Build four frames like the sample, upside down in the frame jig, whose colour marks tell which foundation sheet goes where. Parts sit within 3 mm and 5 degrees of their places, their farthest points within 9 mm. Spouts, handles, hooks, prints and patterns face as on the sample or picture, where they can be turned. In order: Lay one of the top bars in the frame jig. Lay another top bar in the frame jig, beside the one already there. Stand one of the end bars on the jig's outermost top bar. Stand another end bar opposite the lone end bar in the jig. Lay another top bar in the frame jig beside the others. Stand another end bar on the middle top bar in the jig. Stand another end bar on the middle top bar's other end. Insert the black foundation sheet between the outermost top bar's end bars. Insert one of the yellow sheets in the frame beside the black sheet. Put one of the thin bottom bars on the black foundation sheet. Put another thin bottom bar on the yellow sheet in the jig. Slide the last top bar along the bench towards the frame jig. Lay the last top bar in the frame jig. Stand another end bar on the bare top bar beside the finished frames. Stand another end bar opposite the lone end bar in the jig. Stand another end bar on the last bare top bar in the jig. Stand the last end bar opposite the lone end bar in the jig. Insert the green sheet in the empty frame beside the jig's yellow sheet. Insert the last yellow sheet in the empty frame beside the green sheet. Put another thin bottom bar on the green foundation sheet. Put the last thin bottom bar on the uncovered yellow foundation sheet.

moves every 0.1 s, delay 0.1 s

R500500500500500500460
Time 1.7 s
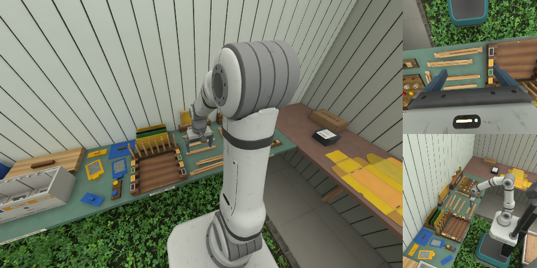C543 R496638368500600500405500469110e517520299

R501501500500498500460
R502502500500495500460
R503504501500490500460
R504506502500486500460
R506508502500483500460
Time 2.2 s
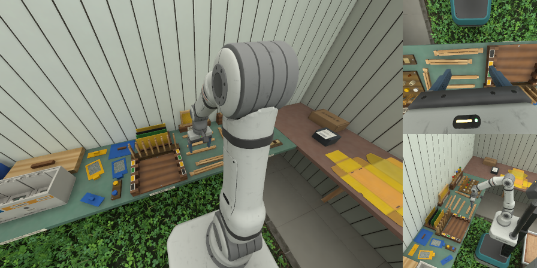C543 R497640368500600500409500459086e517520300

R506509502500482500467
R507509502500481500500
R506509502500481500500
R506508502500481500500
R506508502500481500500
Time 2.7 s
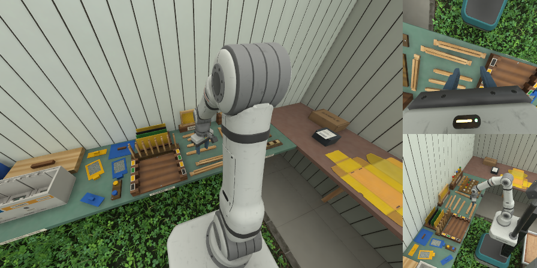C543 R500644369500600500427499431048e517521303

R507508502500481500500
R507509502500481500500
R506509502500481500500
R506509502500481500500
R507508502500481500500
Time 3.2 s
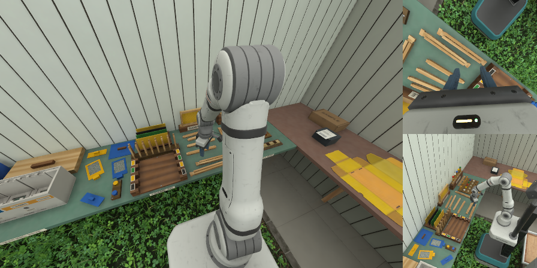C543 R503649370500600499455499411048e518523307

R507508502500481500500
R506509502500481500500
R506509502501481500500
R506508502501481500500
R507508502500481500500
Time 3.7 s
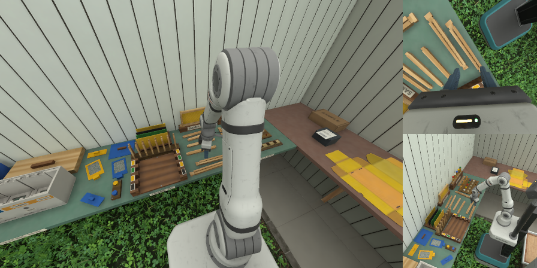C543 R507653371499600500488500401048e518524311

R506509502500481500500
R506509502500481500500
R506509501500481499500
R506509502500481499500
R505514502500485500500
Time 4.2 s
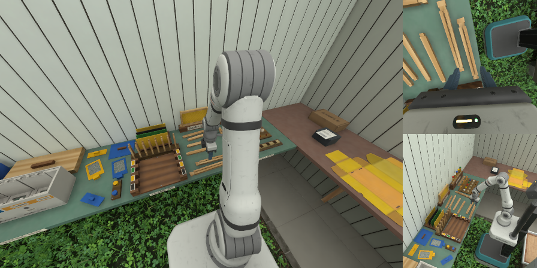C543 R510658372500600499523499403048e519526315

R504521502500490500500
R503524501500495500500
R501520500
R500512499
R500505499
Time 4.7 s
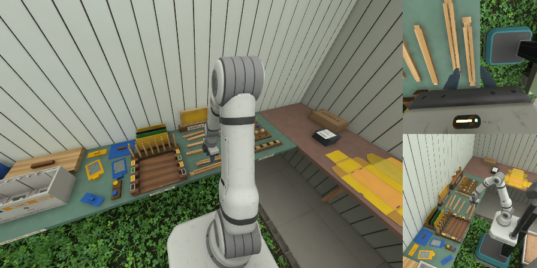C543 R511668373500600499535499406048e518530324

hold
hold
hold
R506507503
R511516505
R511527505
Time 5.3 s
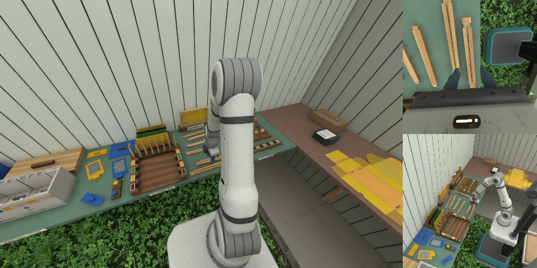C543 R513671374500600500535500406048e519531325

R507532502
R503528500
R501519500
R501509500
R500503500
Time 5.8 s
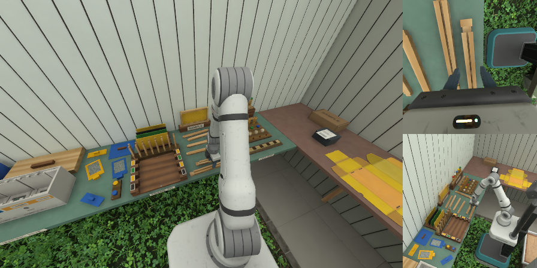C543 R516684374500600499535499406048e519540337

hold
R500500500
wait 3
R500506500500500500496
R500513499
R500519499
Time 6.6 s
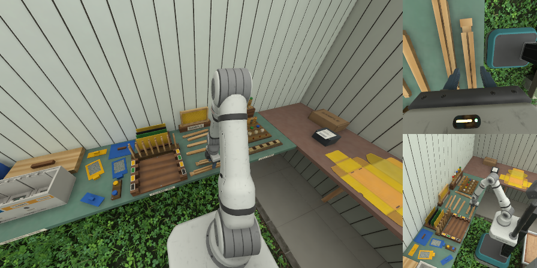C543 R516686375500600500535500406048e519540338

R500520500
R500517500
R500512500
R500506500
hold
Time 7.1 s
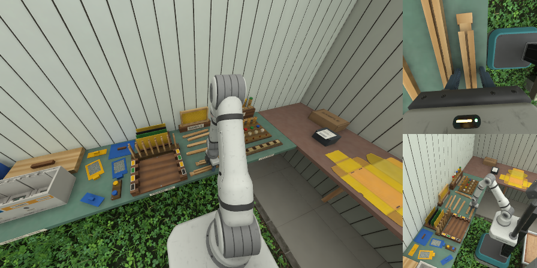C543 R516694374500600499535499406044e519546344

R500500500
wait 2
R500502500
R500504500
R500505500
R500500500
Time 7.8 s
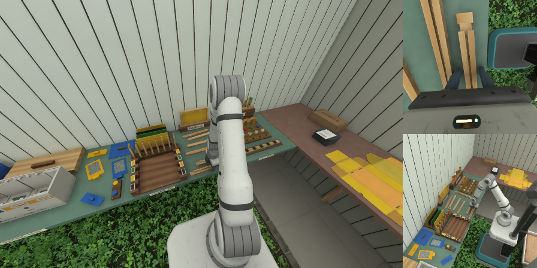C543 R516694375500600500535500406044e519547345

hold
hold
hold
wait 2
R500498499
R500497499500499500460
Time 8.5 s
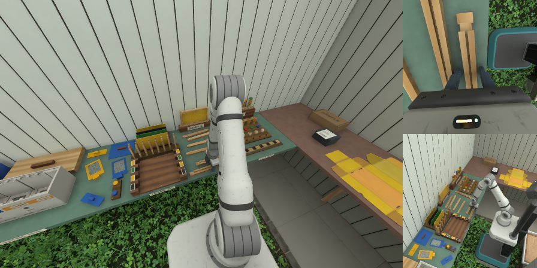C543 R516694374500600500535500406045e519547345

R500498500500499500460
R500499501500500500460
R500500501500500500465
hold
hold
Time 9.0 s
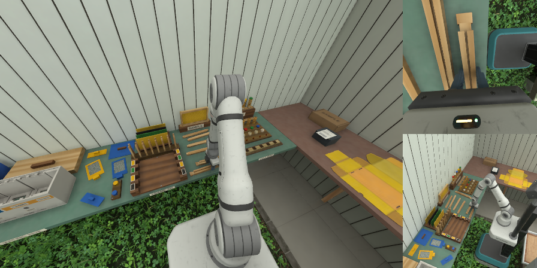C543 R516694374500600500536499407026e519546345

hold
hold
R500489500
R500478499
R495465497
R488458496
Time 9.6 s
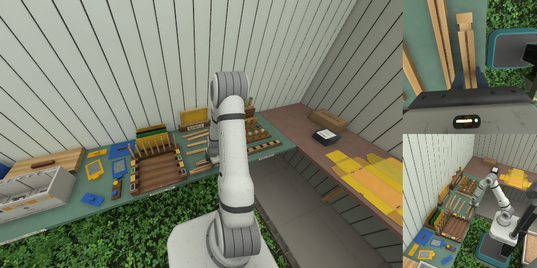C543 R515688374500600500536500407026e519543341

R476458492
R464465488
R454478485500501501500
R449490483
R447497483
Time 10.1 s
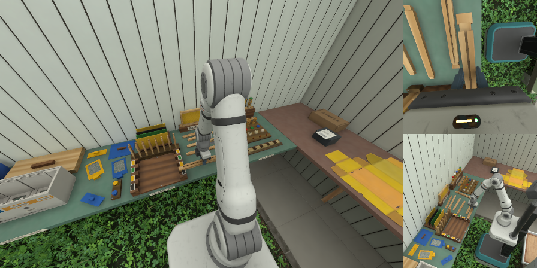C543 R496671368500600500535500406026e510531323

R446499483
R445500483
R446501482500501500500
R446501482
R446501482
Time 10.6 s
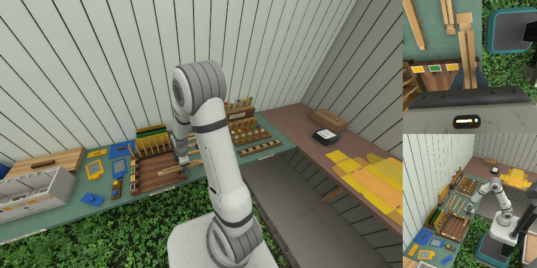C543 R471670359501600500534500406026e498531319

R446500483
R447501484499501501500
R455509486
R466517489
R482520494
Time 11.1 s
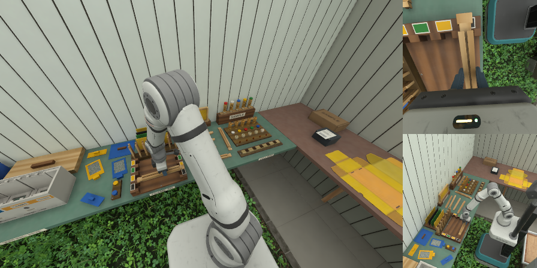C543 R446673351501600500533499406026e484535315

R494517498
R500510500
hold
hold
hold
hold
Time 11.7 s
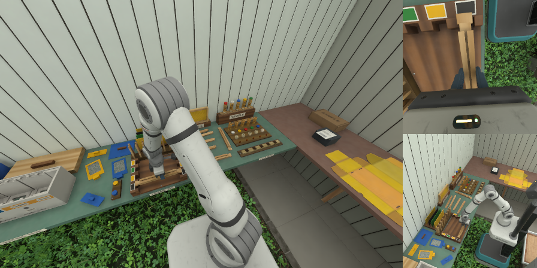C543 R443679350500600499533499406026e478540317

R500502499
R499504498
R499506497
R499506497
R500506498501500500500
R500507499
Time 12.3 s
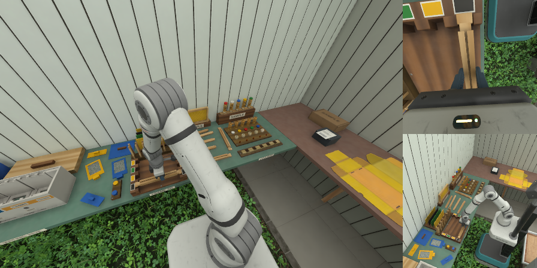C543 R442681349500600499533499406026e477541318

R500510500
R500512500
R500514500
R500516500
R500514500
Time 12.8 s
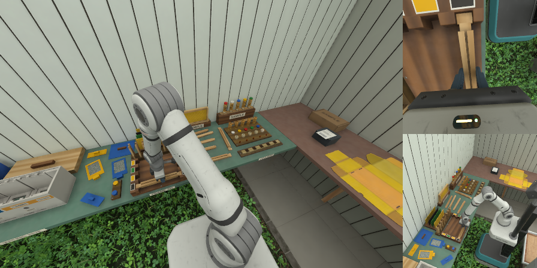C543 R442687348500600500533500406026e473545321

R500511500
hold
hold
hold
R500501500500500500512
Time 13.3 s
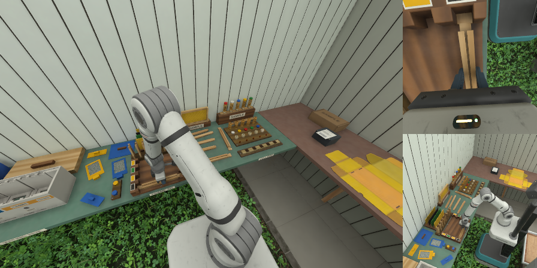C543 R442691349500600500533500406026e472547322

hold
hold
hold
R500500500
hold
R500495500
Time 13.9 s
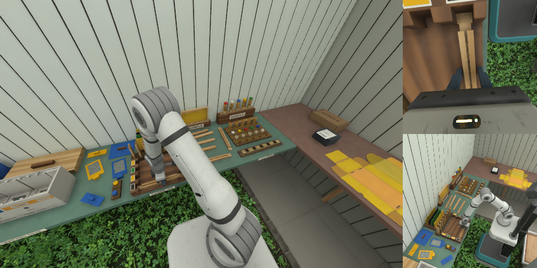C543 R442691348500600500533500406038e471547322

R500485500
R501472500
R502461501
R511461506500500500510
R527470514
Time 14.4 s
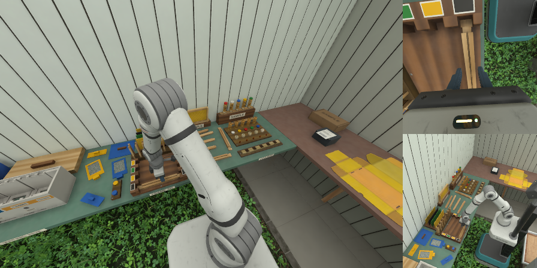C543 R443678349500600501533500406038e477541318

R541484521
R547494525500501500500
R549499525
R549500525
R550500525500501499500
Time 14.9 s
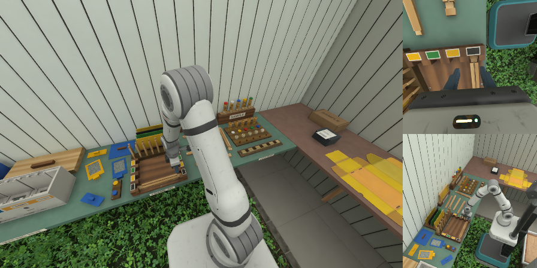C543 R465672360500600500533500405048e492534319

R549500526
R549500526500501500500
R549500526
R550500526
R549500526500501499500
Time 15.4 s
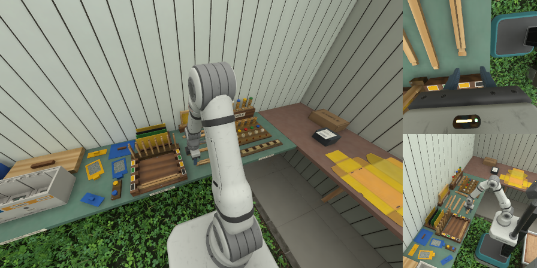C543 R490672374499600500531500405048e505534327

R549500525
R549500525
R549500525
R549501526501501500500
R542509522
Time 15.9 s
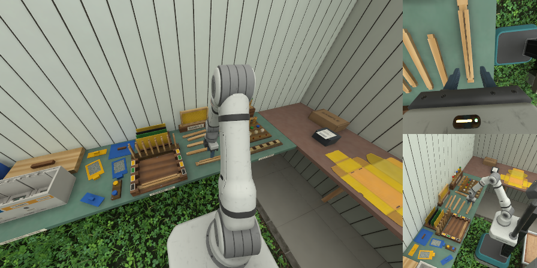C543 R515673388499600500530500405048e519537334

R529521515
R515526508500500499500
R505523503
R501514500
R500506500
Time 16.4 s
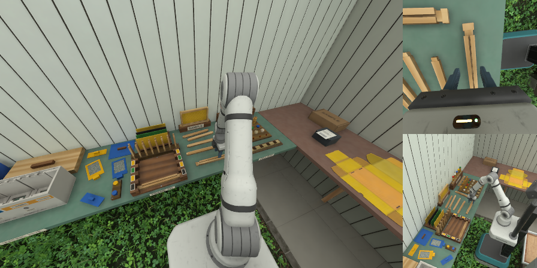C543 R526683393499600500530500404048e526544343

hold
hold
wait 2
R498506497500500500497
R497513494500499500500
R498519495
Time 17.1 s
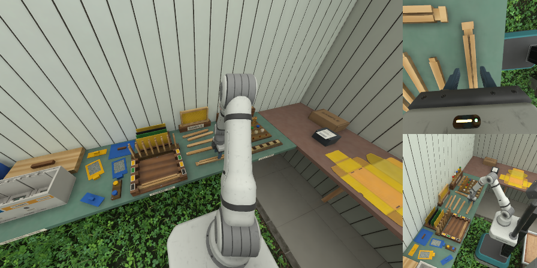C543 R526685393500600500530500405048e526546344

R499519498
R500517499
R500512500
R500507500
hold
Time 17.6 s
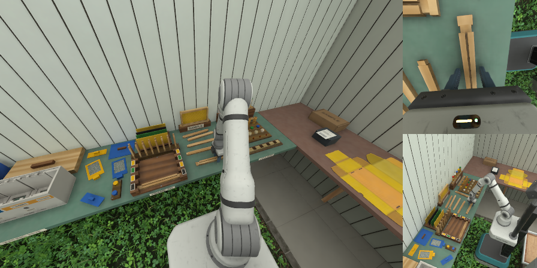C543 R525693392500600500530500405045e526551349

hold
R500499500500500500460
R500499500500500500460
R500500500500500500460
R500500499500500500464
hold
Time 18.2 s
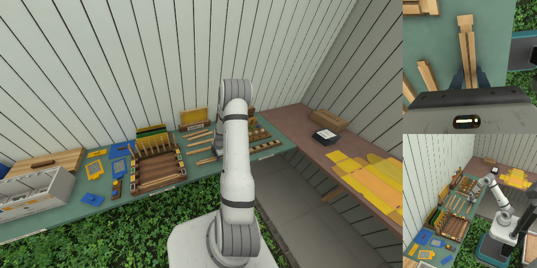C543 R525693392500600500530500405027e526551349

hold
hold
hold
R500490500
R499478500
R491465497
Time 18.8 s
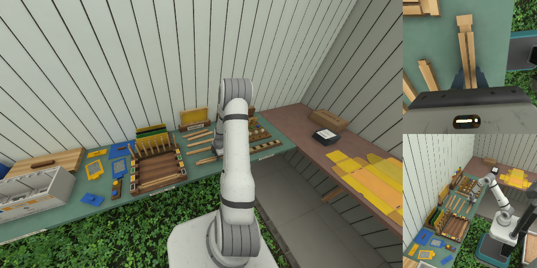C543 R525691392500600500530500405026e526550348

R481461493
R466467489
R454478485
R447488483500499500500
R446492482
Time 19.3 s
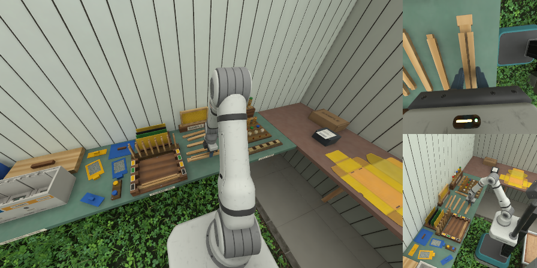C543 R510676387500600500531500405026e518539337

R446493481
R445492482499499501500
R445493482
R446493482
R446493482
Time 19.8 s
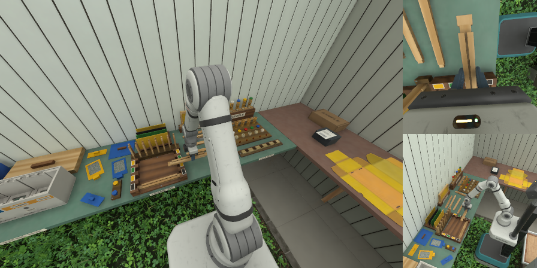C543 R482672377500600500532500405026e504536329

R445492482
R445493483500499501500
R446493482
R446494482
R448498483
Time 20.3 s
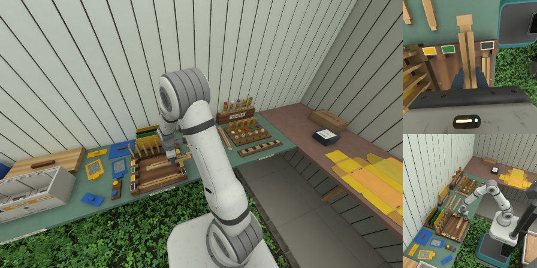C543 R451668366500600500533500406026e487536320

R459511487
R473524492
R487526496
R496520499
R501510500
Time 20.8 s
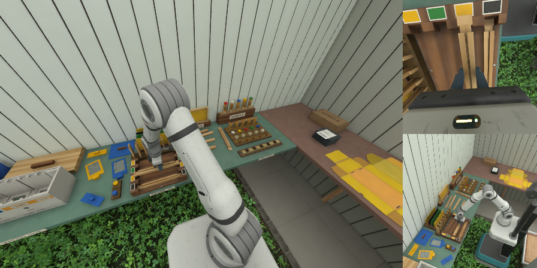C543 R438676362500600500533500406026e478542322

R501504500500499500500
hold
hold
R501499500
hold
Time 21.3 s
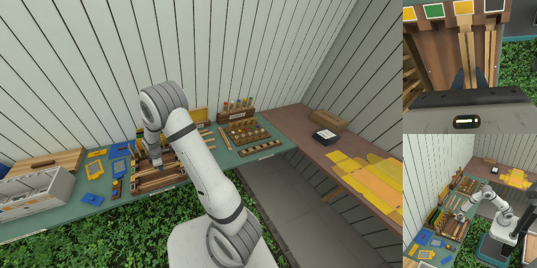C543 R438678362500600500534500406026e477544323

hold
hold
R500503500
R500507500
R500509500
R500509500
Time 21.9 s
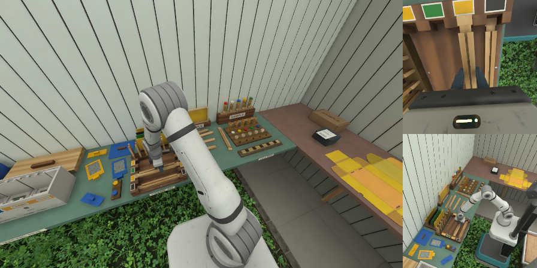C543 R438680362500600500534500406026e476545324

R500509500
R500511500
R500515500
R500517500
R500515500
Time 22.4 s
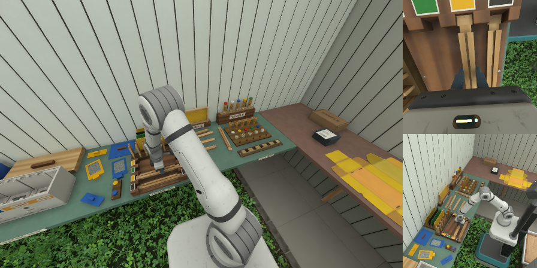C543 R438687362500600500534500406026e474548326

R500512500
R500506500
hold
hold
R500502500500501500512
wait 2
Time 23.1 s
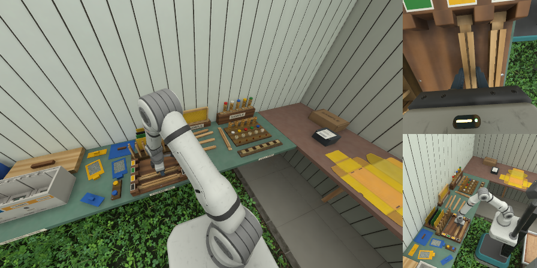C543 R438690362500600500533500406026e472551328

hold
hold
hold
R500494500
R500484500
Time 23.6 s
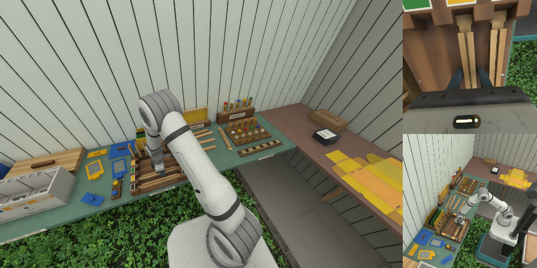C543 R438691362500600500533500406038e472552328

R500470500
R500458501
R497452508
R493452519
R489457531500500500508
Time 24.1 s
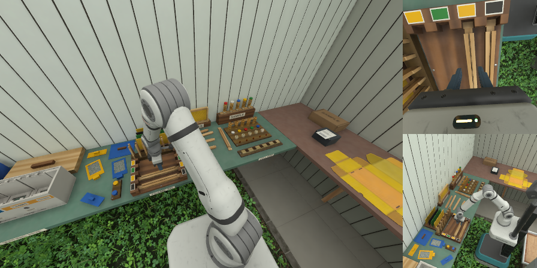C543 R437672364500600500533500406038e478542322

R486465540
R484471546
R483474548
R483474548
R484473548
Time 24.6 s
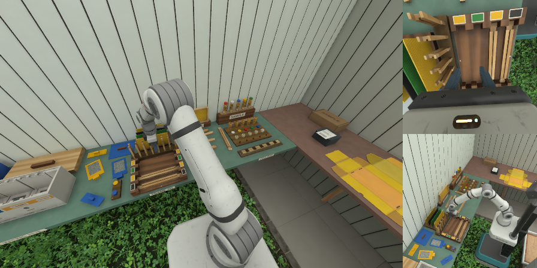C543 R429655386500600499533500406046e480544326

R485482543
R487499536
R491512524
R496516511
R499513502
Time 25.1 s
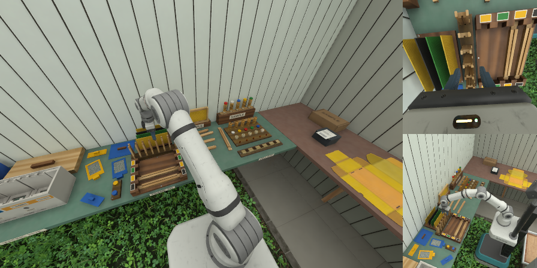C543 R423652404500600499533499406046e476556336

hold
hold
hold
hold
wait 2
R499509501
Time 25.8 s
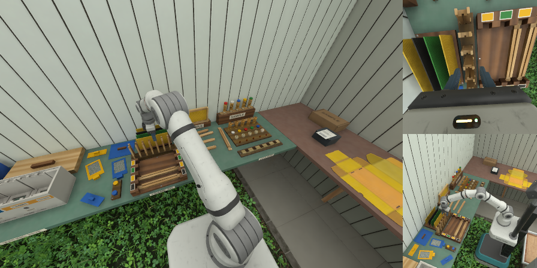C543 R422655404499600500533500406046e475557337

R498520502500499500500
R497532501
R498538500
R500539500
R500536500
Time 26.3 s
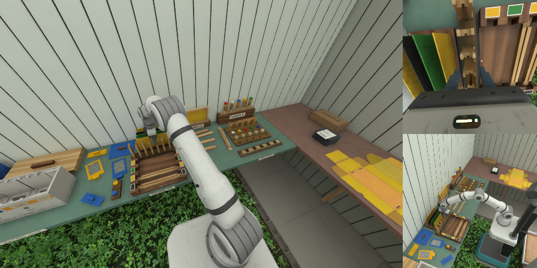C543 R422666405500600500534500406046e473563340

R500528500
R500519500
R500509500
hold
hold
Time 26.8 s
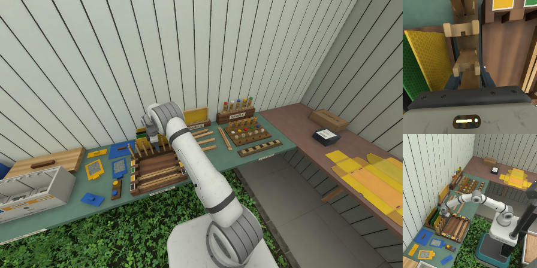C543 R422679405500600500534500406046e471570344

R501500499500500500460
R501500500500500500460
R500500500500500500460
R500499500500500500462
hold
hold
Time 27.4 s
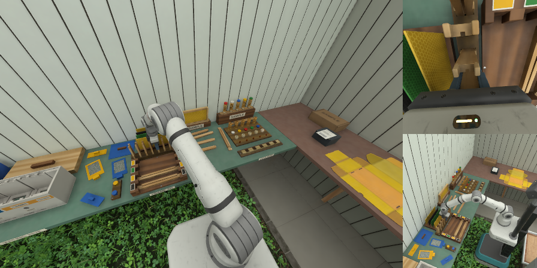C543 R422680405500600500534500406029e471570343

hold
hold
R500491500
R500480500
R501467499
R502458497
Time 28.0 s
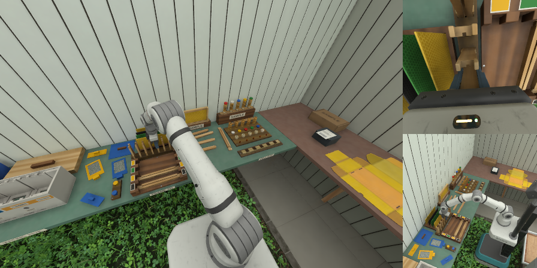C543 R422674405500600500534500406029e471568343

R507454490
R514456483
R523466473
R529479466
R533492461
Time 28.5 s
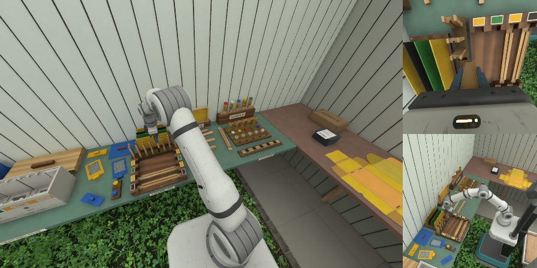C543 R429654396499600500534500406029e478551334

R534499459
R535503459
R535504460
R534504460
R534504459
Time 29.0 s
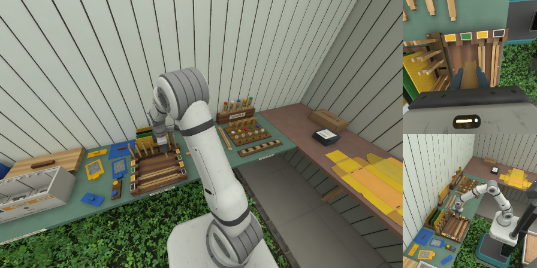C543 R447654376499600500534500406029e489536320

R534505459
R532508462
R524516471
R515524482
R507524492
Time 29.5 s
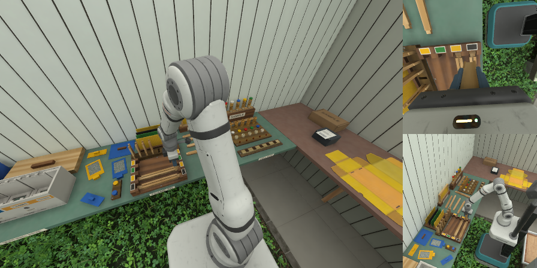C543 R462659358499600500534500406029e497528311

R503518498
R501509499
hold
hold
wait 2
R500503500
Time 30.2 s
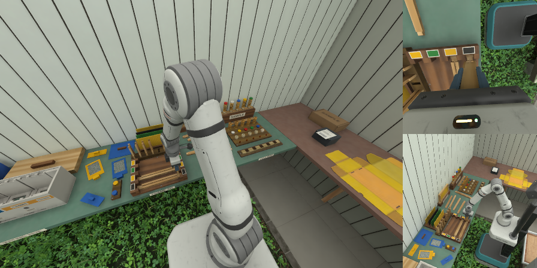C543 R463666356500600500534500406029e495530314

R500507500
R500510500
R499511500
R500512500
R500512500
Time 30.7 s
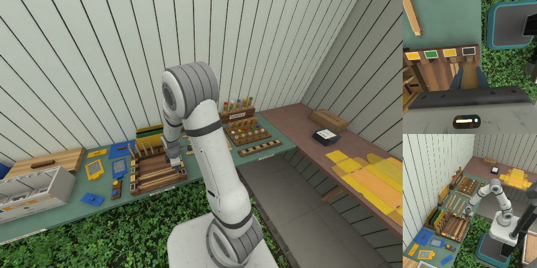C543 R463670356500600500534500406029e493532317

R500512500
R500512500
R500511500
R500511500
R500511500
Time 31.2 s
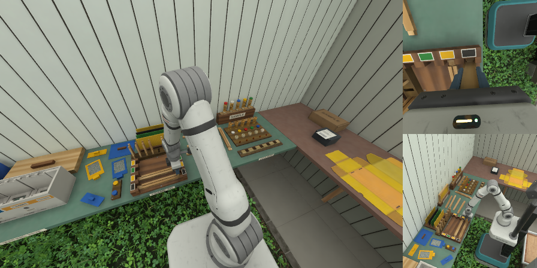C543 R463676356500600500534500406029e490535321

R500515500
R500516500
R500517500
R500518500
R500518500
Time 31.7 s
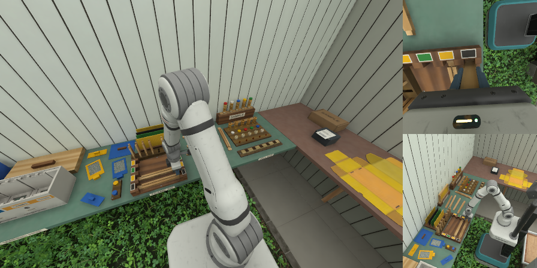C543 R463678357500600500534500406029e489536323

hold
hold
R500512500
R500507500
R500504500
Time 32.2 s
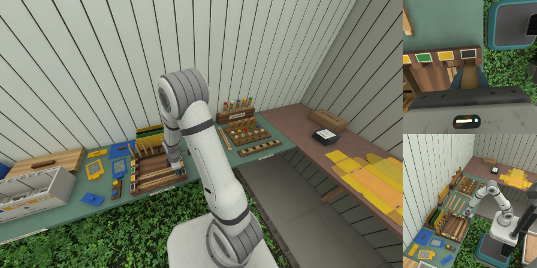C543 R463678357500600500534500406029e489536322

R500501500500500500511
R500500500
hold
hold
R500498500
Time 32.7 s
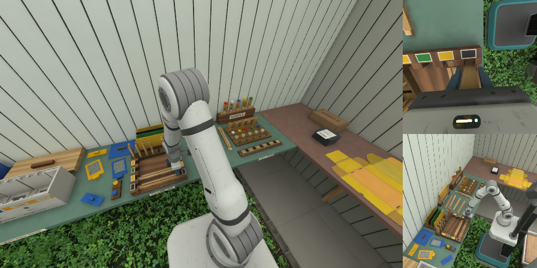C543 R463678356500600500534500406040e490536322

R500490500
R500479500
R500465500
R500454500
R496448503
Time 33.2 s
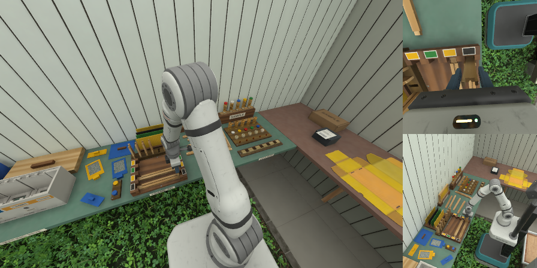C543 R463667356500600500534500406040e493532316

R491450508500500500506
R478463520
R467478530
R459492537499500499500
R457498538
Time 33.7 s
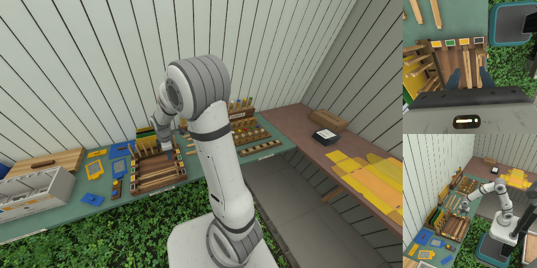C543 R453648366500600500534500406046e498527309

R457500538
R458499538
R458499538
R458500538
R457500538
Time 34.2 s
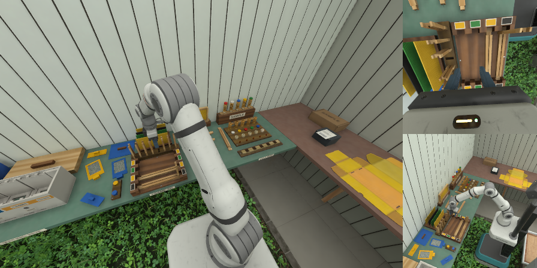C543 R430647385501600499534499406046e484540323

R459501537
R465508532
R474516524
R486519513
R495516504
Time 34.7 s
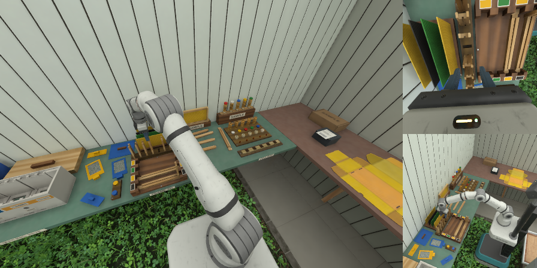C543 R413652401501600499534499406046e471559335

R500509500
hold
hold
hold
hold
hold
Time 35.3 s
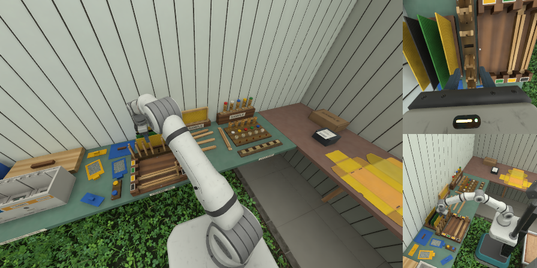C543 R412655401500600499534499406046e470562337

R500509500
R500519500
R500532500
R500538500
R500540500
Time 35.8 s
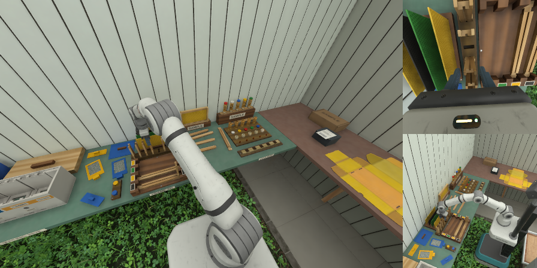C543 R412665401500600499534499406046e468565338

R500535500
R500527500
R501518499
R500509500
hold
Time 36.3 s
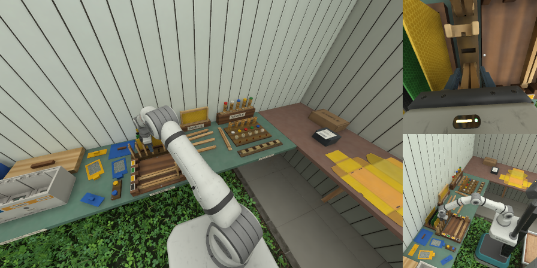C543 R412679401500600499534499406046e466573341

hold
R500499500500500500460
R500499500500500500460
R500500500500500500460
R501500499500500500467
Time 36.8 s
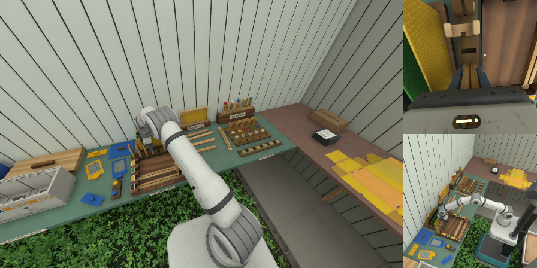C543 R412680401500600499534499406030e466573342

hold
R500500500
hold
hold
hold
R500491500
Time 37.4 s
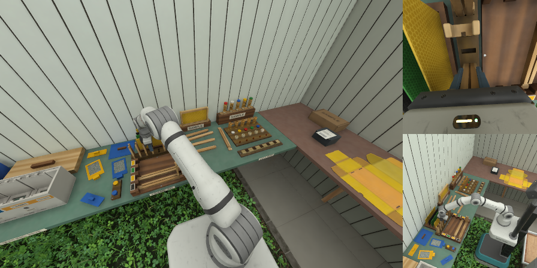C543 R412680401500600499534499406029e466573342

R500480499
R500466498
R500457496
R500453488
R500455477
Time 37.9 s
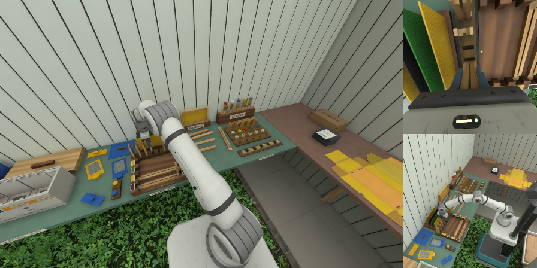C543 R412665400500600500534500406029e468566339

R499466463
R499479453
R499491448
R499498447
R499502446
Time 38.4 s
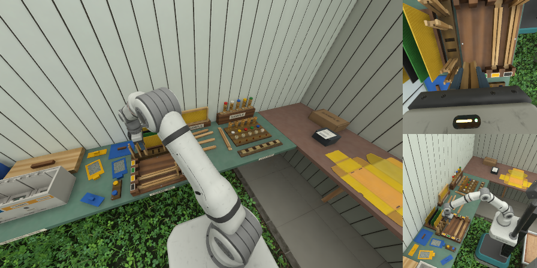C543 R412652379500600500534500406029e472549325

R498503446
R498503446
R499503446
R499505447
R499509451
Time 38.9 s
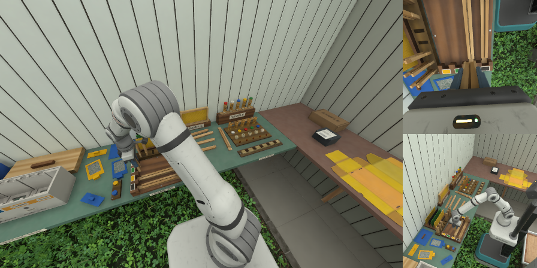C543 R411654348500600500534500406029e473538308

R499520464
R500528479
R500527491
R500518497
R500509500
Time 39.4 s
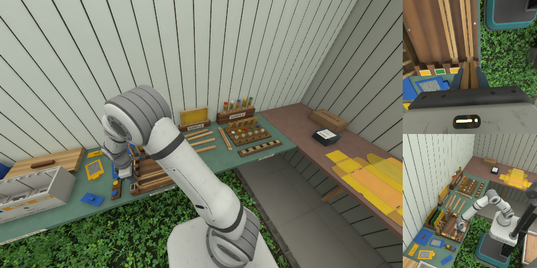C543 R411665337500600500534499406029e469539305

hold
hold
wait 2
R500503500
R500507500
R501511500
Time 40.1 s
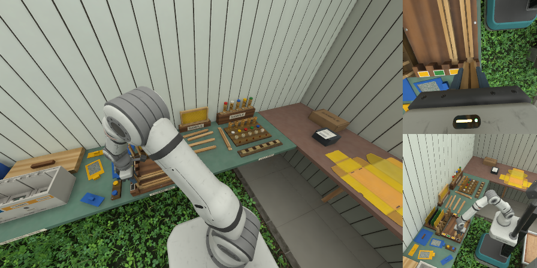C543 R411667337500600500534499406029e468541306

R501512500
R500512500
R500512500
R500512500
R500512500
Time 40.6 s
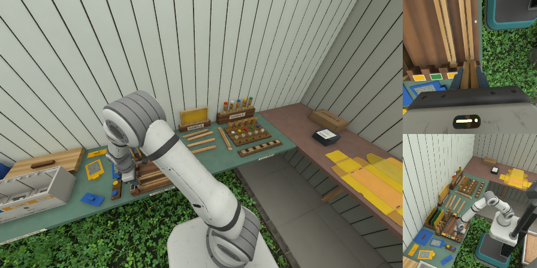C543 R411673337500600500534499406029e465544308

R500513500
R500513500
R500516500
R500521499
R500524499
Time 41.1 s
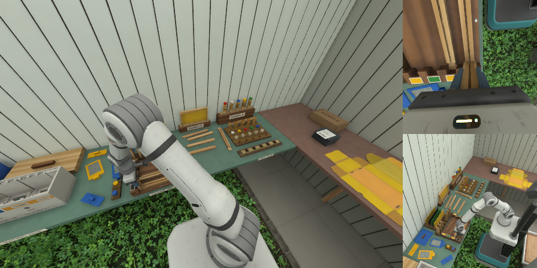C543 R411676338500600499534499406029e462546310

R500526499
R500528499
R497502502500500500500
hold
hold
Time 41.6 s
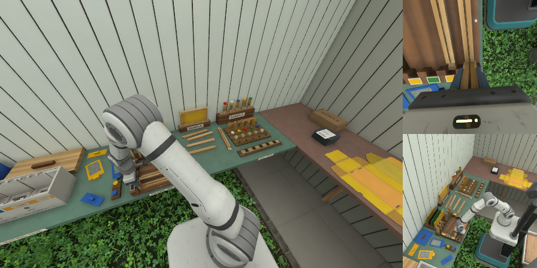C543 R412676338501600498534498406029e464546309

hold
hold
R499500501
hold
R499500500502500501500
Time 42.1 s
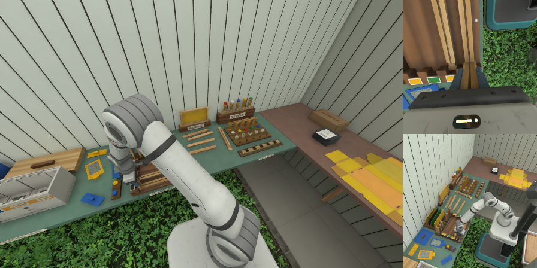C543 R411676338501600498534498406029e463546309

R499500500502500501511
hold
hold
hold
R501496499
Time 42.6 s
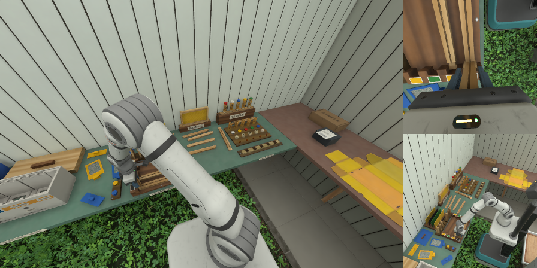C543 R411677338500600500534500406040e463546309

R501487500
R500477500
R500469500
R500465499
R500464500
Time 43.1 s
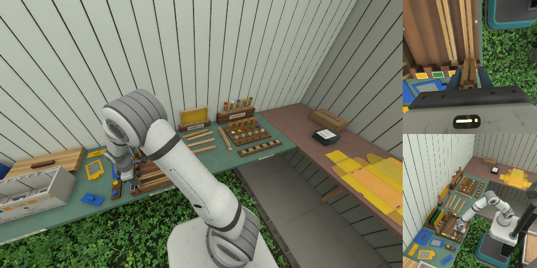C543 R411668338500600500534500406040e467541306

R501468500500500500473
R501478500
R501487500
hold
R500500500
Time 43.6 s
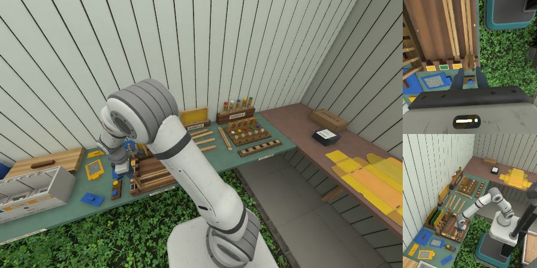C543 R411654338500600500534500406023e474535303

R500506500
R500510500
R500511500
R501512500
R500515500
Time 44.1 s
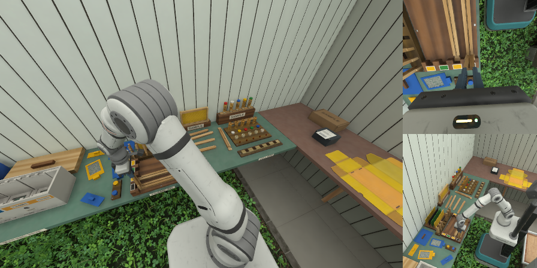C543 R411656338500600500534500406013e473536303

R500518501
R500519501
R501520501
R501521501
R501520501
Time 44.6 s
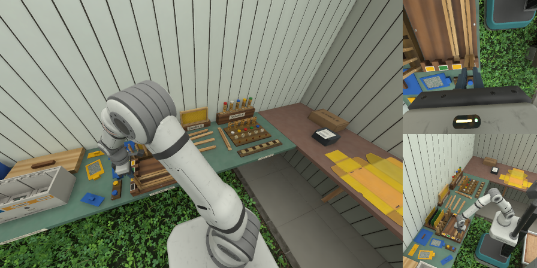C543 R410657338500600500534500406013e472537304

hold
hold
R500520501
R501521501
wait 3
R500514502
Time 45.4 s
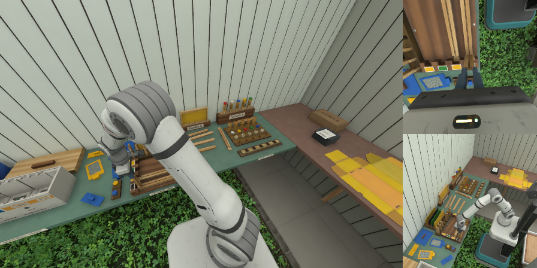C543 R410657338499600500534500406013e471537304

R500508502
R500502502
R500498501
R500497501
R500496500
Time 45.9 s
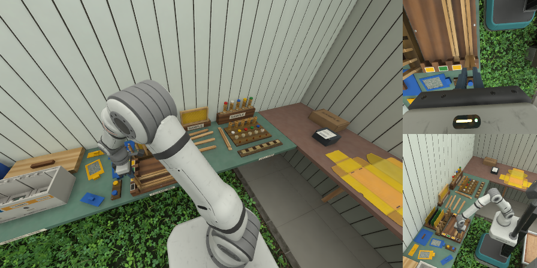C543 R412656337500600500534500406013e473536303

R502490502
R507483505500501501535
R520485514500506501500
R533494523500511500500
R541502531500515499500
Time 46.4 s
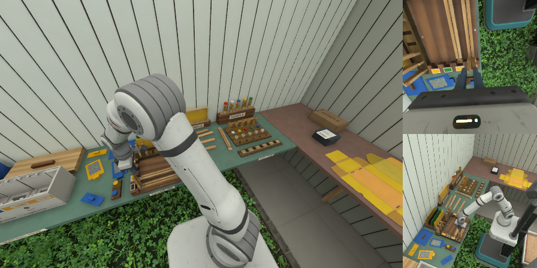C543 R417651342499600500528500404019e477533303

R544506533500516500500
R546507533500517500500
R547508533500517500500
R546508534500516500500
R545508534500516499500
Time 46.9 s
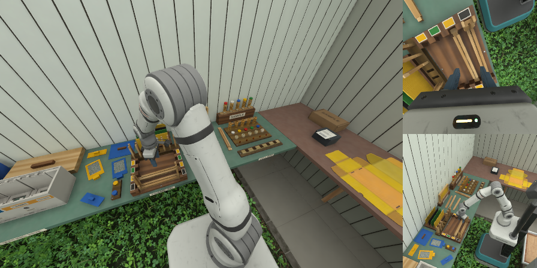C543 R440654359499600500499500400048e487531310

R545507533500517499500
R546508533500517499500
R546508533501516500500
R546507534501516500500
R545507534500517500500
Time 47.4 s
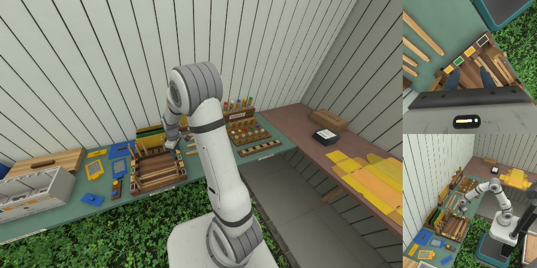C543 R463658377499600500470500405048e496532319

R545507534500517499500
R545508534500516499500
R546507533501516500500
R546507533501517500500
R546507533500517500500
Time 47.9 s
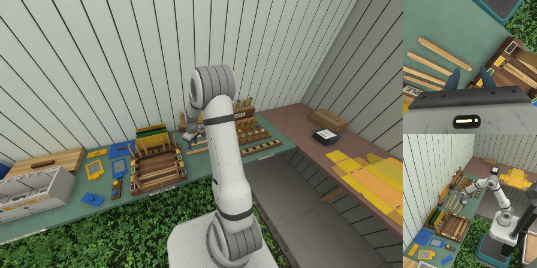C543 R487662394499600500443499418048e506536330

R545507534500516499500
R545507534500516499500
R545507533500516500500
R545507533500517500500
R546507534501517499500
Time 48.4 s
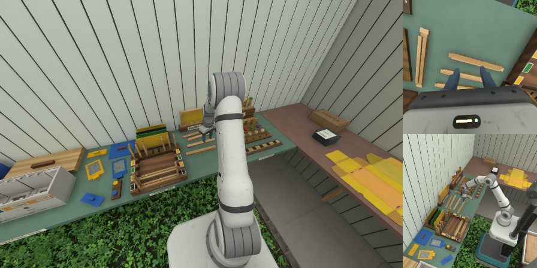C543 R511666412499600499421499438048e517544342

R546507534501516499500
R546507533500516500500
R545508533500517500500
R544510533500517500500
R541514531501515500500
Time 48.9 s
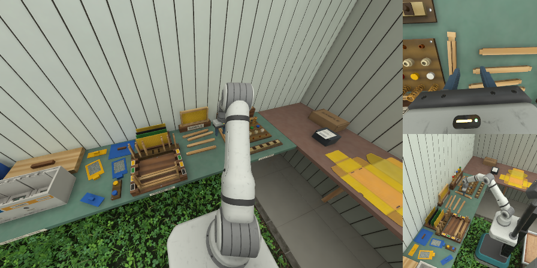C543 R534670430499600500406499465048e529556353

R531523522501510500500
R518531513500505499500
R507529505
R502521502
R500510500
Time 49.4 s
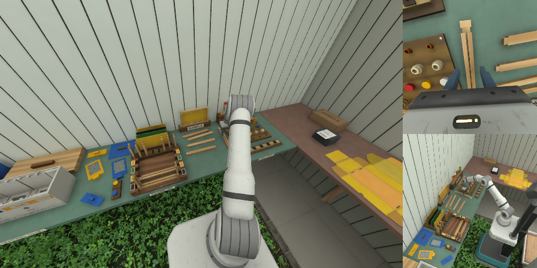C543 R545682438499600499403499477048e537571361

R500503500501500500500
hold
hold
hold
R499507499500500500497
R499515498
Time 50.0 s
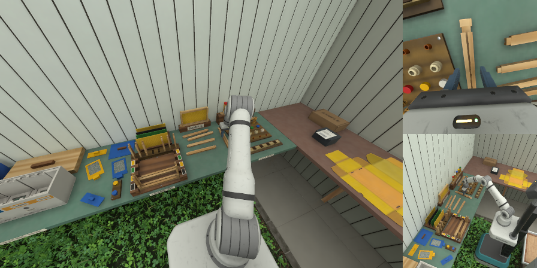C543 R545684439499600500403500477048e537572362

R500519499
R500518500
R500515500
R500512499
R500506500
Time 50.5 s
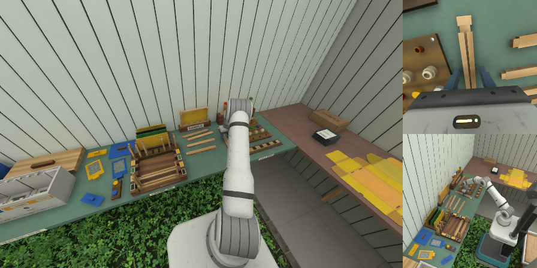C543 R545692438499600500403499477045e537577365

hold
hold
R500499500500500500460
R500499500500500500460
R500500500500500500464
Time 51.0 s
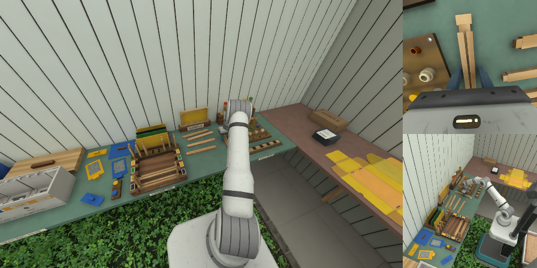C543 R545694438499600500403500477036e537578365

R500500499
hold
hold
hold
R500490500
R500478500
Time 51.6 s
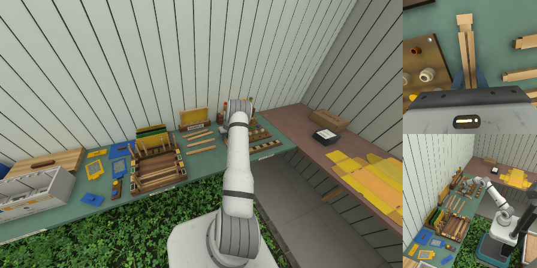C543 R545694438499600500403500477026e537577365

R500463500
R499455499
R494448497
R487448493500499500500
R478454488500494500500
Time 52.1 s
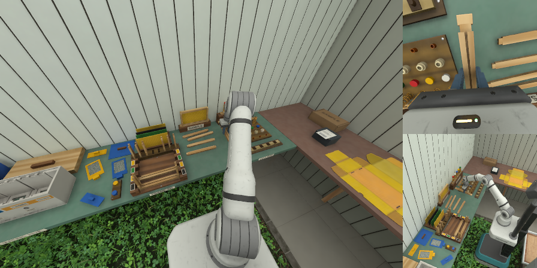C543 R544672437499600501403500477026e536566359

R470463484499489500500
R464473480499485500500
R461482478500482500500
R459489477500480500500
R458492477500480500500
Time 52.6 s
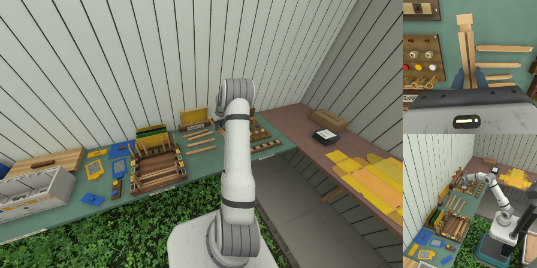C543 R527657428500600500411500454026e527551349

R457494477499481500500
R457494476499481501500
R457494476500481501500
R457494477500481500500
R457494477500480500500
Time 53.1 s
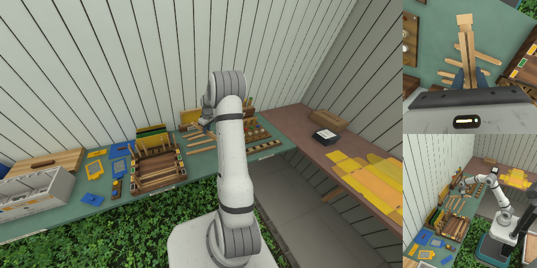C543 R504654415500600500432500426026e517543340

R457494477500480500500
R458494476500481501500
R458493476500481501500
R458494476499481500500
R457494477499481500500
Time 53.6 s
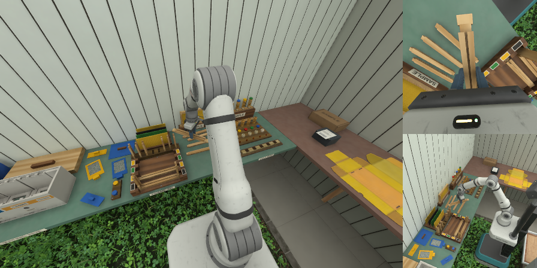C543 R480651402500600500465500406026e505537331

R457494477500480500500
R457494477500480501500
R458494476500481501500
R458494477500481500500
R457495477500481500500
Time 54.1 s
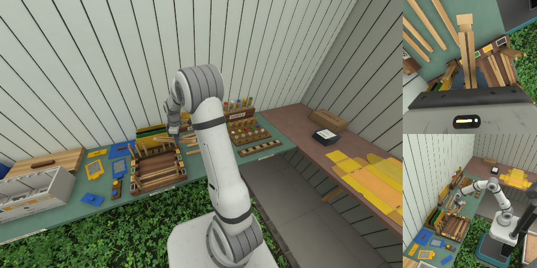C543 R460648391500600500497500400026e498535325

R457497477500481500500
R458503477500481500500
R461511478499482501500
R467522482499487501500
R474531486500493501500
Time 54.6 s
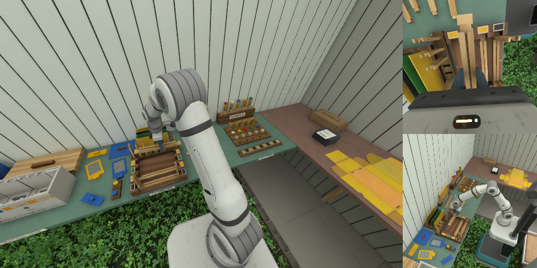C543 R439650379500600499530499405026e488536320

R483539491
R491543495
R497543498500500500500
R500540499
R500530499
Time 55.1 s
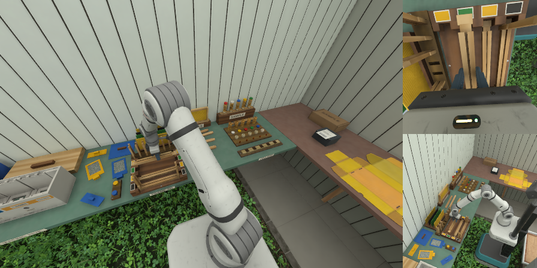C543 R433671375500600499533499406026e478545326

R500520500
R500509500
hold
hold
hold
hold
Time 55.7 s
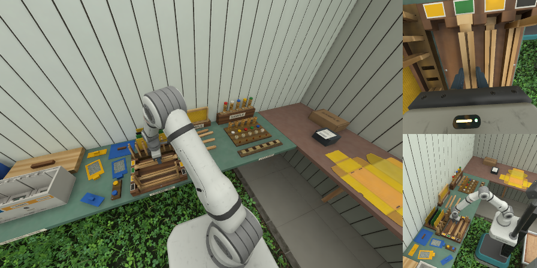C543 R433678375500600500533500406026e475550329

R500503500
R500507500
R500509500
R500509500
R501510499
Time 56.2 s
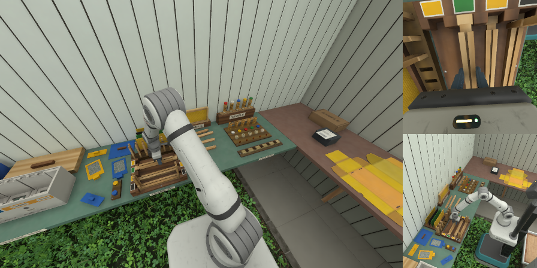C543 R433681375500600500533500406026e474551330

R501511499
R500514500
R500517500
R500516500
R500512500
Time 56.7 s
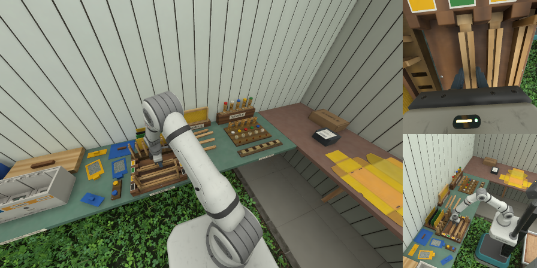C543 R433689375500600500533500406026e472555333

R500506500
hold
hold
R500500500
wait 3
R500500500500500500512
hold
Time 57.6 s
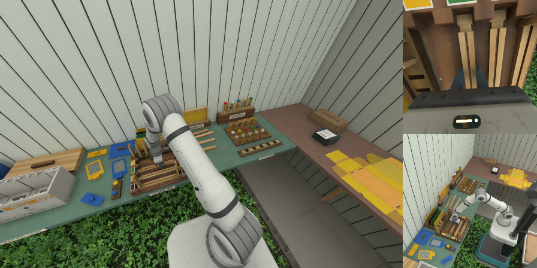C543 R433691375500600500533500406026e471557334

hold
hold
hold
hold
R500497500
R500489500
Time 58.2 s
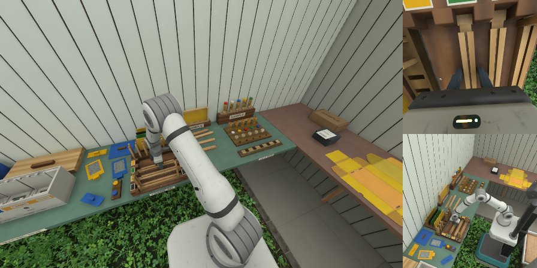C543 R433691375500600500533500406038e471557334

R500478500
R500466500
R500457502
R500452506
R500452514500500500508
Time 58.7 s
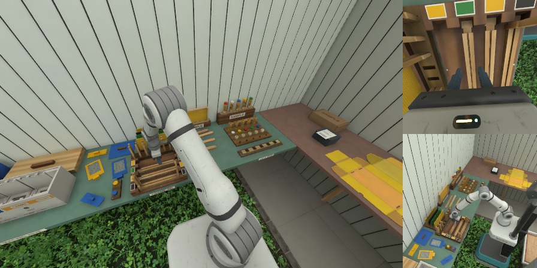C543 R433675376500600500533500406038e475550329

R499454523
R499460532
R499467539
R498472544
R498476546
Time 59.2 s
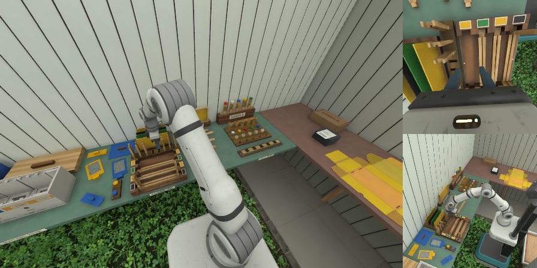C543 R432654391500600500533500406046e481545328

R499484543
R499501534
R499514522
R500518510
R500513502
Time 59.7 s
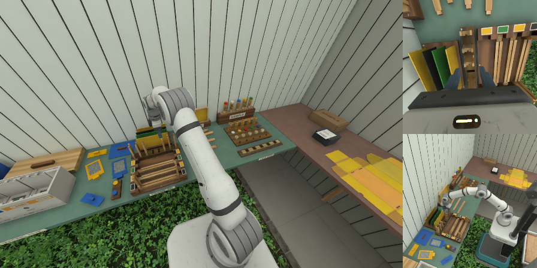C543 R431653408500600499533499406046e480555338

R500506500
hold
hold
hold
hold
R500509499
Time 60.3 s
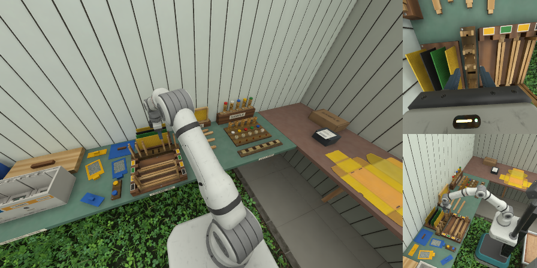C543 R431655409500600500533500406046e480556340

R500520499
R500532500
R500538500
R500539500
R500536500
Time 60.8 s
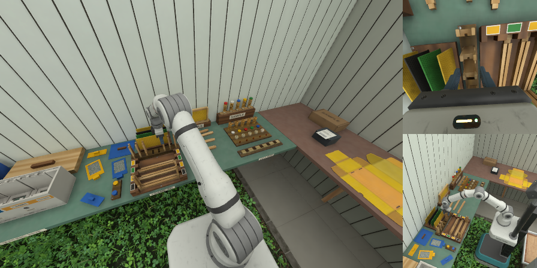C543 R431669408500600499533500406046e478561342

R500527500
R500519499
R500508500
hold
hold
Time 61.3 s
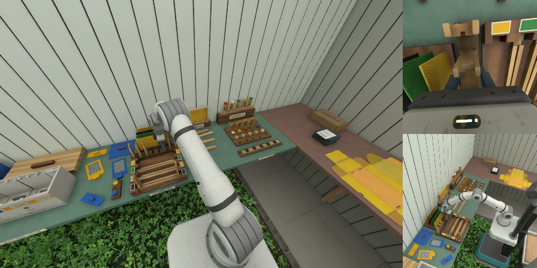C543 R431680408500600500533500406046e475568346

R500500500500500500460
R500500500500500500460
R500500499500500500460
R500499499500500500461
hold
hold
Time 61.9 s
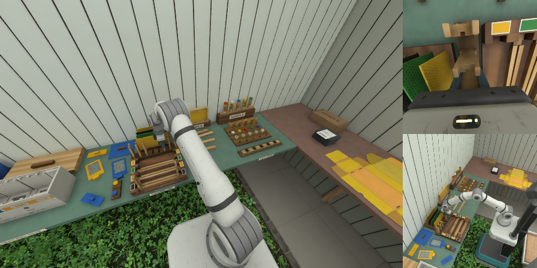C543 R431680408500600500533500406029e475567346

hold
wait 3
R500491500
R501481500
R502468498
R504462494
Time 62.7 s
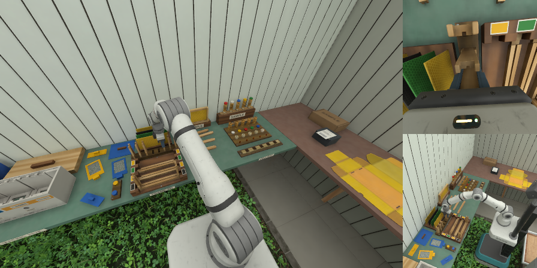C543 R431676408500600500533500406029e476566345

R511465483
R520475470
R526485461
R529491458
R529495457
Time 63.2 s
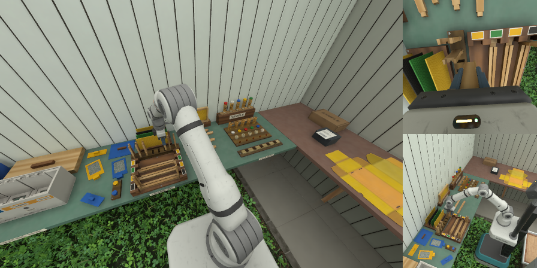C543 R439661398499600500533500406029e483549335

R529495457
R529495457
R528497459
R523506467
R516515477
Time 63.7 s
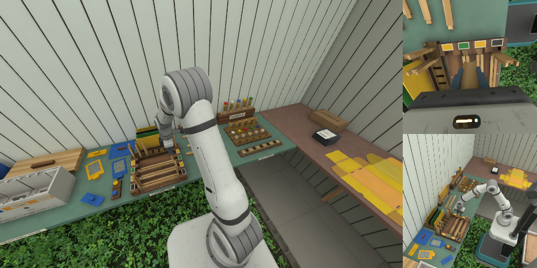C543 R454659376500600500533500406029e492535321

R508518489
R502516496
R500509500
hold
hold
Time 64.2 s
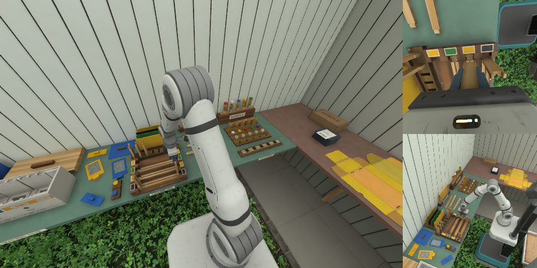C543 R458666369500600500533500406029e492535321

hold
hold
R500503500
R500507500
R500511500
R500512500
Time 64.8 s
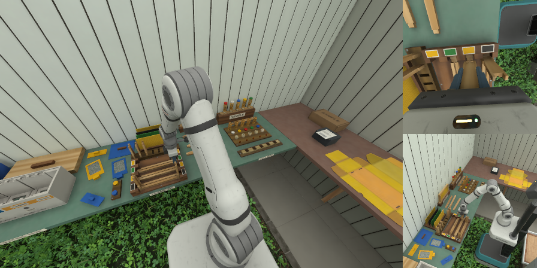C543 R458668370500600500533500406029e492536322

R500512500
R500512500
R500512500
R501512500
R501513500
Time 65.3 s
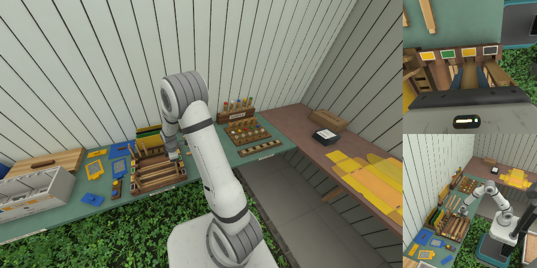C543 R458674370500600500533500406029e489539326

R500514500
R500513499
R500517499
R500519500
R500519500
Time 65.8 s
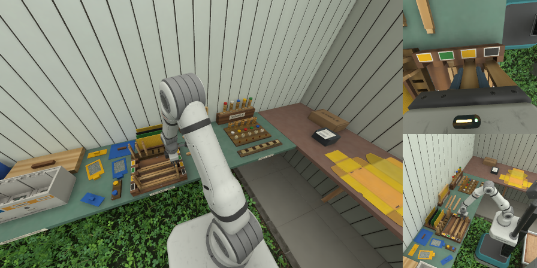C543 R458678370500600500533500406029e487541328

R500518500
R500520499
hold
hold
R500514499
R500509499
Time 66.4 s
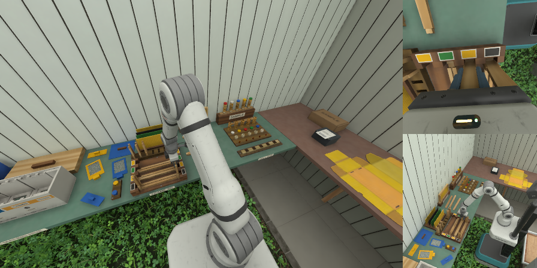C543 R458678371500600500533500406029e487542329

R500505499
R500501500500500500511
hold
R500500500
hold
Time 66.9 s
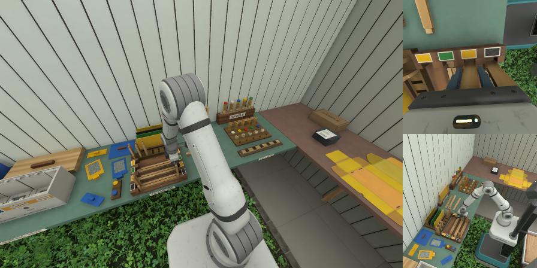C543 R458678370500600500533500406040e488541328

R500498500
R500491500
R500480500
R500467499
R499457500
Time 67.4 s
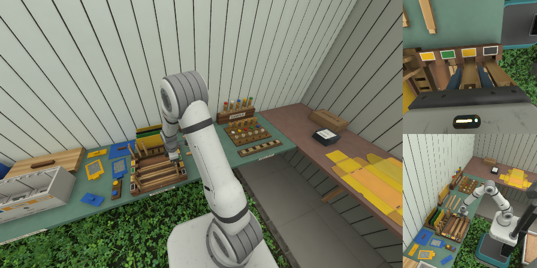C543 R458672370500600500533500406040e489539326

R497451501
R492450504500500500506
R479460511
R465474519
R455488524
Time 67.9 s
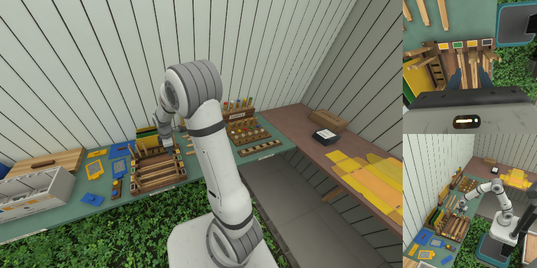C543 R452650373500600500533500406045e495530315

R452496525
R452499525
R452500525
R452500525
R451500525
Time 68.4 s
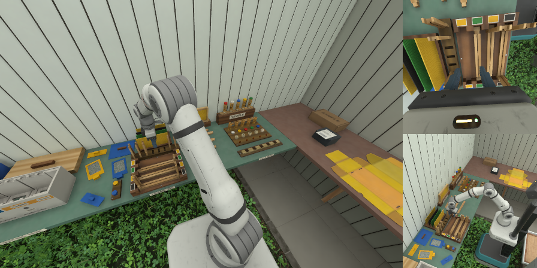C543 R427647385500600500533499406046e482541323

R452500525
R453501524
R462508520
R472516514
R485519508
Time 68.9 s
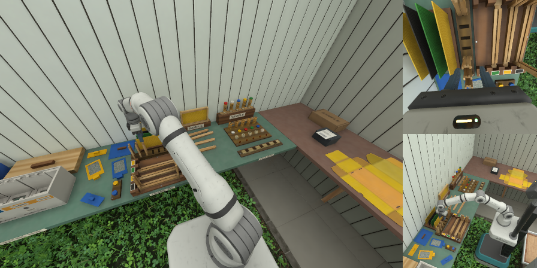C543 R404651397500600499534499406046e466563334

R495516503
R500509500
hold
hold
hold
hold
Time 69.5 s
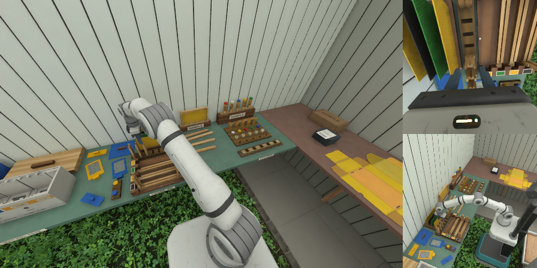C543 R402655398500600500534500406046e465566335

R501509500
R501520500
R501532500
R500538500
R500539499
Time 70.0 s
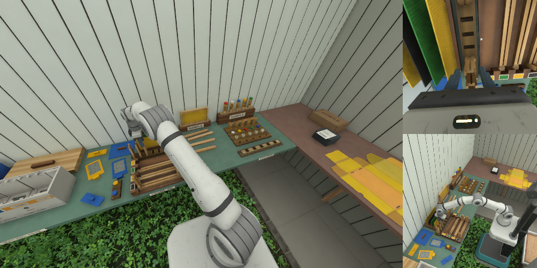C543 R403665398500600500533500406046e464569337

R500536500
R500527500
R500519500
hold
R500503500
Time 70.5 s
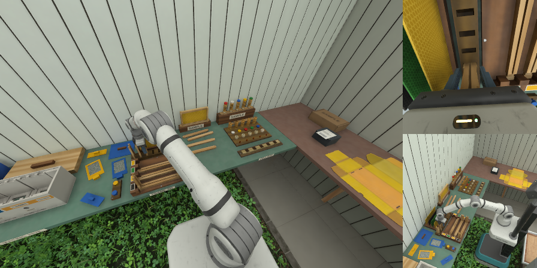C543 R403680398500600500533500406046e461576339

R500499500
R501500500500500500460
R500499500500500500460
R500499500500500500460
R500499500500500500462
hold
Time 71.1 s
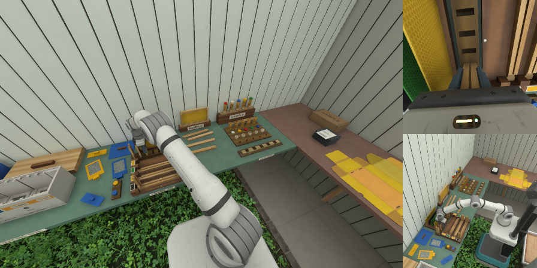C543 R403680398500600500533500406029e461577340

hold
hold
hold
R500490499
R500478499
R500462498
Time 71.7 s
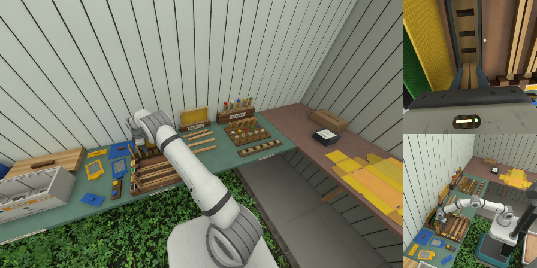C543 R403677398500600500533500406029e461576339

R501454494
R501452482
R503458468
R503471455
R504484447
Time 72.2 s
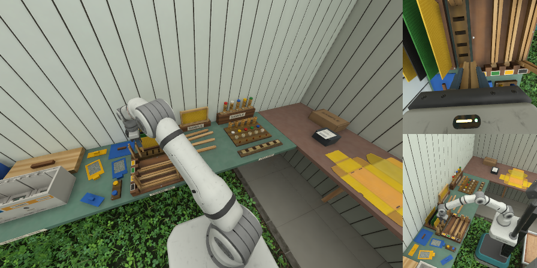C543 R403655389500600500533500406029e465561332

R504494444
R505498443
R505503443
R504509447
R503521461
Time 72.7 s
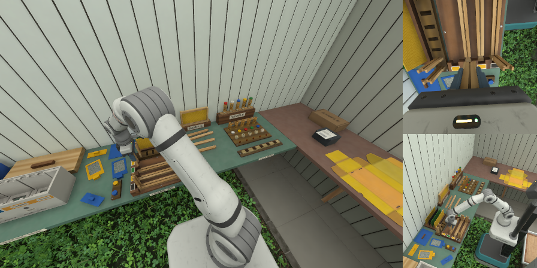C543 R406654360500600500533500406029e469545315

R502530477
R501530490
R500521497
R500510499
hold
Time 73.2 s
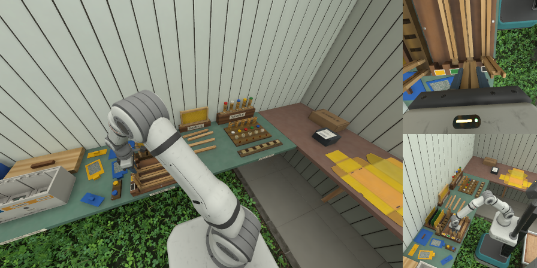C543 R407666351500600500533500406029e466545312

hold
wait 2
R500503500
R500507500
R500511500
R500512500
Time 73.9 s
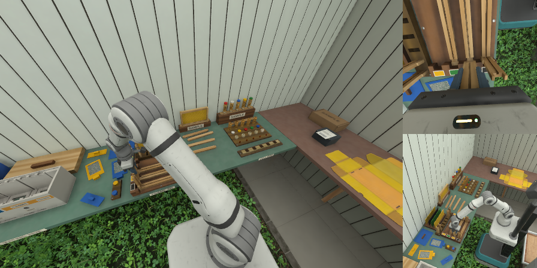C543 R407668351500600500533500406029e465547313

R500513500
R500513500
R500513500
R500513500
R501513500
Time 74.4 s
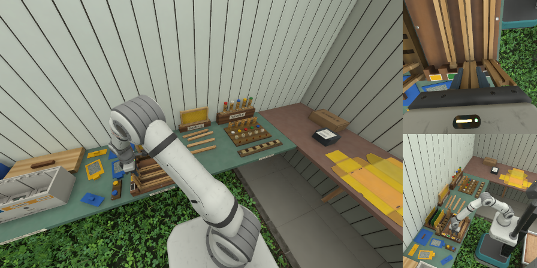C543 R407675351500600500533500406029e462551315

R500512500
R501516500
R500520500
R500521500
R500522500
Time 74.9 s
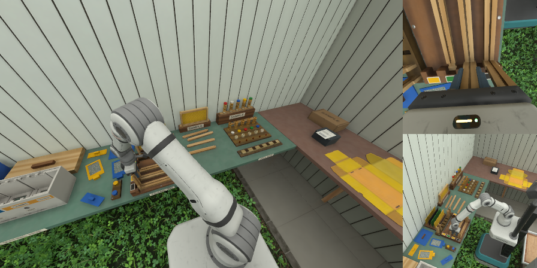C543 R406678351500600500533500406029e460552316

R501521500
R501522500
R501523500
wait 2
R500516500
R500510500
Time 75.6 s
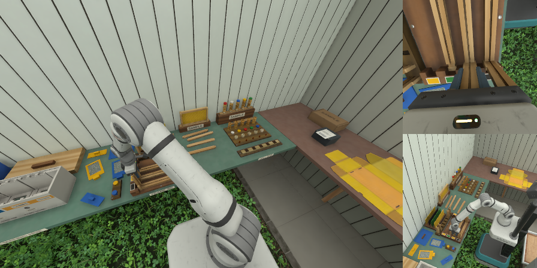C543 R406678352500600500533500406029e459553317

R500505500
R500501500500500500511
hold
R500500500
hold
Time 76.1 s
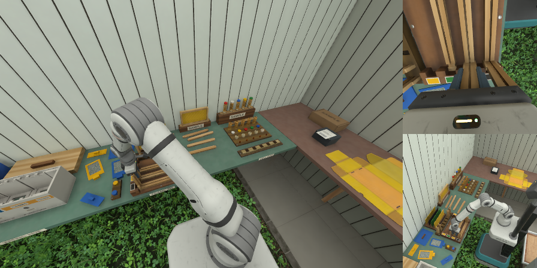C543 R407678351500600500533500406034e461552316

R500498500
R500490500
R500479500
R500465500
R500455500
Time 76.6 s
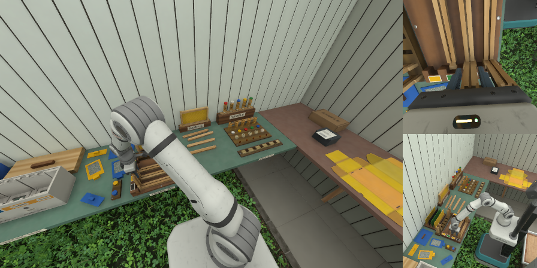C543 R407674351500600500533500406040e463550315

R500453500
R500457499
R500468500
R500478500
R500490500
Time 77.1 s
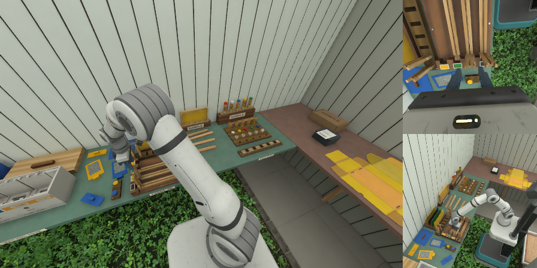C543 R406652351500600500533500406040e471540309

hold
hold
hold
hold
B505500498
B513500496
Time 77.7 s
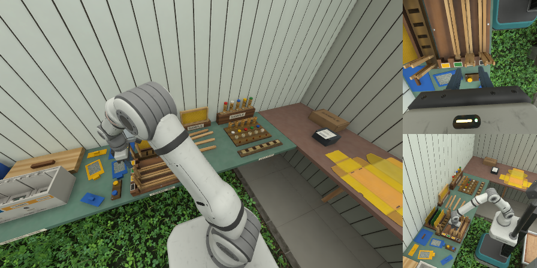C543 R406650351500600500533500406040e472539309

B522500492
R500501502 B529500487
B536499482
B542499479
B546498478
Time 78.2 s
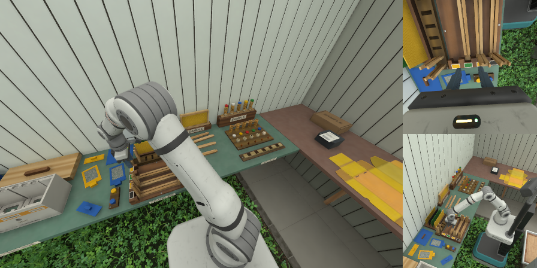C543 R406650351500600500533500406040e472539309

B547498477
B546498477
B543497480
B539497484
B532496489
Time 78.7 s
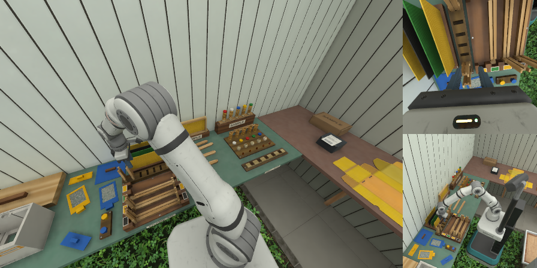C543 R406650351500600500533500406040e472539309

B524496495
B515495502
hold
hold
hold
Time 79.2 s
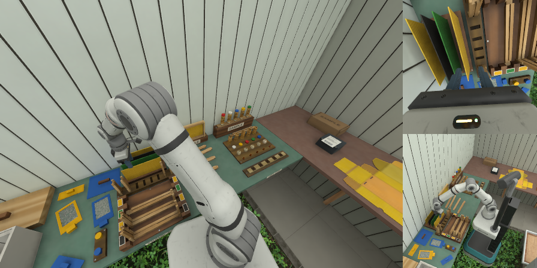C543 R407650351500600499533499406040e472539308

hold
hold
hold
R500499501500500500486 B500500500
R500498508500499500500
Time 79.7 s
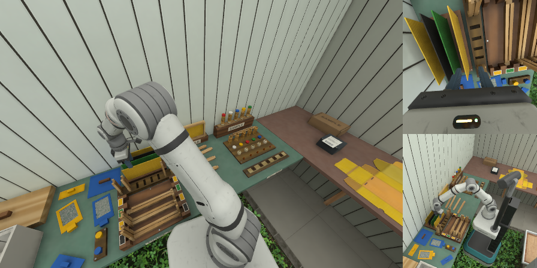C543 R406650351500600500533500406040e472539309

R499498518500497500500
R498496530500496500500
R497496539500495500500
R496497545500494500500
R497502545500493500500
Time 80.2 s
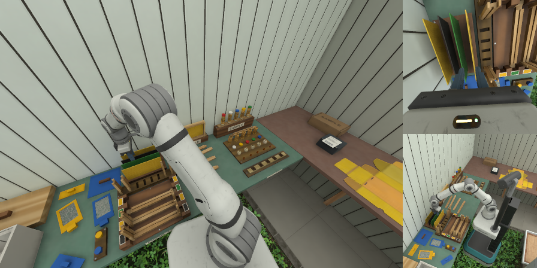C543 R406648362500600499538500408026e471543314

R498514534
R499524520
R499524508
R500517502
R500508499
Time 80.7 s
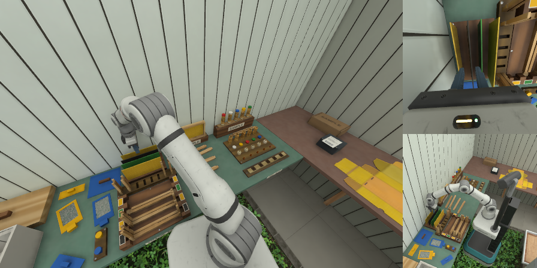C543 R404656377500600499544499410026e467553324

R500502499
hold
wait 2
R500507499
R500515499
R500520499
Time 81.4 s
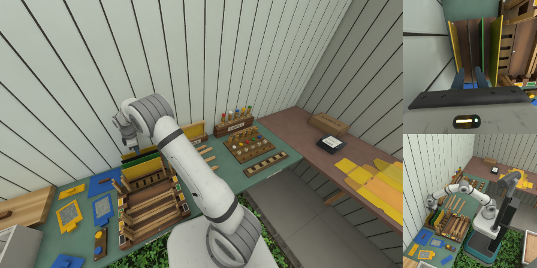C543 R404659377500600499544500410026e466554325

R500519499
R500516500
R500513500
hold
R500502500
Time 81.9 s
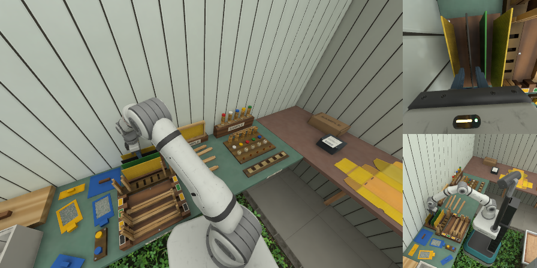C543 R404668377500600499544499410026e464558327

hold
R500500500500499500494
hold
hold
R500499500500500500494
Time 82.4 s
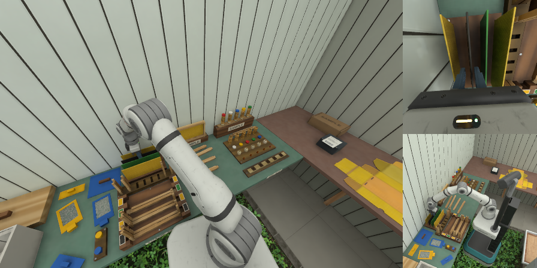C543 R404669377500600499545499411020e464558327

hold
R500499500501500500495
hold
R500500499500500500497
hold
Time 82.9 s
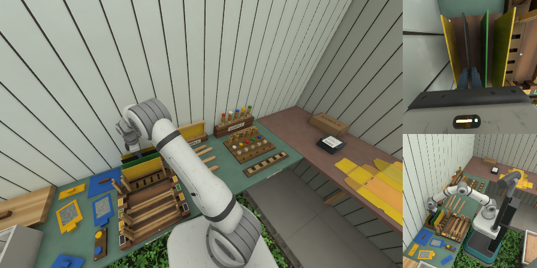C543 R404668377500600500545500411008e464558326

R500500500500500500497
hold
hold
R500500500500500500504
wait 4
R500490500
R500478500
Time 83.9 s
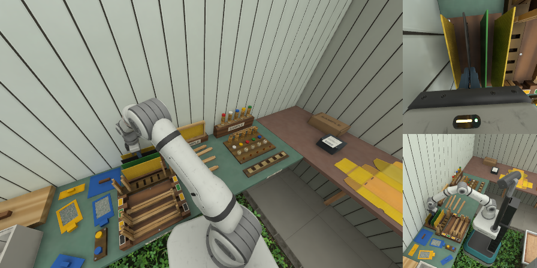C543 R404668377500600500545500411002e463558327

R500463500
R501453499
R501446498
R503444495
R507447486
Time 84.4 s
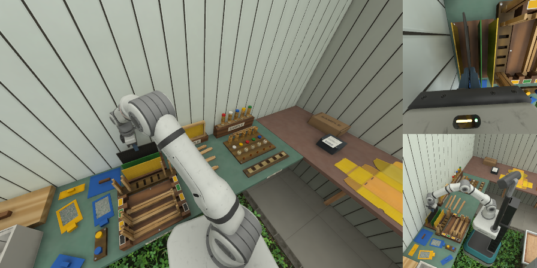C543 R404649376500600500545500411002e469549322

R511451477
R517462465
R521474457
R524486451
R525492449
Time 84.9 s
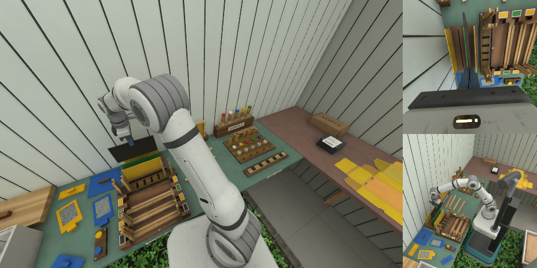C543 R411627363500600500545501411002e480534309

R526496448
R526497449
R525498449
R525497449
R525497448
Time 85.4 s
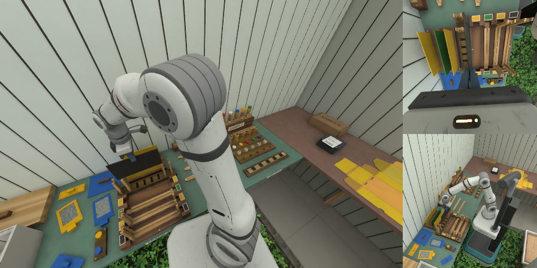C543 R424625336500600501545501411002e495523292

R526497448
R525497449
R525497449
R525497449
R524500451
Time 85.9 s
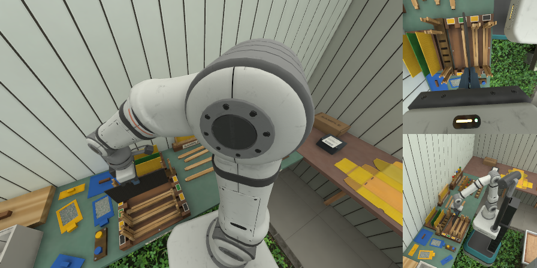C543 R438623310500600501545501411002e513517278

R518511462
R511523476
R504525489
R501519497
R501510500
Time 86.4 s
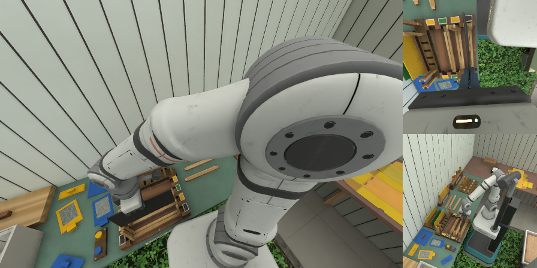C543 R446630293500600500545500411002e520517275

hold
R500500500
hold
hold
R500501500
R500503500
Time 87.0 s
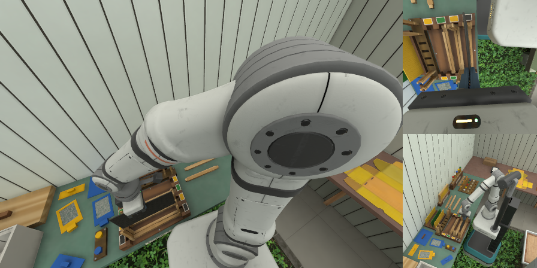C543 R446633293500600500545500411002e518517275

R500504499500501500500
R499504499
R500504500
R500504500
R500504500
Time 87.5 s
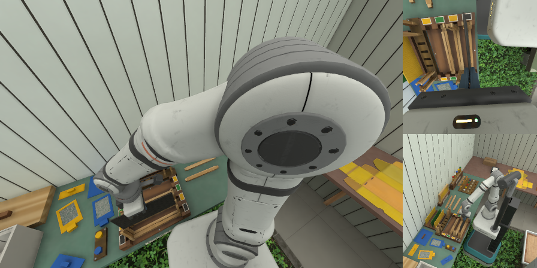C543 R446635293500600500544500410002e516517276

R500504500
R500503500
hold
R500500500
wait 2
R500510500
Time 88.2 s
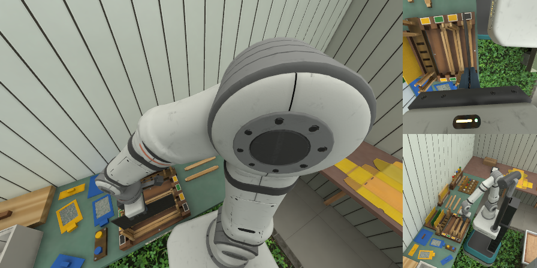C543 R446637293500600500544500410002e515517276

R500521500
R500531500
R500535500
R500538500
R500537500
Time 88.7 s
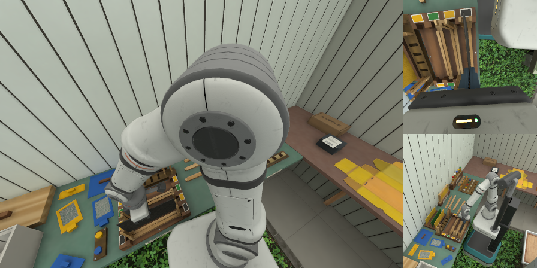C543 R446650293500600500544500410002e505519278

R500529500
R501521500
R501515500
R500512500
R500507500
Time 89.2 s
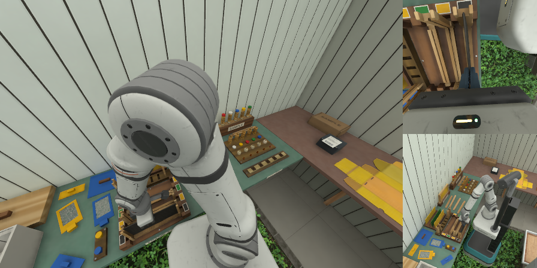C543 R446663293500600500544500410002e491523282

hold
hold
R500500500
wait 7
R500500500500500500514
hold
hold
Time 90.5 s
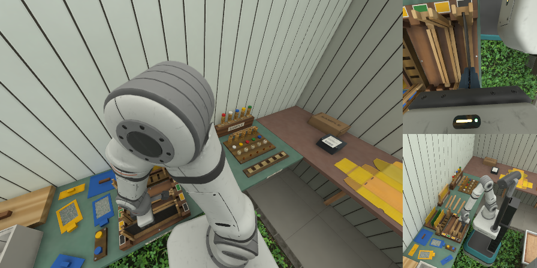C543 R446664293500600500544500410002e490523282

hold
hold
R500494500
R500486500
R499474502
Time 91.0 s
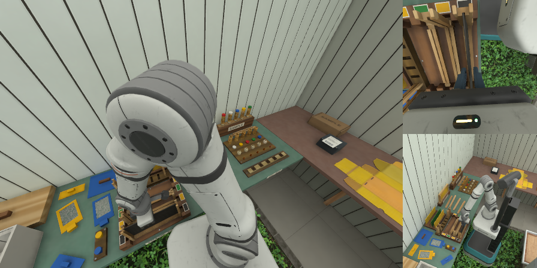C543 R447662293500600500544500410016e491523282

R498463505500500500510
R492465516
R485477532
R478490544
R476498549
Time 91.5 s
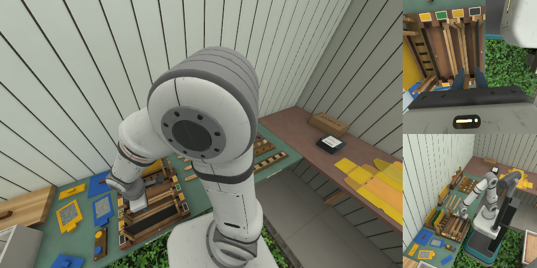C543 R442648302500600500544500410026e501520281

R476501549500500500500
R477502549
R476503549
R476502549
R476502549
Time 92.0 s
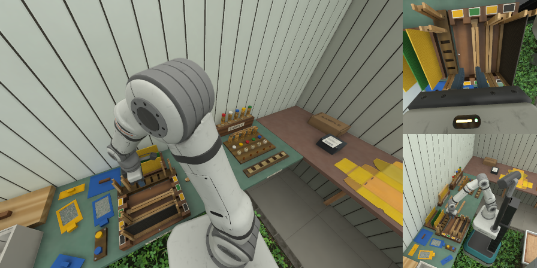C543 R429649327500600499544499410026e490525293

R476502548
R477502548
R477502548
R479508542
R484516532
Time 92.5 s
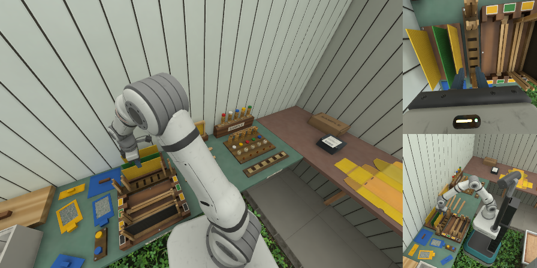C543 R417650352500600499544499410026e478534307

R491520519
R496518508
R499512501
hold
hold
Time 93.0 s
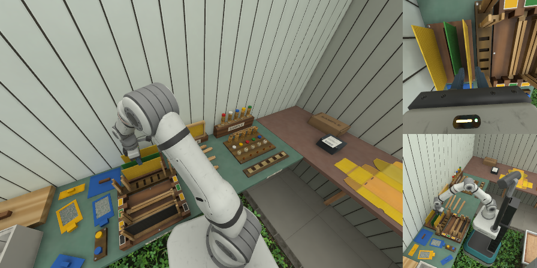C543 R413658359500600500544500410026e472542315

hold
hold
R500507500
R500515499
R500520499
R500519500
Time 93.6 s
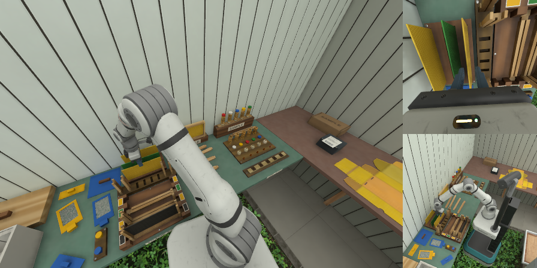C543 R413662359500600500544500410026e471543315

R501516500
R500513500
R500507500
hold
hold
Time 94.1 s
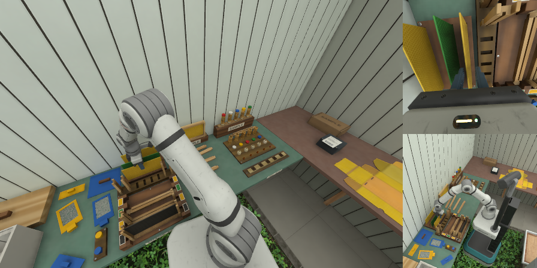C543 R413669359500600500544500410026e468547317

R500499500500500500494
hold
hold
R500500499500500500494
hold
R500500500500500500495
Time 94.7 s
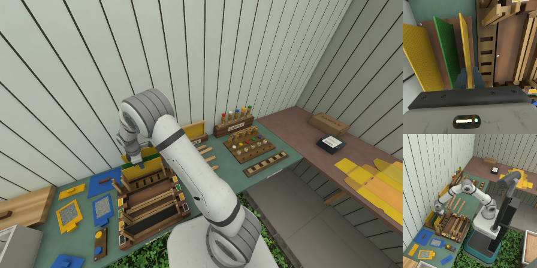C543 R413669359500600500544500410014e468547317

hold
R500500500500500500497
hold
R500500500500500500497
hold
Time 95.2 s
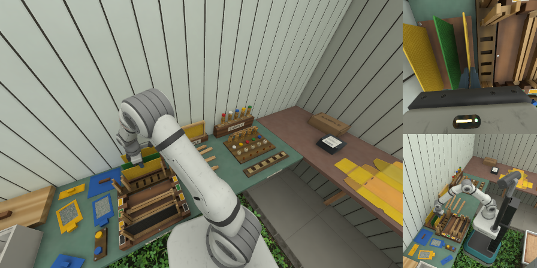C543 R413669359500600500544500410003e468547317

hold
R501500500500500500504
hold
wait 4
R500490499
R500479500
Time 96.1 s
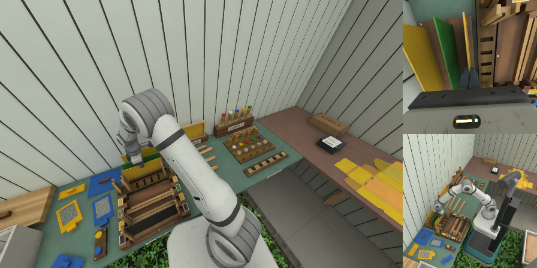C543 R413669359500600500544500410002e468547317

R500465500
R500456500
R500449499
R501446497
R504446492
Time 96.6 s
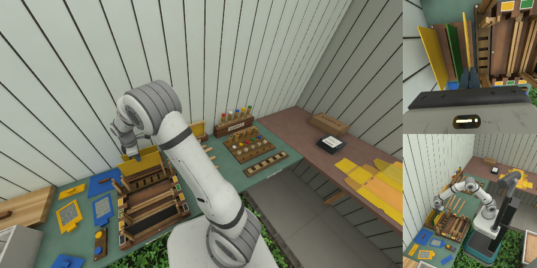C543 R413648359500600500544500410002e477537311

R508449484
R513457473
R518465464
R521476457
R523485453
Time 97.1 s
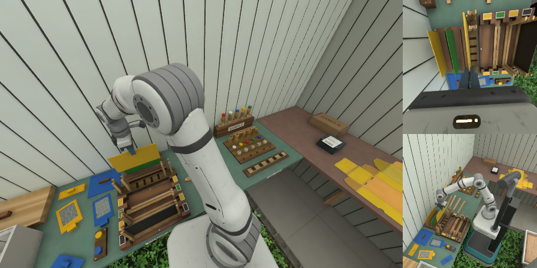C543 R418627349500600500544500410002e488528300

R524492452
R524494451
R524494451
R524495451
R524500453
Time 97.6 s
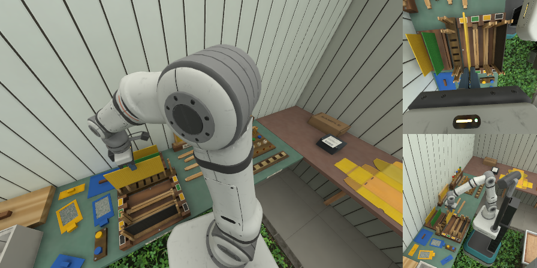C543 R432621321500600500544500410002e508518282

R521508457
R514520471
R507530485
R502529496
R500520499
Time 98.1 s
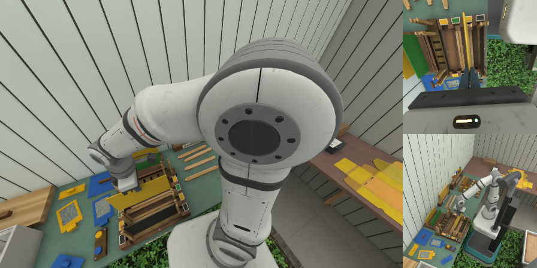C543 R440628306500600500544500410002e512517278

R500509500
hold
hold
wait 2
R500501500
R500503500
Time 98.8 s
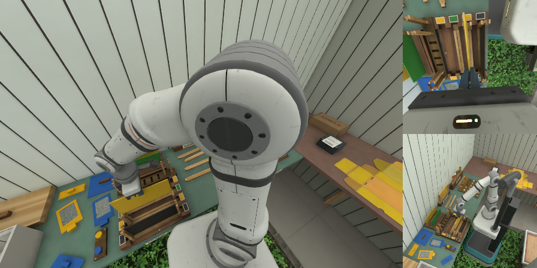C543 R440633306500600500544500410002e509518279

R500504500
R500504500
R500504500
R500504500
R500504500
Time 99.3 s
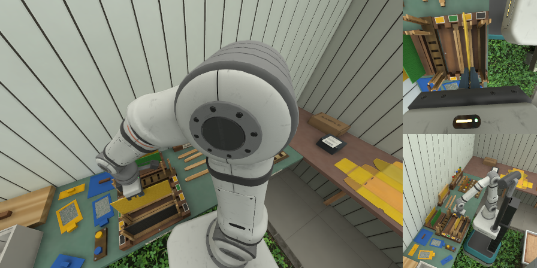C543 R440635306500600500544500410002e508518280

R500504500
R501503500
hold
R500500500
hold
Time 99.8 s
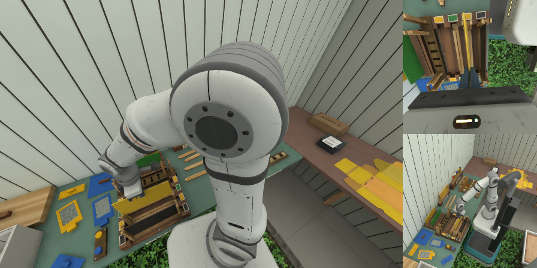C543 R440637306500600500544500410002e507518280

hold
R500510499
R500521499
R500531500
R500535501
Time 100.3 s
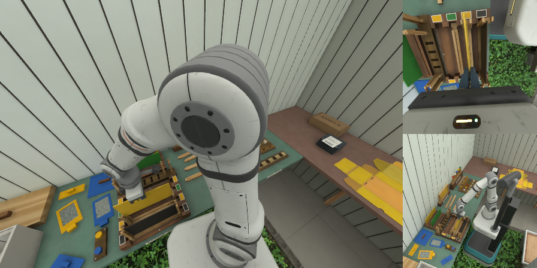C543 R440645306500600500544500410002e502520282

R501538500
R500536500
R500530500
R500522500
R500515500
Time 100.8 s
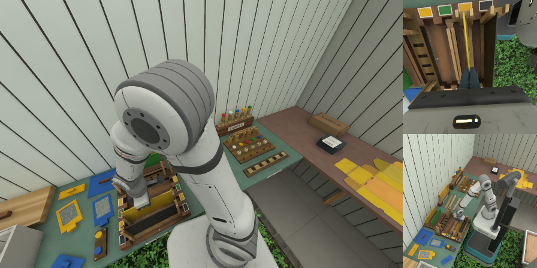C543 R440661306500600500544500410002e490524287

R500511499
R500506500
R500502500
hold
hold
R500500500
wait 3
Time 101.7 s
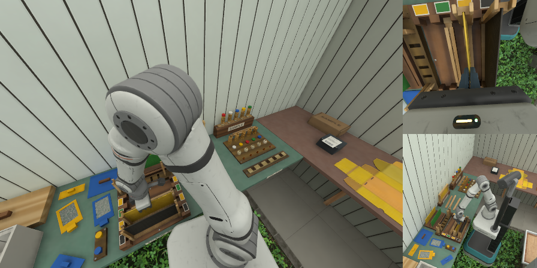C543 R440664306500600500544500410002e486526289

R500500500500500500514
hold
hold
hold
R500496500
R500488500
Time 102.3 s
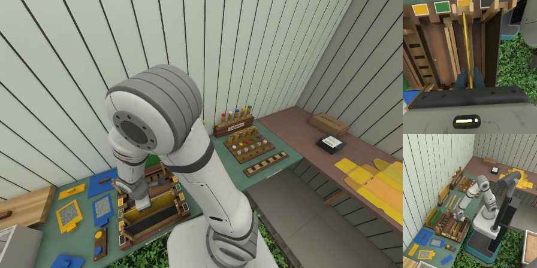C543 R440664306500600500544500410016e485526289

R501476501
R503463504
R508461513500499500528
R517475529
R524493543500499500500
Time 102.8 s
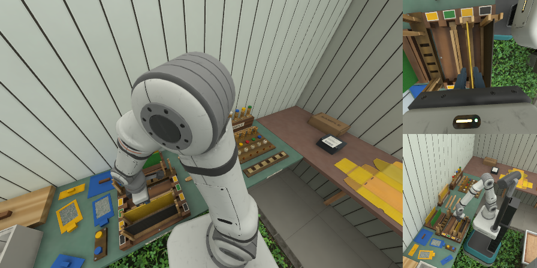C543 R441651308500600500545500410016e497521285

R527506549500499500500
R529512549500498500500
R529514548
R528514549501498499500
R528514549
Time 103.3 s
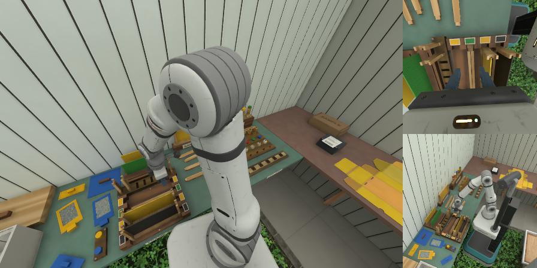C543 R455652332499600499547499411044e501522294

R529514549
R529514549501499500500
R528514550501498500500
R528514550
R528514550500498499500
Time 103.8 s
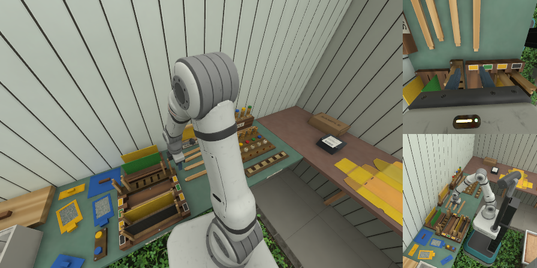C543 R469659357499600499549500413044e501526310

R529514549
R529514549501498500500
R528514549
R528515549501499500500
R527517548500499499500
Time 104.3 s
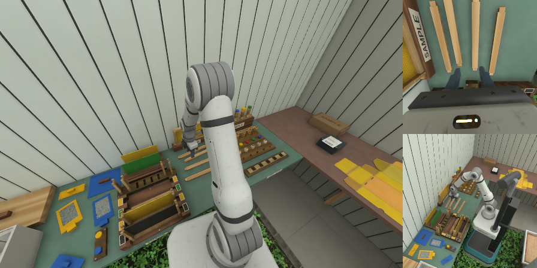C543 R483666382499600499551500414044e505535328

R524522541
R516530528501499500500
R509533515
R503528506
R501518501
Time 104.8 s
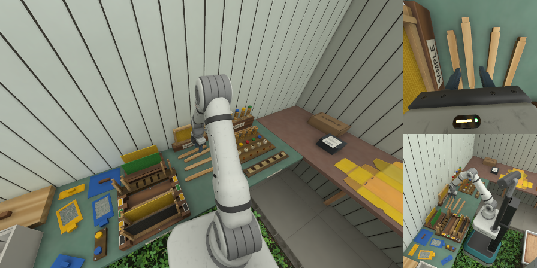C543 R493679400499600499552500415044e508547344

R500508500
hold
hold
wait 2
R500507499500500500492
R500515498
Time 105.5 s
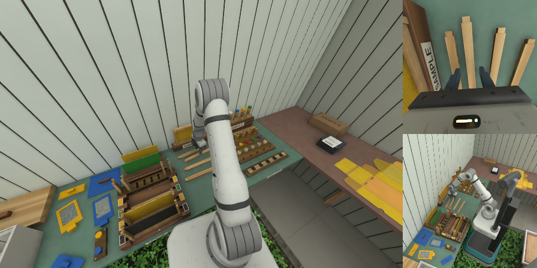C543 R494684401499600500552500415044e508550346

R500520498
R500519499
R500515500
R500511500
R500506500
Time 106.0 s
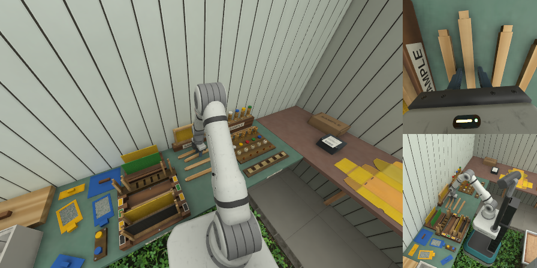C543 R494693400499600500552500415036e506556351

hold
hold
R500500499500500500464
hold
hold
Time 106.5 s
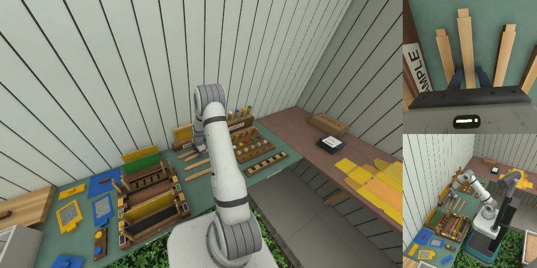C543 R494694400499600500552500415035e506556351

hold
hold
hold
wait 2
R500489500
R500478500
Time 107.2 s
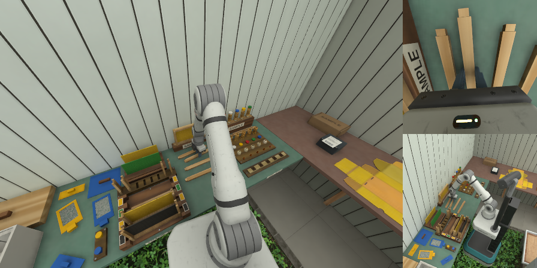C543 R494694400499600500552500415022e506556351

R500464500
R500455499
R499448497
R497446492
R492449483
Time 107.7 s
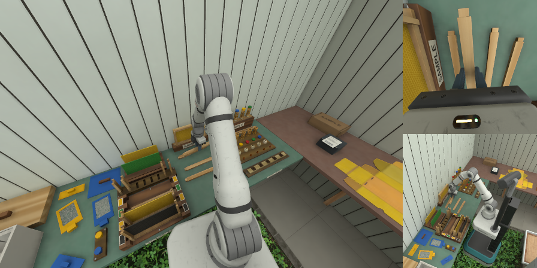C543 R493672399499600500552500415022e508545341

R488455472
R483466462
R480476455500501500500
R478485451499502500500
R477490450499502500500
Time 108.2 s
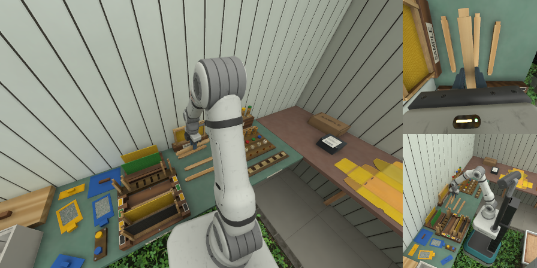C543 R484653379500600500551501414022e508528317

R477493449
R476494449500501500500
R477494449
R477494449499502501500
R477493449
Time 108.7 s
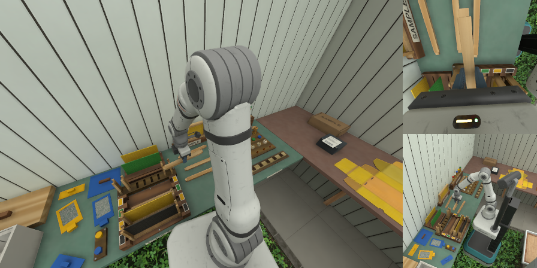C543 R474650355500600501550500413022e507523303

R477493449499501500500
R476493449499501500500
R476494449
R477494449499502501500
R477493449
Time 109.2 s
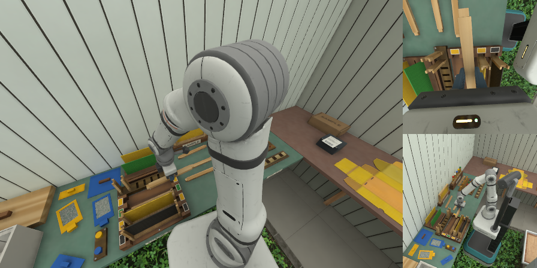C543 R462646328500600500548500412022e509519288

R476493449
R476493449500501500500
R476495449499502500500
R477499451
R482512463499501500500
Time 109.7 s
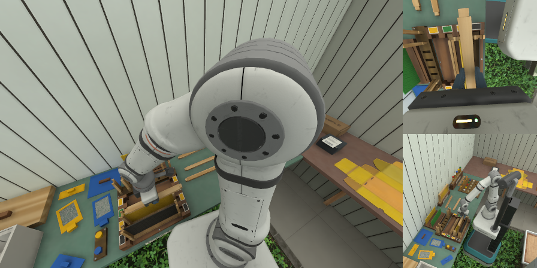C543 R451643302500600500545500411022e512518279

R488524476
R493526489
R497520496
R499510499
R500503500
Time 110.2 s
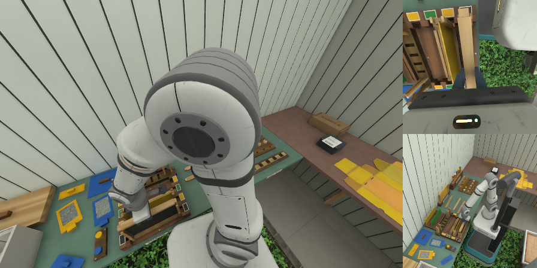C543 R447653293500600500544500410022e501520279

hold
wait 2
R500504500
R500508500
R500509500
R500508500
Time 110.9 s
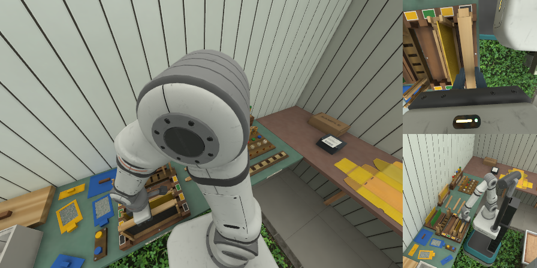C543 R446655293500600500544500410022e499520280

R500509500
R500510500
R500514500500500500500
R500515500
R498514499
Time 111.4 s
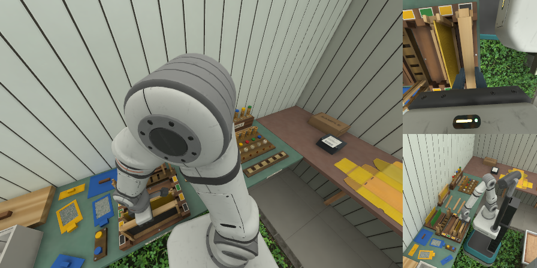C543 R446659293499600499544500410022e495521281

hold
R500509500
hold
R500508500
R500505500
R500501500500500501512
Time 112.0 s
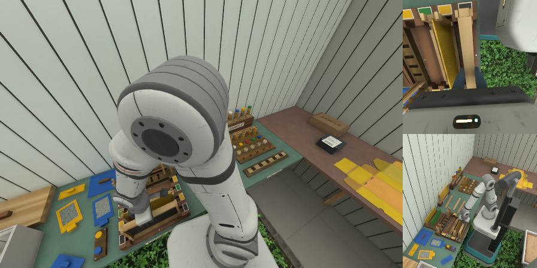C543 R446660293500600500544500410022e494522281

hold
hold
hold
R500497500
R500488500
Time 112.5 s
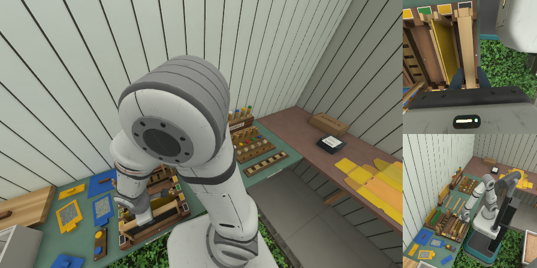C543 R447660293500600500544500410034e494522281

R500479502
R504475513
R509477528500499500510
R514486543
R517496551500499499500
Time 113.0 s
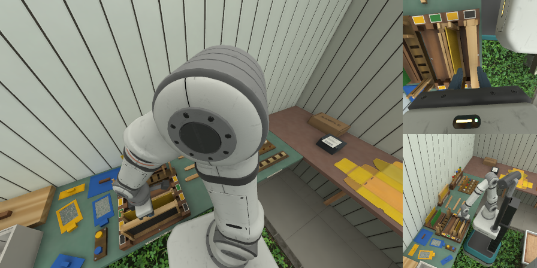C543 R448650298499600500545500410034e504519280

R518502555500499499500
R518503556
R519502556501499500500
R519502556
R518503556501498499500
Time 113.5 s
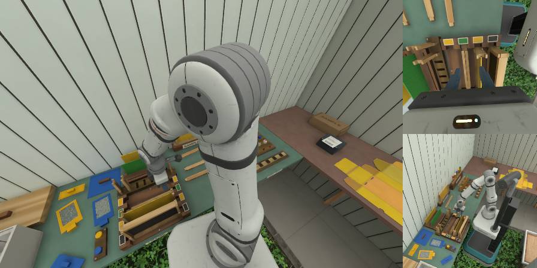C543 R457650326499600499546500411044e505520289

R518503556
R518503556
R519502556501499500500
R519502556
R518502557501499500500
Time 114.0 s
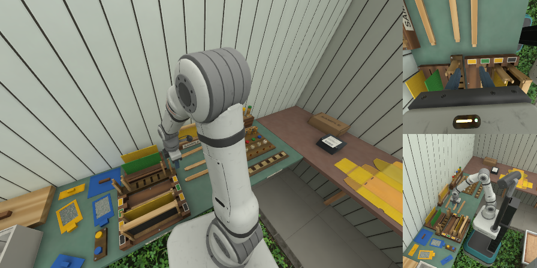C543 R467651358499600500548500412044e504525307

R518503556500499499500
R518503556500498499500
R518503556
R518502556501499500500
R518504555
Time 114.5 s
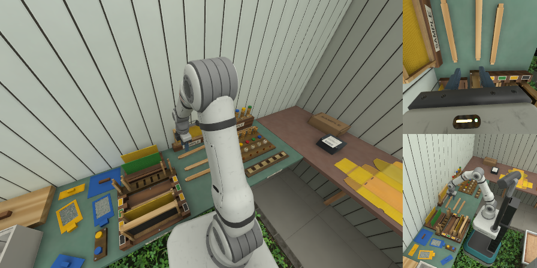C543 R475652384500600499550499413044e504531321

R517508552501499500500
R512520539
R507529524
R503529510
R501521503
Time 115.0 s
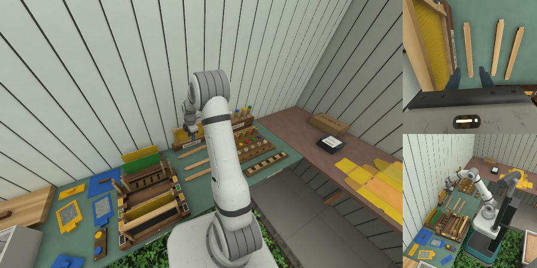C543 R482660406499600499551500414044e505542337

R500511499
R500503499
hold
hold
hold
R500507499
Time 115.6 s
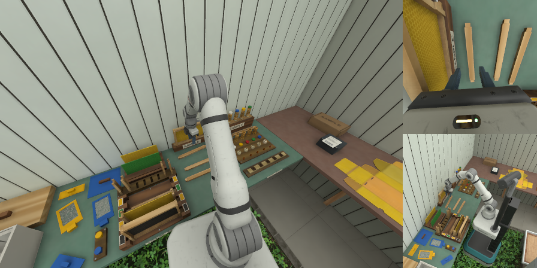C543 R482665407500600500551500414044e504545340

R500515499
R499524499
R499529499
R500530498
R500527499
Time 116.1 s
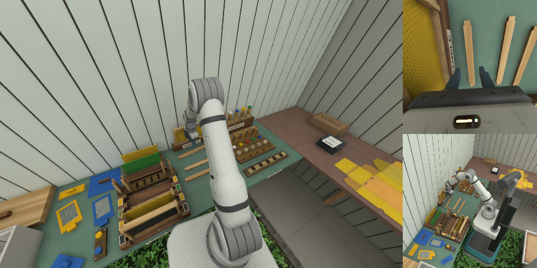C543 R482674407500600500551500414044e503549344

R500521500
R500514500
R500506500
hold
hold
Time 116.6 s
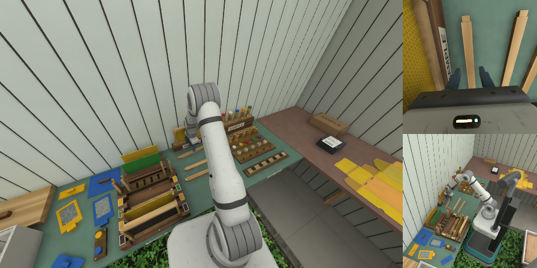C543 R482684407500600500551500414044e501554348

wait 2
R500507500500500500497
R500515500
R500520500
R500518500
R500515500
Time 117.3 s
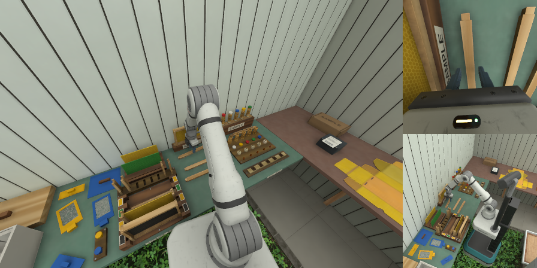C543 R482689407500600500551500414041e501558351

R500511500
R500506499
hold
hold
R500500500500500500460
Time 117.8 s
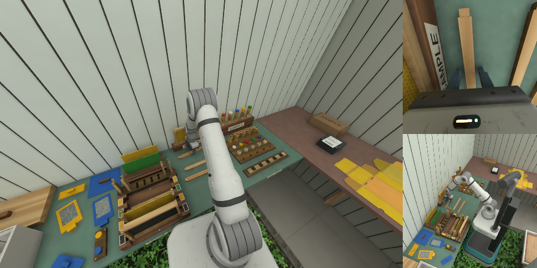C543 R482694406500600500551500414041e500561353

hold
hold
hold
hold
hold
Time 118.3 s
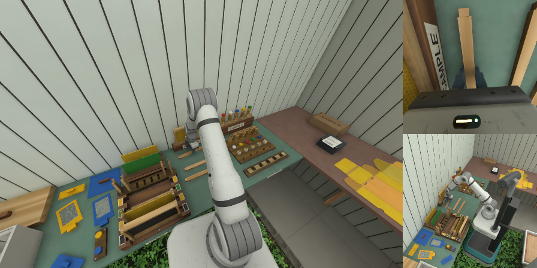C543 R482694406500600500551500414022e500561353

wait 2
R500489500
R500477500
R501462500
R501452499
R500445499
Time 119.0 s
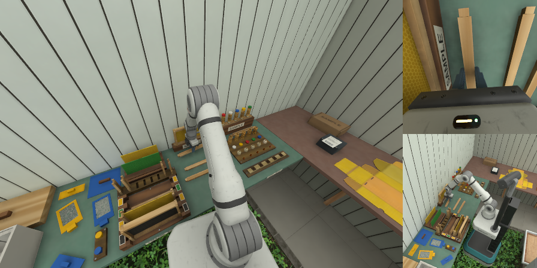C543 R482686407500600500551500414022e501555349

R498443496
R494445488
R491450478
R485460465500501500500
R481471456
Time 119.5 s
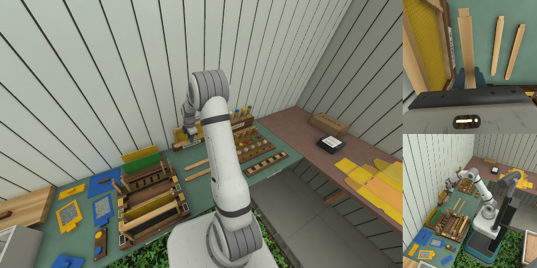C543 R480658402500600500551500414022e504539334

R478484450499501500500
R478492447499501500500
R477497446
R477497446500501500500
R477498447499502500500
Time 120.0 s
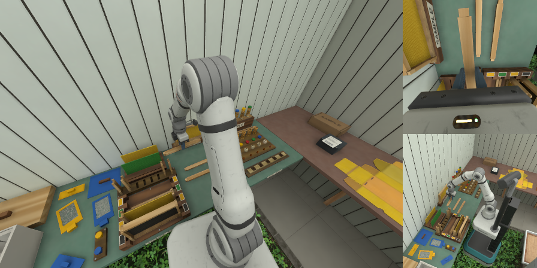C543 R470649376500600500549500413022e503528315

R477498447
R477498447
R477497446500501501500
R477497446
R476498446499502500500
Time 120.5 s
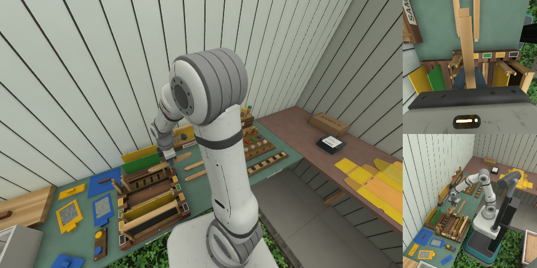C543 R458648349500600500547500412022e502523299

R476498447
R476498447
R477497446500501501500
R477498448
R480506455499501500500
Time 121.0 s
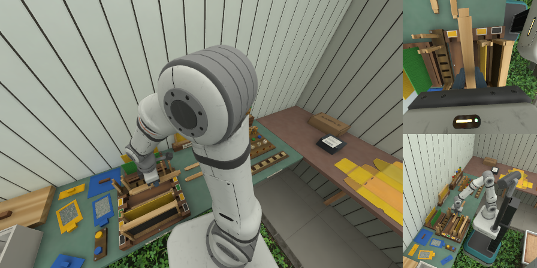C543 R446646320500600501545500411022e502520287

R484515466
R490519481
R496517493
R499510499
hold
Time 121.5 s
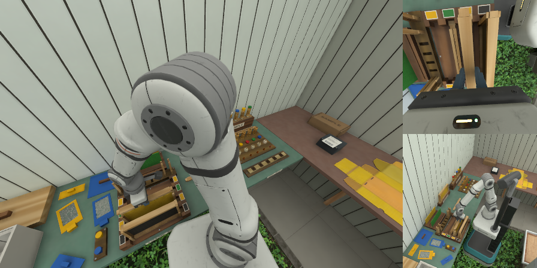C543 R440653305500600500544500410022e495522285

R500500500
hold
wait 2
R500503500
R500506500
R500508500
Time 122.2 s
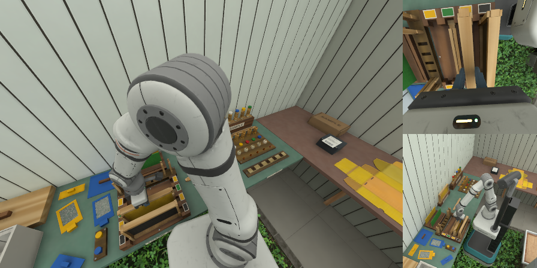C543 R440654305500600500544500410022e494522285

R500507500
R500507500
R500507500
R500508500
R500511500
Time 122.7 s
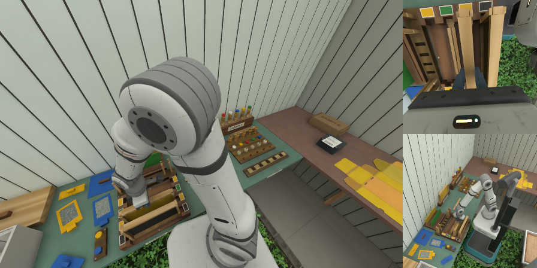C543 R440657306499600500544500410022e491523286

R500513500500500501500
R500514500
hold
hold
R500505500
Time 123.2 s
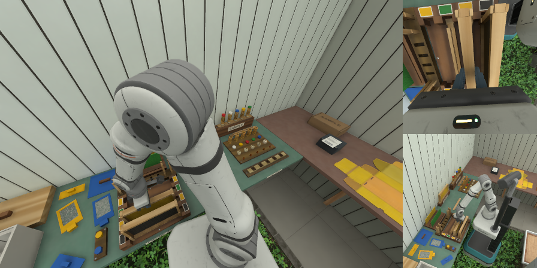C543 R439660306500600500544500410022e489524287

R500501500500500500512
hold
hold
hold
R500497500
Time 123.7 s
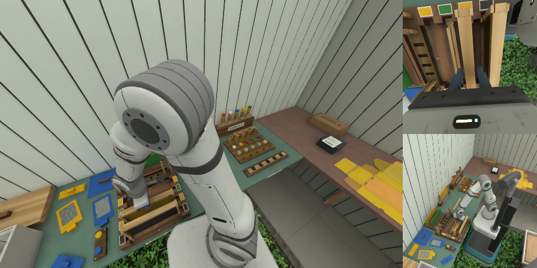C543 R440660306500600500544500410034e490524287

R500489500
R501480501
R508472508
R516471518500500500490
R526482530501500501500
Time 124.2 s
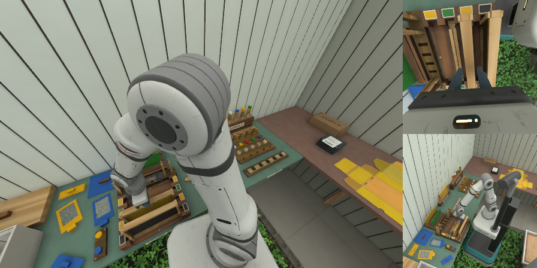C543 R441653307500600500544500410034e496521285

R533497538502500501500
R537505541502500501500
R538506542503500500500
R539505542503500500500
R538505542503500500500
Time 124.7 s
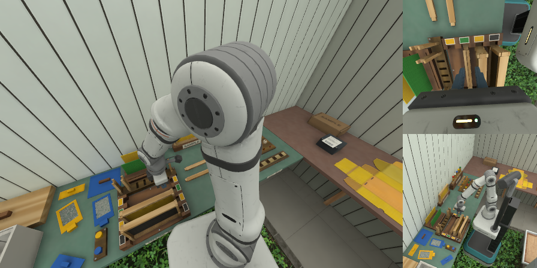C543 R457649325498600503544503410024e507519287

R538505543503500501500
R538506543
R538506542503500500500
R537506543503500500500
R538505543503500501500
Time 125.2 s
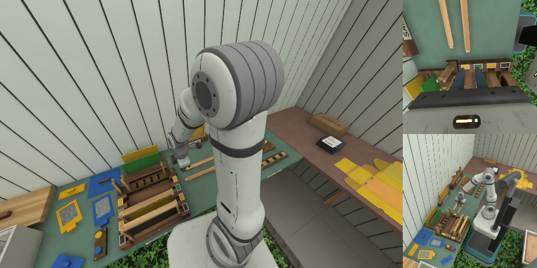C543 R477652347496600506544507411024e511520295

R538505543503500501500
R538505543
R538505542502500500500
R538505543503500500500
R538505543503500501500
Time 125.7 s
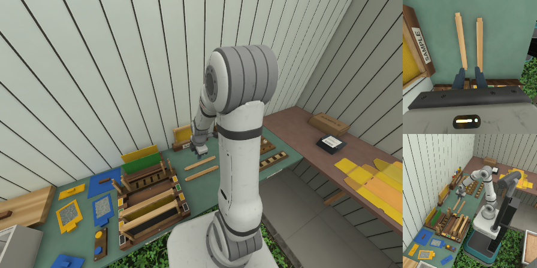C543 R496654369494599510544512411024e515523307

R538506543503500501500
R538506543
R537505542503500500500
R537505542503500500500
R538505542503500501500
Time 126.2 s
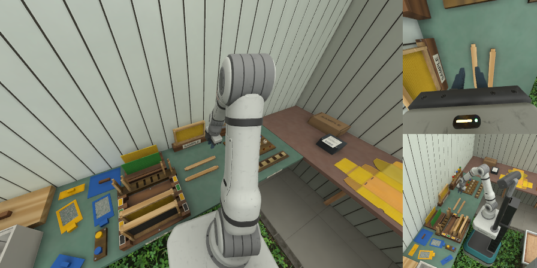C543 R515657392492599514544516412024e523529321

R538505543502500501500
R537505542502500501500
R537505542503500500500
R537504542503500500500
R537504542503500501500
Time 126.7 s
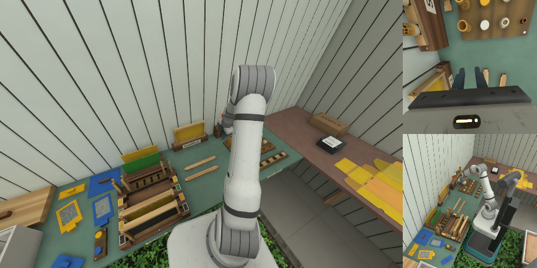C543 R536660416490598518544521412024e534541338

R537504542
R538505542503500501500
R538505542
R538505541503501501500
R536507541
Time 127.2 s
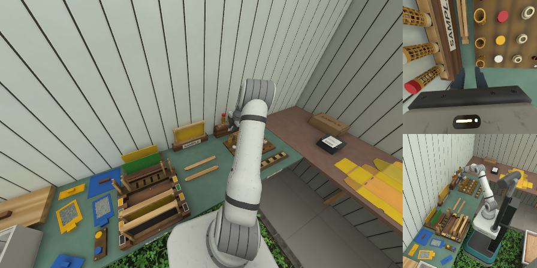C543 R554662436488597521543524413024e543552348

R534512538503500501500
R525522528
R515530516
R505528507
R501520502
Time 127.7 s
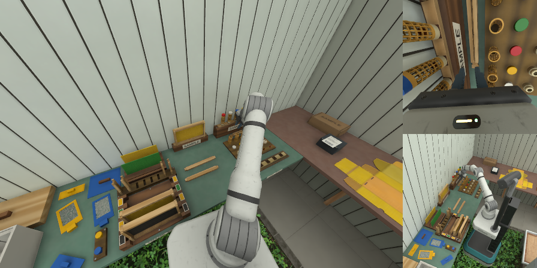C543 R568671452487596524543528414024e552571359

R500509500
hold
hold
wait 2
R499507503500501500476
R499515507
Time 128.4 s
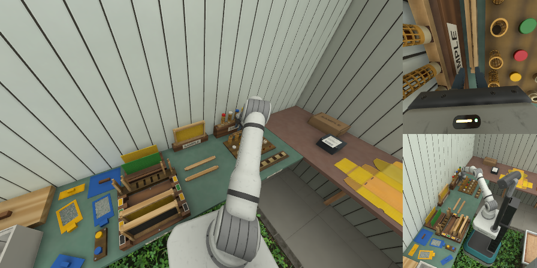C543 R569676453487596525543528414024e552575360

R499523507500501500500
R500525504
R500522501
R500515501
R500508500
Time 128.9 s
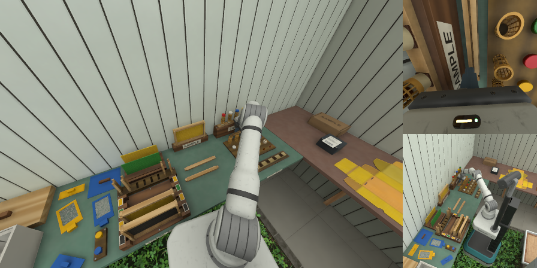C543 R568687455487596525542528413000e553583364

R500502500
hold
hold
hold
R500502499
R500504500
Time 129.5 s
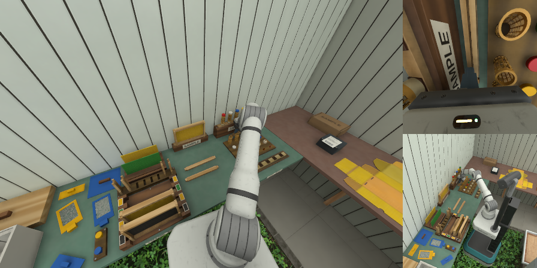C543 R568689456487596525542528413000e553584364

R500505500
R500505500
R500500500
hold
hold
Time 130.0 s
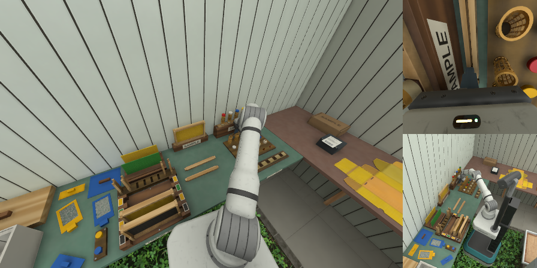C543 R568690456487596525542528413000e553585364

hold
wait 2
R496501497
R491502494499500500500
R483502491
R478502489499500499500
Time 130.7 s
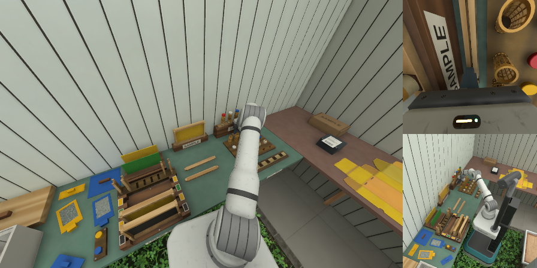C543 R566690454488596524542527413000e552584364

R475502486
R474502486499500500500
R474502486498500500500
R474502486
R474502486498500499500
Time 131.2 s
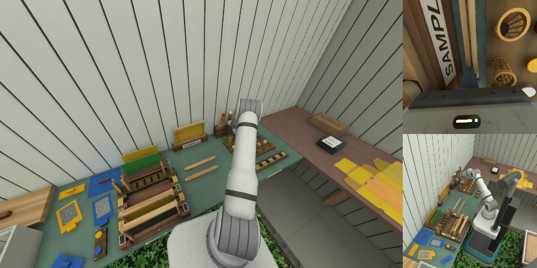C543 R553690447489597523542526413000e546576363

R474502486
R474502486
R474502485499500500500
R474502486498500500500
R473502486
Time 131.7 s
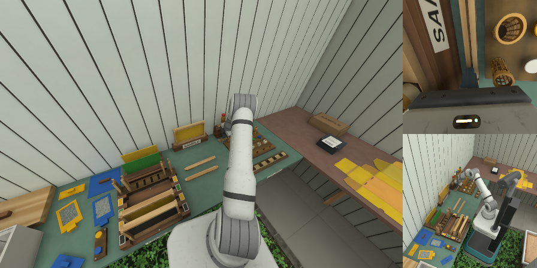C543 R541690440490597521542524412000e538569361

R473502486
R474502485499499499500
R474502486498500499500
R474502486
R474502486498500500500
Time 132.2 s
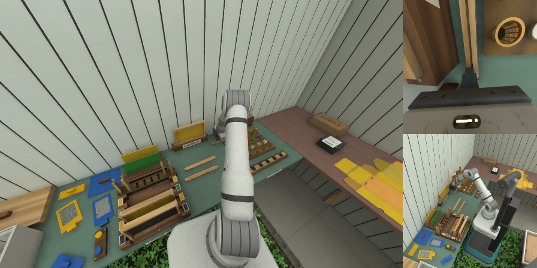C543 R528690433491598519542521412000e531564359

R474502485
R474501486
R474501486499500499500
R474501486498500499500
R474501486
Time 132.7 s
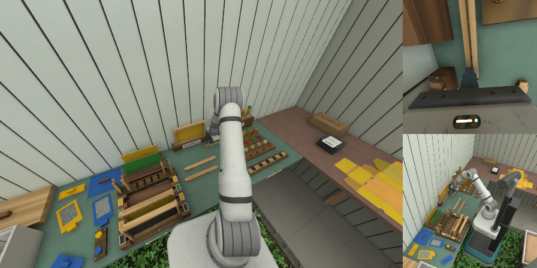C543 R515690426492598517542519411000e523561357

R474501486
R475501487499500500500
R478501488
R483501491499500500500
R490501494
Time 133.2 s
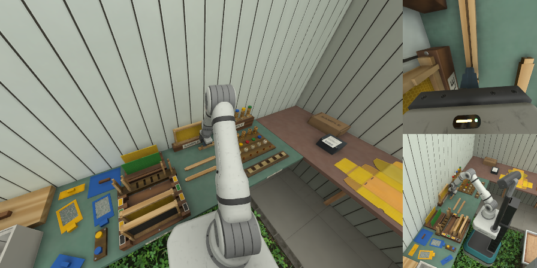C543 R503690419492598516542518411000e516558354

hold
hold
hold
R500491500
R501481501
R507473504499499499500
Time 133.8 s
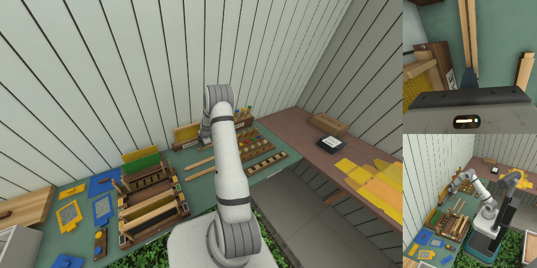C543 R501689418492599515542517411000e514557353

R515474507497500499539
R529483513495500498500
R541492518492500496500
R544498519491500496500
R540501517492500496500
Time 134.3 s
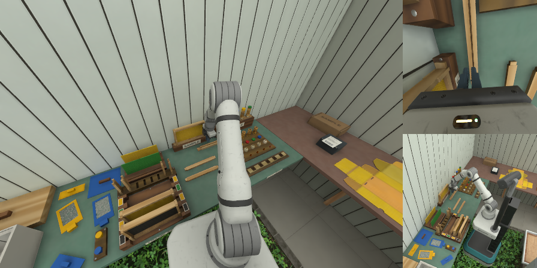C543 R512679424495600508543510410011e520555352

R527505511495500497500
R515509506
R505507502
hold
R500500500
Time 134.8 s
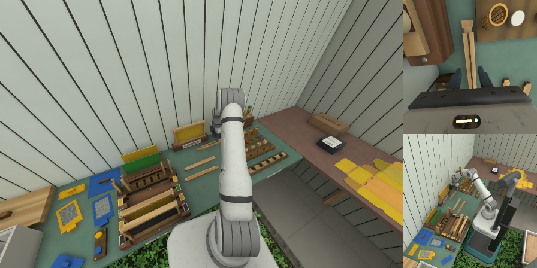C543 R524682429499600500543501410039e525562357

hold
hold
R501508499500500500506
R501517498
R501524498
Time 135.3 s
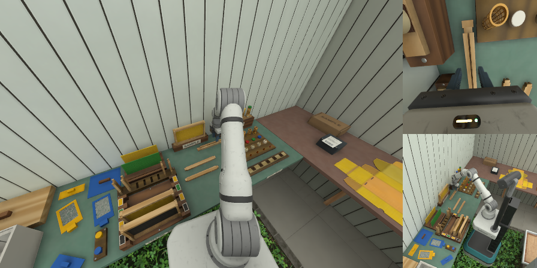C543 R524683429499600501543501410039e525563358

R500523499
R500519499
R500514500
R500508500
hold
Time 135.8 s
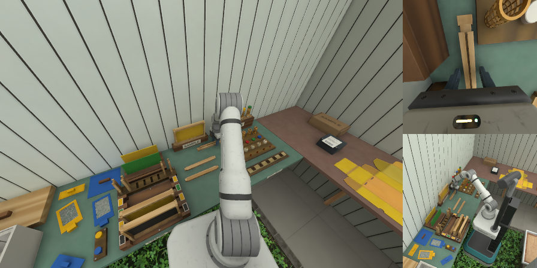C543 R525693428499600500543501410045e525569361

hold
R500499500500500500460
R500499500500500500460
R500500500500500500460
R500500500500500500460
R500500500500500500467
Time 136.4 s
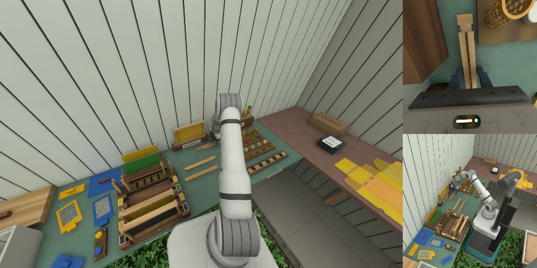C543 R525694428499600500543501410034e525569362

hold
hold
hold
R501490500
R501478500
R500464500
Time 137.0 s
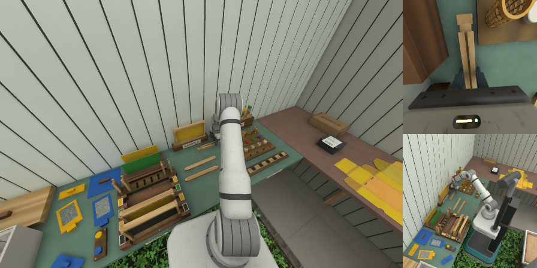C543 R525693428499600500543501410026e525569361

R500455499
R499448499
R498446497499500500500
R493447493
R486450487
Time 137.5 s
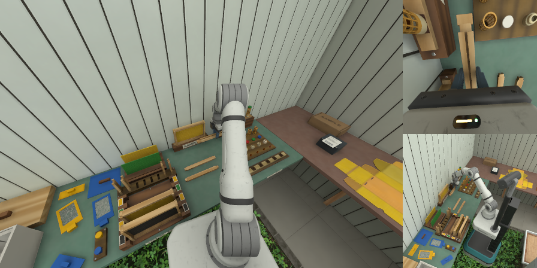C543 R524670428499600500543501410026e525555353

R477459477
R470470469
R465484464
R462493462
R461498460
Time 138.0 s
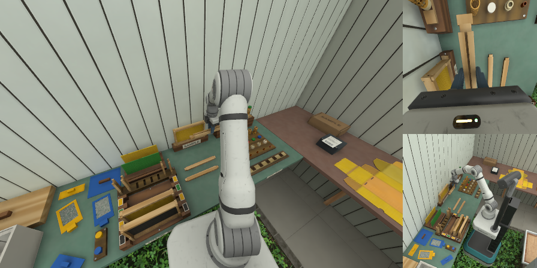C543 R512651416500600500543500410026e519540338

R461499460
R461500460
R461501461
R461501461
R461500460
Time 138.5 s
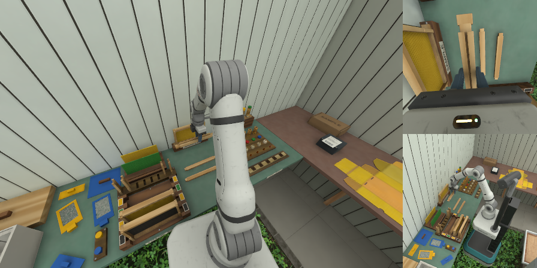C543 R492651395500600500543500410026e511532325

R461500460
R461500461
R461501461
R461501461
R461500460
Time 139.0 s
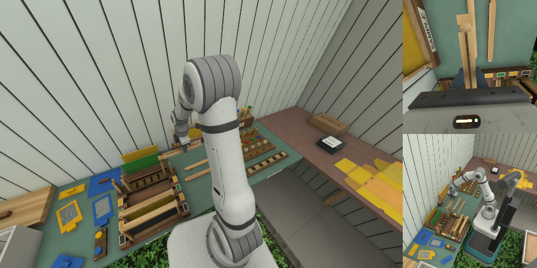C543 R472651374500600500543500410026e503528314

R461500461
R461500460
R461501461500499500500
R461502461
R462505462
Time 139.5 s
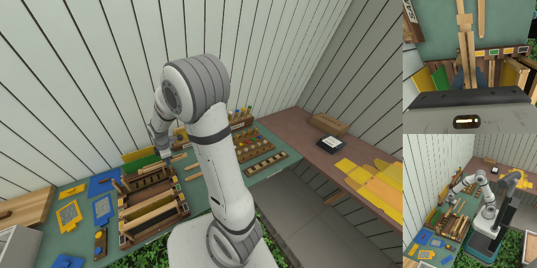C543 R452652353500600500544500410026e496526305

R465514465499500501500
R469523469
R476533476
R483538483
R490540491
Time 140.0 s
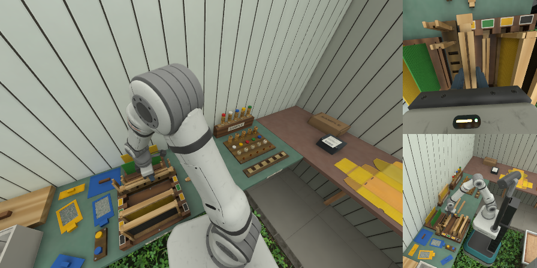C543 R435661336500600500544500410026e484530302

R495538496
R499530499
R500520500
R501509500
hold
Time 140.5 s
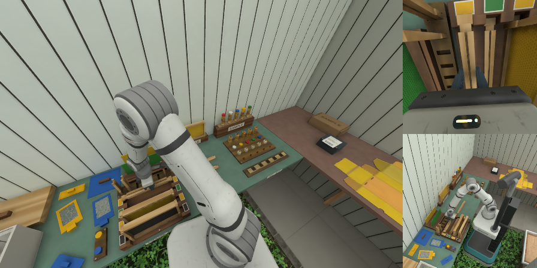C543 R432678333500600500544500410026e472538308

hold
hold
hold
R500503500
R500507500
R500509500
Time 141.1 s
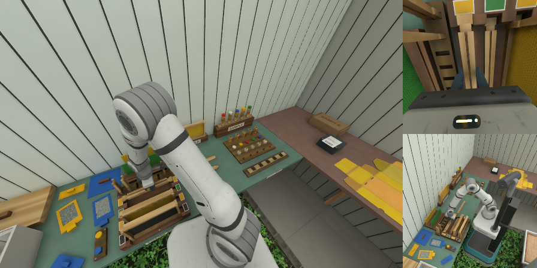C543 R433680333500600500544500410026e472539308

R500509500
R500509499
R500511500
R499514500
R500517500
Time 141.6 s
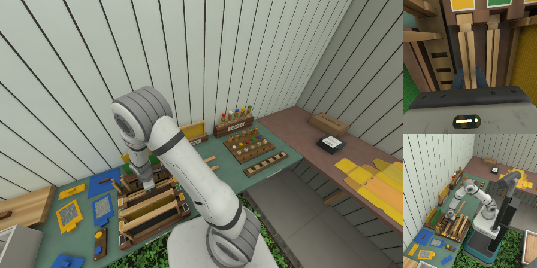C543 R432686333500600500544500410026e468543311

R500516500
R500512500
R500506500
hold
hold
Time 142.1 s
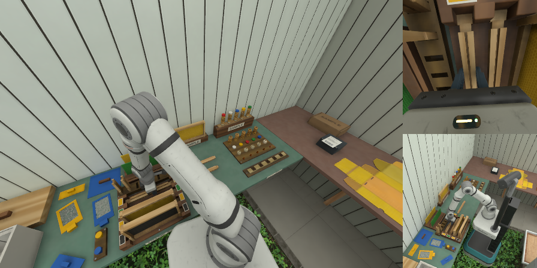C543 R432691333500600500544500410026e465547313

R500500500
hold
hold
hold
R500500500500500500512
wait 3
R500499500
R500493500
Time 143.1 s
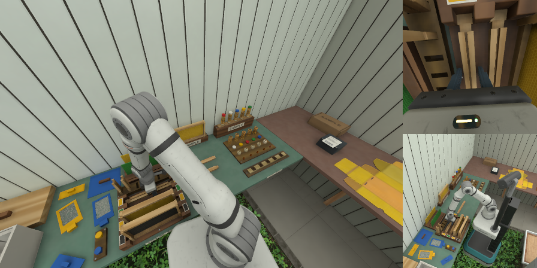C543 R432691333500600500544500410038e465547313

R500484500
R501470500
R501459501
R503452506
R505451512500500500508
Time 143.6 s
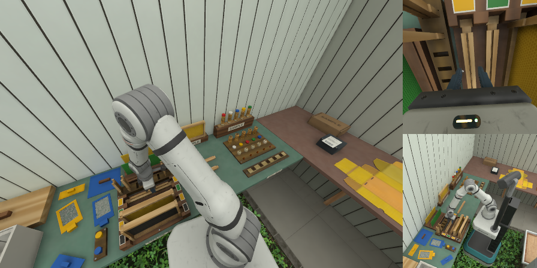C543 R433680333500600500544500410038e471539309

R509454522
R513459531
R516464537
R516467539
R515479534
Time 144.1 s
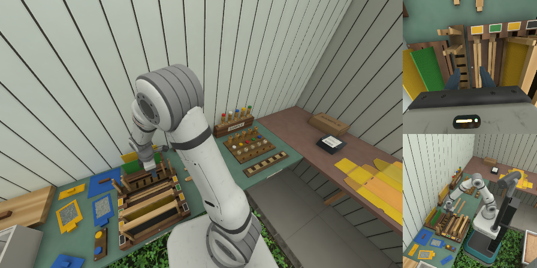C543 R438657346499600500544500410046e487530305

R512493528
R507506517
R502512507
R500510501
hold
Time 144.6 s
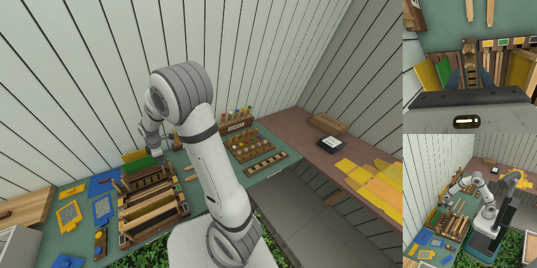C543 R442654358500600500544500410046e490530310

hold
hold
hold
R500509500
R501520500
R500532500
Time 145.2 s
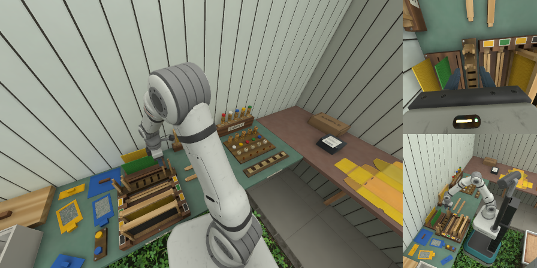C543 R442656358500600500544500410046e489531311

R500538500
R500539500
R500536500
R500527500
R501518499
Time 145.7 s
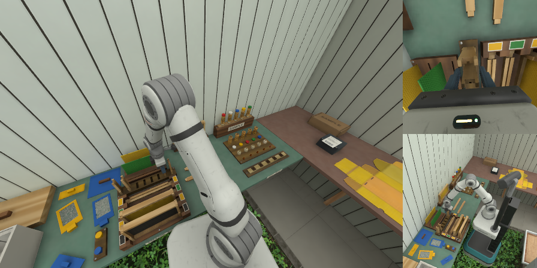C543 R443674358500600500544500410046e481539319

R501509499
R500503500
hold
R500499500500500500460
R500499500500500500460
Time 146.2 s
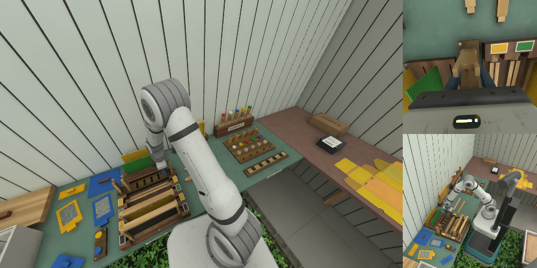C543 R443679358500600500544500410046e478542322

R500500500500500500460
R500500500500500500460
hold
hold
hold
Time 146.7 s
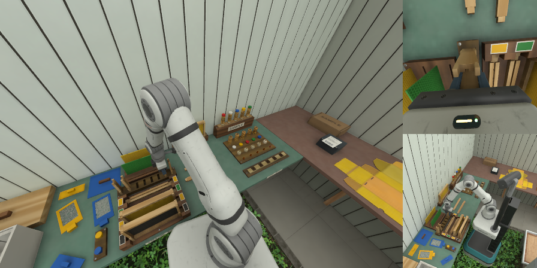C543 R443679358500600500544500410029e478542322

hold
R500490500
R500478499
R502464496
R506459490
R514465476
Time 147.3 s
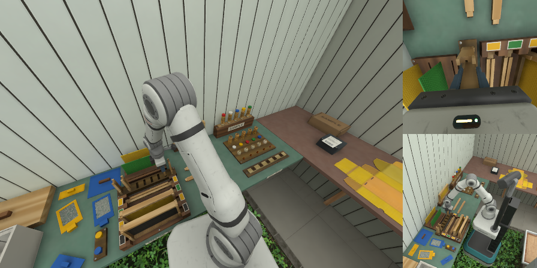C543 R443669357500600500544500410029e482537317

R522477462
R527486453
R527492452
R523503459
R517512469
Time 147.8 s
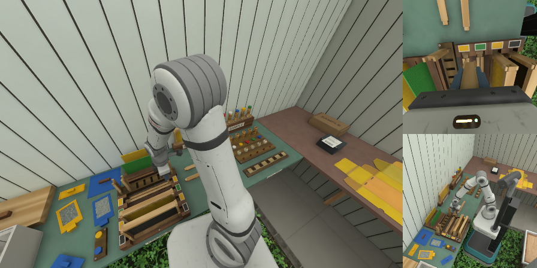C543 R455659337499600501544501410029e495525302

R509517484
R504516494
R501510499
R500504500
hold
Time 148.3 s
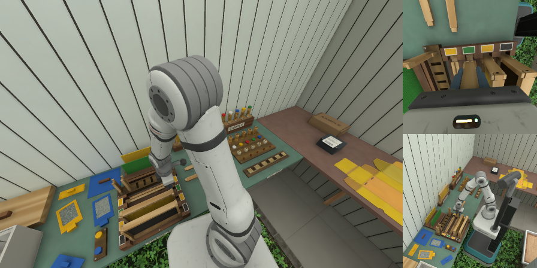C543 R459666330500600500544500410029e493526301

hold
hold
R500503500
R500507500
R500510500
R500511500
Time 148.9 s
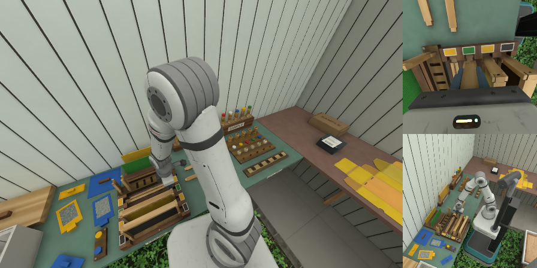C543 R459668330500600500544500410029e492526302

R500511500
R500511500
R500512500
R500512500
R500512500
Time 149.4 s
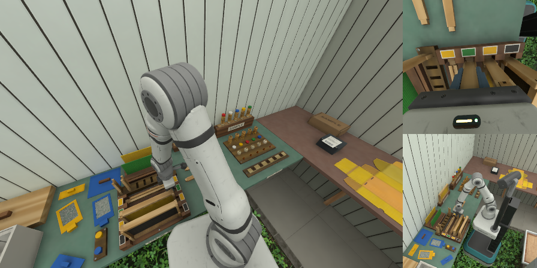C543 R459674330500600500544500410029e487530306

R500511500
R500511500
R500515500
R500516500
R500516500
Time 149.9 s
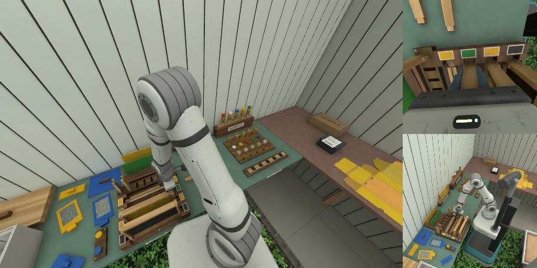C543 R458678331500600500544500410029e484532309

R500516500
R500517500
hold
hold
R500512500
R500508500
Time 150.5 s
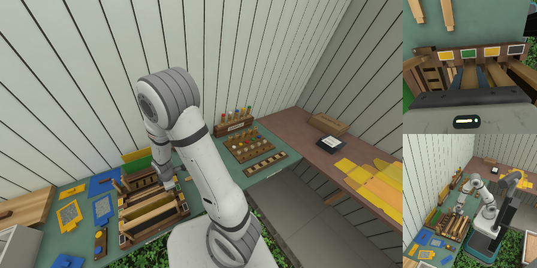C543 R458678331500600500544500410029e483532310

R500504500
R500501500500500500511
hold
hold
hold
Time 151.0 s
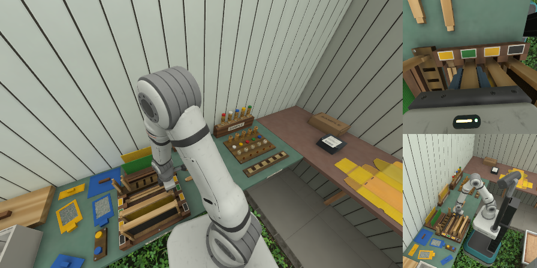C543 R459678331500600500544500410037e484532309

R500498500
R500490500
R500480500
R500468500
R500458500
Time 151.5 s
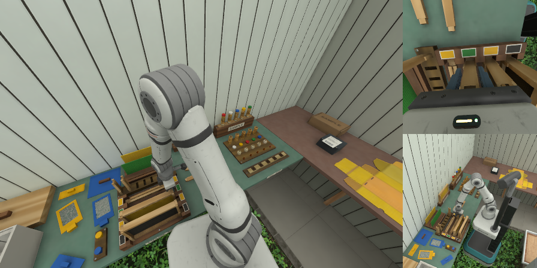C543 R459672330500600500544500410040e490528304

R497452500
R492451500500500500506
R477460502
R462473504
R451487505
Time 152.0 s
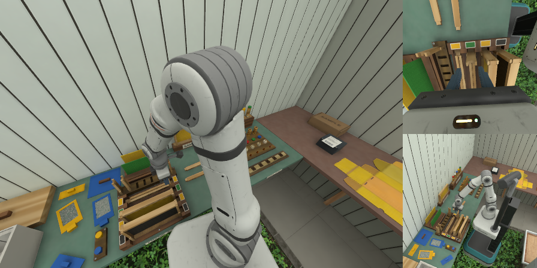C543 R454651331500600500544500410044e501521293

R447496505
R446499504
R446500504
R446500504
R447500505
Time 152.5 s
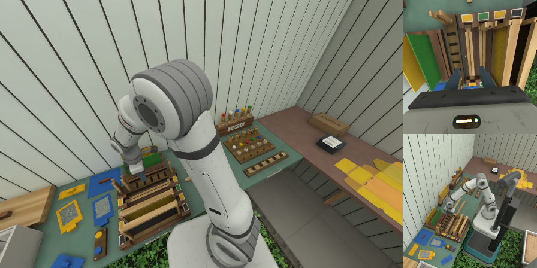C543 R427647333500600500544500410046e487527297

R447499505
R448501504
R457509503
R469517503
R485519502
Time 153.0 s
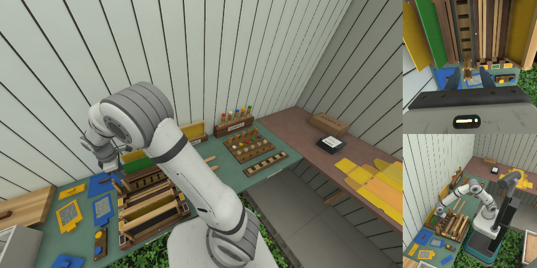C543 R401649335500600500544500410046e470537301

R495516500
R500509500
R501503500
hold
hold
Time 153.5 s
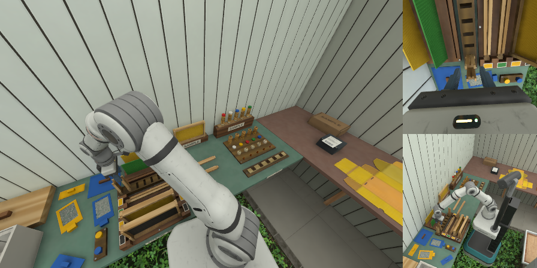C543 R397655335500600500544500410046e465541303

hold
hold
R500509500
R500520500
R500532500
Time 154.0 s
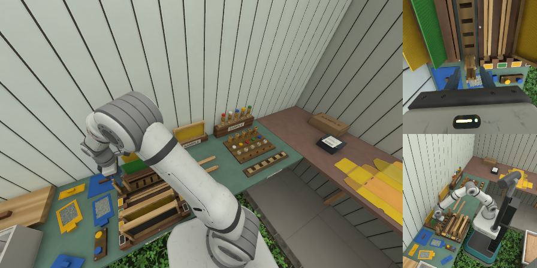C543 R397657335500600500544500410046e465542303

R500538500
R500539500
R500535500
R501527500
R501518499
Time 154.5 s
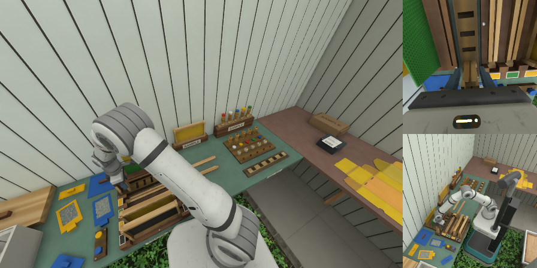C543 R397677335500600500544500410046e457551307

R500509499
hold
R500500500
R500499500500500500460
R500500500500500500460
R500500500500500500460
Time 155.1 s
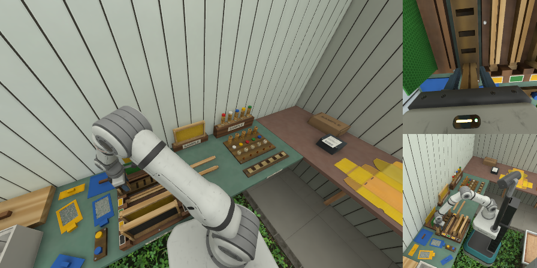C543 R397679335500600500544500410046e455553307

R501500500500500500460
R501499500500500500467
R500499500
hold
hold
R500500500
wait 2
R500490500
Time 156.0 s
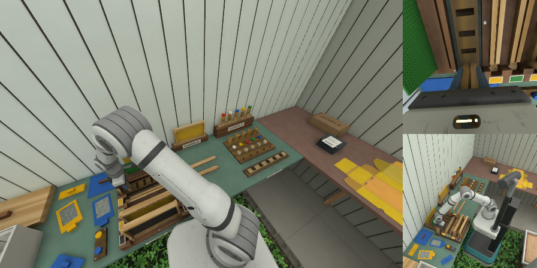C543 R397679335500600500544500410029e455553307

R500478499
R502464496
R505459490
R510465475
R516476459
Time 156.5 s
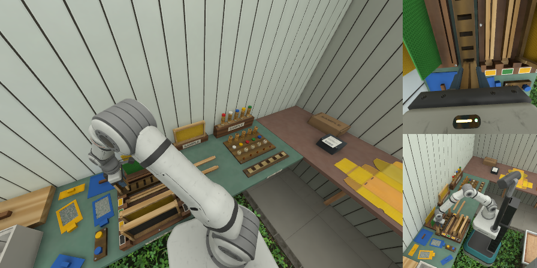C543 R398667333500600500544500410029e461545304

R520486450
R520492449
R518503457
R513512467
R507517482
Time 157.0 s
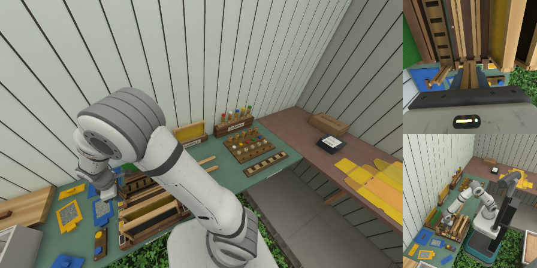C543 R407660310500600500544500410029e470535291

R503516494
R501510499
hold
R500500500
hold
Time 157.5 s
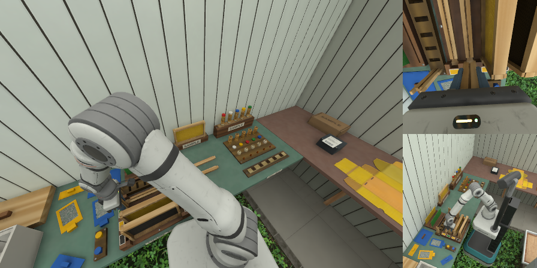C543 R410666306500600500544500410029e468536290

hold
R500503500
R500507500
R500511500
R500512500
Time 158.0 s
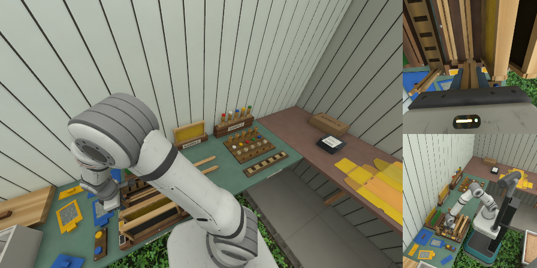C543 R409668306500600500544500410029e467537290

R500512500
R500512500
R500512500
R500512500
R500512500
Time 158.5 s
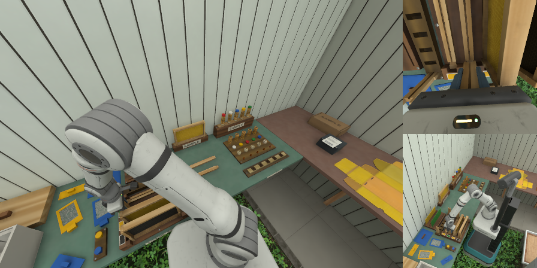C543 R409674306500600500544500410029e463540291

R500513500
R500514500
R500518500
R500519500
R500520500
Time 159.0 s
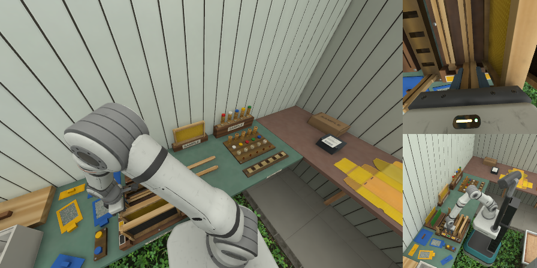C543 R409677306500600500544500410029e460542292

R500519500
R500520500
hold
hold
R500514500
R500509500
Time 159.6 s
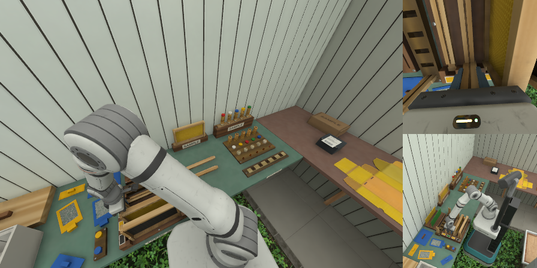C543 R408678306500600500544500410029e459543293

R500505500
R500501500500500500511
hold
hold
R500500500
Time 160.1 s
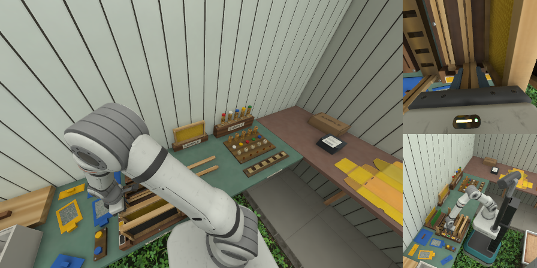C543 R409678306500600500544500410032e460542292

R500498500
R500490500
R500480500
R500467500
R500458500
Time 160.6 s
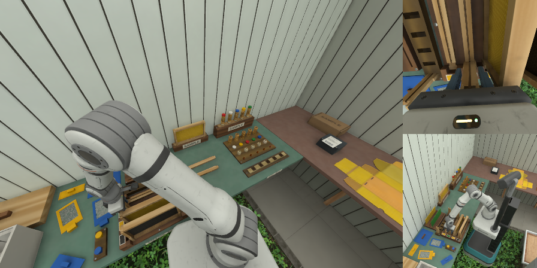C543 R409674306500600500544500410040e463540291

R500450500
R502449502
R510456513
R520468526500500500506
R527483537
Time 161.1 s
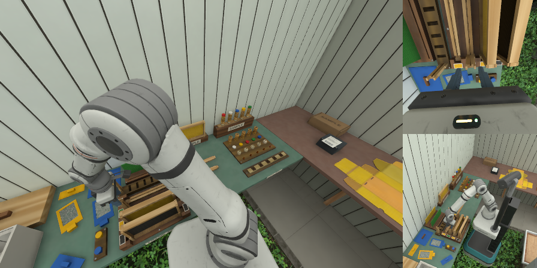C543 R411650308500600500544500410040e478529288

R531495541
R533501543
R534502543
R533501544
R533501543
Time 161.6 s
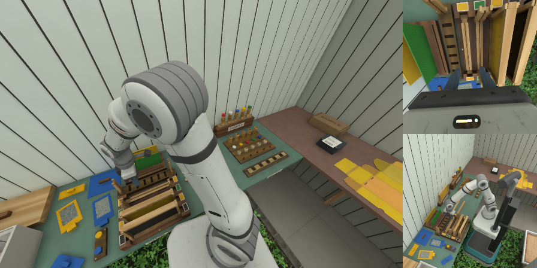C543 R426646329499600499544500410046e488526294

R533501543
R533501543
R533501544
R531502542
R526510535
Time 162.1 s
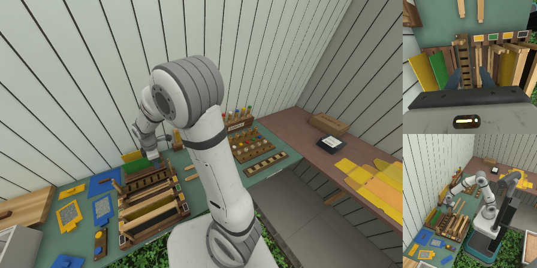C543 R443647351499600499544500410046e494526303

R519518525
R510520513
R503516504
R500509500
hold
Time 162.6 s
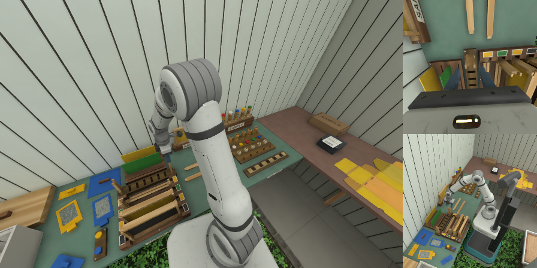C543 R452654363499600500544500410046e494530312

hold
hold
hold
R500509500
R500520500
R500532500
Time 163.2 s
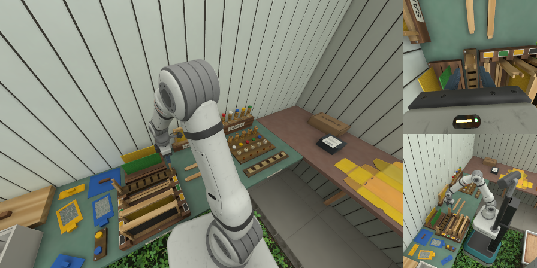C543 R451656363499600500544500410046e493530313

R500538500
R501539499
R500536500
R500527500
R500518500
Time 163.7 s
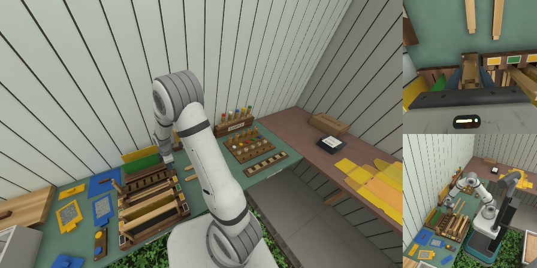C543 R452674363500600500544500410046e486538322

R500509500
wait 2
R500499500500500500460
R500499500500500500460
R500499500500500500460
hold
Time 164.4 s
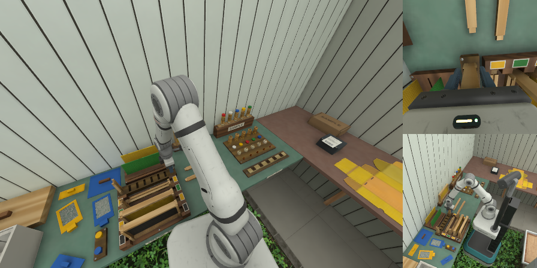C543 R452679363500600500544500410046e483541325

hold
R500500500500500500460
R500500500500500500467
hold
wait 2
R500490500
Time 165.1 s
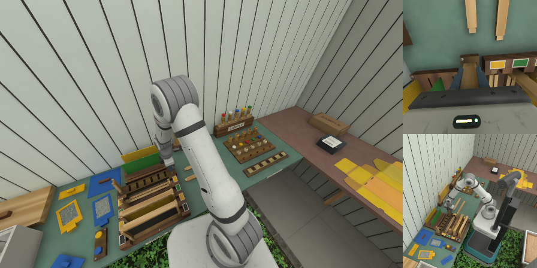C543 R452679363500600500544500410029e483541325

R500478499
R500465496
R501458489
R501462473
R501474459
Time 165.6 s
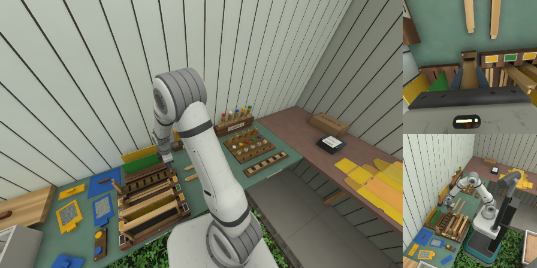C543 R452667361499600500544500410029e489534317

R500493457
R500508465
R500516480
R500515493
R500510499
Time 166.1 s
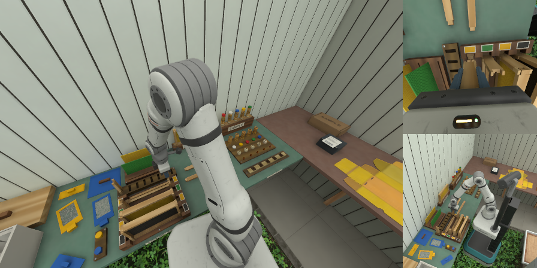C543 R452663343500600500544500410029e491528306

hold
hold
hold
hold
R500503501
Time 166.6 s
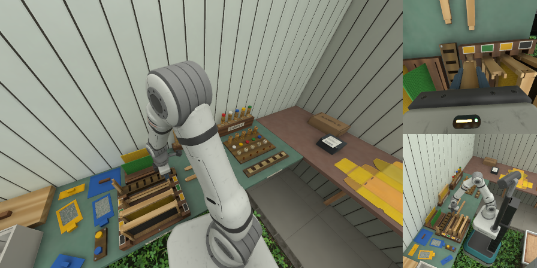C543 R452666343500600500544500410029e490529308

R501507500
R501510500
R500511500
R500512500
R500512500
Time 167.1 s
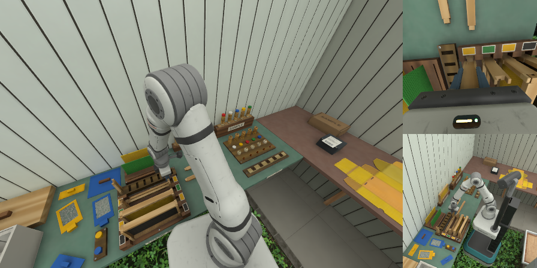C543 R452670343500600500544500410029e487531310

R500512500
R500512500
R500512499
R500512500
R500513500
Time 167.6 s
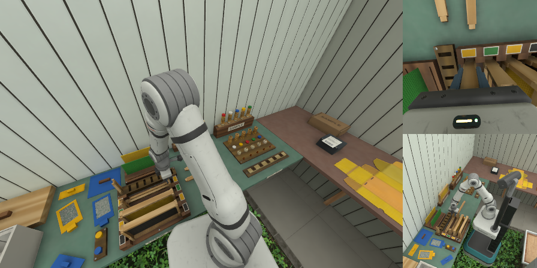C543 R452676343500600500544500410029e484534313

R500516500
R500517500
R501519500
R501519500
R501518500
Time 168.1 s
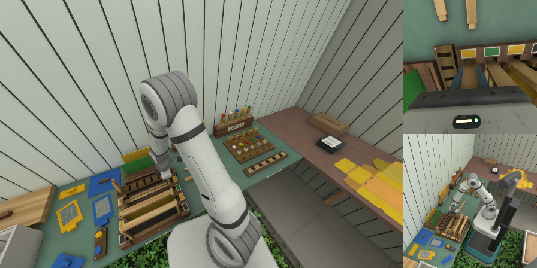C543 R451678344499600500544500410029e482536316

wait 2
R501513500
R501508500
R500504500
R500501500500500499511
hold
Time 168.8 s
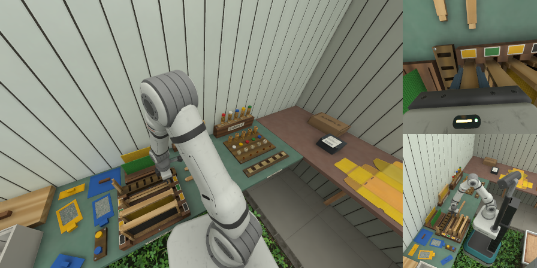C543 R452677343499600500544500410029e483535314

hold
R500500500
R500497500
R500489500
R501480500
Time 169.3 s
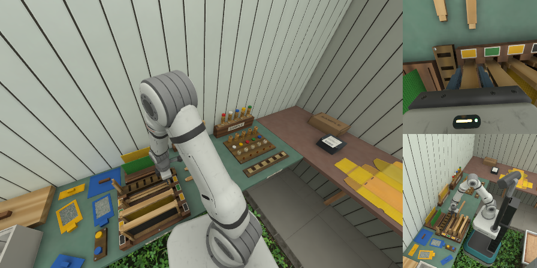C543 R452677343500600500544500410040e484534313

R501467500
R499456499
R495450499
R489451497500500500506
R474462495
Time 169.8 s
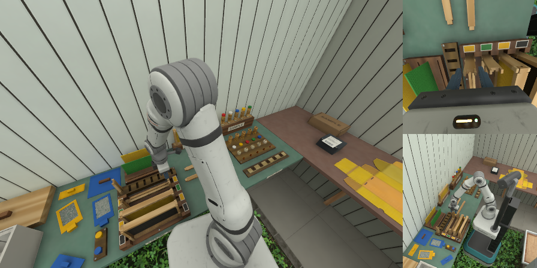C543 R451659343500600500544500410040e493527304

R458476492
R448490491
R445497490
R446500490
R445500489
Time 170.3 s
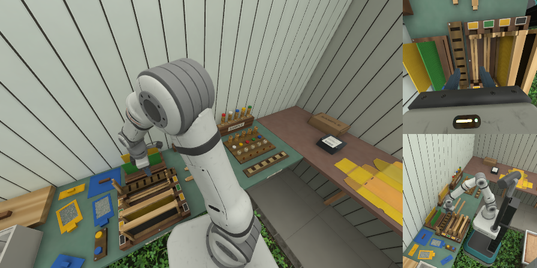C543 R431648339500600500544500410046e488527299

R445500490
R445499490
R446499490
R447501489
R456509491
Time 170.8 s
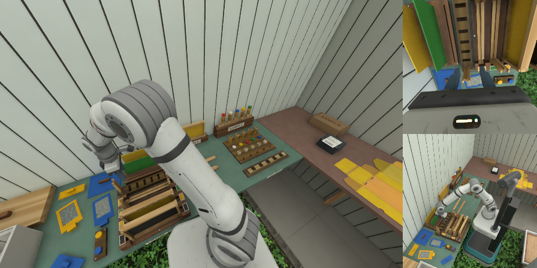C543 R399647333501600500544500410046e468538300

R468516494
R483519498
R494516499
R500509500
R501503500
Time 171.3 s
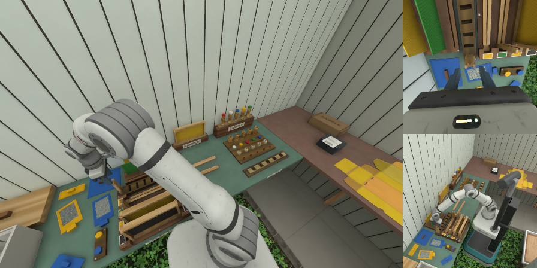C543 R388654330500600500544500410046e461545301

hold
hold
hold
R500509500
R500520500
R500532499
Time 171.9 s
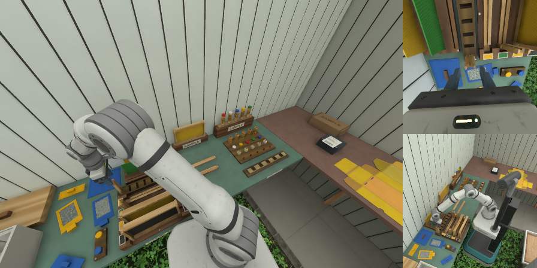C543 R388656330500600500544500410046e460545301

R500538500
R501539500
R501536500
R500527500
R500518500
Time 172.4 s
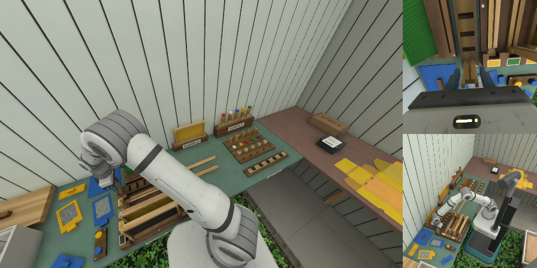C543 R388675330500600500544500410046e453554304

R500509500
hold
hold
R500500500500500500460
R500500500500500500460
R500500500500500500460
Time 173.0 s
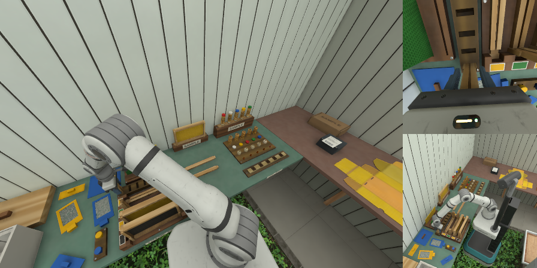C543 R388680330500600500544500410046e451556305

R500499500500500500460
R500499500500500500467
hold
hold
hold
R500490499
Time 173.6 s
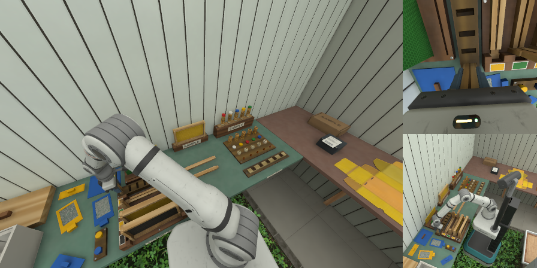C543 R388679330500600500544500410029e451556305

R501479499
R503465497
R508458494
R520462483
R531474474
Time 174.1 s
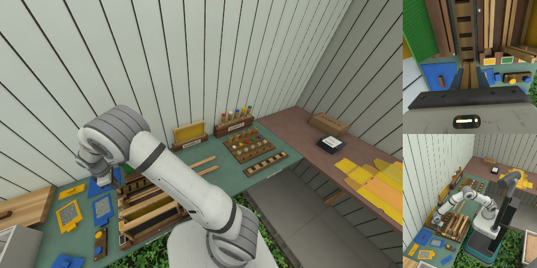C543 R390665328500600500544500410029e457549302

R533492473
R527507479
R515516488
R505516495
R501510499
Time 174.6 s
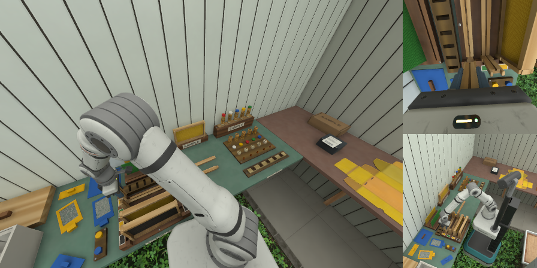C543 R403665318500600500544500410029e465539296

hold
hold
hold
hold
R500504501
R500508501
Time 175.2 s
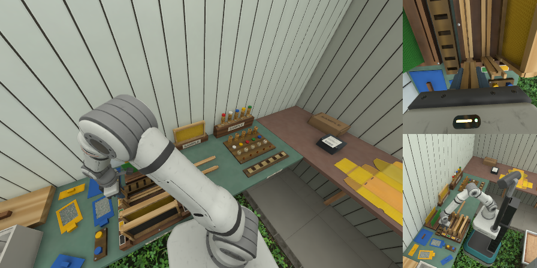C543 R403666318500600500544500410029e464540296

R500511500
R500511500
R500512500
R500512500
R500513500
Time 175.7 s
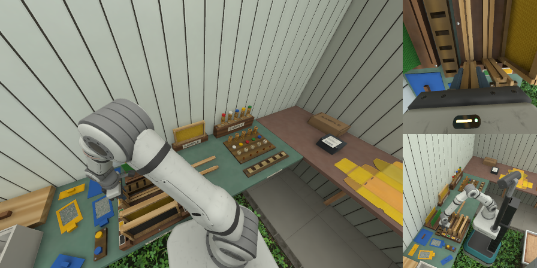C543 R403673318500600500544500410029e461544298

R500512500
R500512500
R500513500
R500515500
R500517500
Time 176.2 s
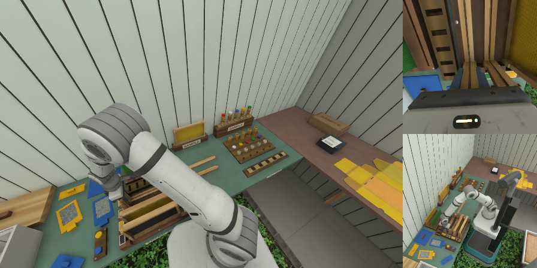C543 R403677319500600500544500410029e458546299

R500518500
R500518500
R500520500
R500521500
hold
hold
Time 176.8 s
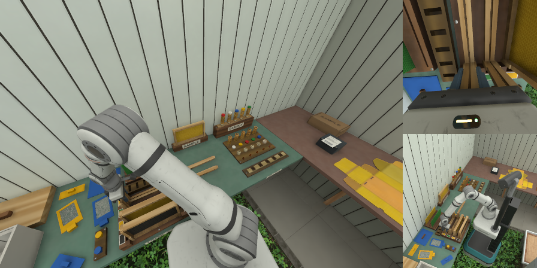C543 R402678319500600500544500410029e456547300

R500516500
R500510500
R500505500
R500502500500500500511
R500501500
hold
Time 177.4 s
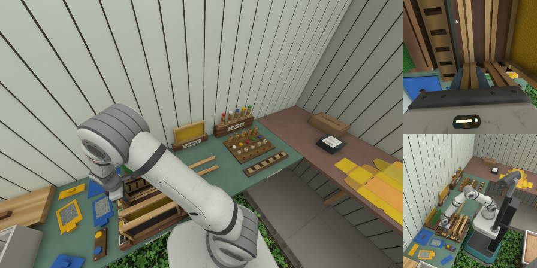C543 R403678319500600500544500410029e458546299

hold
R500498500
R500490500
R500480500
R500467500
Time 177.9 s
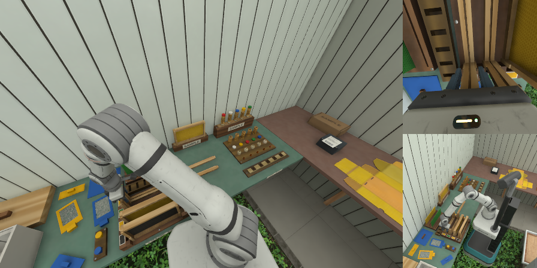C543 R403676318500600500544500410040e460544298

R500457500
R500449500
R501449504500500500486
R503463521
R505479540
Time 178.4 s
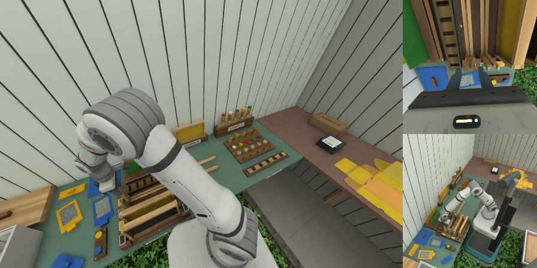C543 R403655319500600500544500410037e470535294

R506492551
R507497554
R507499554
R507499555
R507500554
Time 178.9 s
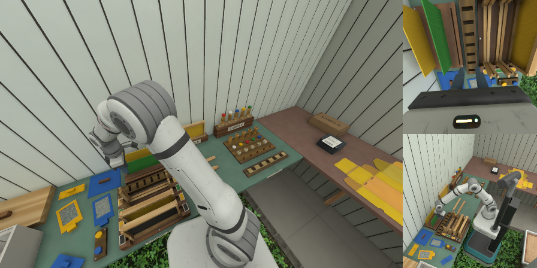C543 R406649344500600499544500410026e472537305

R507502552
R506512541
R504523528
R501524513
R500518504
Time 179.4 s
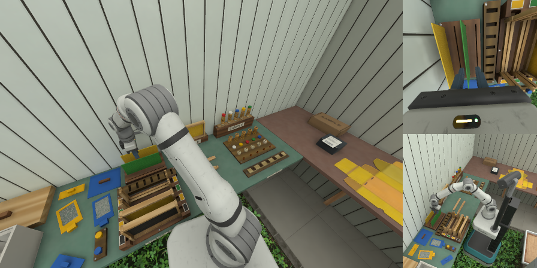C543 R409653367500600499544499410026e471545317

R500509499
R500503499
hold
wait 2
R500507500
R500515500
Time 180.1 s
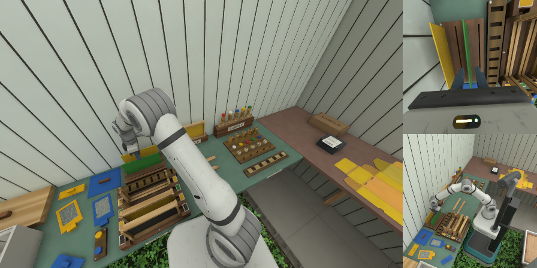C543 R409658368500600500544500410026e469547319

R500520500
R500519500
R501516499
R500512500
R500507500
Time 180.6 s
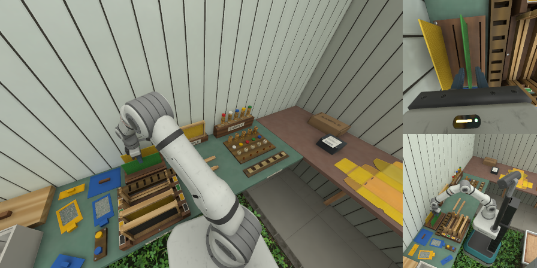C543 R409667368500600500544500410026e466551321

hold
hold
R500499500500500500494
hold
hold
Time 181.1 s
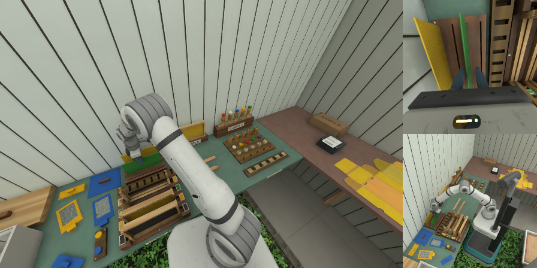C543 R409669368500600500544500410024e466552322

R500500499500500500494
hold
R500500500500500500495
hold
R501500500500500500497
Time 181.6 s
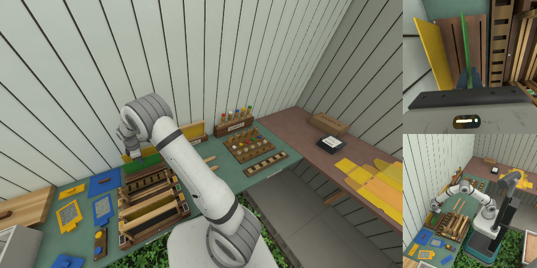C543 R409669368500600500544500410008e466552322

hold
R500500500500500500497
hold
hold
R500500499500500500504
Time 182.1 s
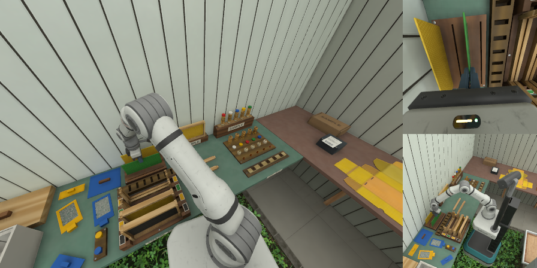C543 R409669368500600500544500410002e466552322

hold
hold
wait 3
R500490500
R500479500
R501465499
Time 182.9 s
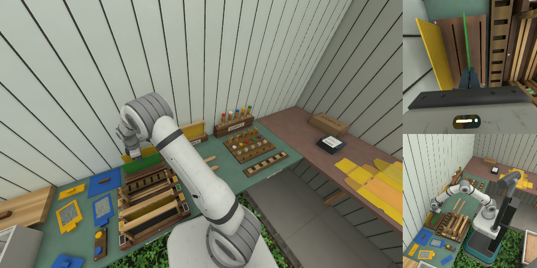C543 R409666368500600500544500410002e466551321

R502457497
R505452491
R508451483
R513455473
R517462466
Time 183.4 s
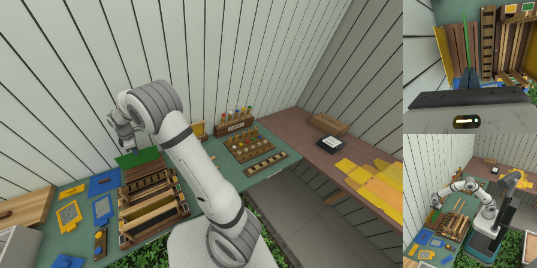C543 R411644363500600500544500410002e474540314

R520470460
R521475457
R522477455
R522478455
R522478455
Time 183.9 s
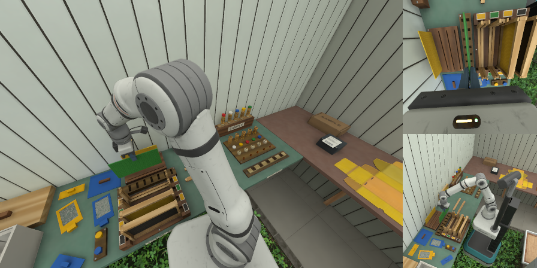C543 R422629342500600500544500410002e489526298

R521479455
R521487457
R520498461
R513515473
R506528487
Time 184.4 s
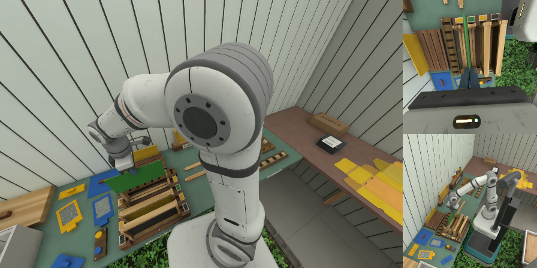C543 R433623320500600500544500410002e505519284

R501529496
R500520499
R501509500
hold
hold
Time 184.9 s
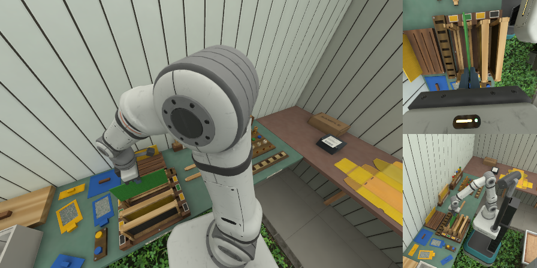C543 R434633318500600500544500410002e502520285

hold
hold
R500501500
R500503500
R500504499
R500504499
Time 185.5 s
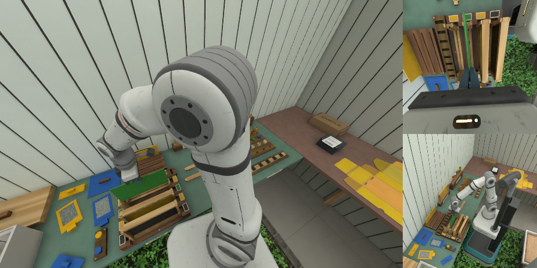C543 R434634318500600500544500410002e501520285

R500504500
R500504500
R500505500
R500504500
R500503500
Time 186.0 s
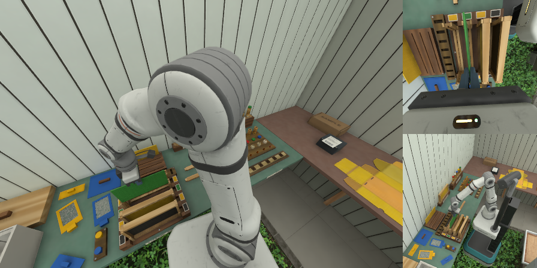C543 R434637318500600500544500410002e500520286

hold
hold
hold
R500510500
R500521500
R500531500
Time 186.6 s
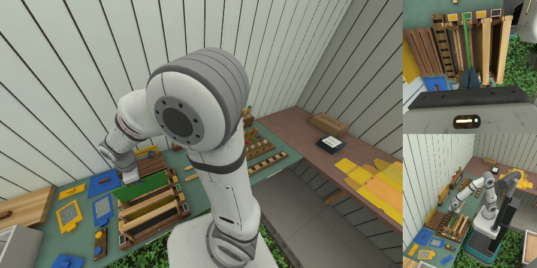C543 R433639318500600500544500410002e499521286

R500535500
R500538500
R500536500
R500530500
R501522500
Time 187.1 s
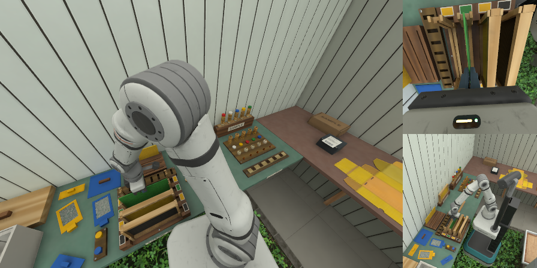C543 R434657318500600500544500410002e487526292

R501515500
R500511500
R500507500
hold
hold
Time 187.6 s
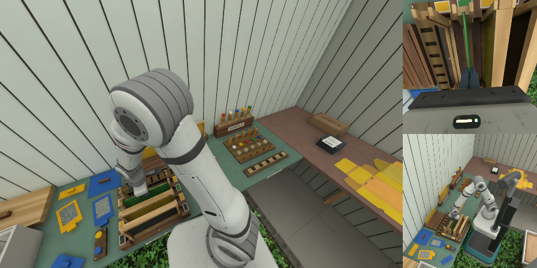C543 R434664318500600500544500410002e482529295

R500500500
hold
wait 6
R500500500500500500514
hold
hold
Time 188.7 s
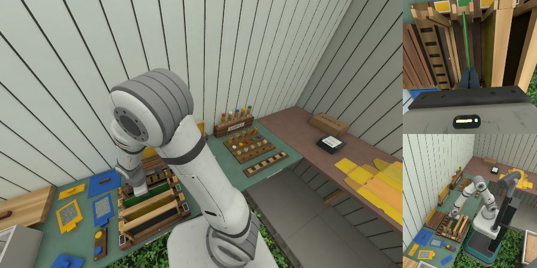C543 R434664318500600500544500410002e482529295

hold
hold
hold
R500498500
R500491500
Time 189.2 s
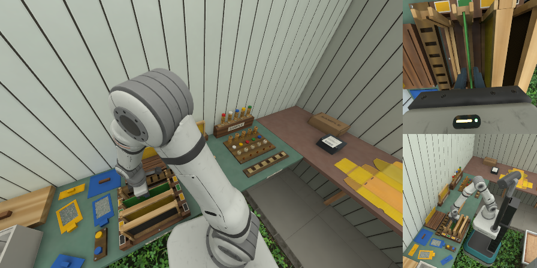C543 R434664318500600500544500410016e482529295

R500481500
R499469502
R496462508500500500510
R489469523502500501500
R482481538503500501500
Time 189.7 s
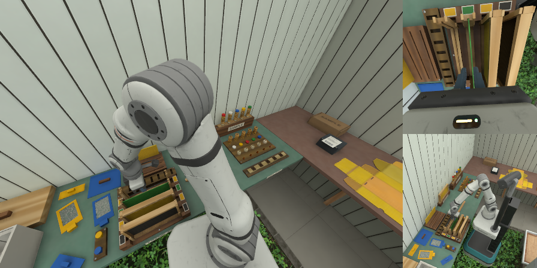C543 R432651320500600500544500410016e489525292

R477493547504500502500
R475499549505500502500
R476502549505500502500
R476502549505500502500
R476502550505500503500
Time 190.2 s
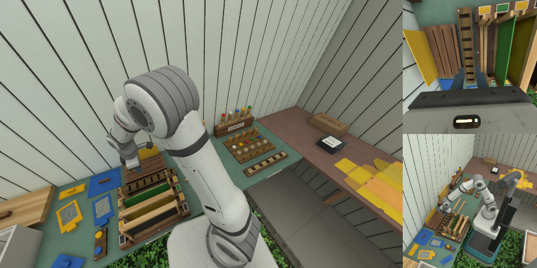C543 R420648344496600507544508411026e484529300

R476501549505500503500
R476501549505500503500
R476501549505500502500
R476501549506500502500
R477503547505500503500
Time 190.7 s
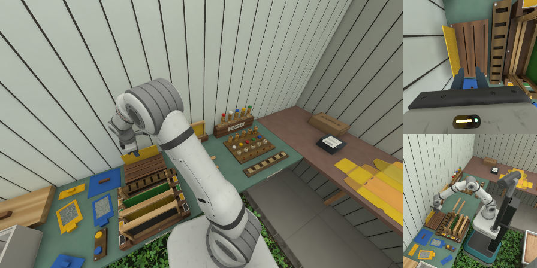C543 R408649370492599515544517412026e475539312

R482511537504500502500
R488519526503500502500
R493520512
R498515504
R500508500
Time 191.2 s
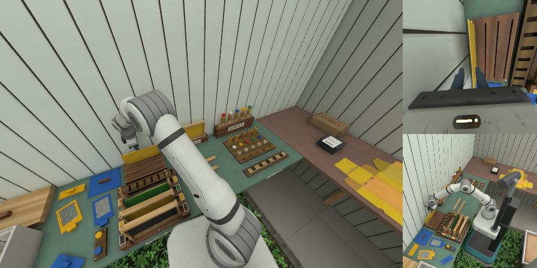C543 R400656384489597520543523413026e468549321

hold
R500500499
hold
hold
hold
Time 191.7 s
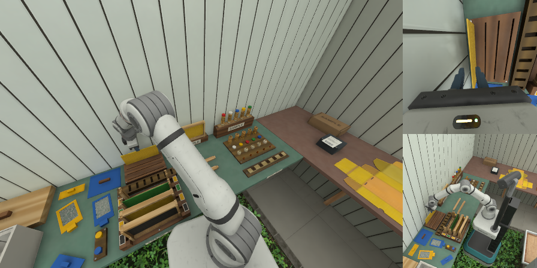C543 R400658384489597520543523413026e468550322

R500507501499500499500
R499514502
R499519503
R499519502
R500516500
R500513500
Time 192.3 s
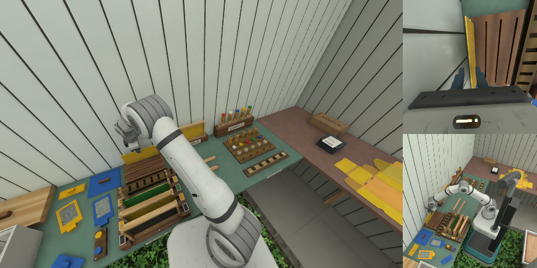C543 R400664385490598519543522413026e465554324

R500507500
hold
hold
R500500499500500500494
hold
R500500500
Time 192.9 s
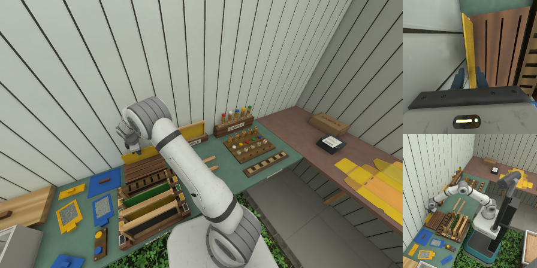C543 R400668385490598520543522413026e464556325

R500500500500500500494
R500500500500500500494
R500499500500500500494
R501499500500500500495
R501499500500500500497
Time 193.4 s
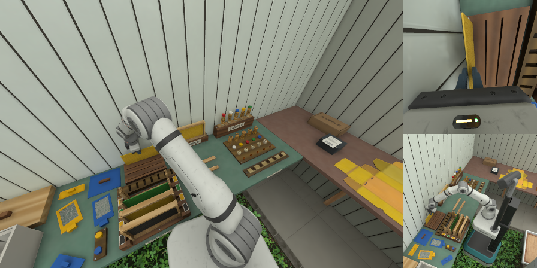C543 R400668385490598520543522413011e464556325

R500500500500500500497
hold
hold
R500500501500500500497
hold
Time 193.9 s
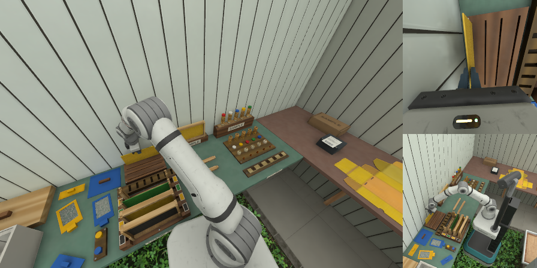C543 R400668385490598519543521412005e464556325

R499500502
R499500502502500501504
hold
hold
hold
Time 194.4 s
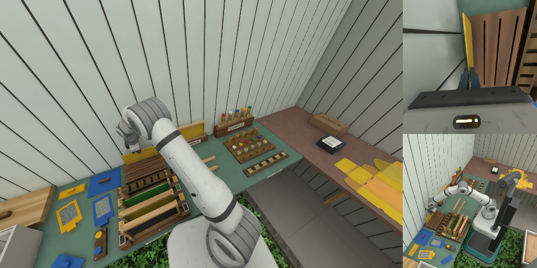C543 R400668384491598517543519412004e464556326

hold
R499489502
R499477501
R501461499
R503453494
R509454480499500499504
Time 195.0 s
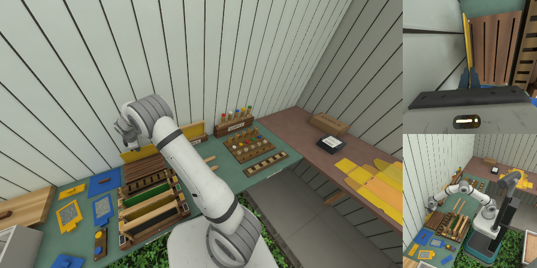C543 R400660384490598519543521412003e466552323

R516460466496500498500
R521468457495500498500
R523473453494500497500
R524475451494500497500
R524476451494500497500
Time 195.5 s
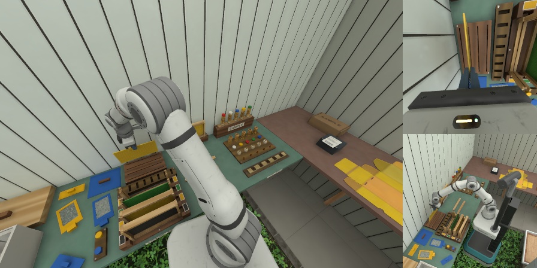C543 R408640368493599514544516411002e477536310

R524476450494500497500
R524476451494500497500
R524476451494500497500
R524479453495500497500
R519494461496500497500
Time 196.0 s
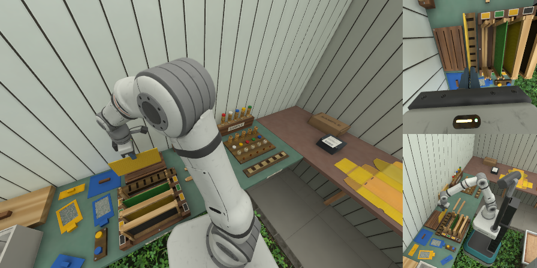C543 R421628343497600504544505410002e492525295

R513511473497500498500
R506520487
R502518496
R500510499
hold
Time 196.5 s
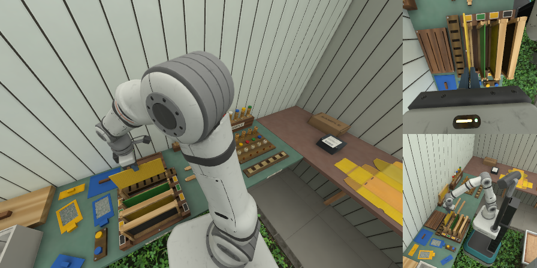C543 R427632331500600500544500410002e495523291

R500500500
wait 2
R500501500
R500503500
R500504499
R500504499
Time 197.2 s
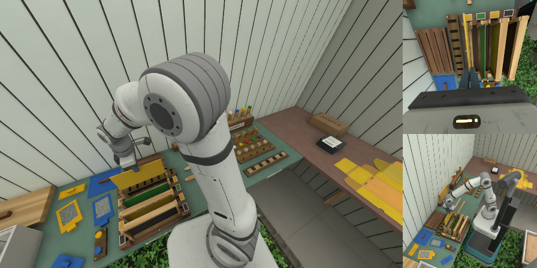C543 R427633331500600500544500410002e495523291

R500505500
R500505500
R500505500
R500504500
R500503500
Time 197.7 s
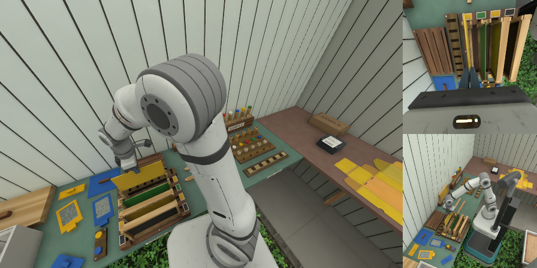C543 R427636331500600500544500410002e493523292

hold
hold
hold
R500510500
R500521500
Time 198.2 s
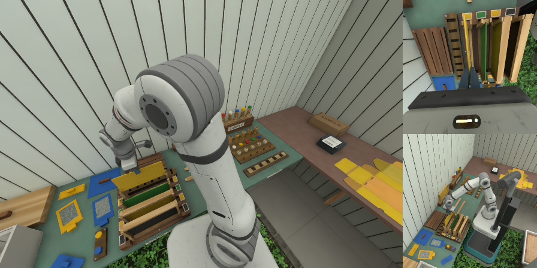C543 R427637331500600500544500410002e493524292

R500531500
R500535500
R501538500
R501537500
R500529500
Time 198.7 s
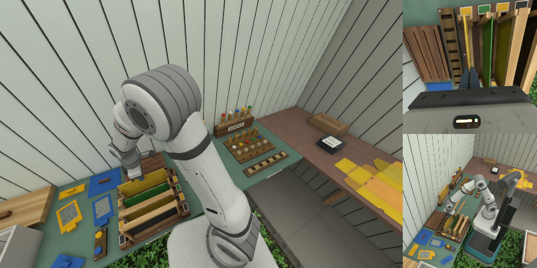C543 R427654331500600500544500410002e485528297

R500521500
R500515500
R500512500
R500507500
hold
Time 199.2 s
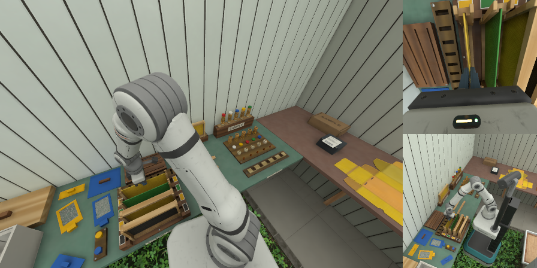C543 R427663331500600500544500410002e478532301

hold
R500502500
R500501500499500500514
hold
hold
hold
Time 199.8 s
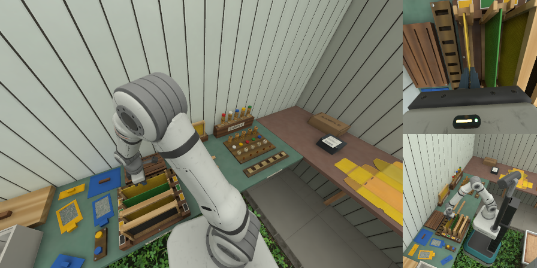C543 R427663331500600500544500410004e478532301

hold
hold
R500497500
R500490500
R501479500
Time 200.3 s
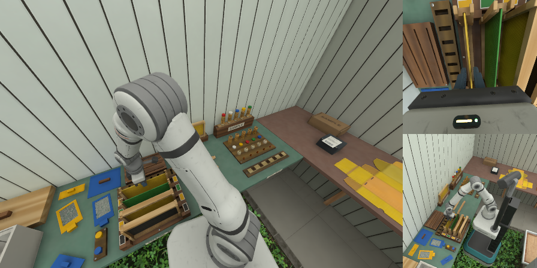C543 R427663331500600500544500410016e478532301

R504467502
R509460506500500500528
R521469516
R534484525
R542499530
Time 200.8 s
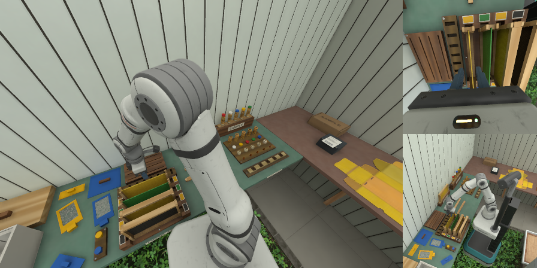C543 R433648335500600500544500410033e489526297

R544508531
R544512532
R544513533
R544513532501499499500
R544512532
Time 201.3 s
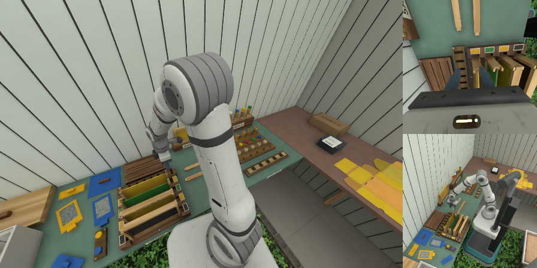C543 R458653354500600499545500411044e499525305

R544512531
R544513532500500500500
R544513532
R544513532
R543516531
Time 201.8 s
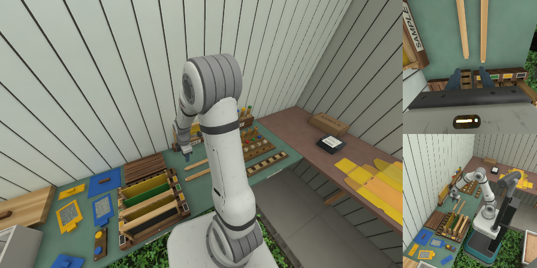C543 R478658369499600499545500411044e504527314

R540520529
R533528525
R525534519
R515538511
R507538505
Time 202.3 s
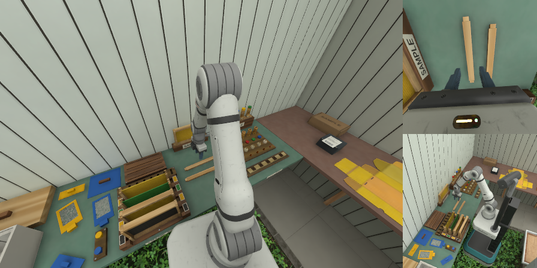C543 R496672381499600499545500411044e510535329

R502530502
R501520501
R500509500
hold
R500500499
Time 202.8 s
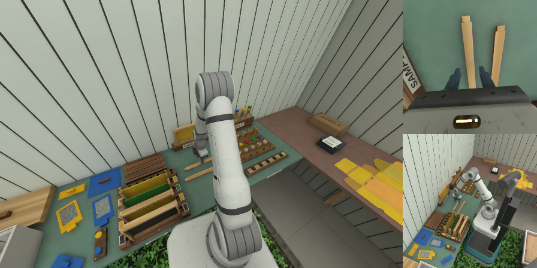C543 R497684382500600500545500411044e508543339

hold
hold
hold
R500507500500500500497
R500515500
R500520500
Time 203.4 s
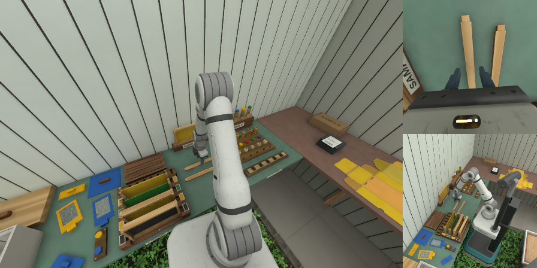C543 R497686382500600500545500411044e508543340

R500519500
R501515499
R501512499
R500506500
hold
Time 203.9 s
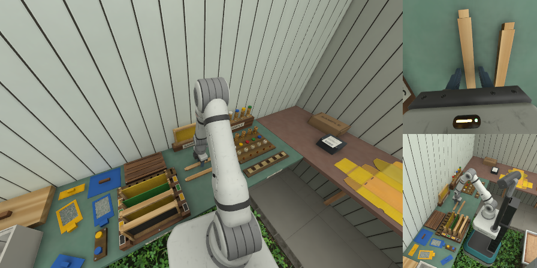C543 R497694382500600500545500411041e507550346

hold
R500500499500500500460
hold
hold
hold
hold
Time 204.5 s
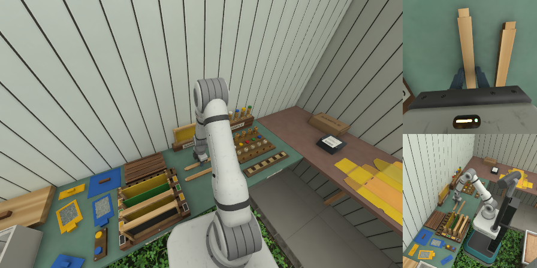C543 R497694382500600500545500411024e507550346

hold
hold
hold
R500490500
R500479500
R500465500
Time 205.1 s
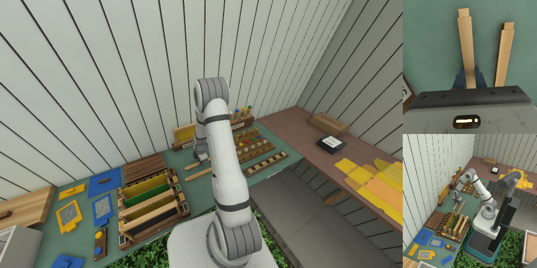C543 R497692382500600500545500411022e507549345

R500456500
R499450499
R496448496
R490449490
R483453483
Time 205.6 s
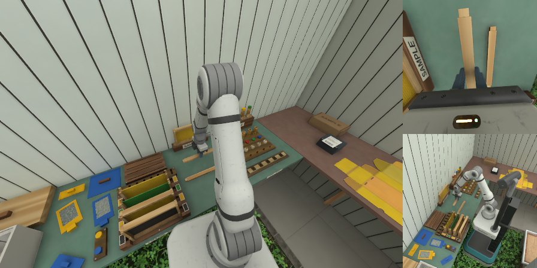C543 R496668381500600500545500411022e510535330

R475462474
R469471469
R464482465
R462489463
R461493461
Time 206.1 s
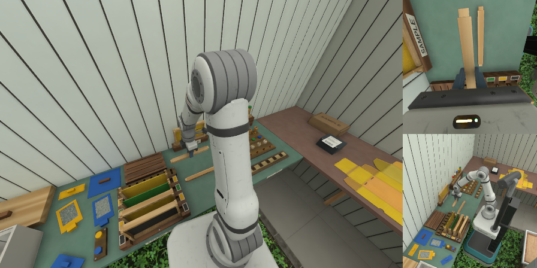C543 R481652366500600500545500411022e509525310

R461493461
R461494462
R461494462
R461494462
R461494461
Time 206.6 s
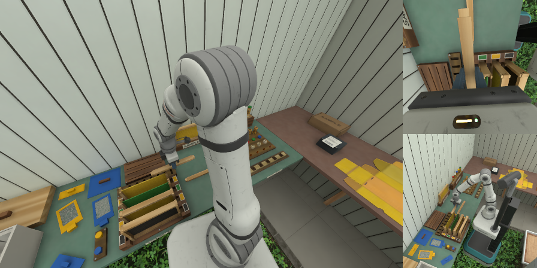C543 R461648346500600500545500411022e504522298

R461494461
R461494462
R460494462
R462497463
R469509471
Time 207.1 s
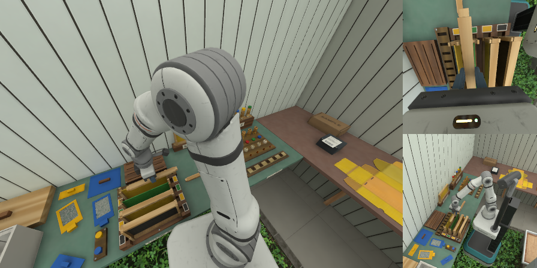C543 R441645325500600500545500411022e499521291

R479520480499501501500
R489523490
R496518497
R499510500
hold
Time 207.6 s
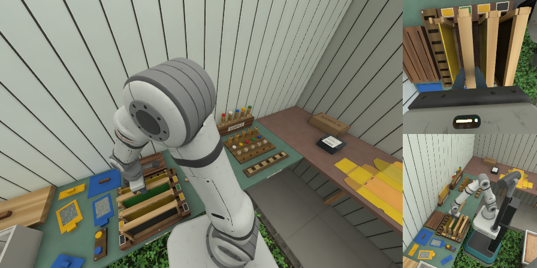C543 R434653318500600499544500410022e490524291

R500500500
hold
hold
hold
R500503500
R500506500
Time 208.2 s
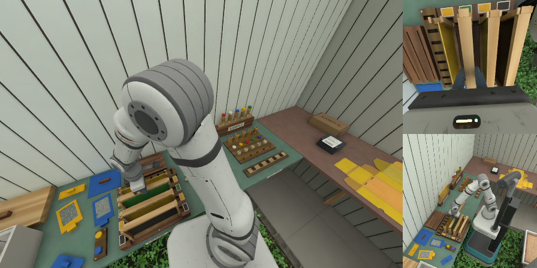C543 R434654318500600499544500410022e489525291

R500507500
R500507501
R500507500
R500508500
R500509500
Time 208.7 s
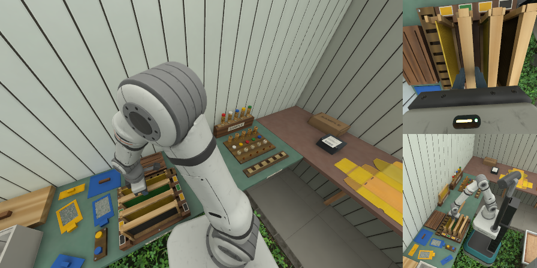C543 R434657318500600500544500410022e487526293

R501512500500500500500
R499514499
R498515499
R500512500
hold
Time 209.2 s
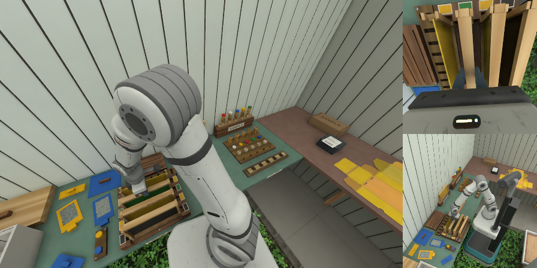C543 R433660318500600500544500410022e485527294

hold
R502506500
R502502500500500500512
R502501500
hold
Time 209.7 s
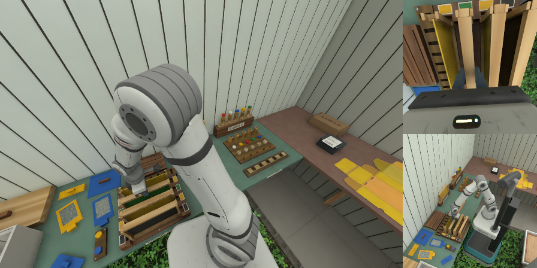C543 R434659318500600500544500410022e485527293

R500500500
R499498500
R500489500
R501479501
R507468505
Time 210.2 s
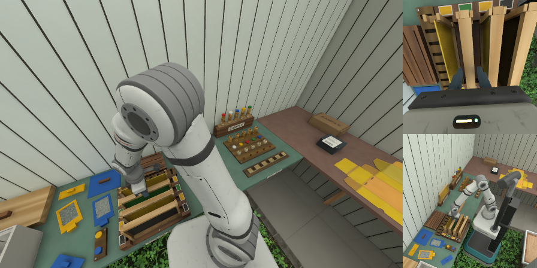C543 R434657318500600500544500410034e486526293

R516464511500500500510
R530478520
R541497527
R546509531500501500500
R546512531
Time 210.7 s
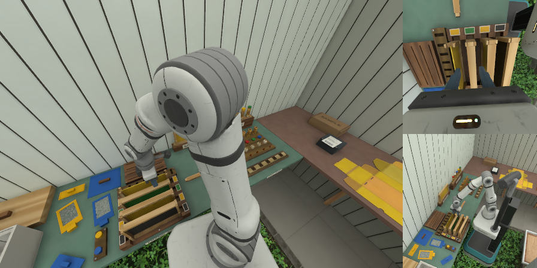C543 R447647327500600500544500410044e500521290

R548513530
R547513531
R547513532
R547514531
R547514531
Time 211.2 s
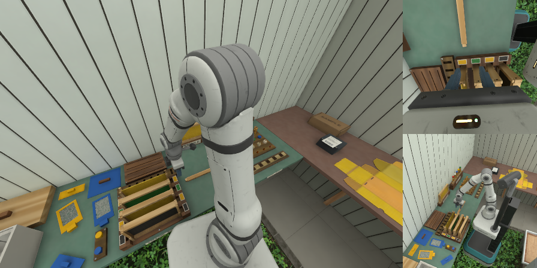C543 R474654345499600499544500410044e507521299

R547514531
R546518531501501499500
R543524529
R534532523
R525537517
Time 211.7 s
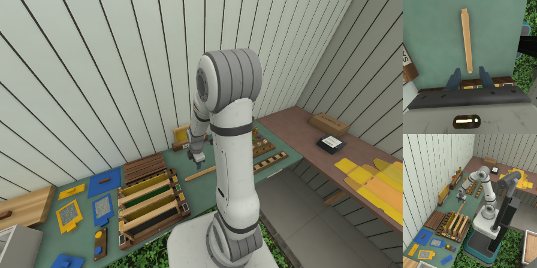C543 R494663359499600500543500410044e511525310

R515541510
R509540506
R504532502
R501521500
R500510499500500500500
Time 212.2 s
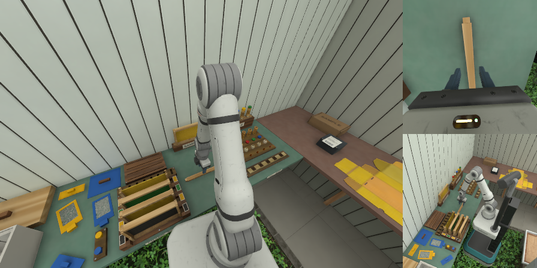C543 R500682363500600500543500410044e510535329

hold
R500500500
hold
hold
R500508500500500500497
R500516500
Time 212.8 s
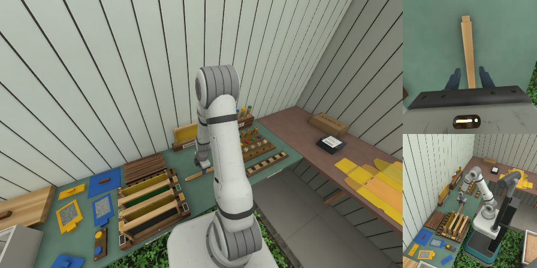C543 R500684363500600500543500410044e509537332

R500520501
R500519500
R500515500
R500511500
R500506500
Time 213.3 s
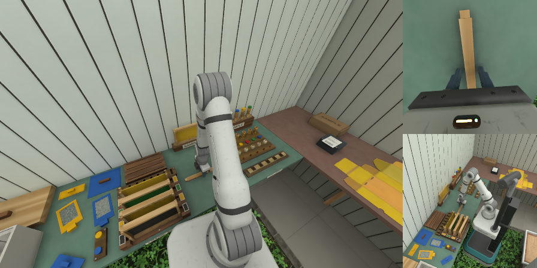C543 R500693363500600500543500410041e507543339

hold
hold
R500500500500500500460
hold
hold
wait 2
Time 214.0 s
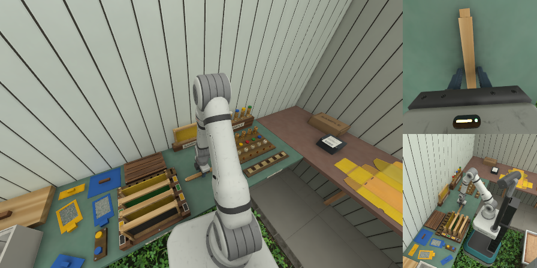C543 R500694363500600500543500410031e507545341

hold
hold
hold
R500490500
R500478500
R500464499
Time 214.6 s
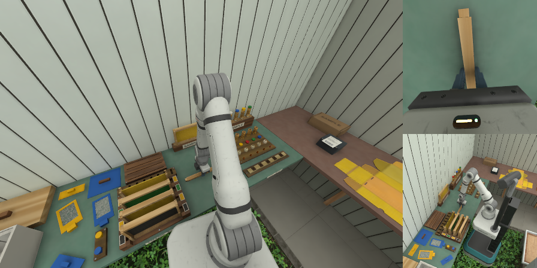C543 R500691363500600500543500410022e508541337

R500454499
R498447499
R494445498
R485448494
R476453490
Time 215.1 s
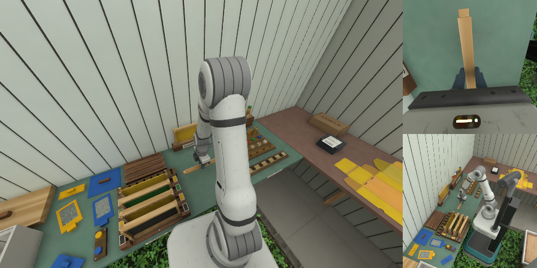C543 R499669363500600500543500410022e512528319

R465462485
R458471481
R452480479
R450486479
R448490479
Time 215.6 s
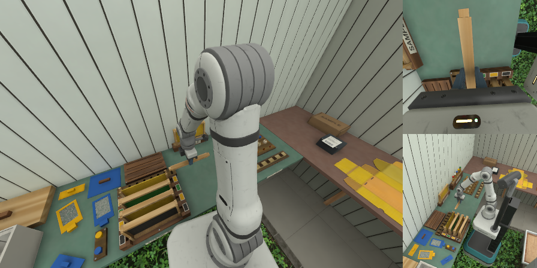C543 R481650354500600500543500410022e510521300

R448491478499499501500
R448491478
R448491478
R448491478
R448492478
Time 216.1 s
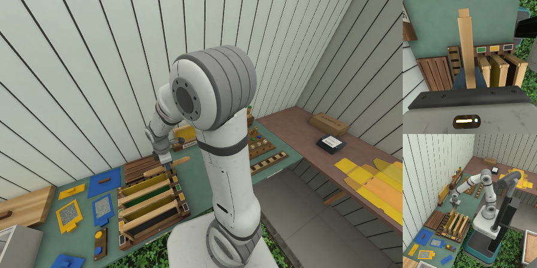C543 R454645343500600500544500410022e502522296

R448495478500499501500
R451501479
R463515485
R477528491
R490529497
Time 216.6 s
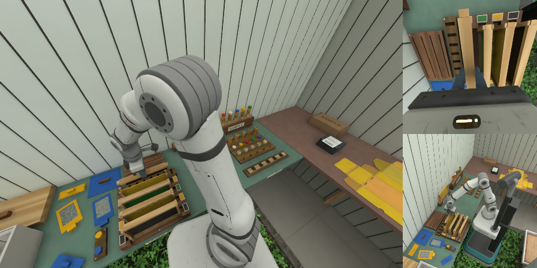C543 R430645332500600500545500410022e491525295

R497521499
R500510500500500500500
hold
hold
hold
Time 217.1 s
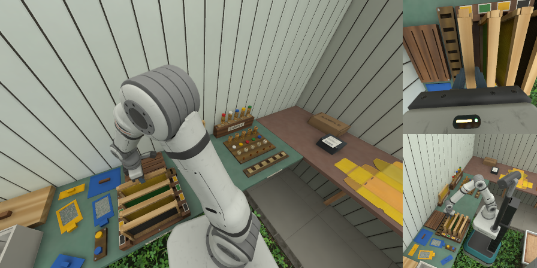C543 R427654331500600500544500410022e484528298

hold
R500503500
R500506500
R501508500
R501508500
R501508500
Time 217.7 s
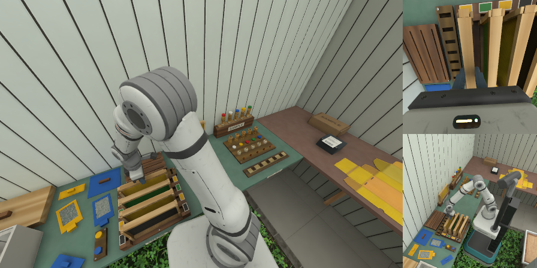C543 R428656331500600500544500410022e483529299

R500508500
R500510500
R501512500
R500513500
R498513498
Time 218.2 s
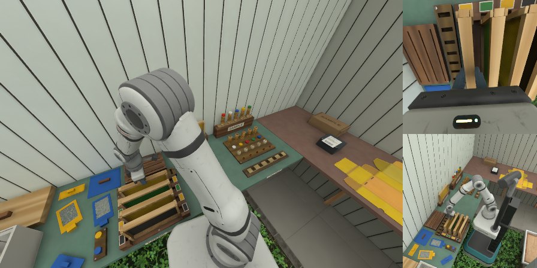C543 R427659331498600499544500410022e481530300

R498514498
R497514498
R497515498
hold
hold
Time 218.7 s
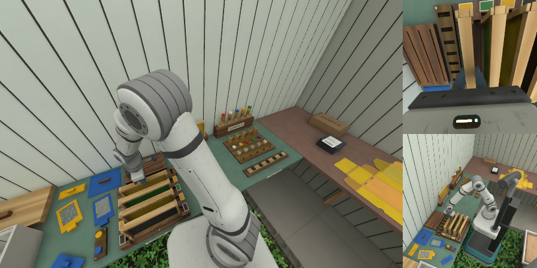C543 R427660331500600500544500410022e480531300

hold
R500506500
R500502500499500500512
R500501499
R500500499
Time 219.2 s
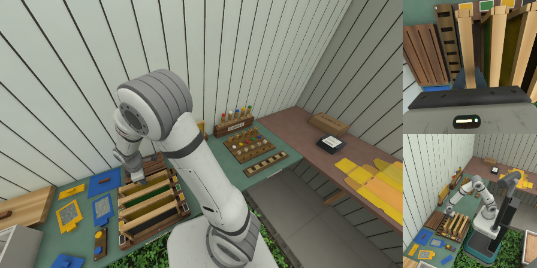C543 R428659331500600500544500410026e481531300

hold
R500498500
R500492500
R500484500
R500475500
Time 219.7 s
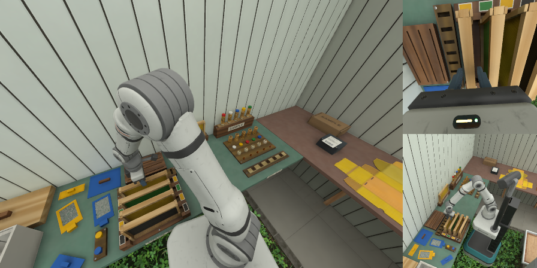C543 R428658331500600499544499410034e482530299

R500469500500500500540
R500462501500500500540
R500458500500500500540
R500460500500500500538
R500466500
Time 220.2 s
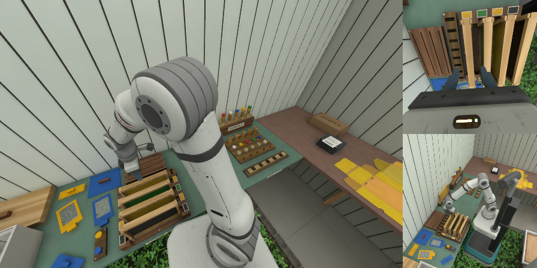C543 R427639331500600500544500410055e491525294

R500476500
R500484500
R500492500
hold
hold
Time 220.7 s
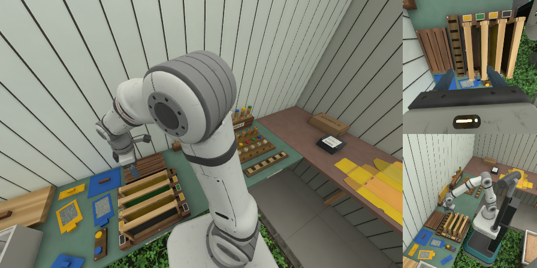C543 R427630331500600499544500410080e496522291

hold
hold
hold
hold
hold
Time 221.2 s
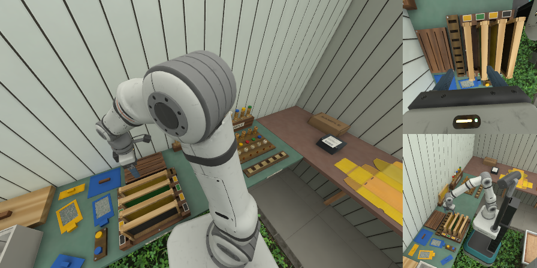C543 R427630331500600499544500410080e496522291

hold
hold
hold
hold
hold
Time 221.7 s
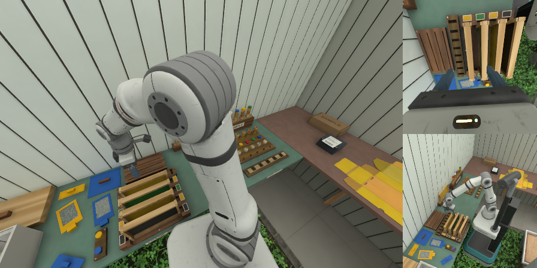C543 R427630331500600499544500410080e496522291

done
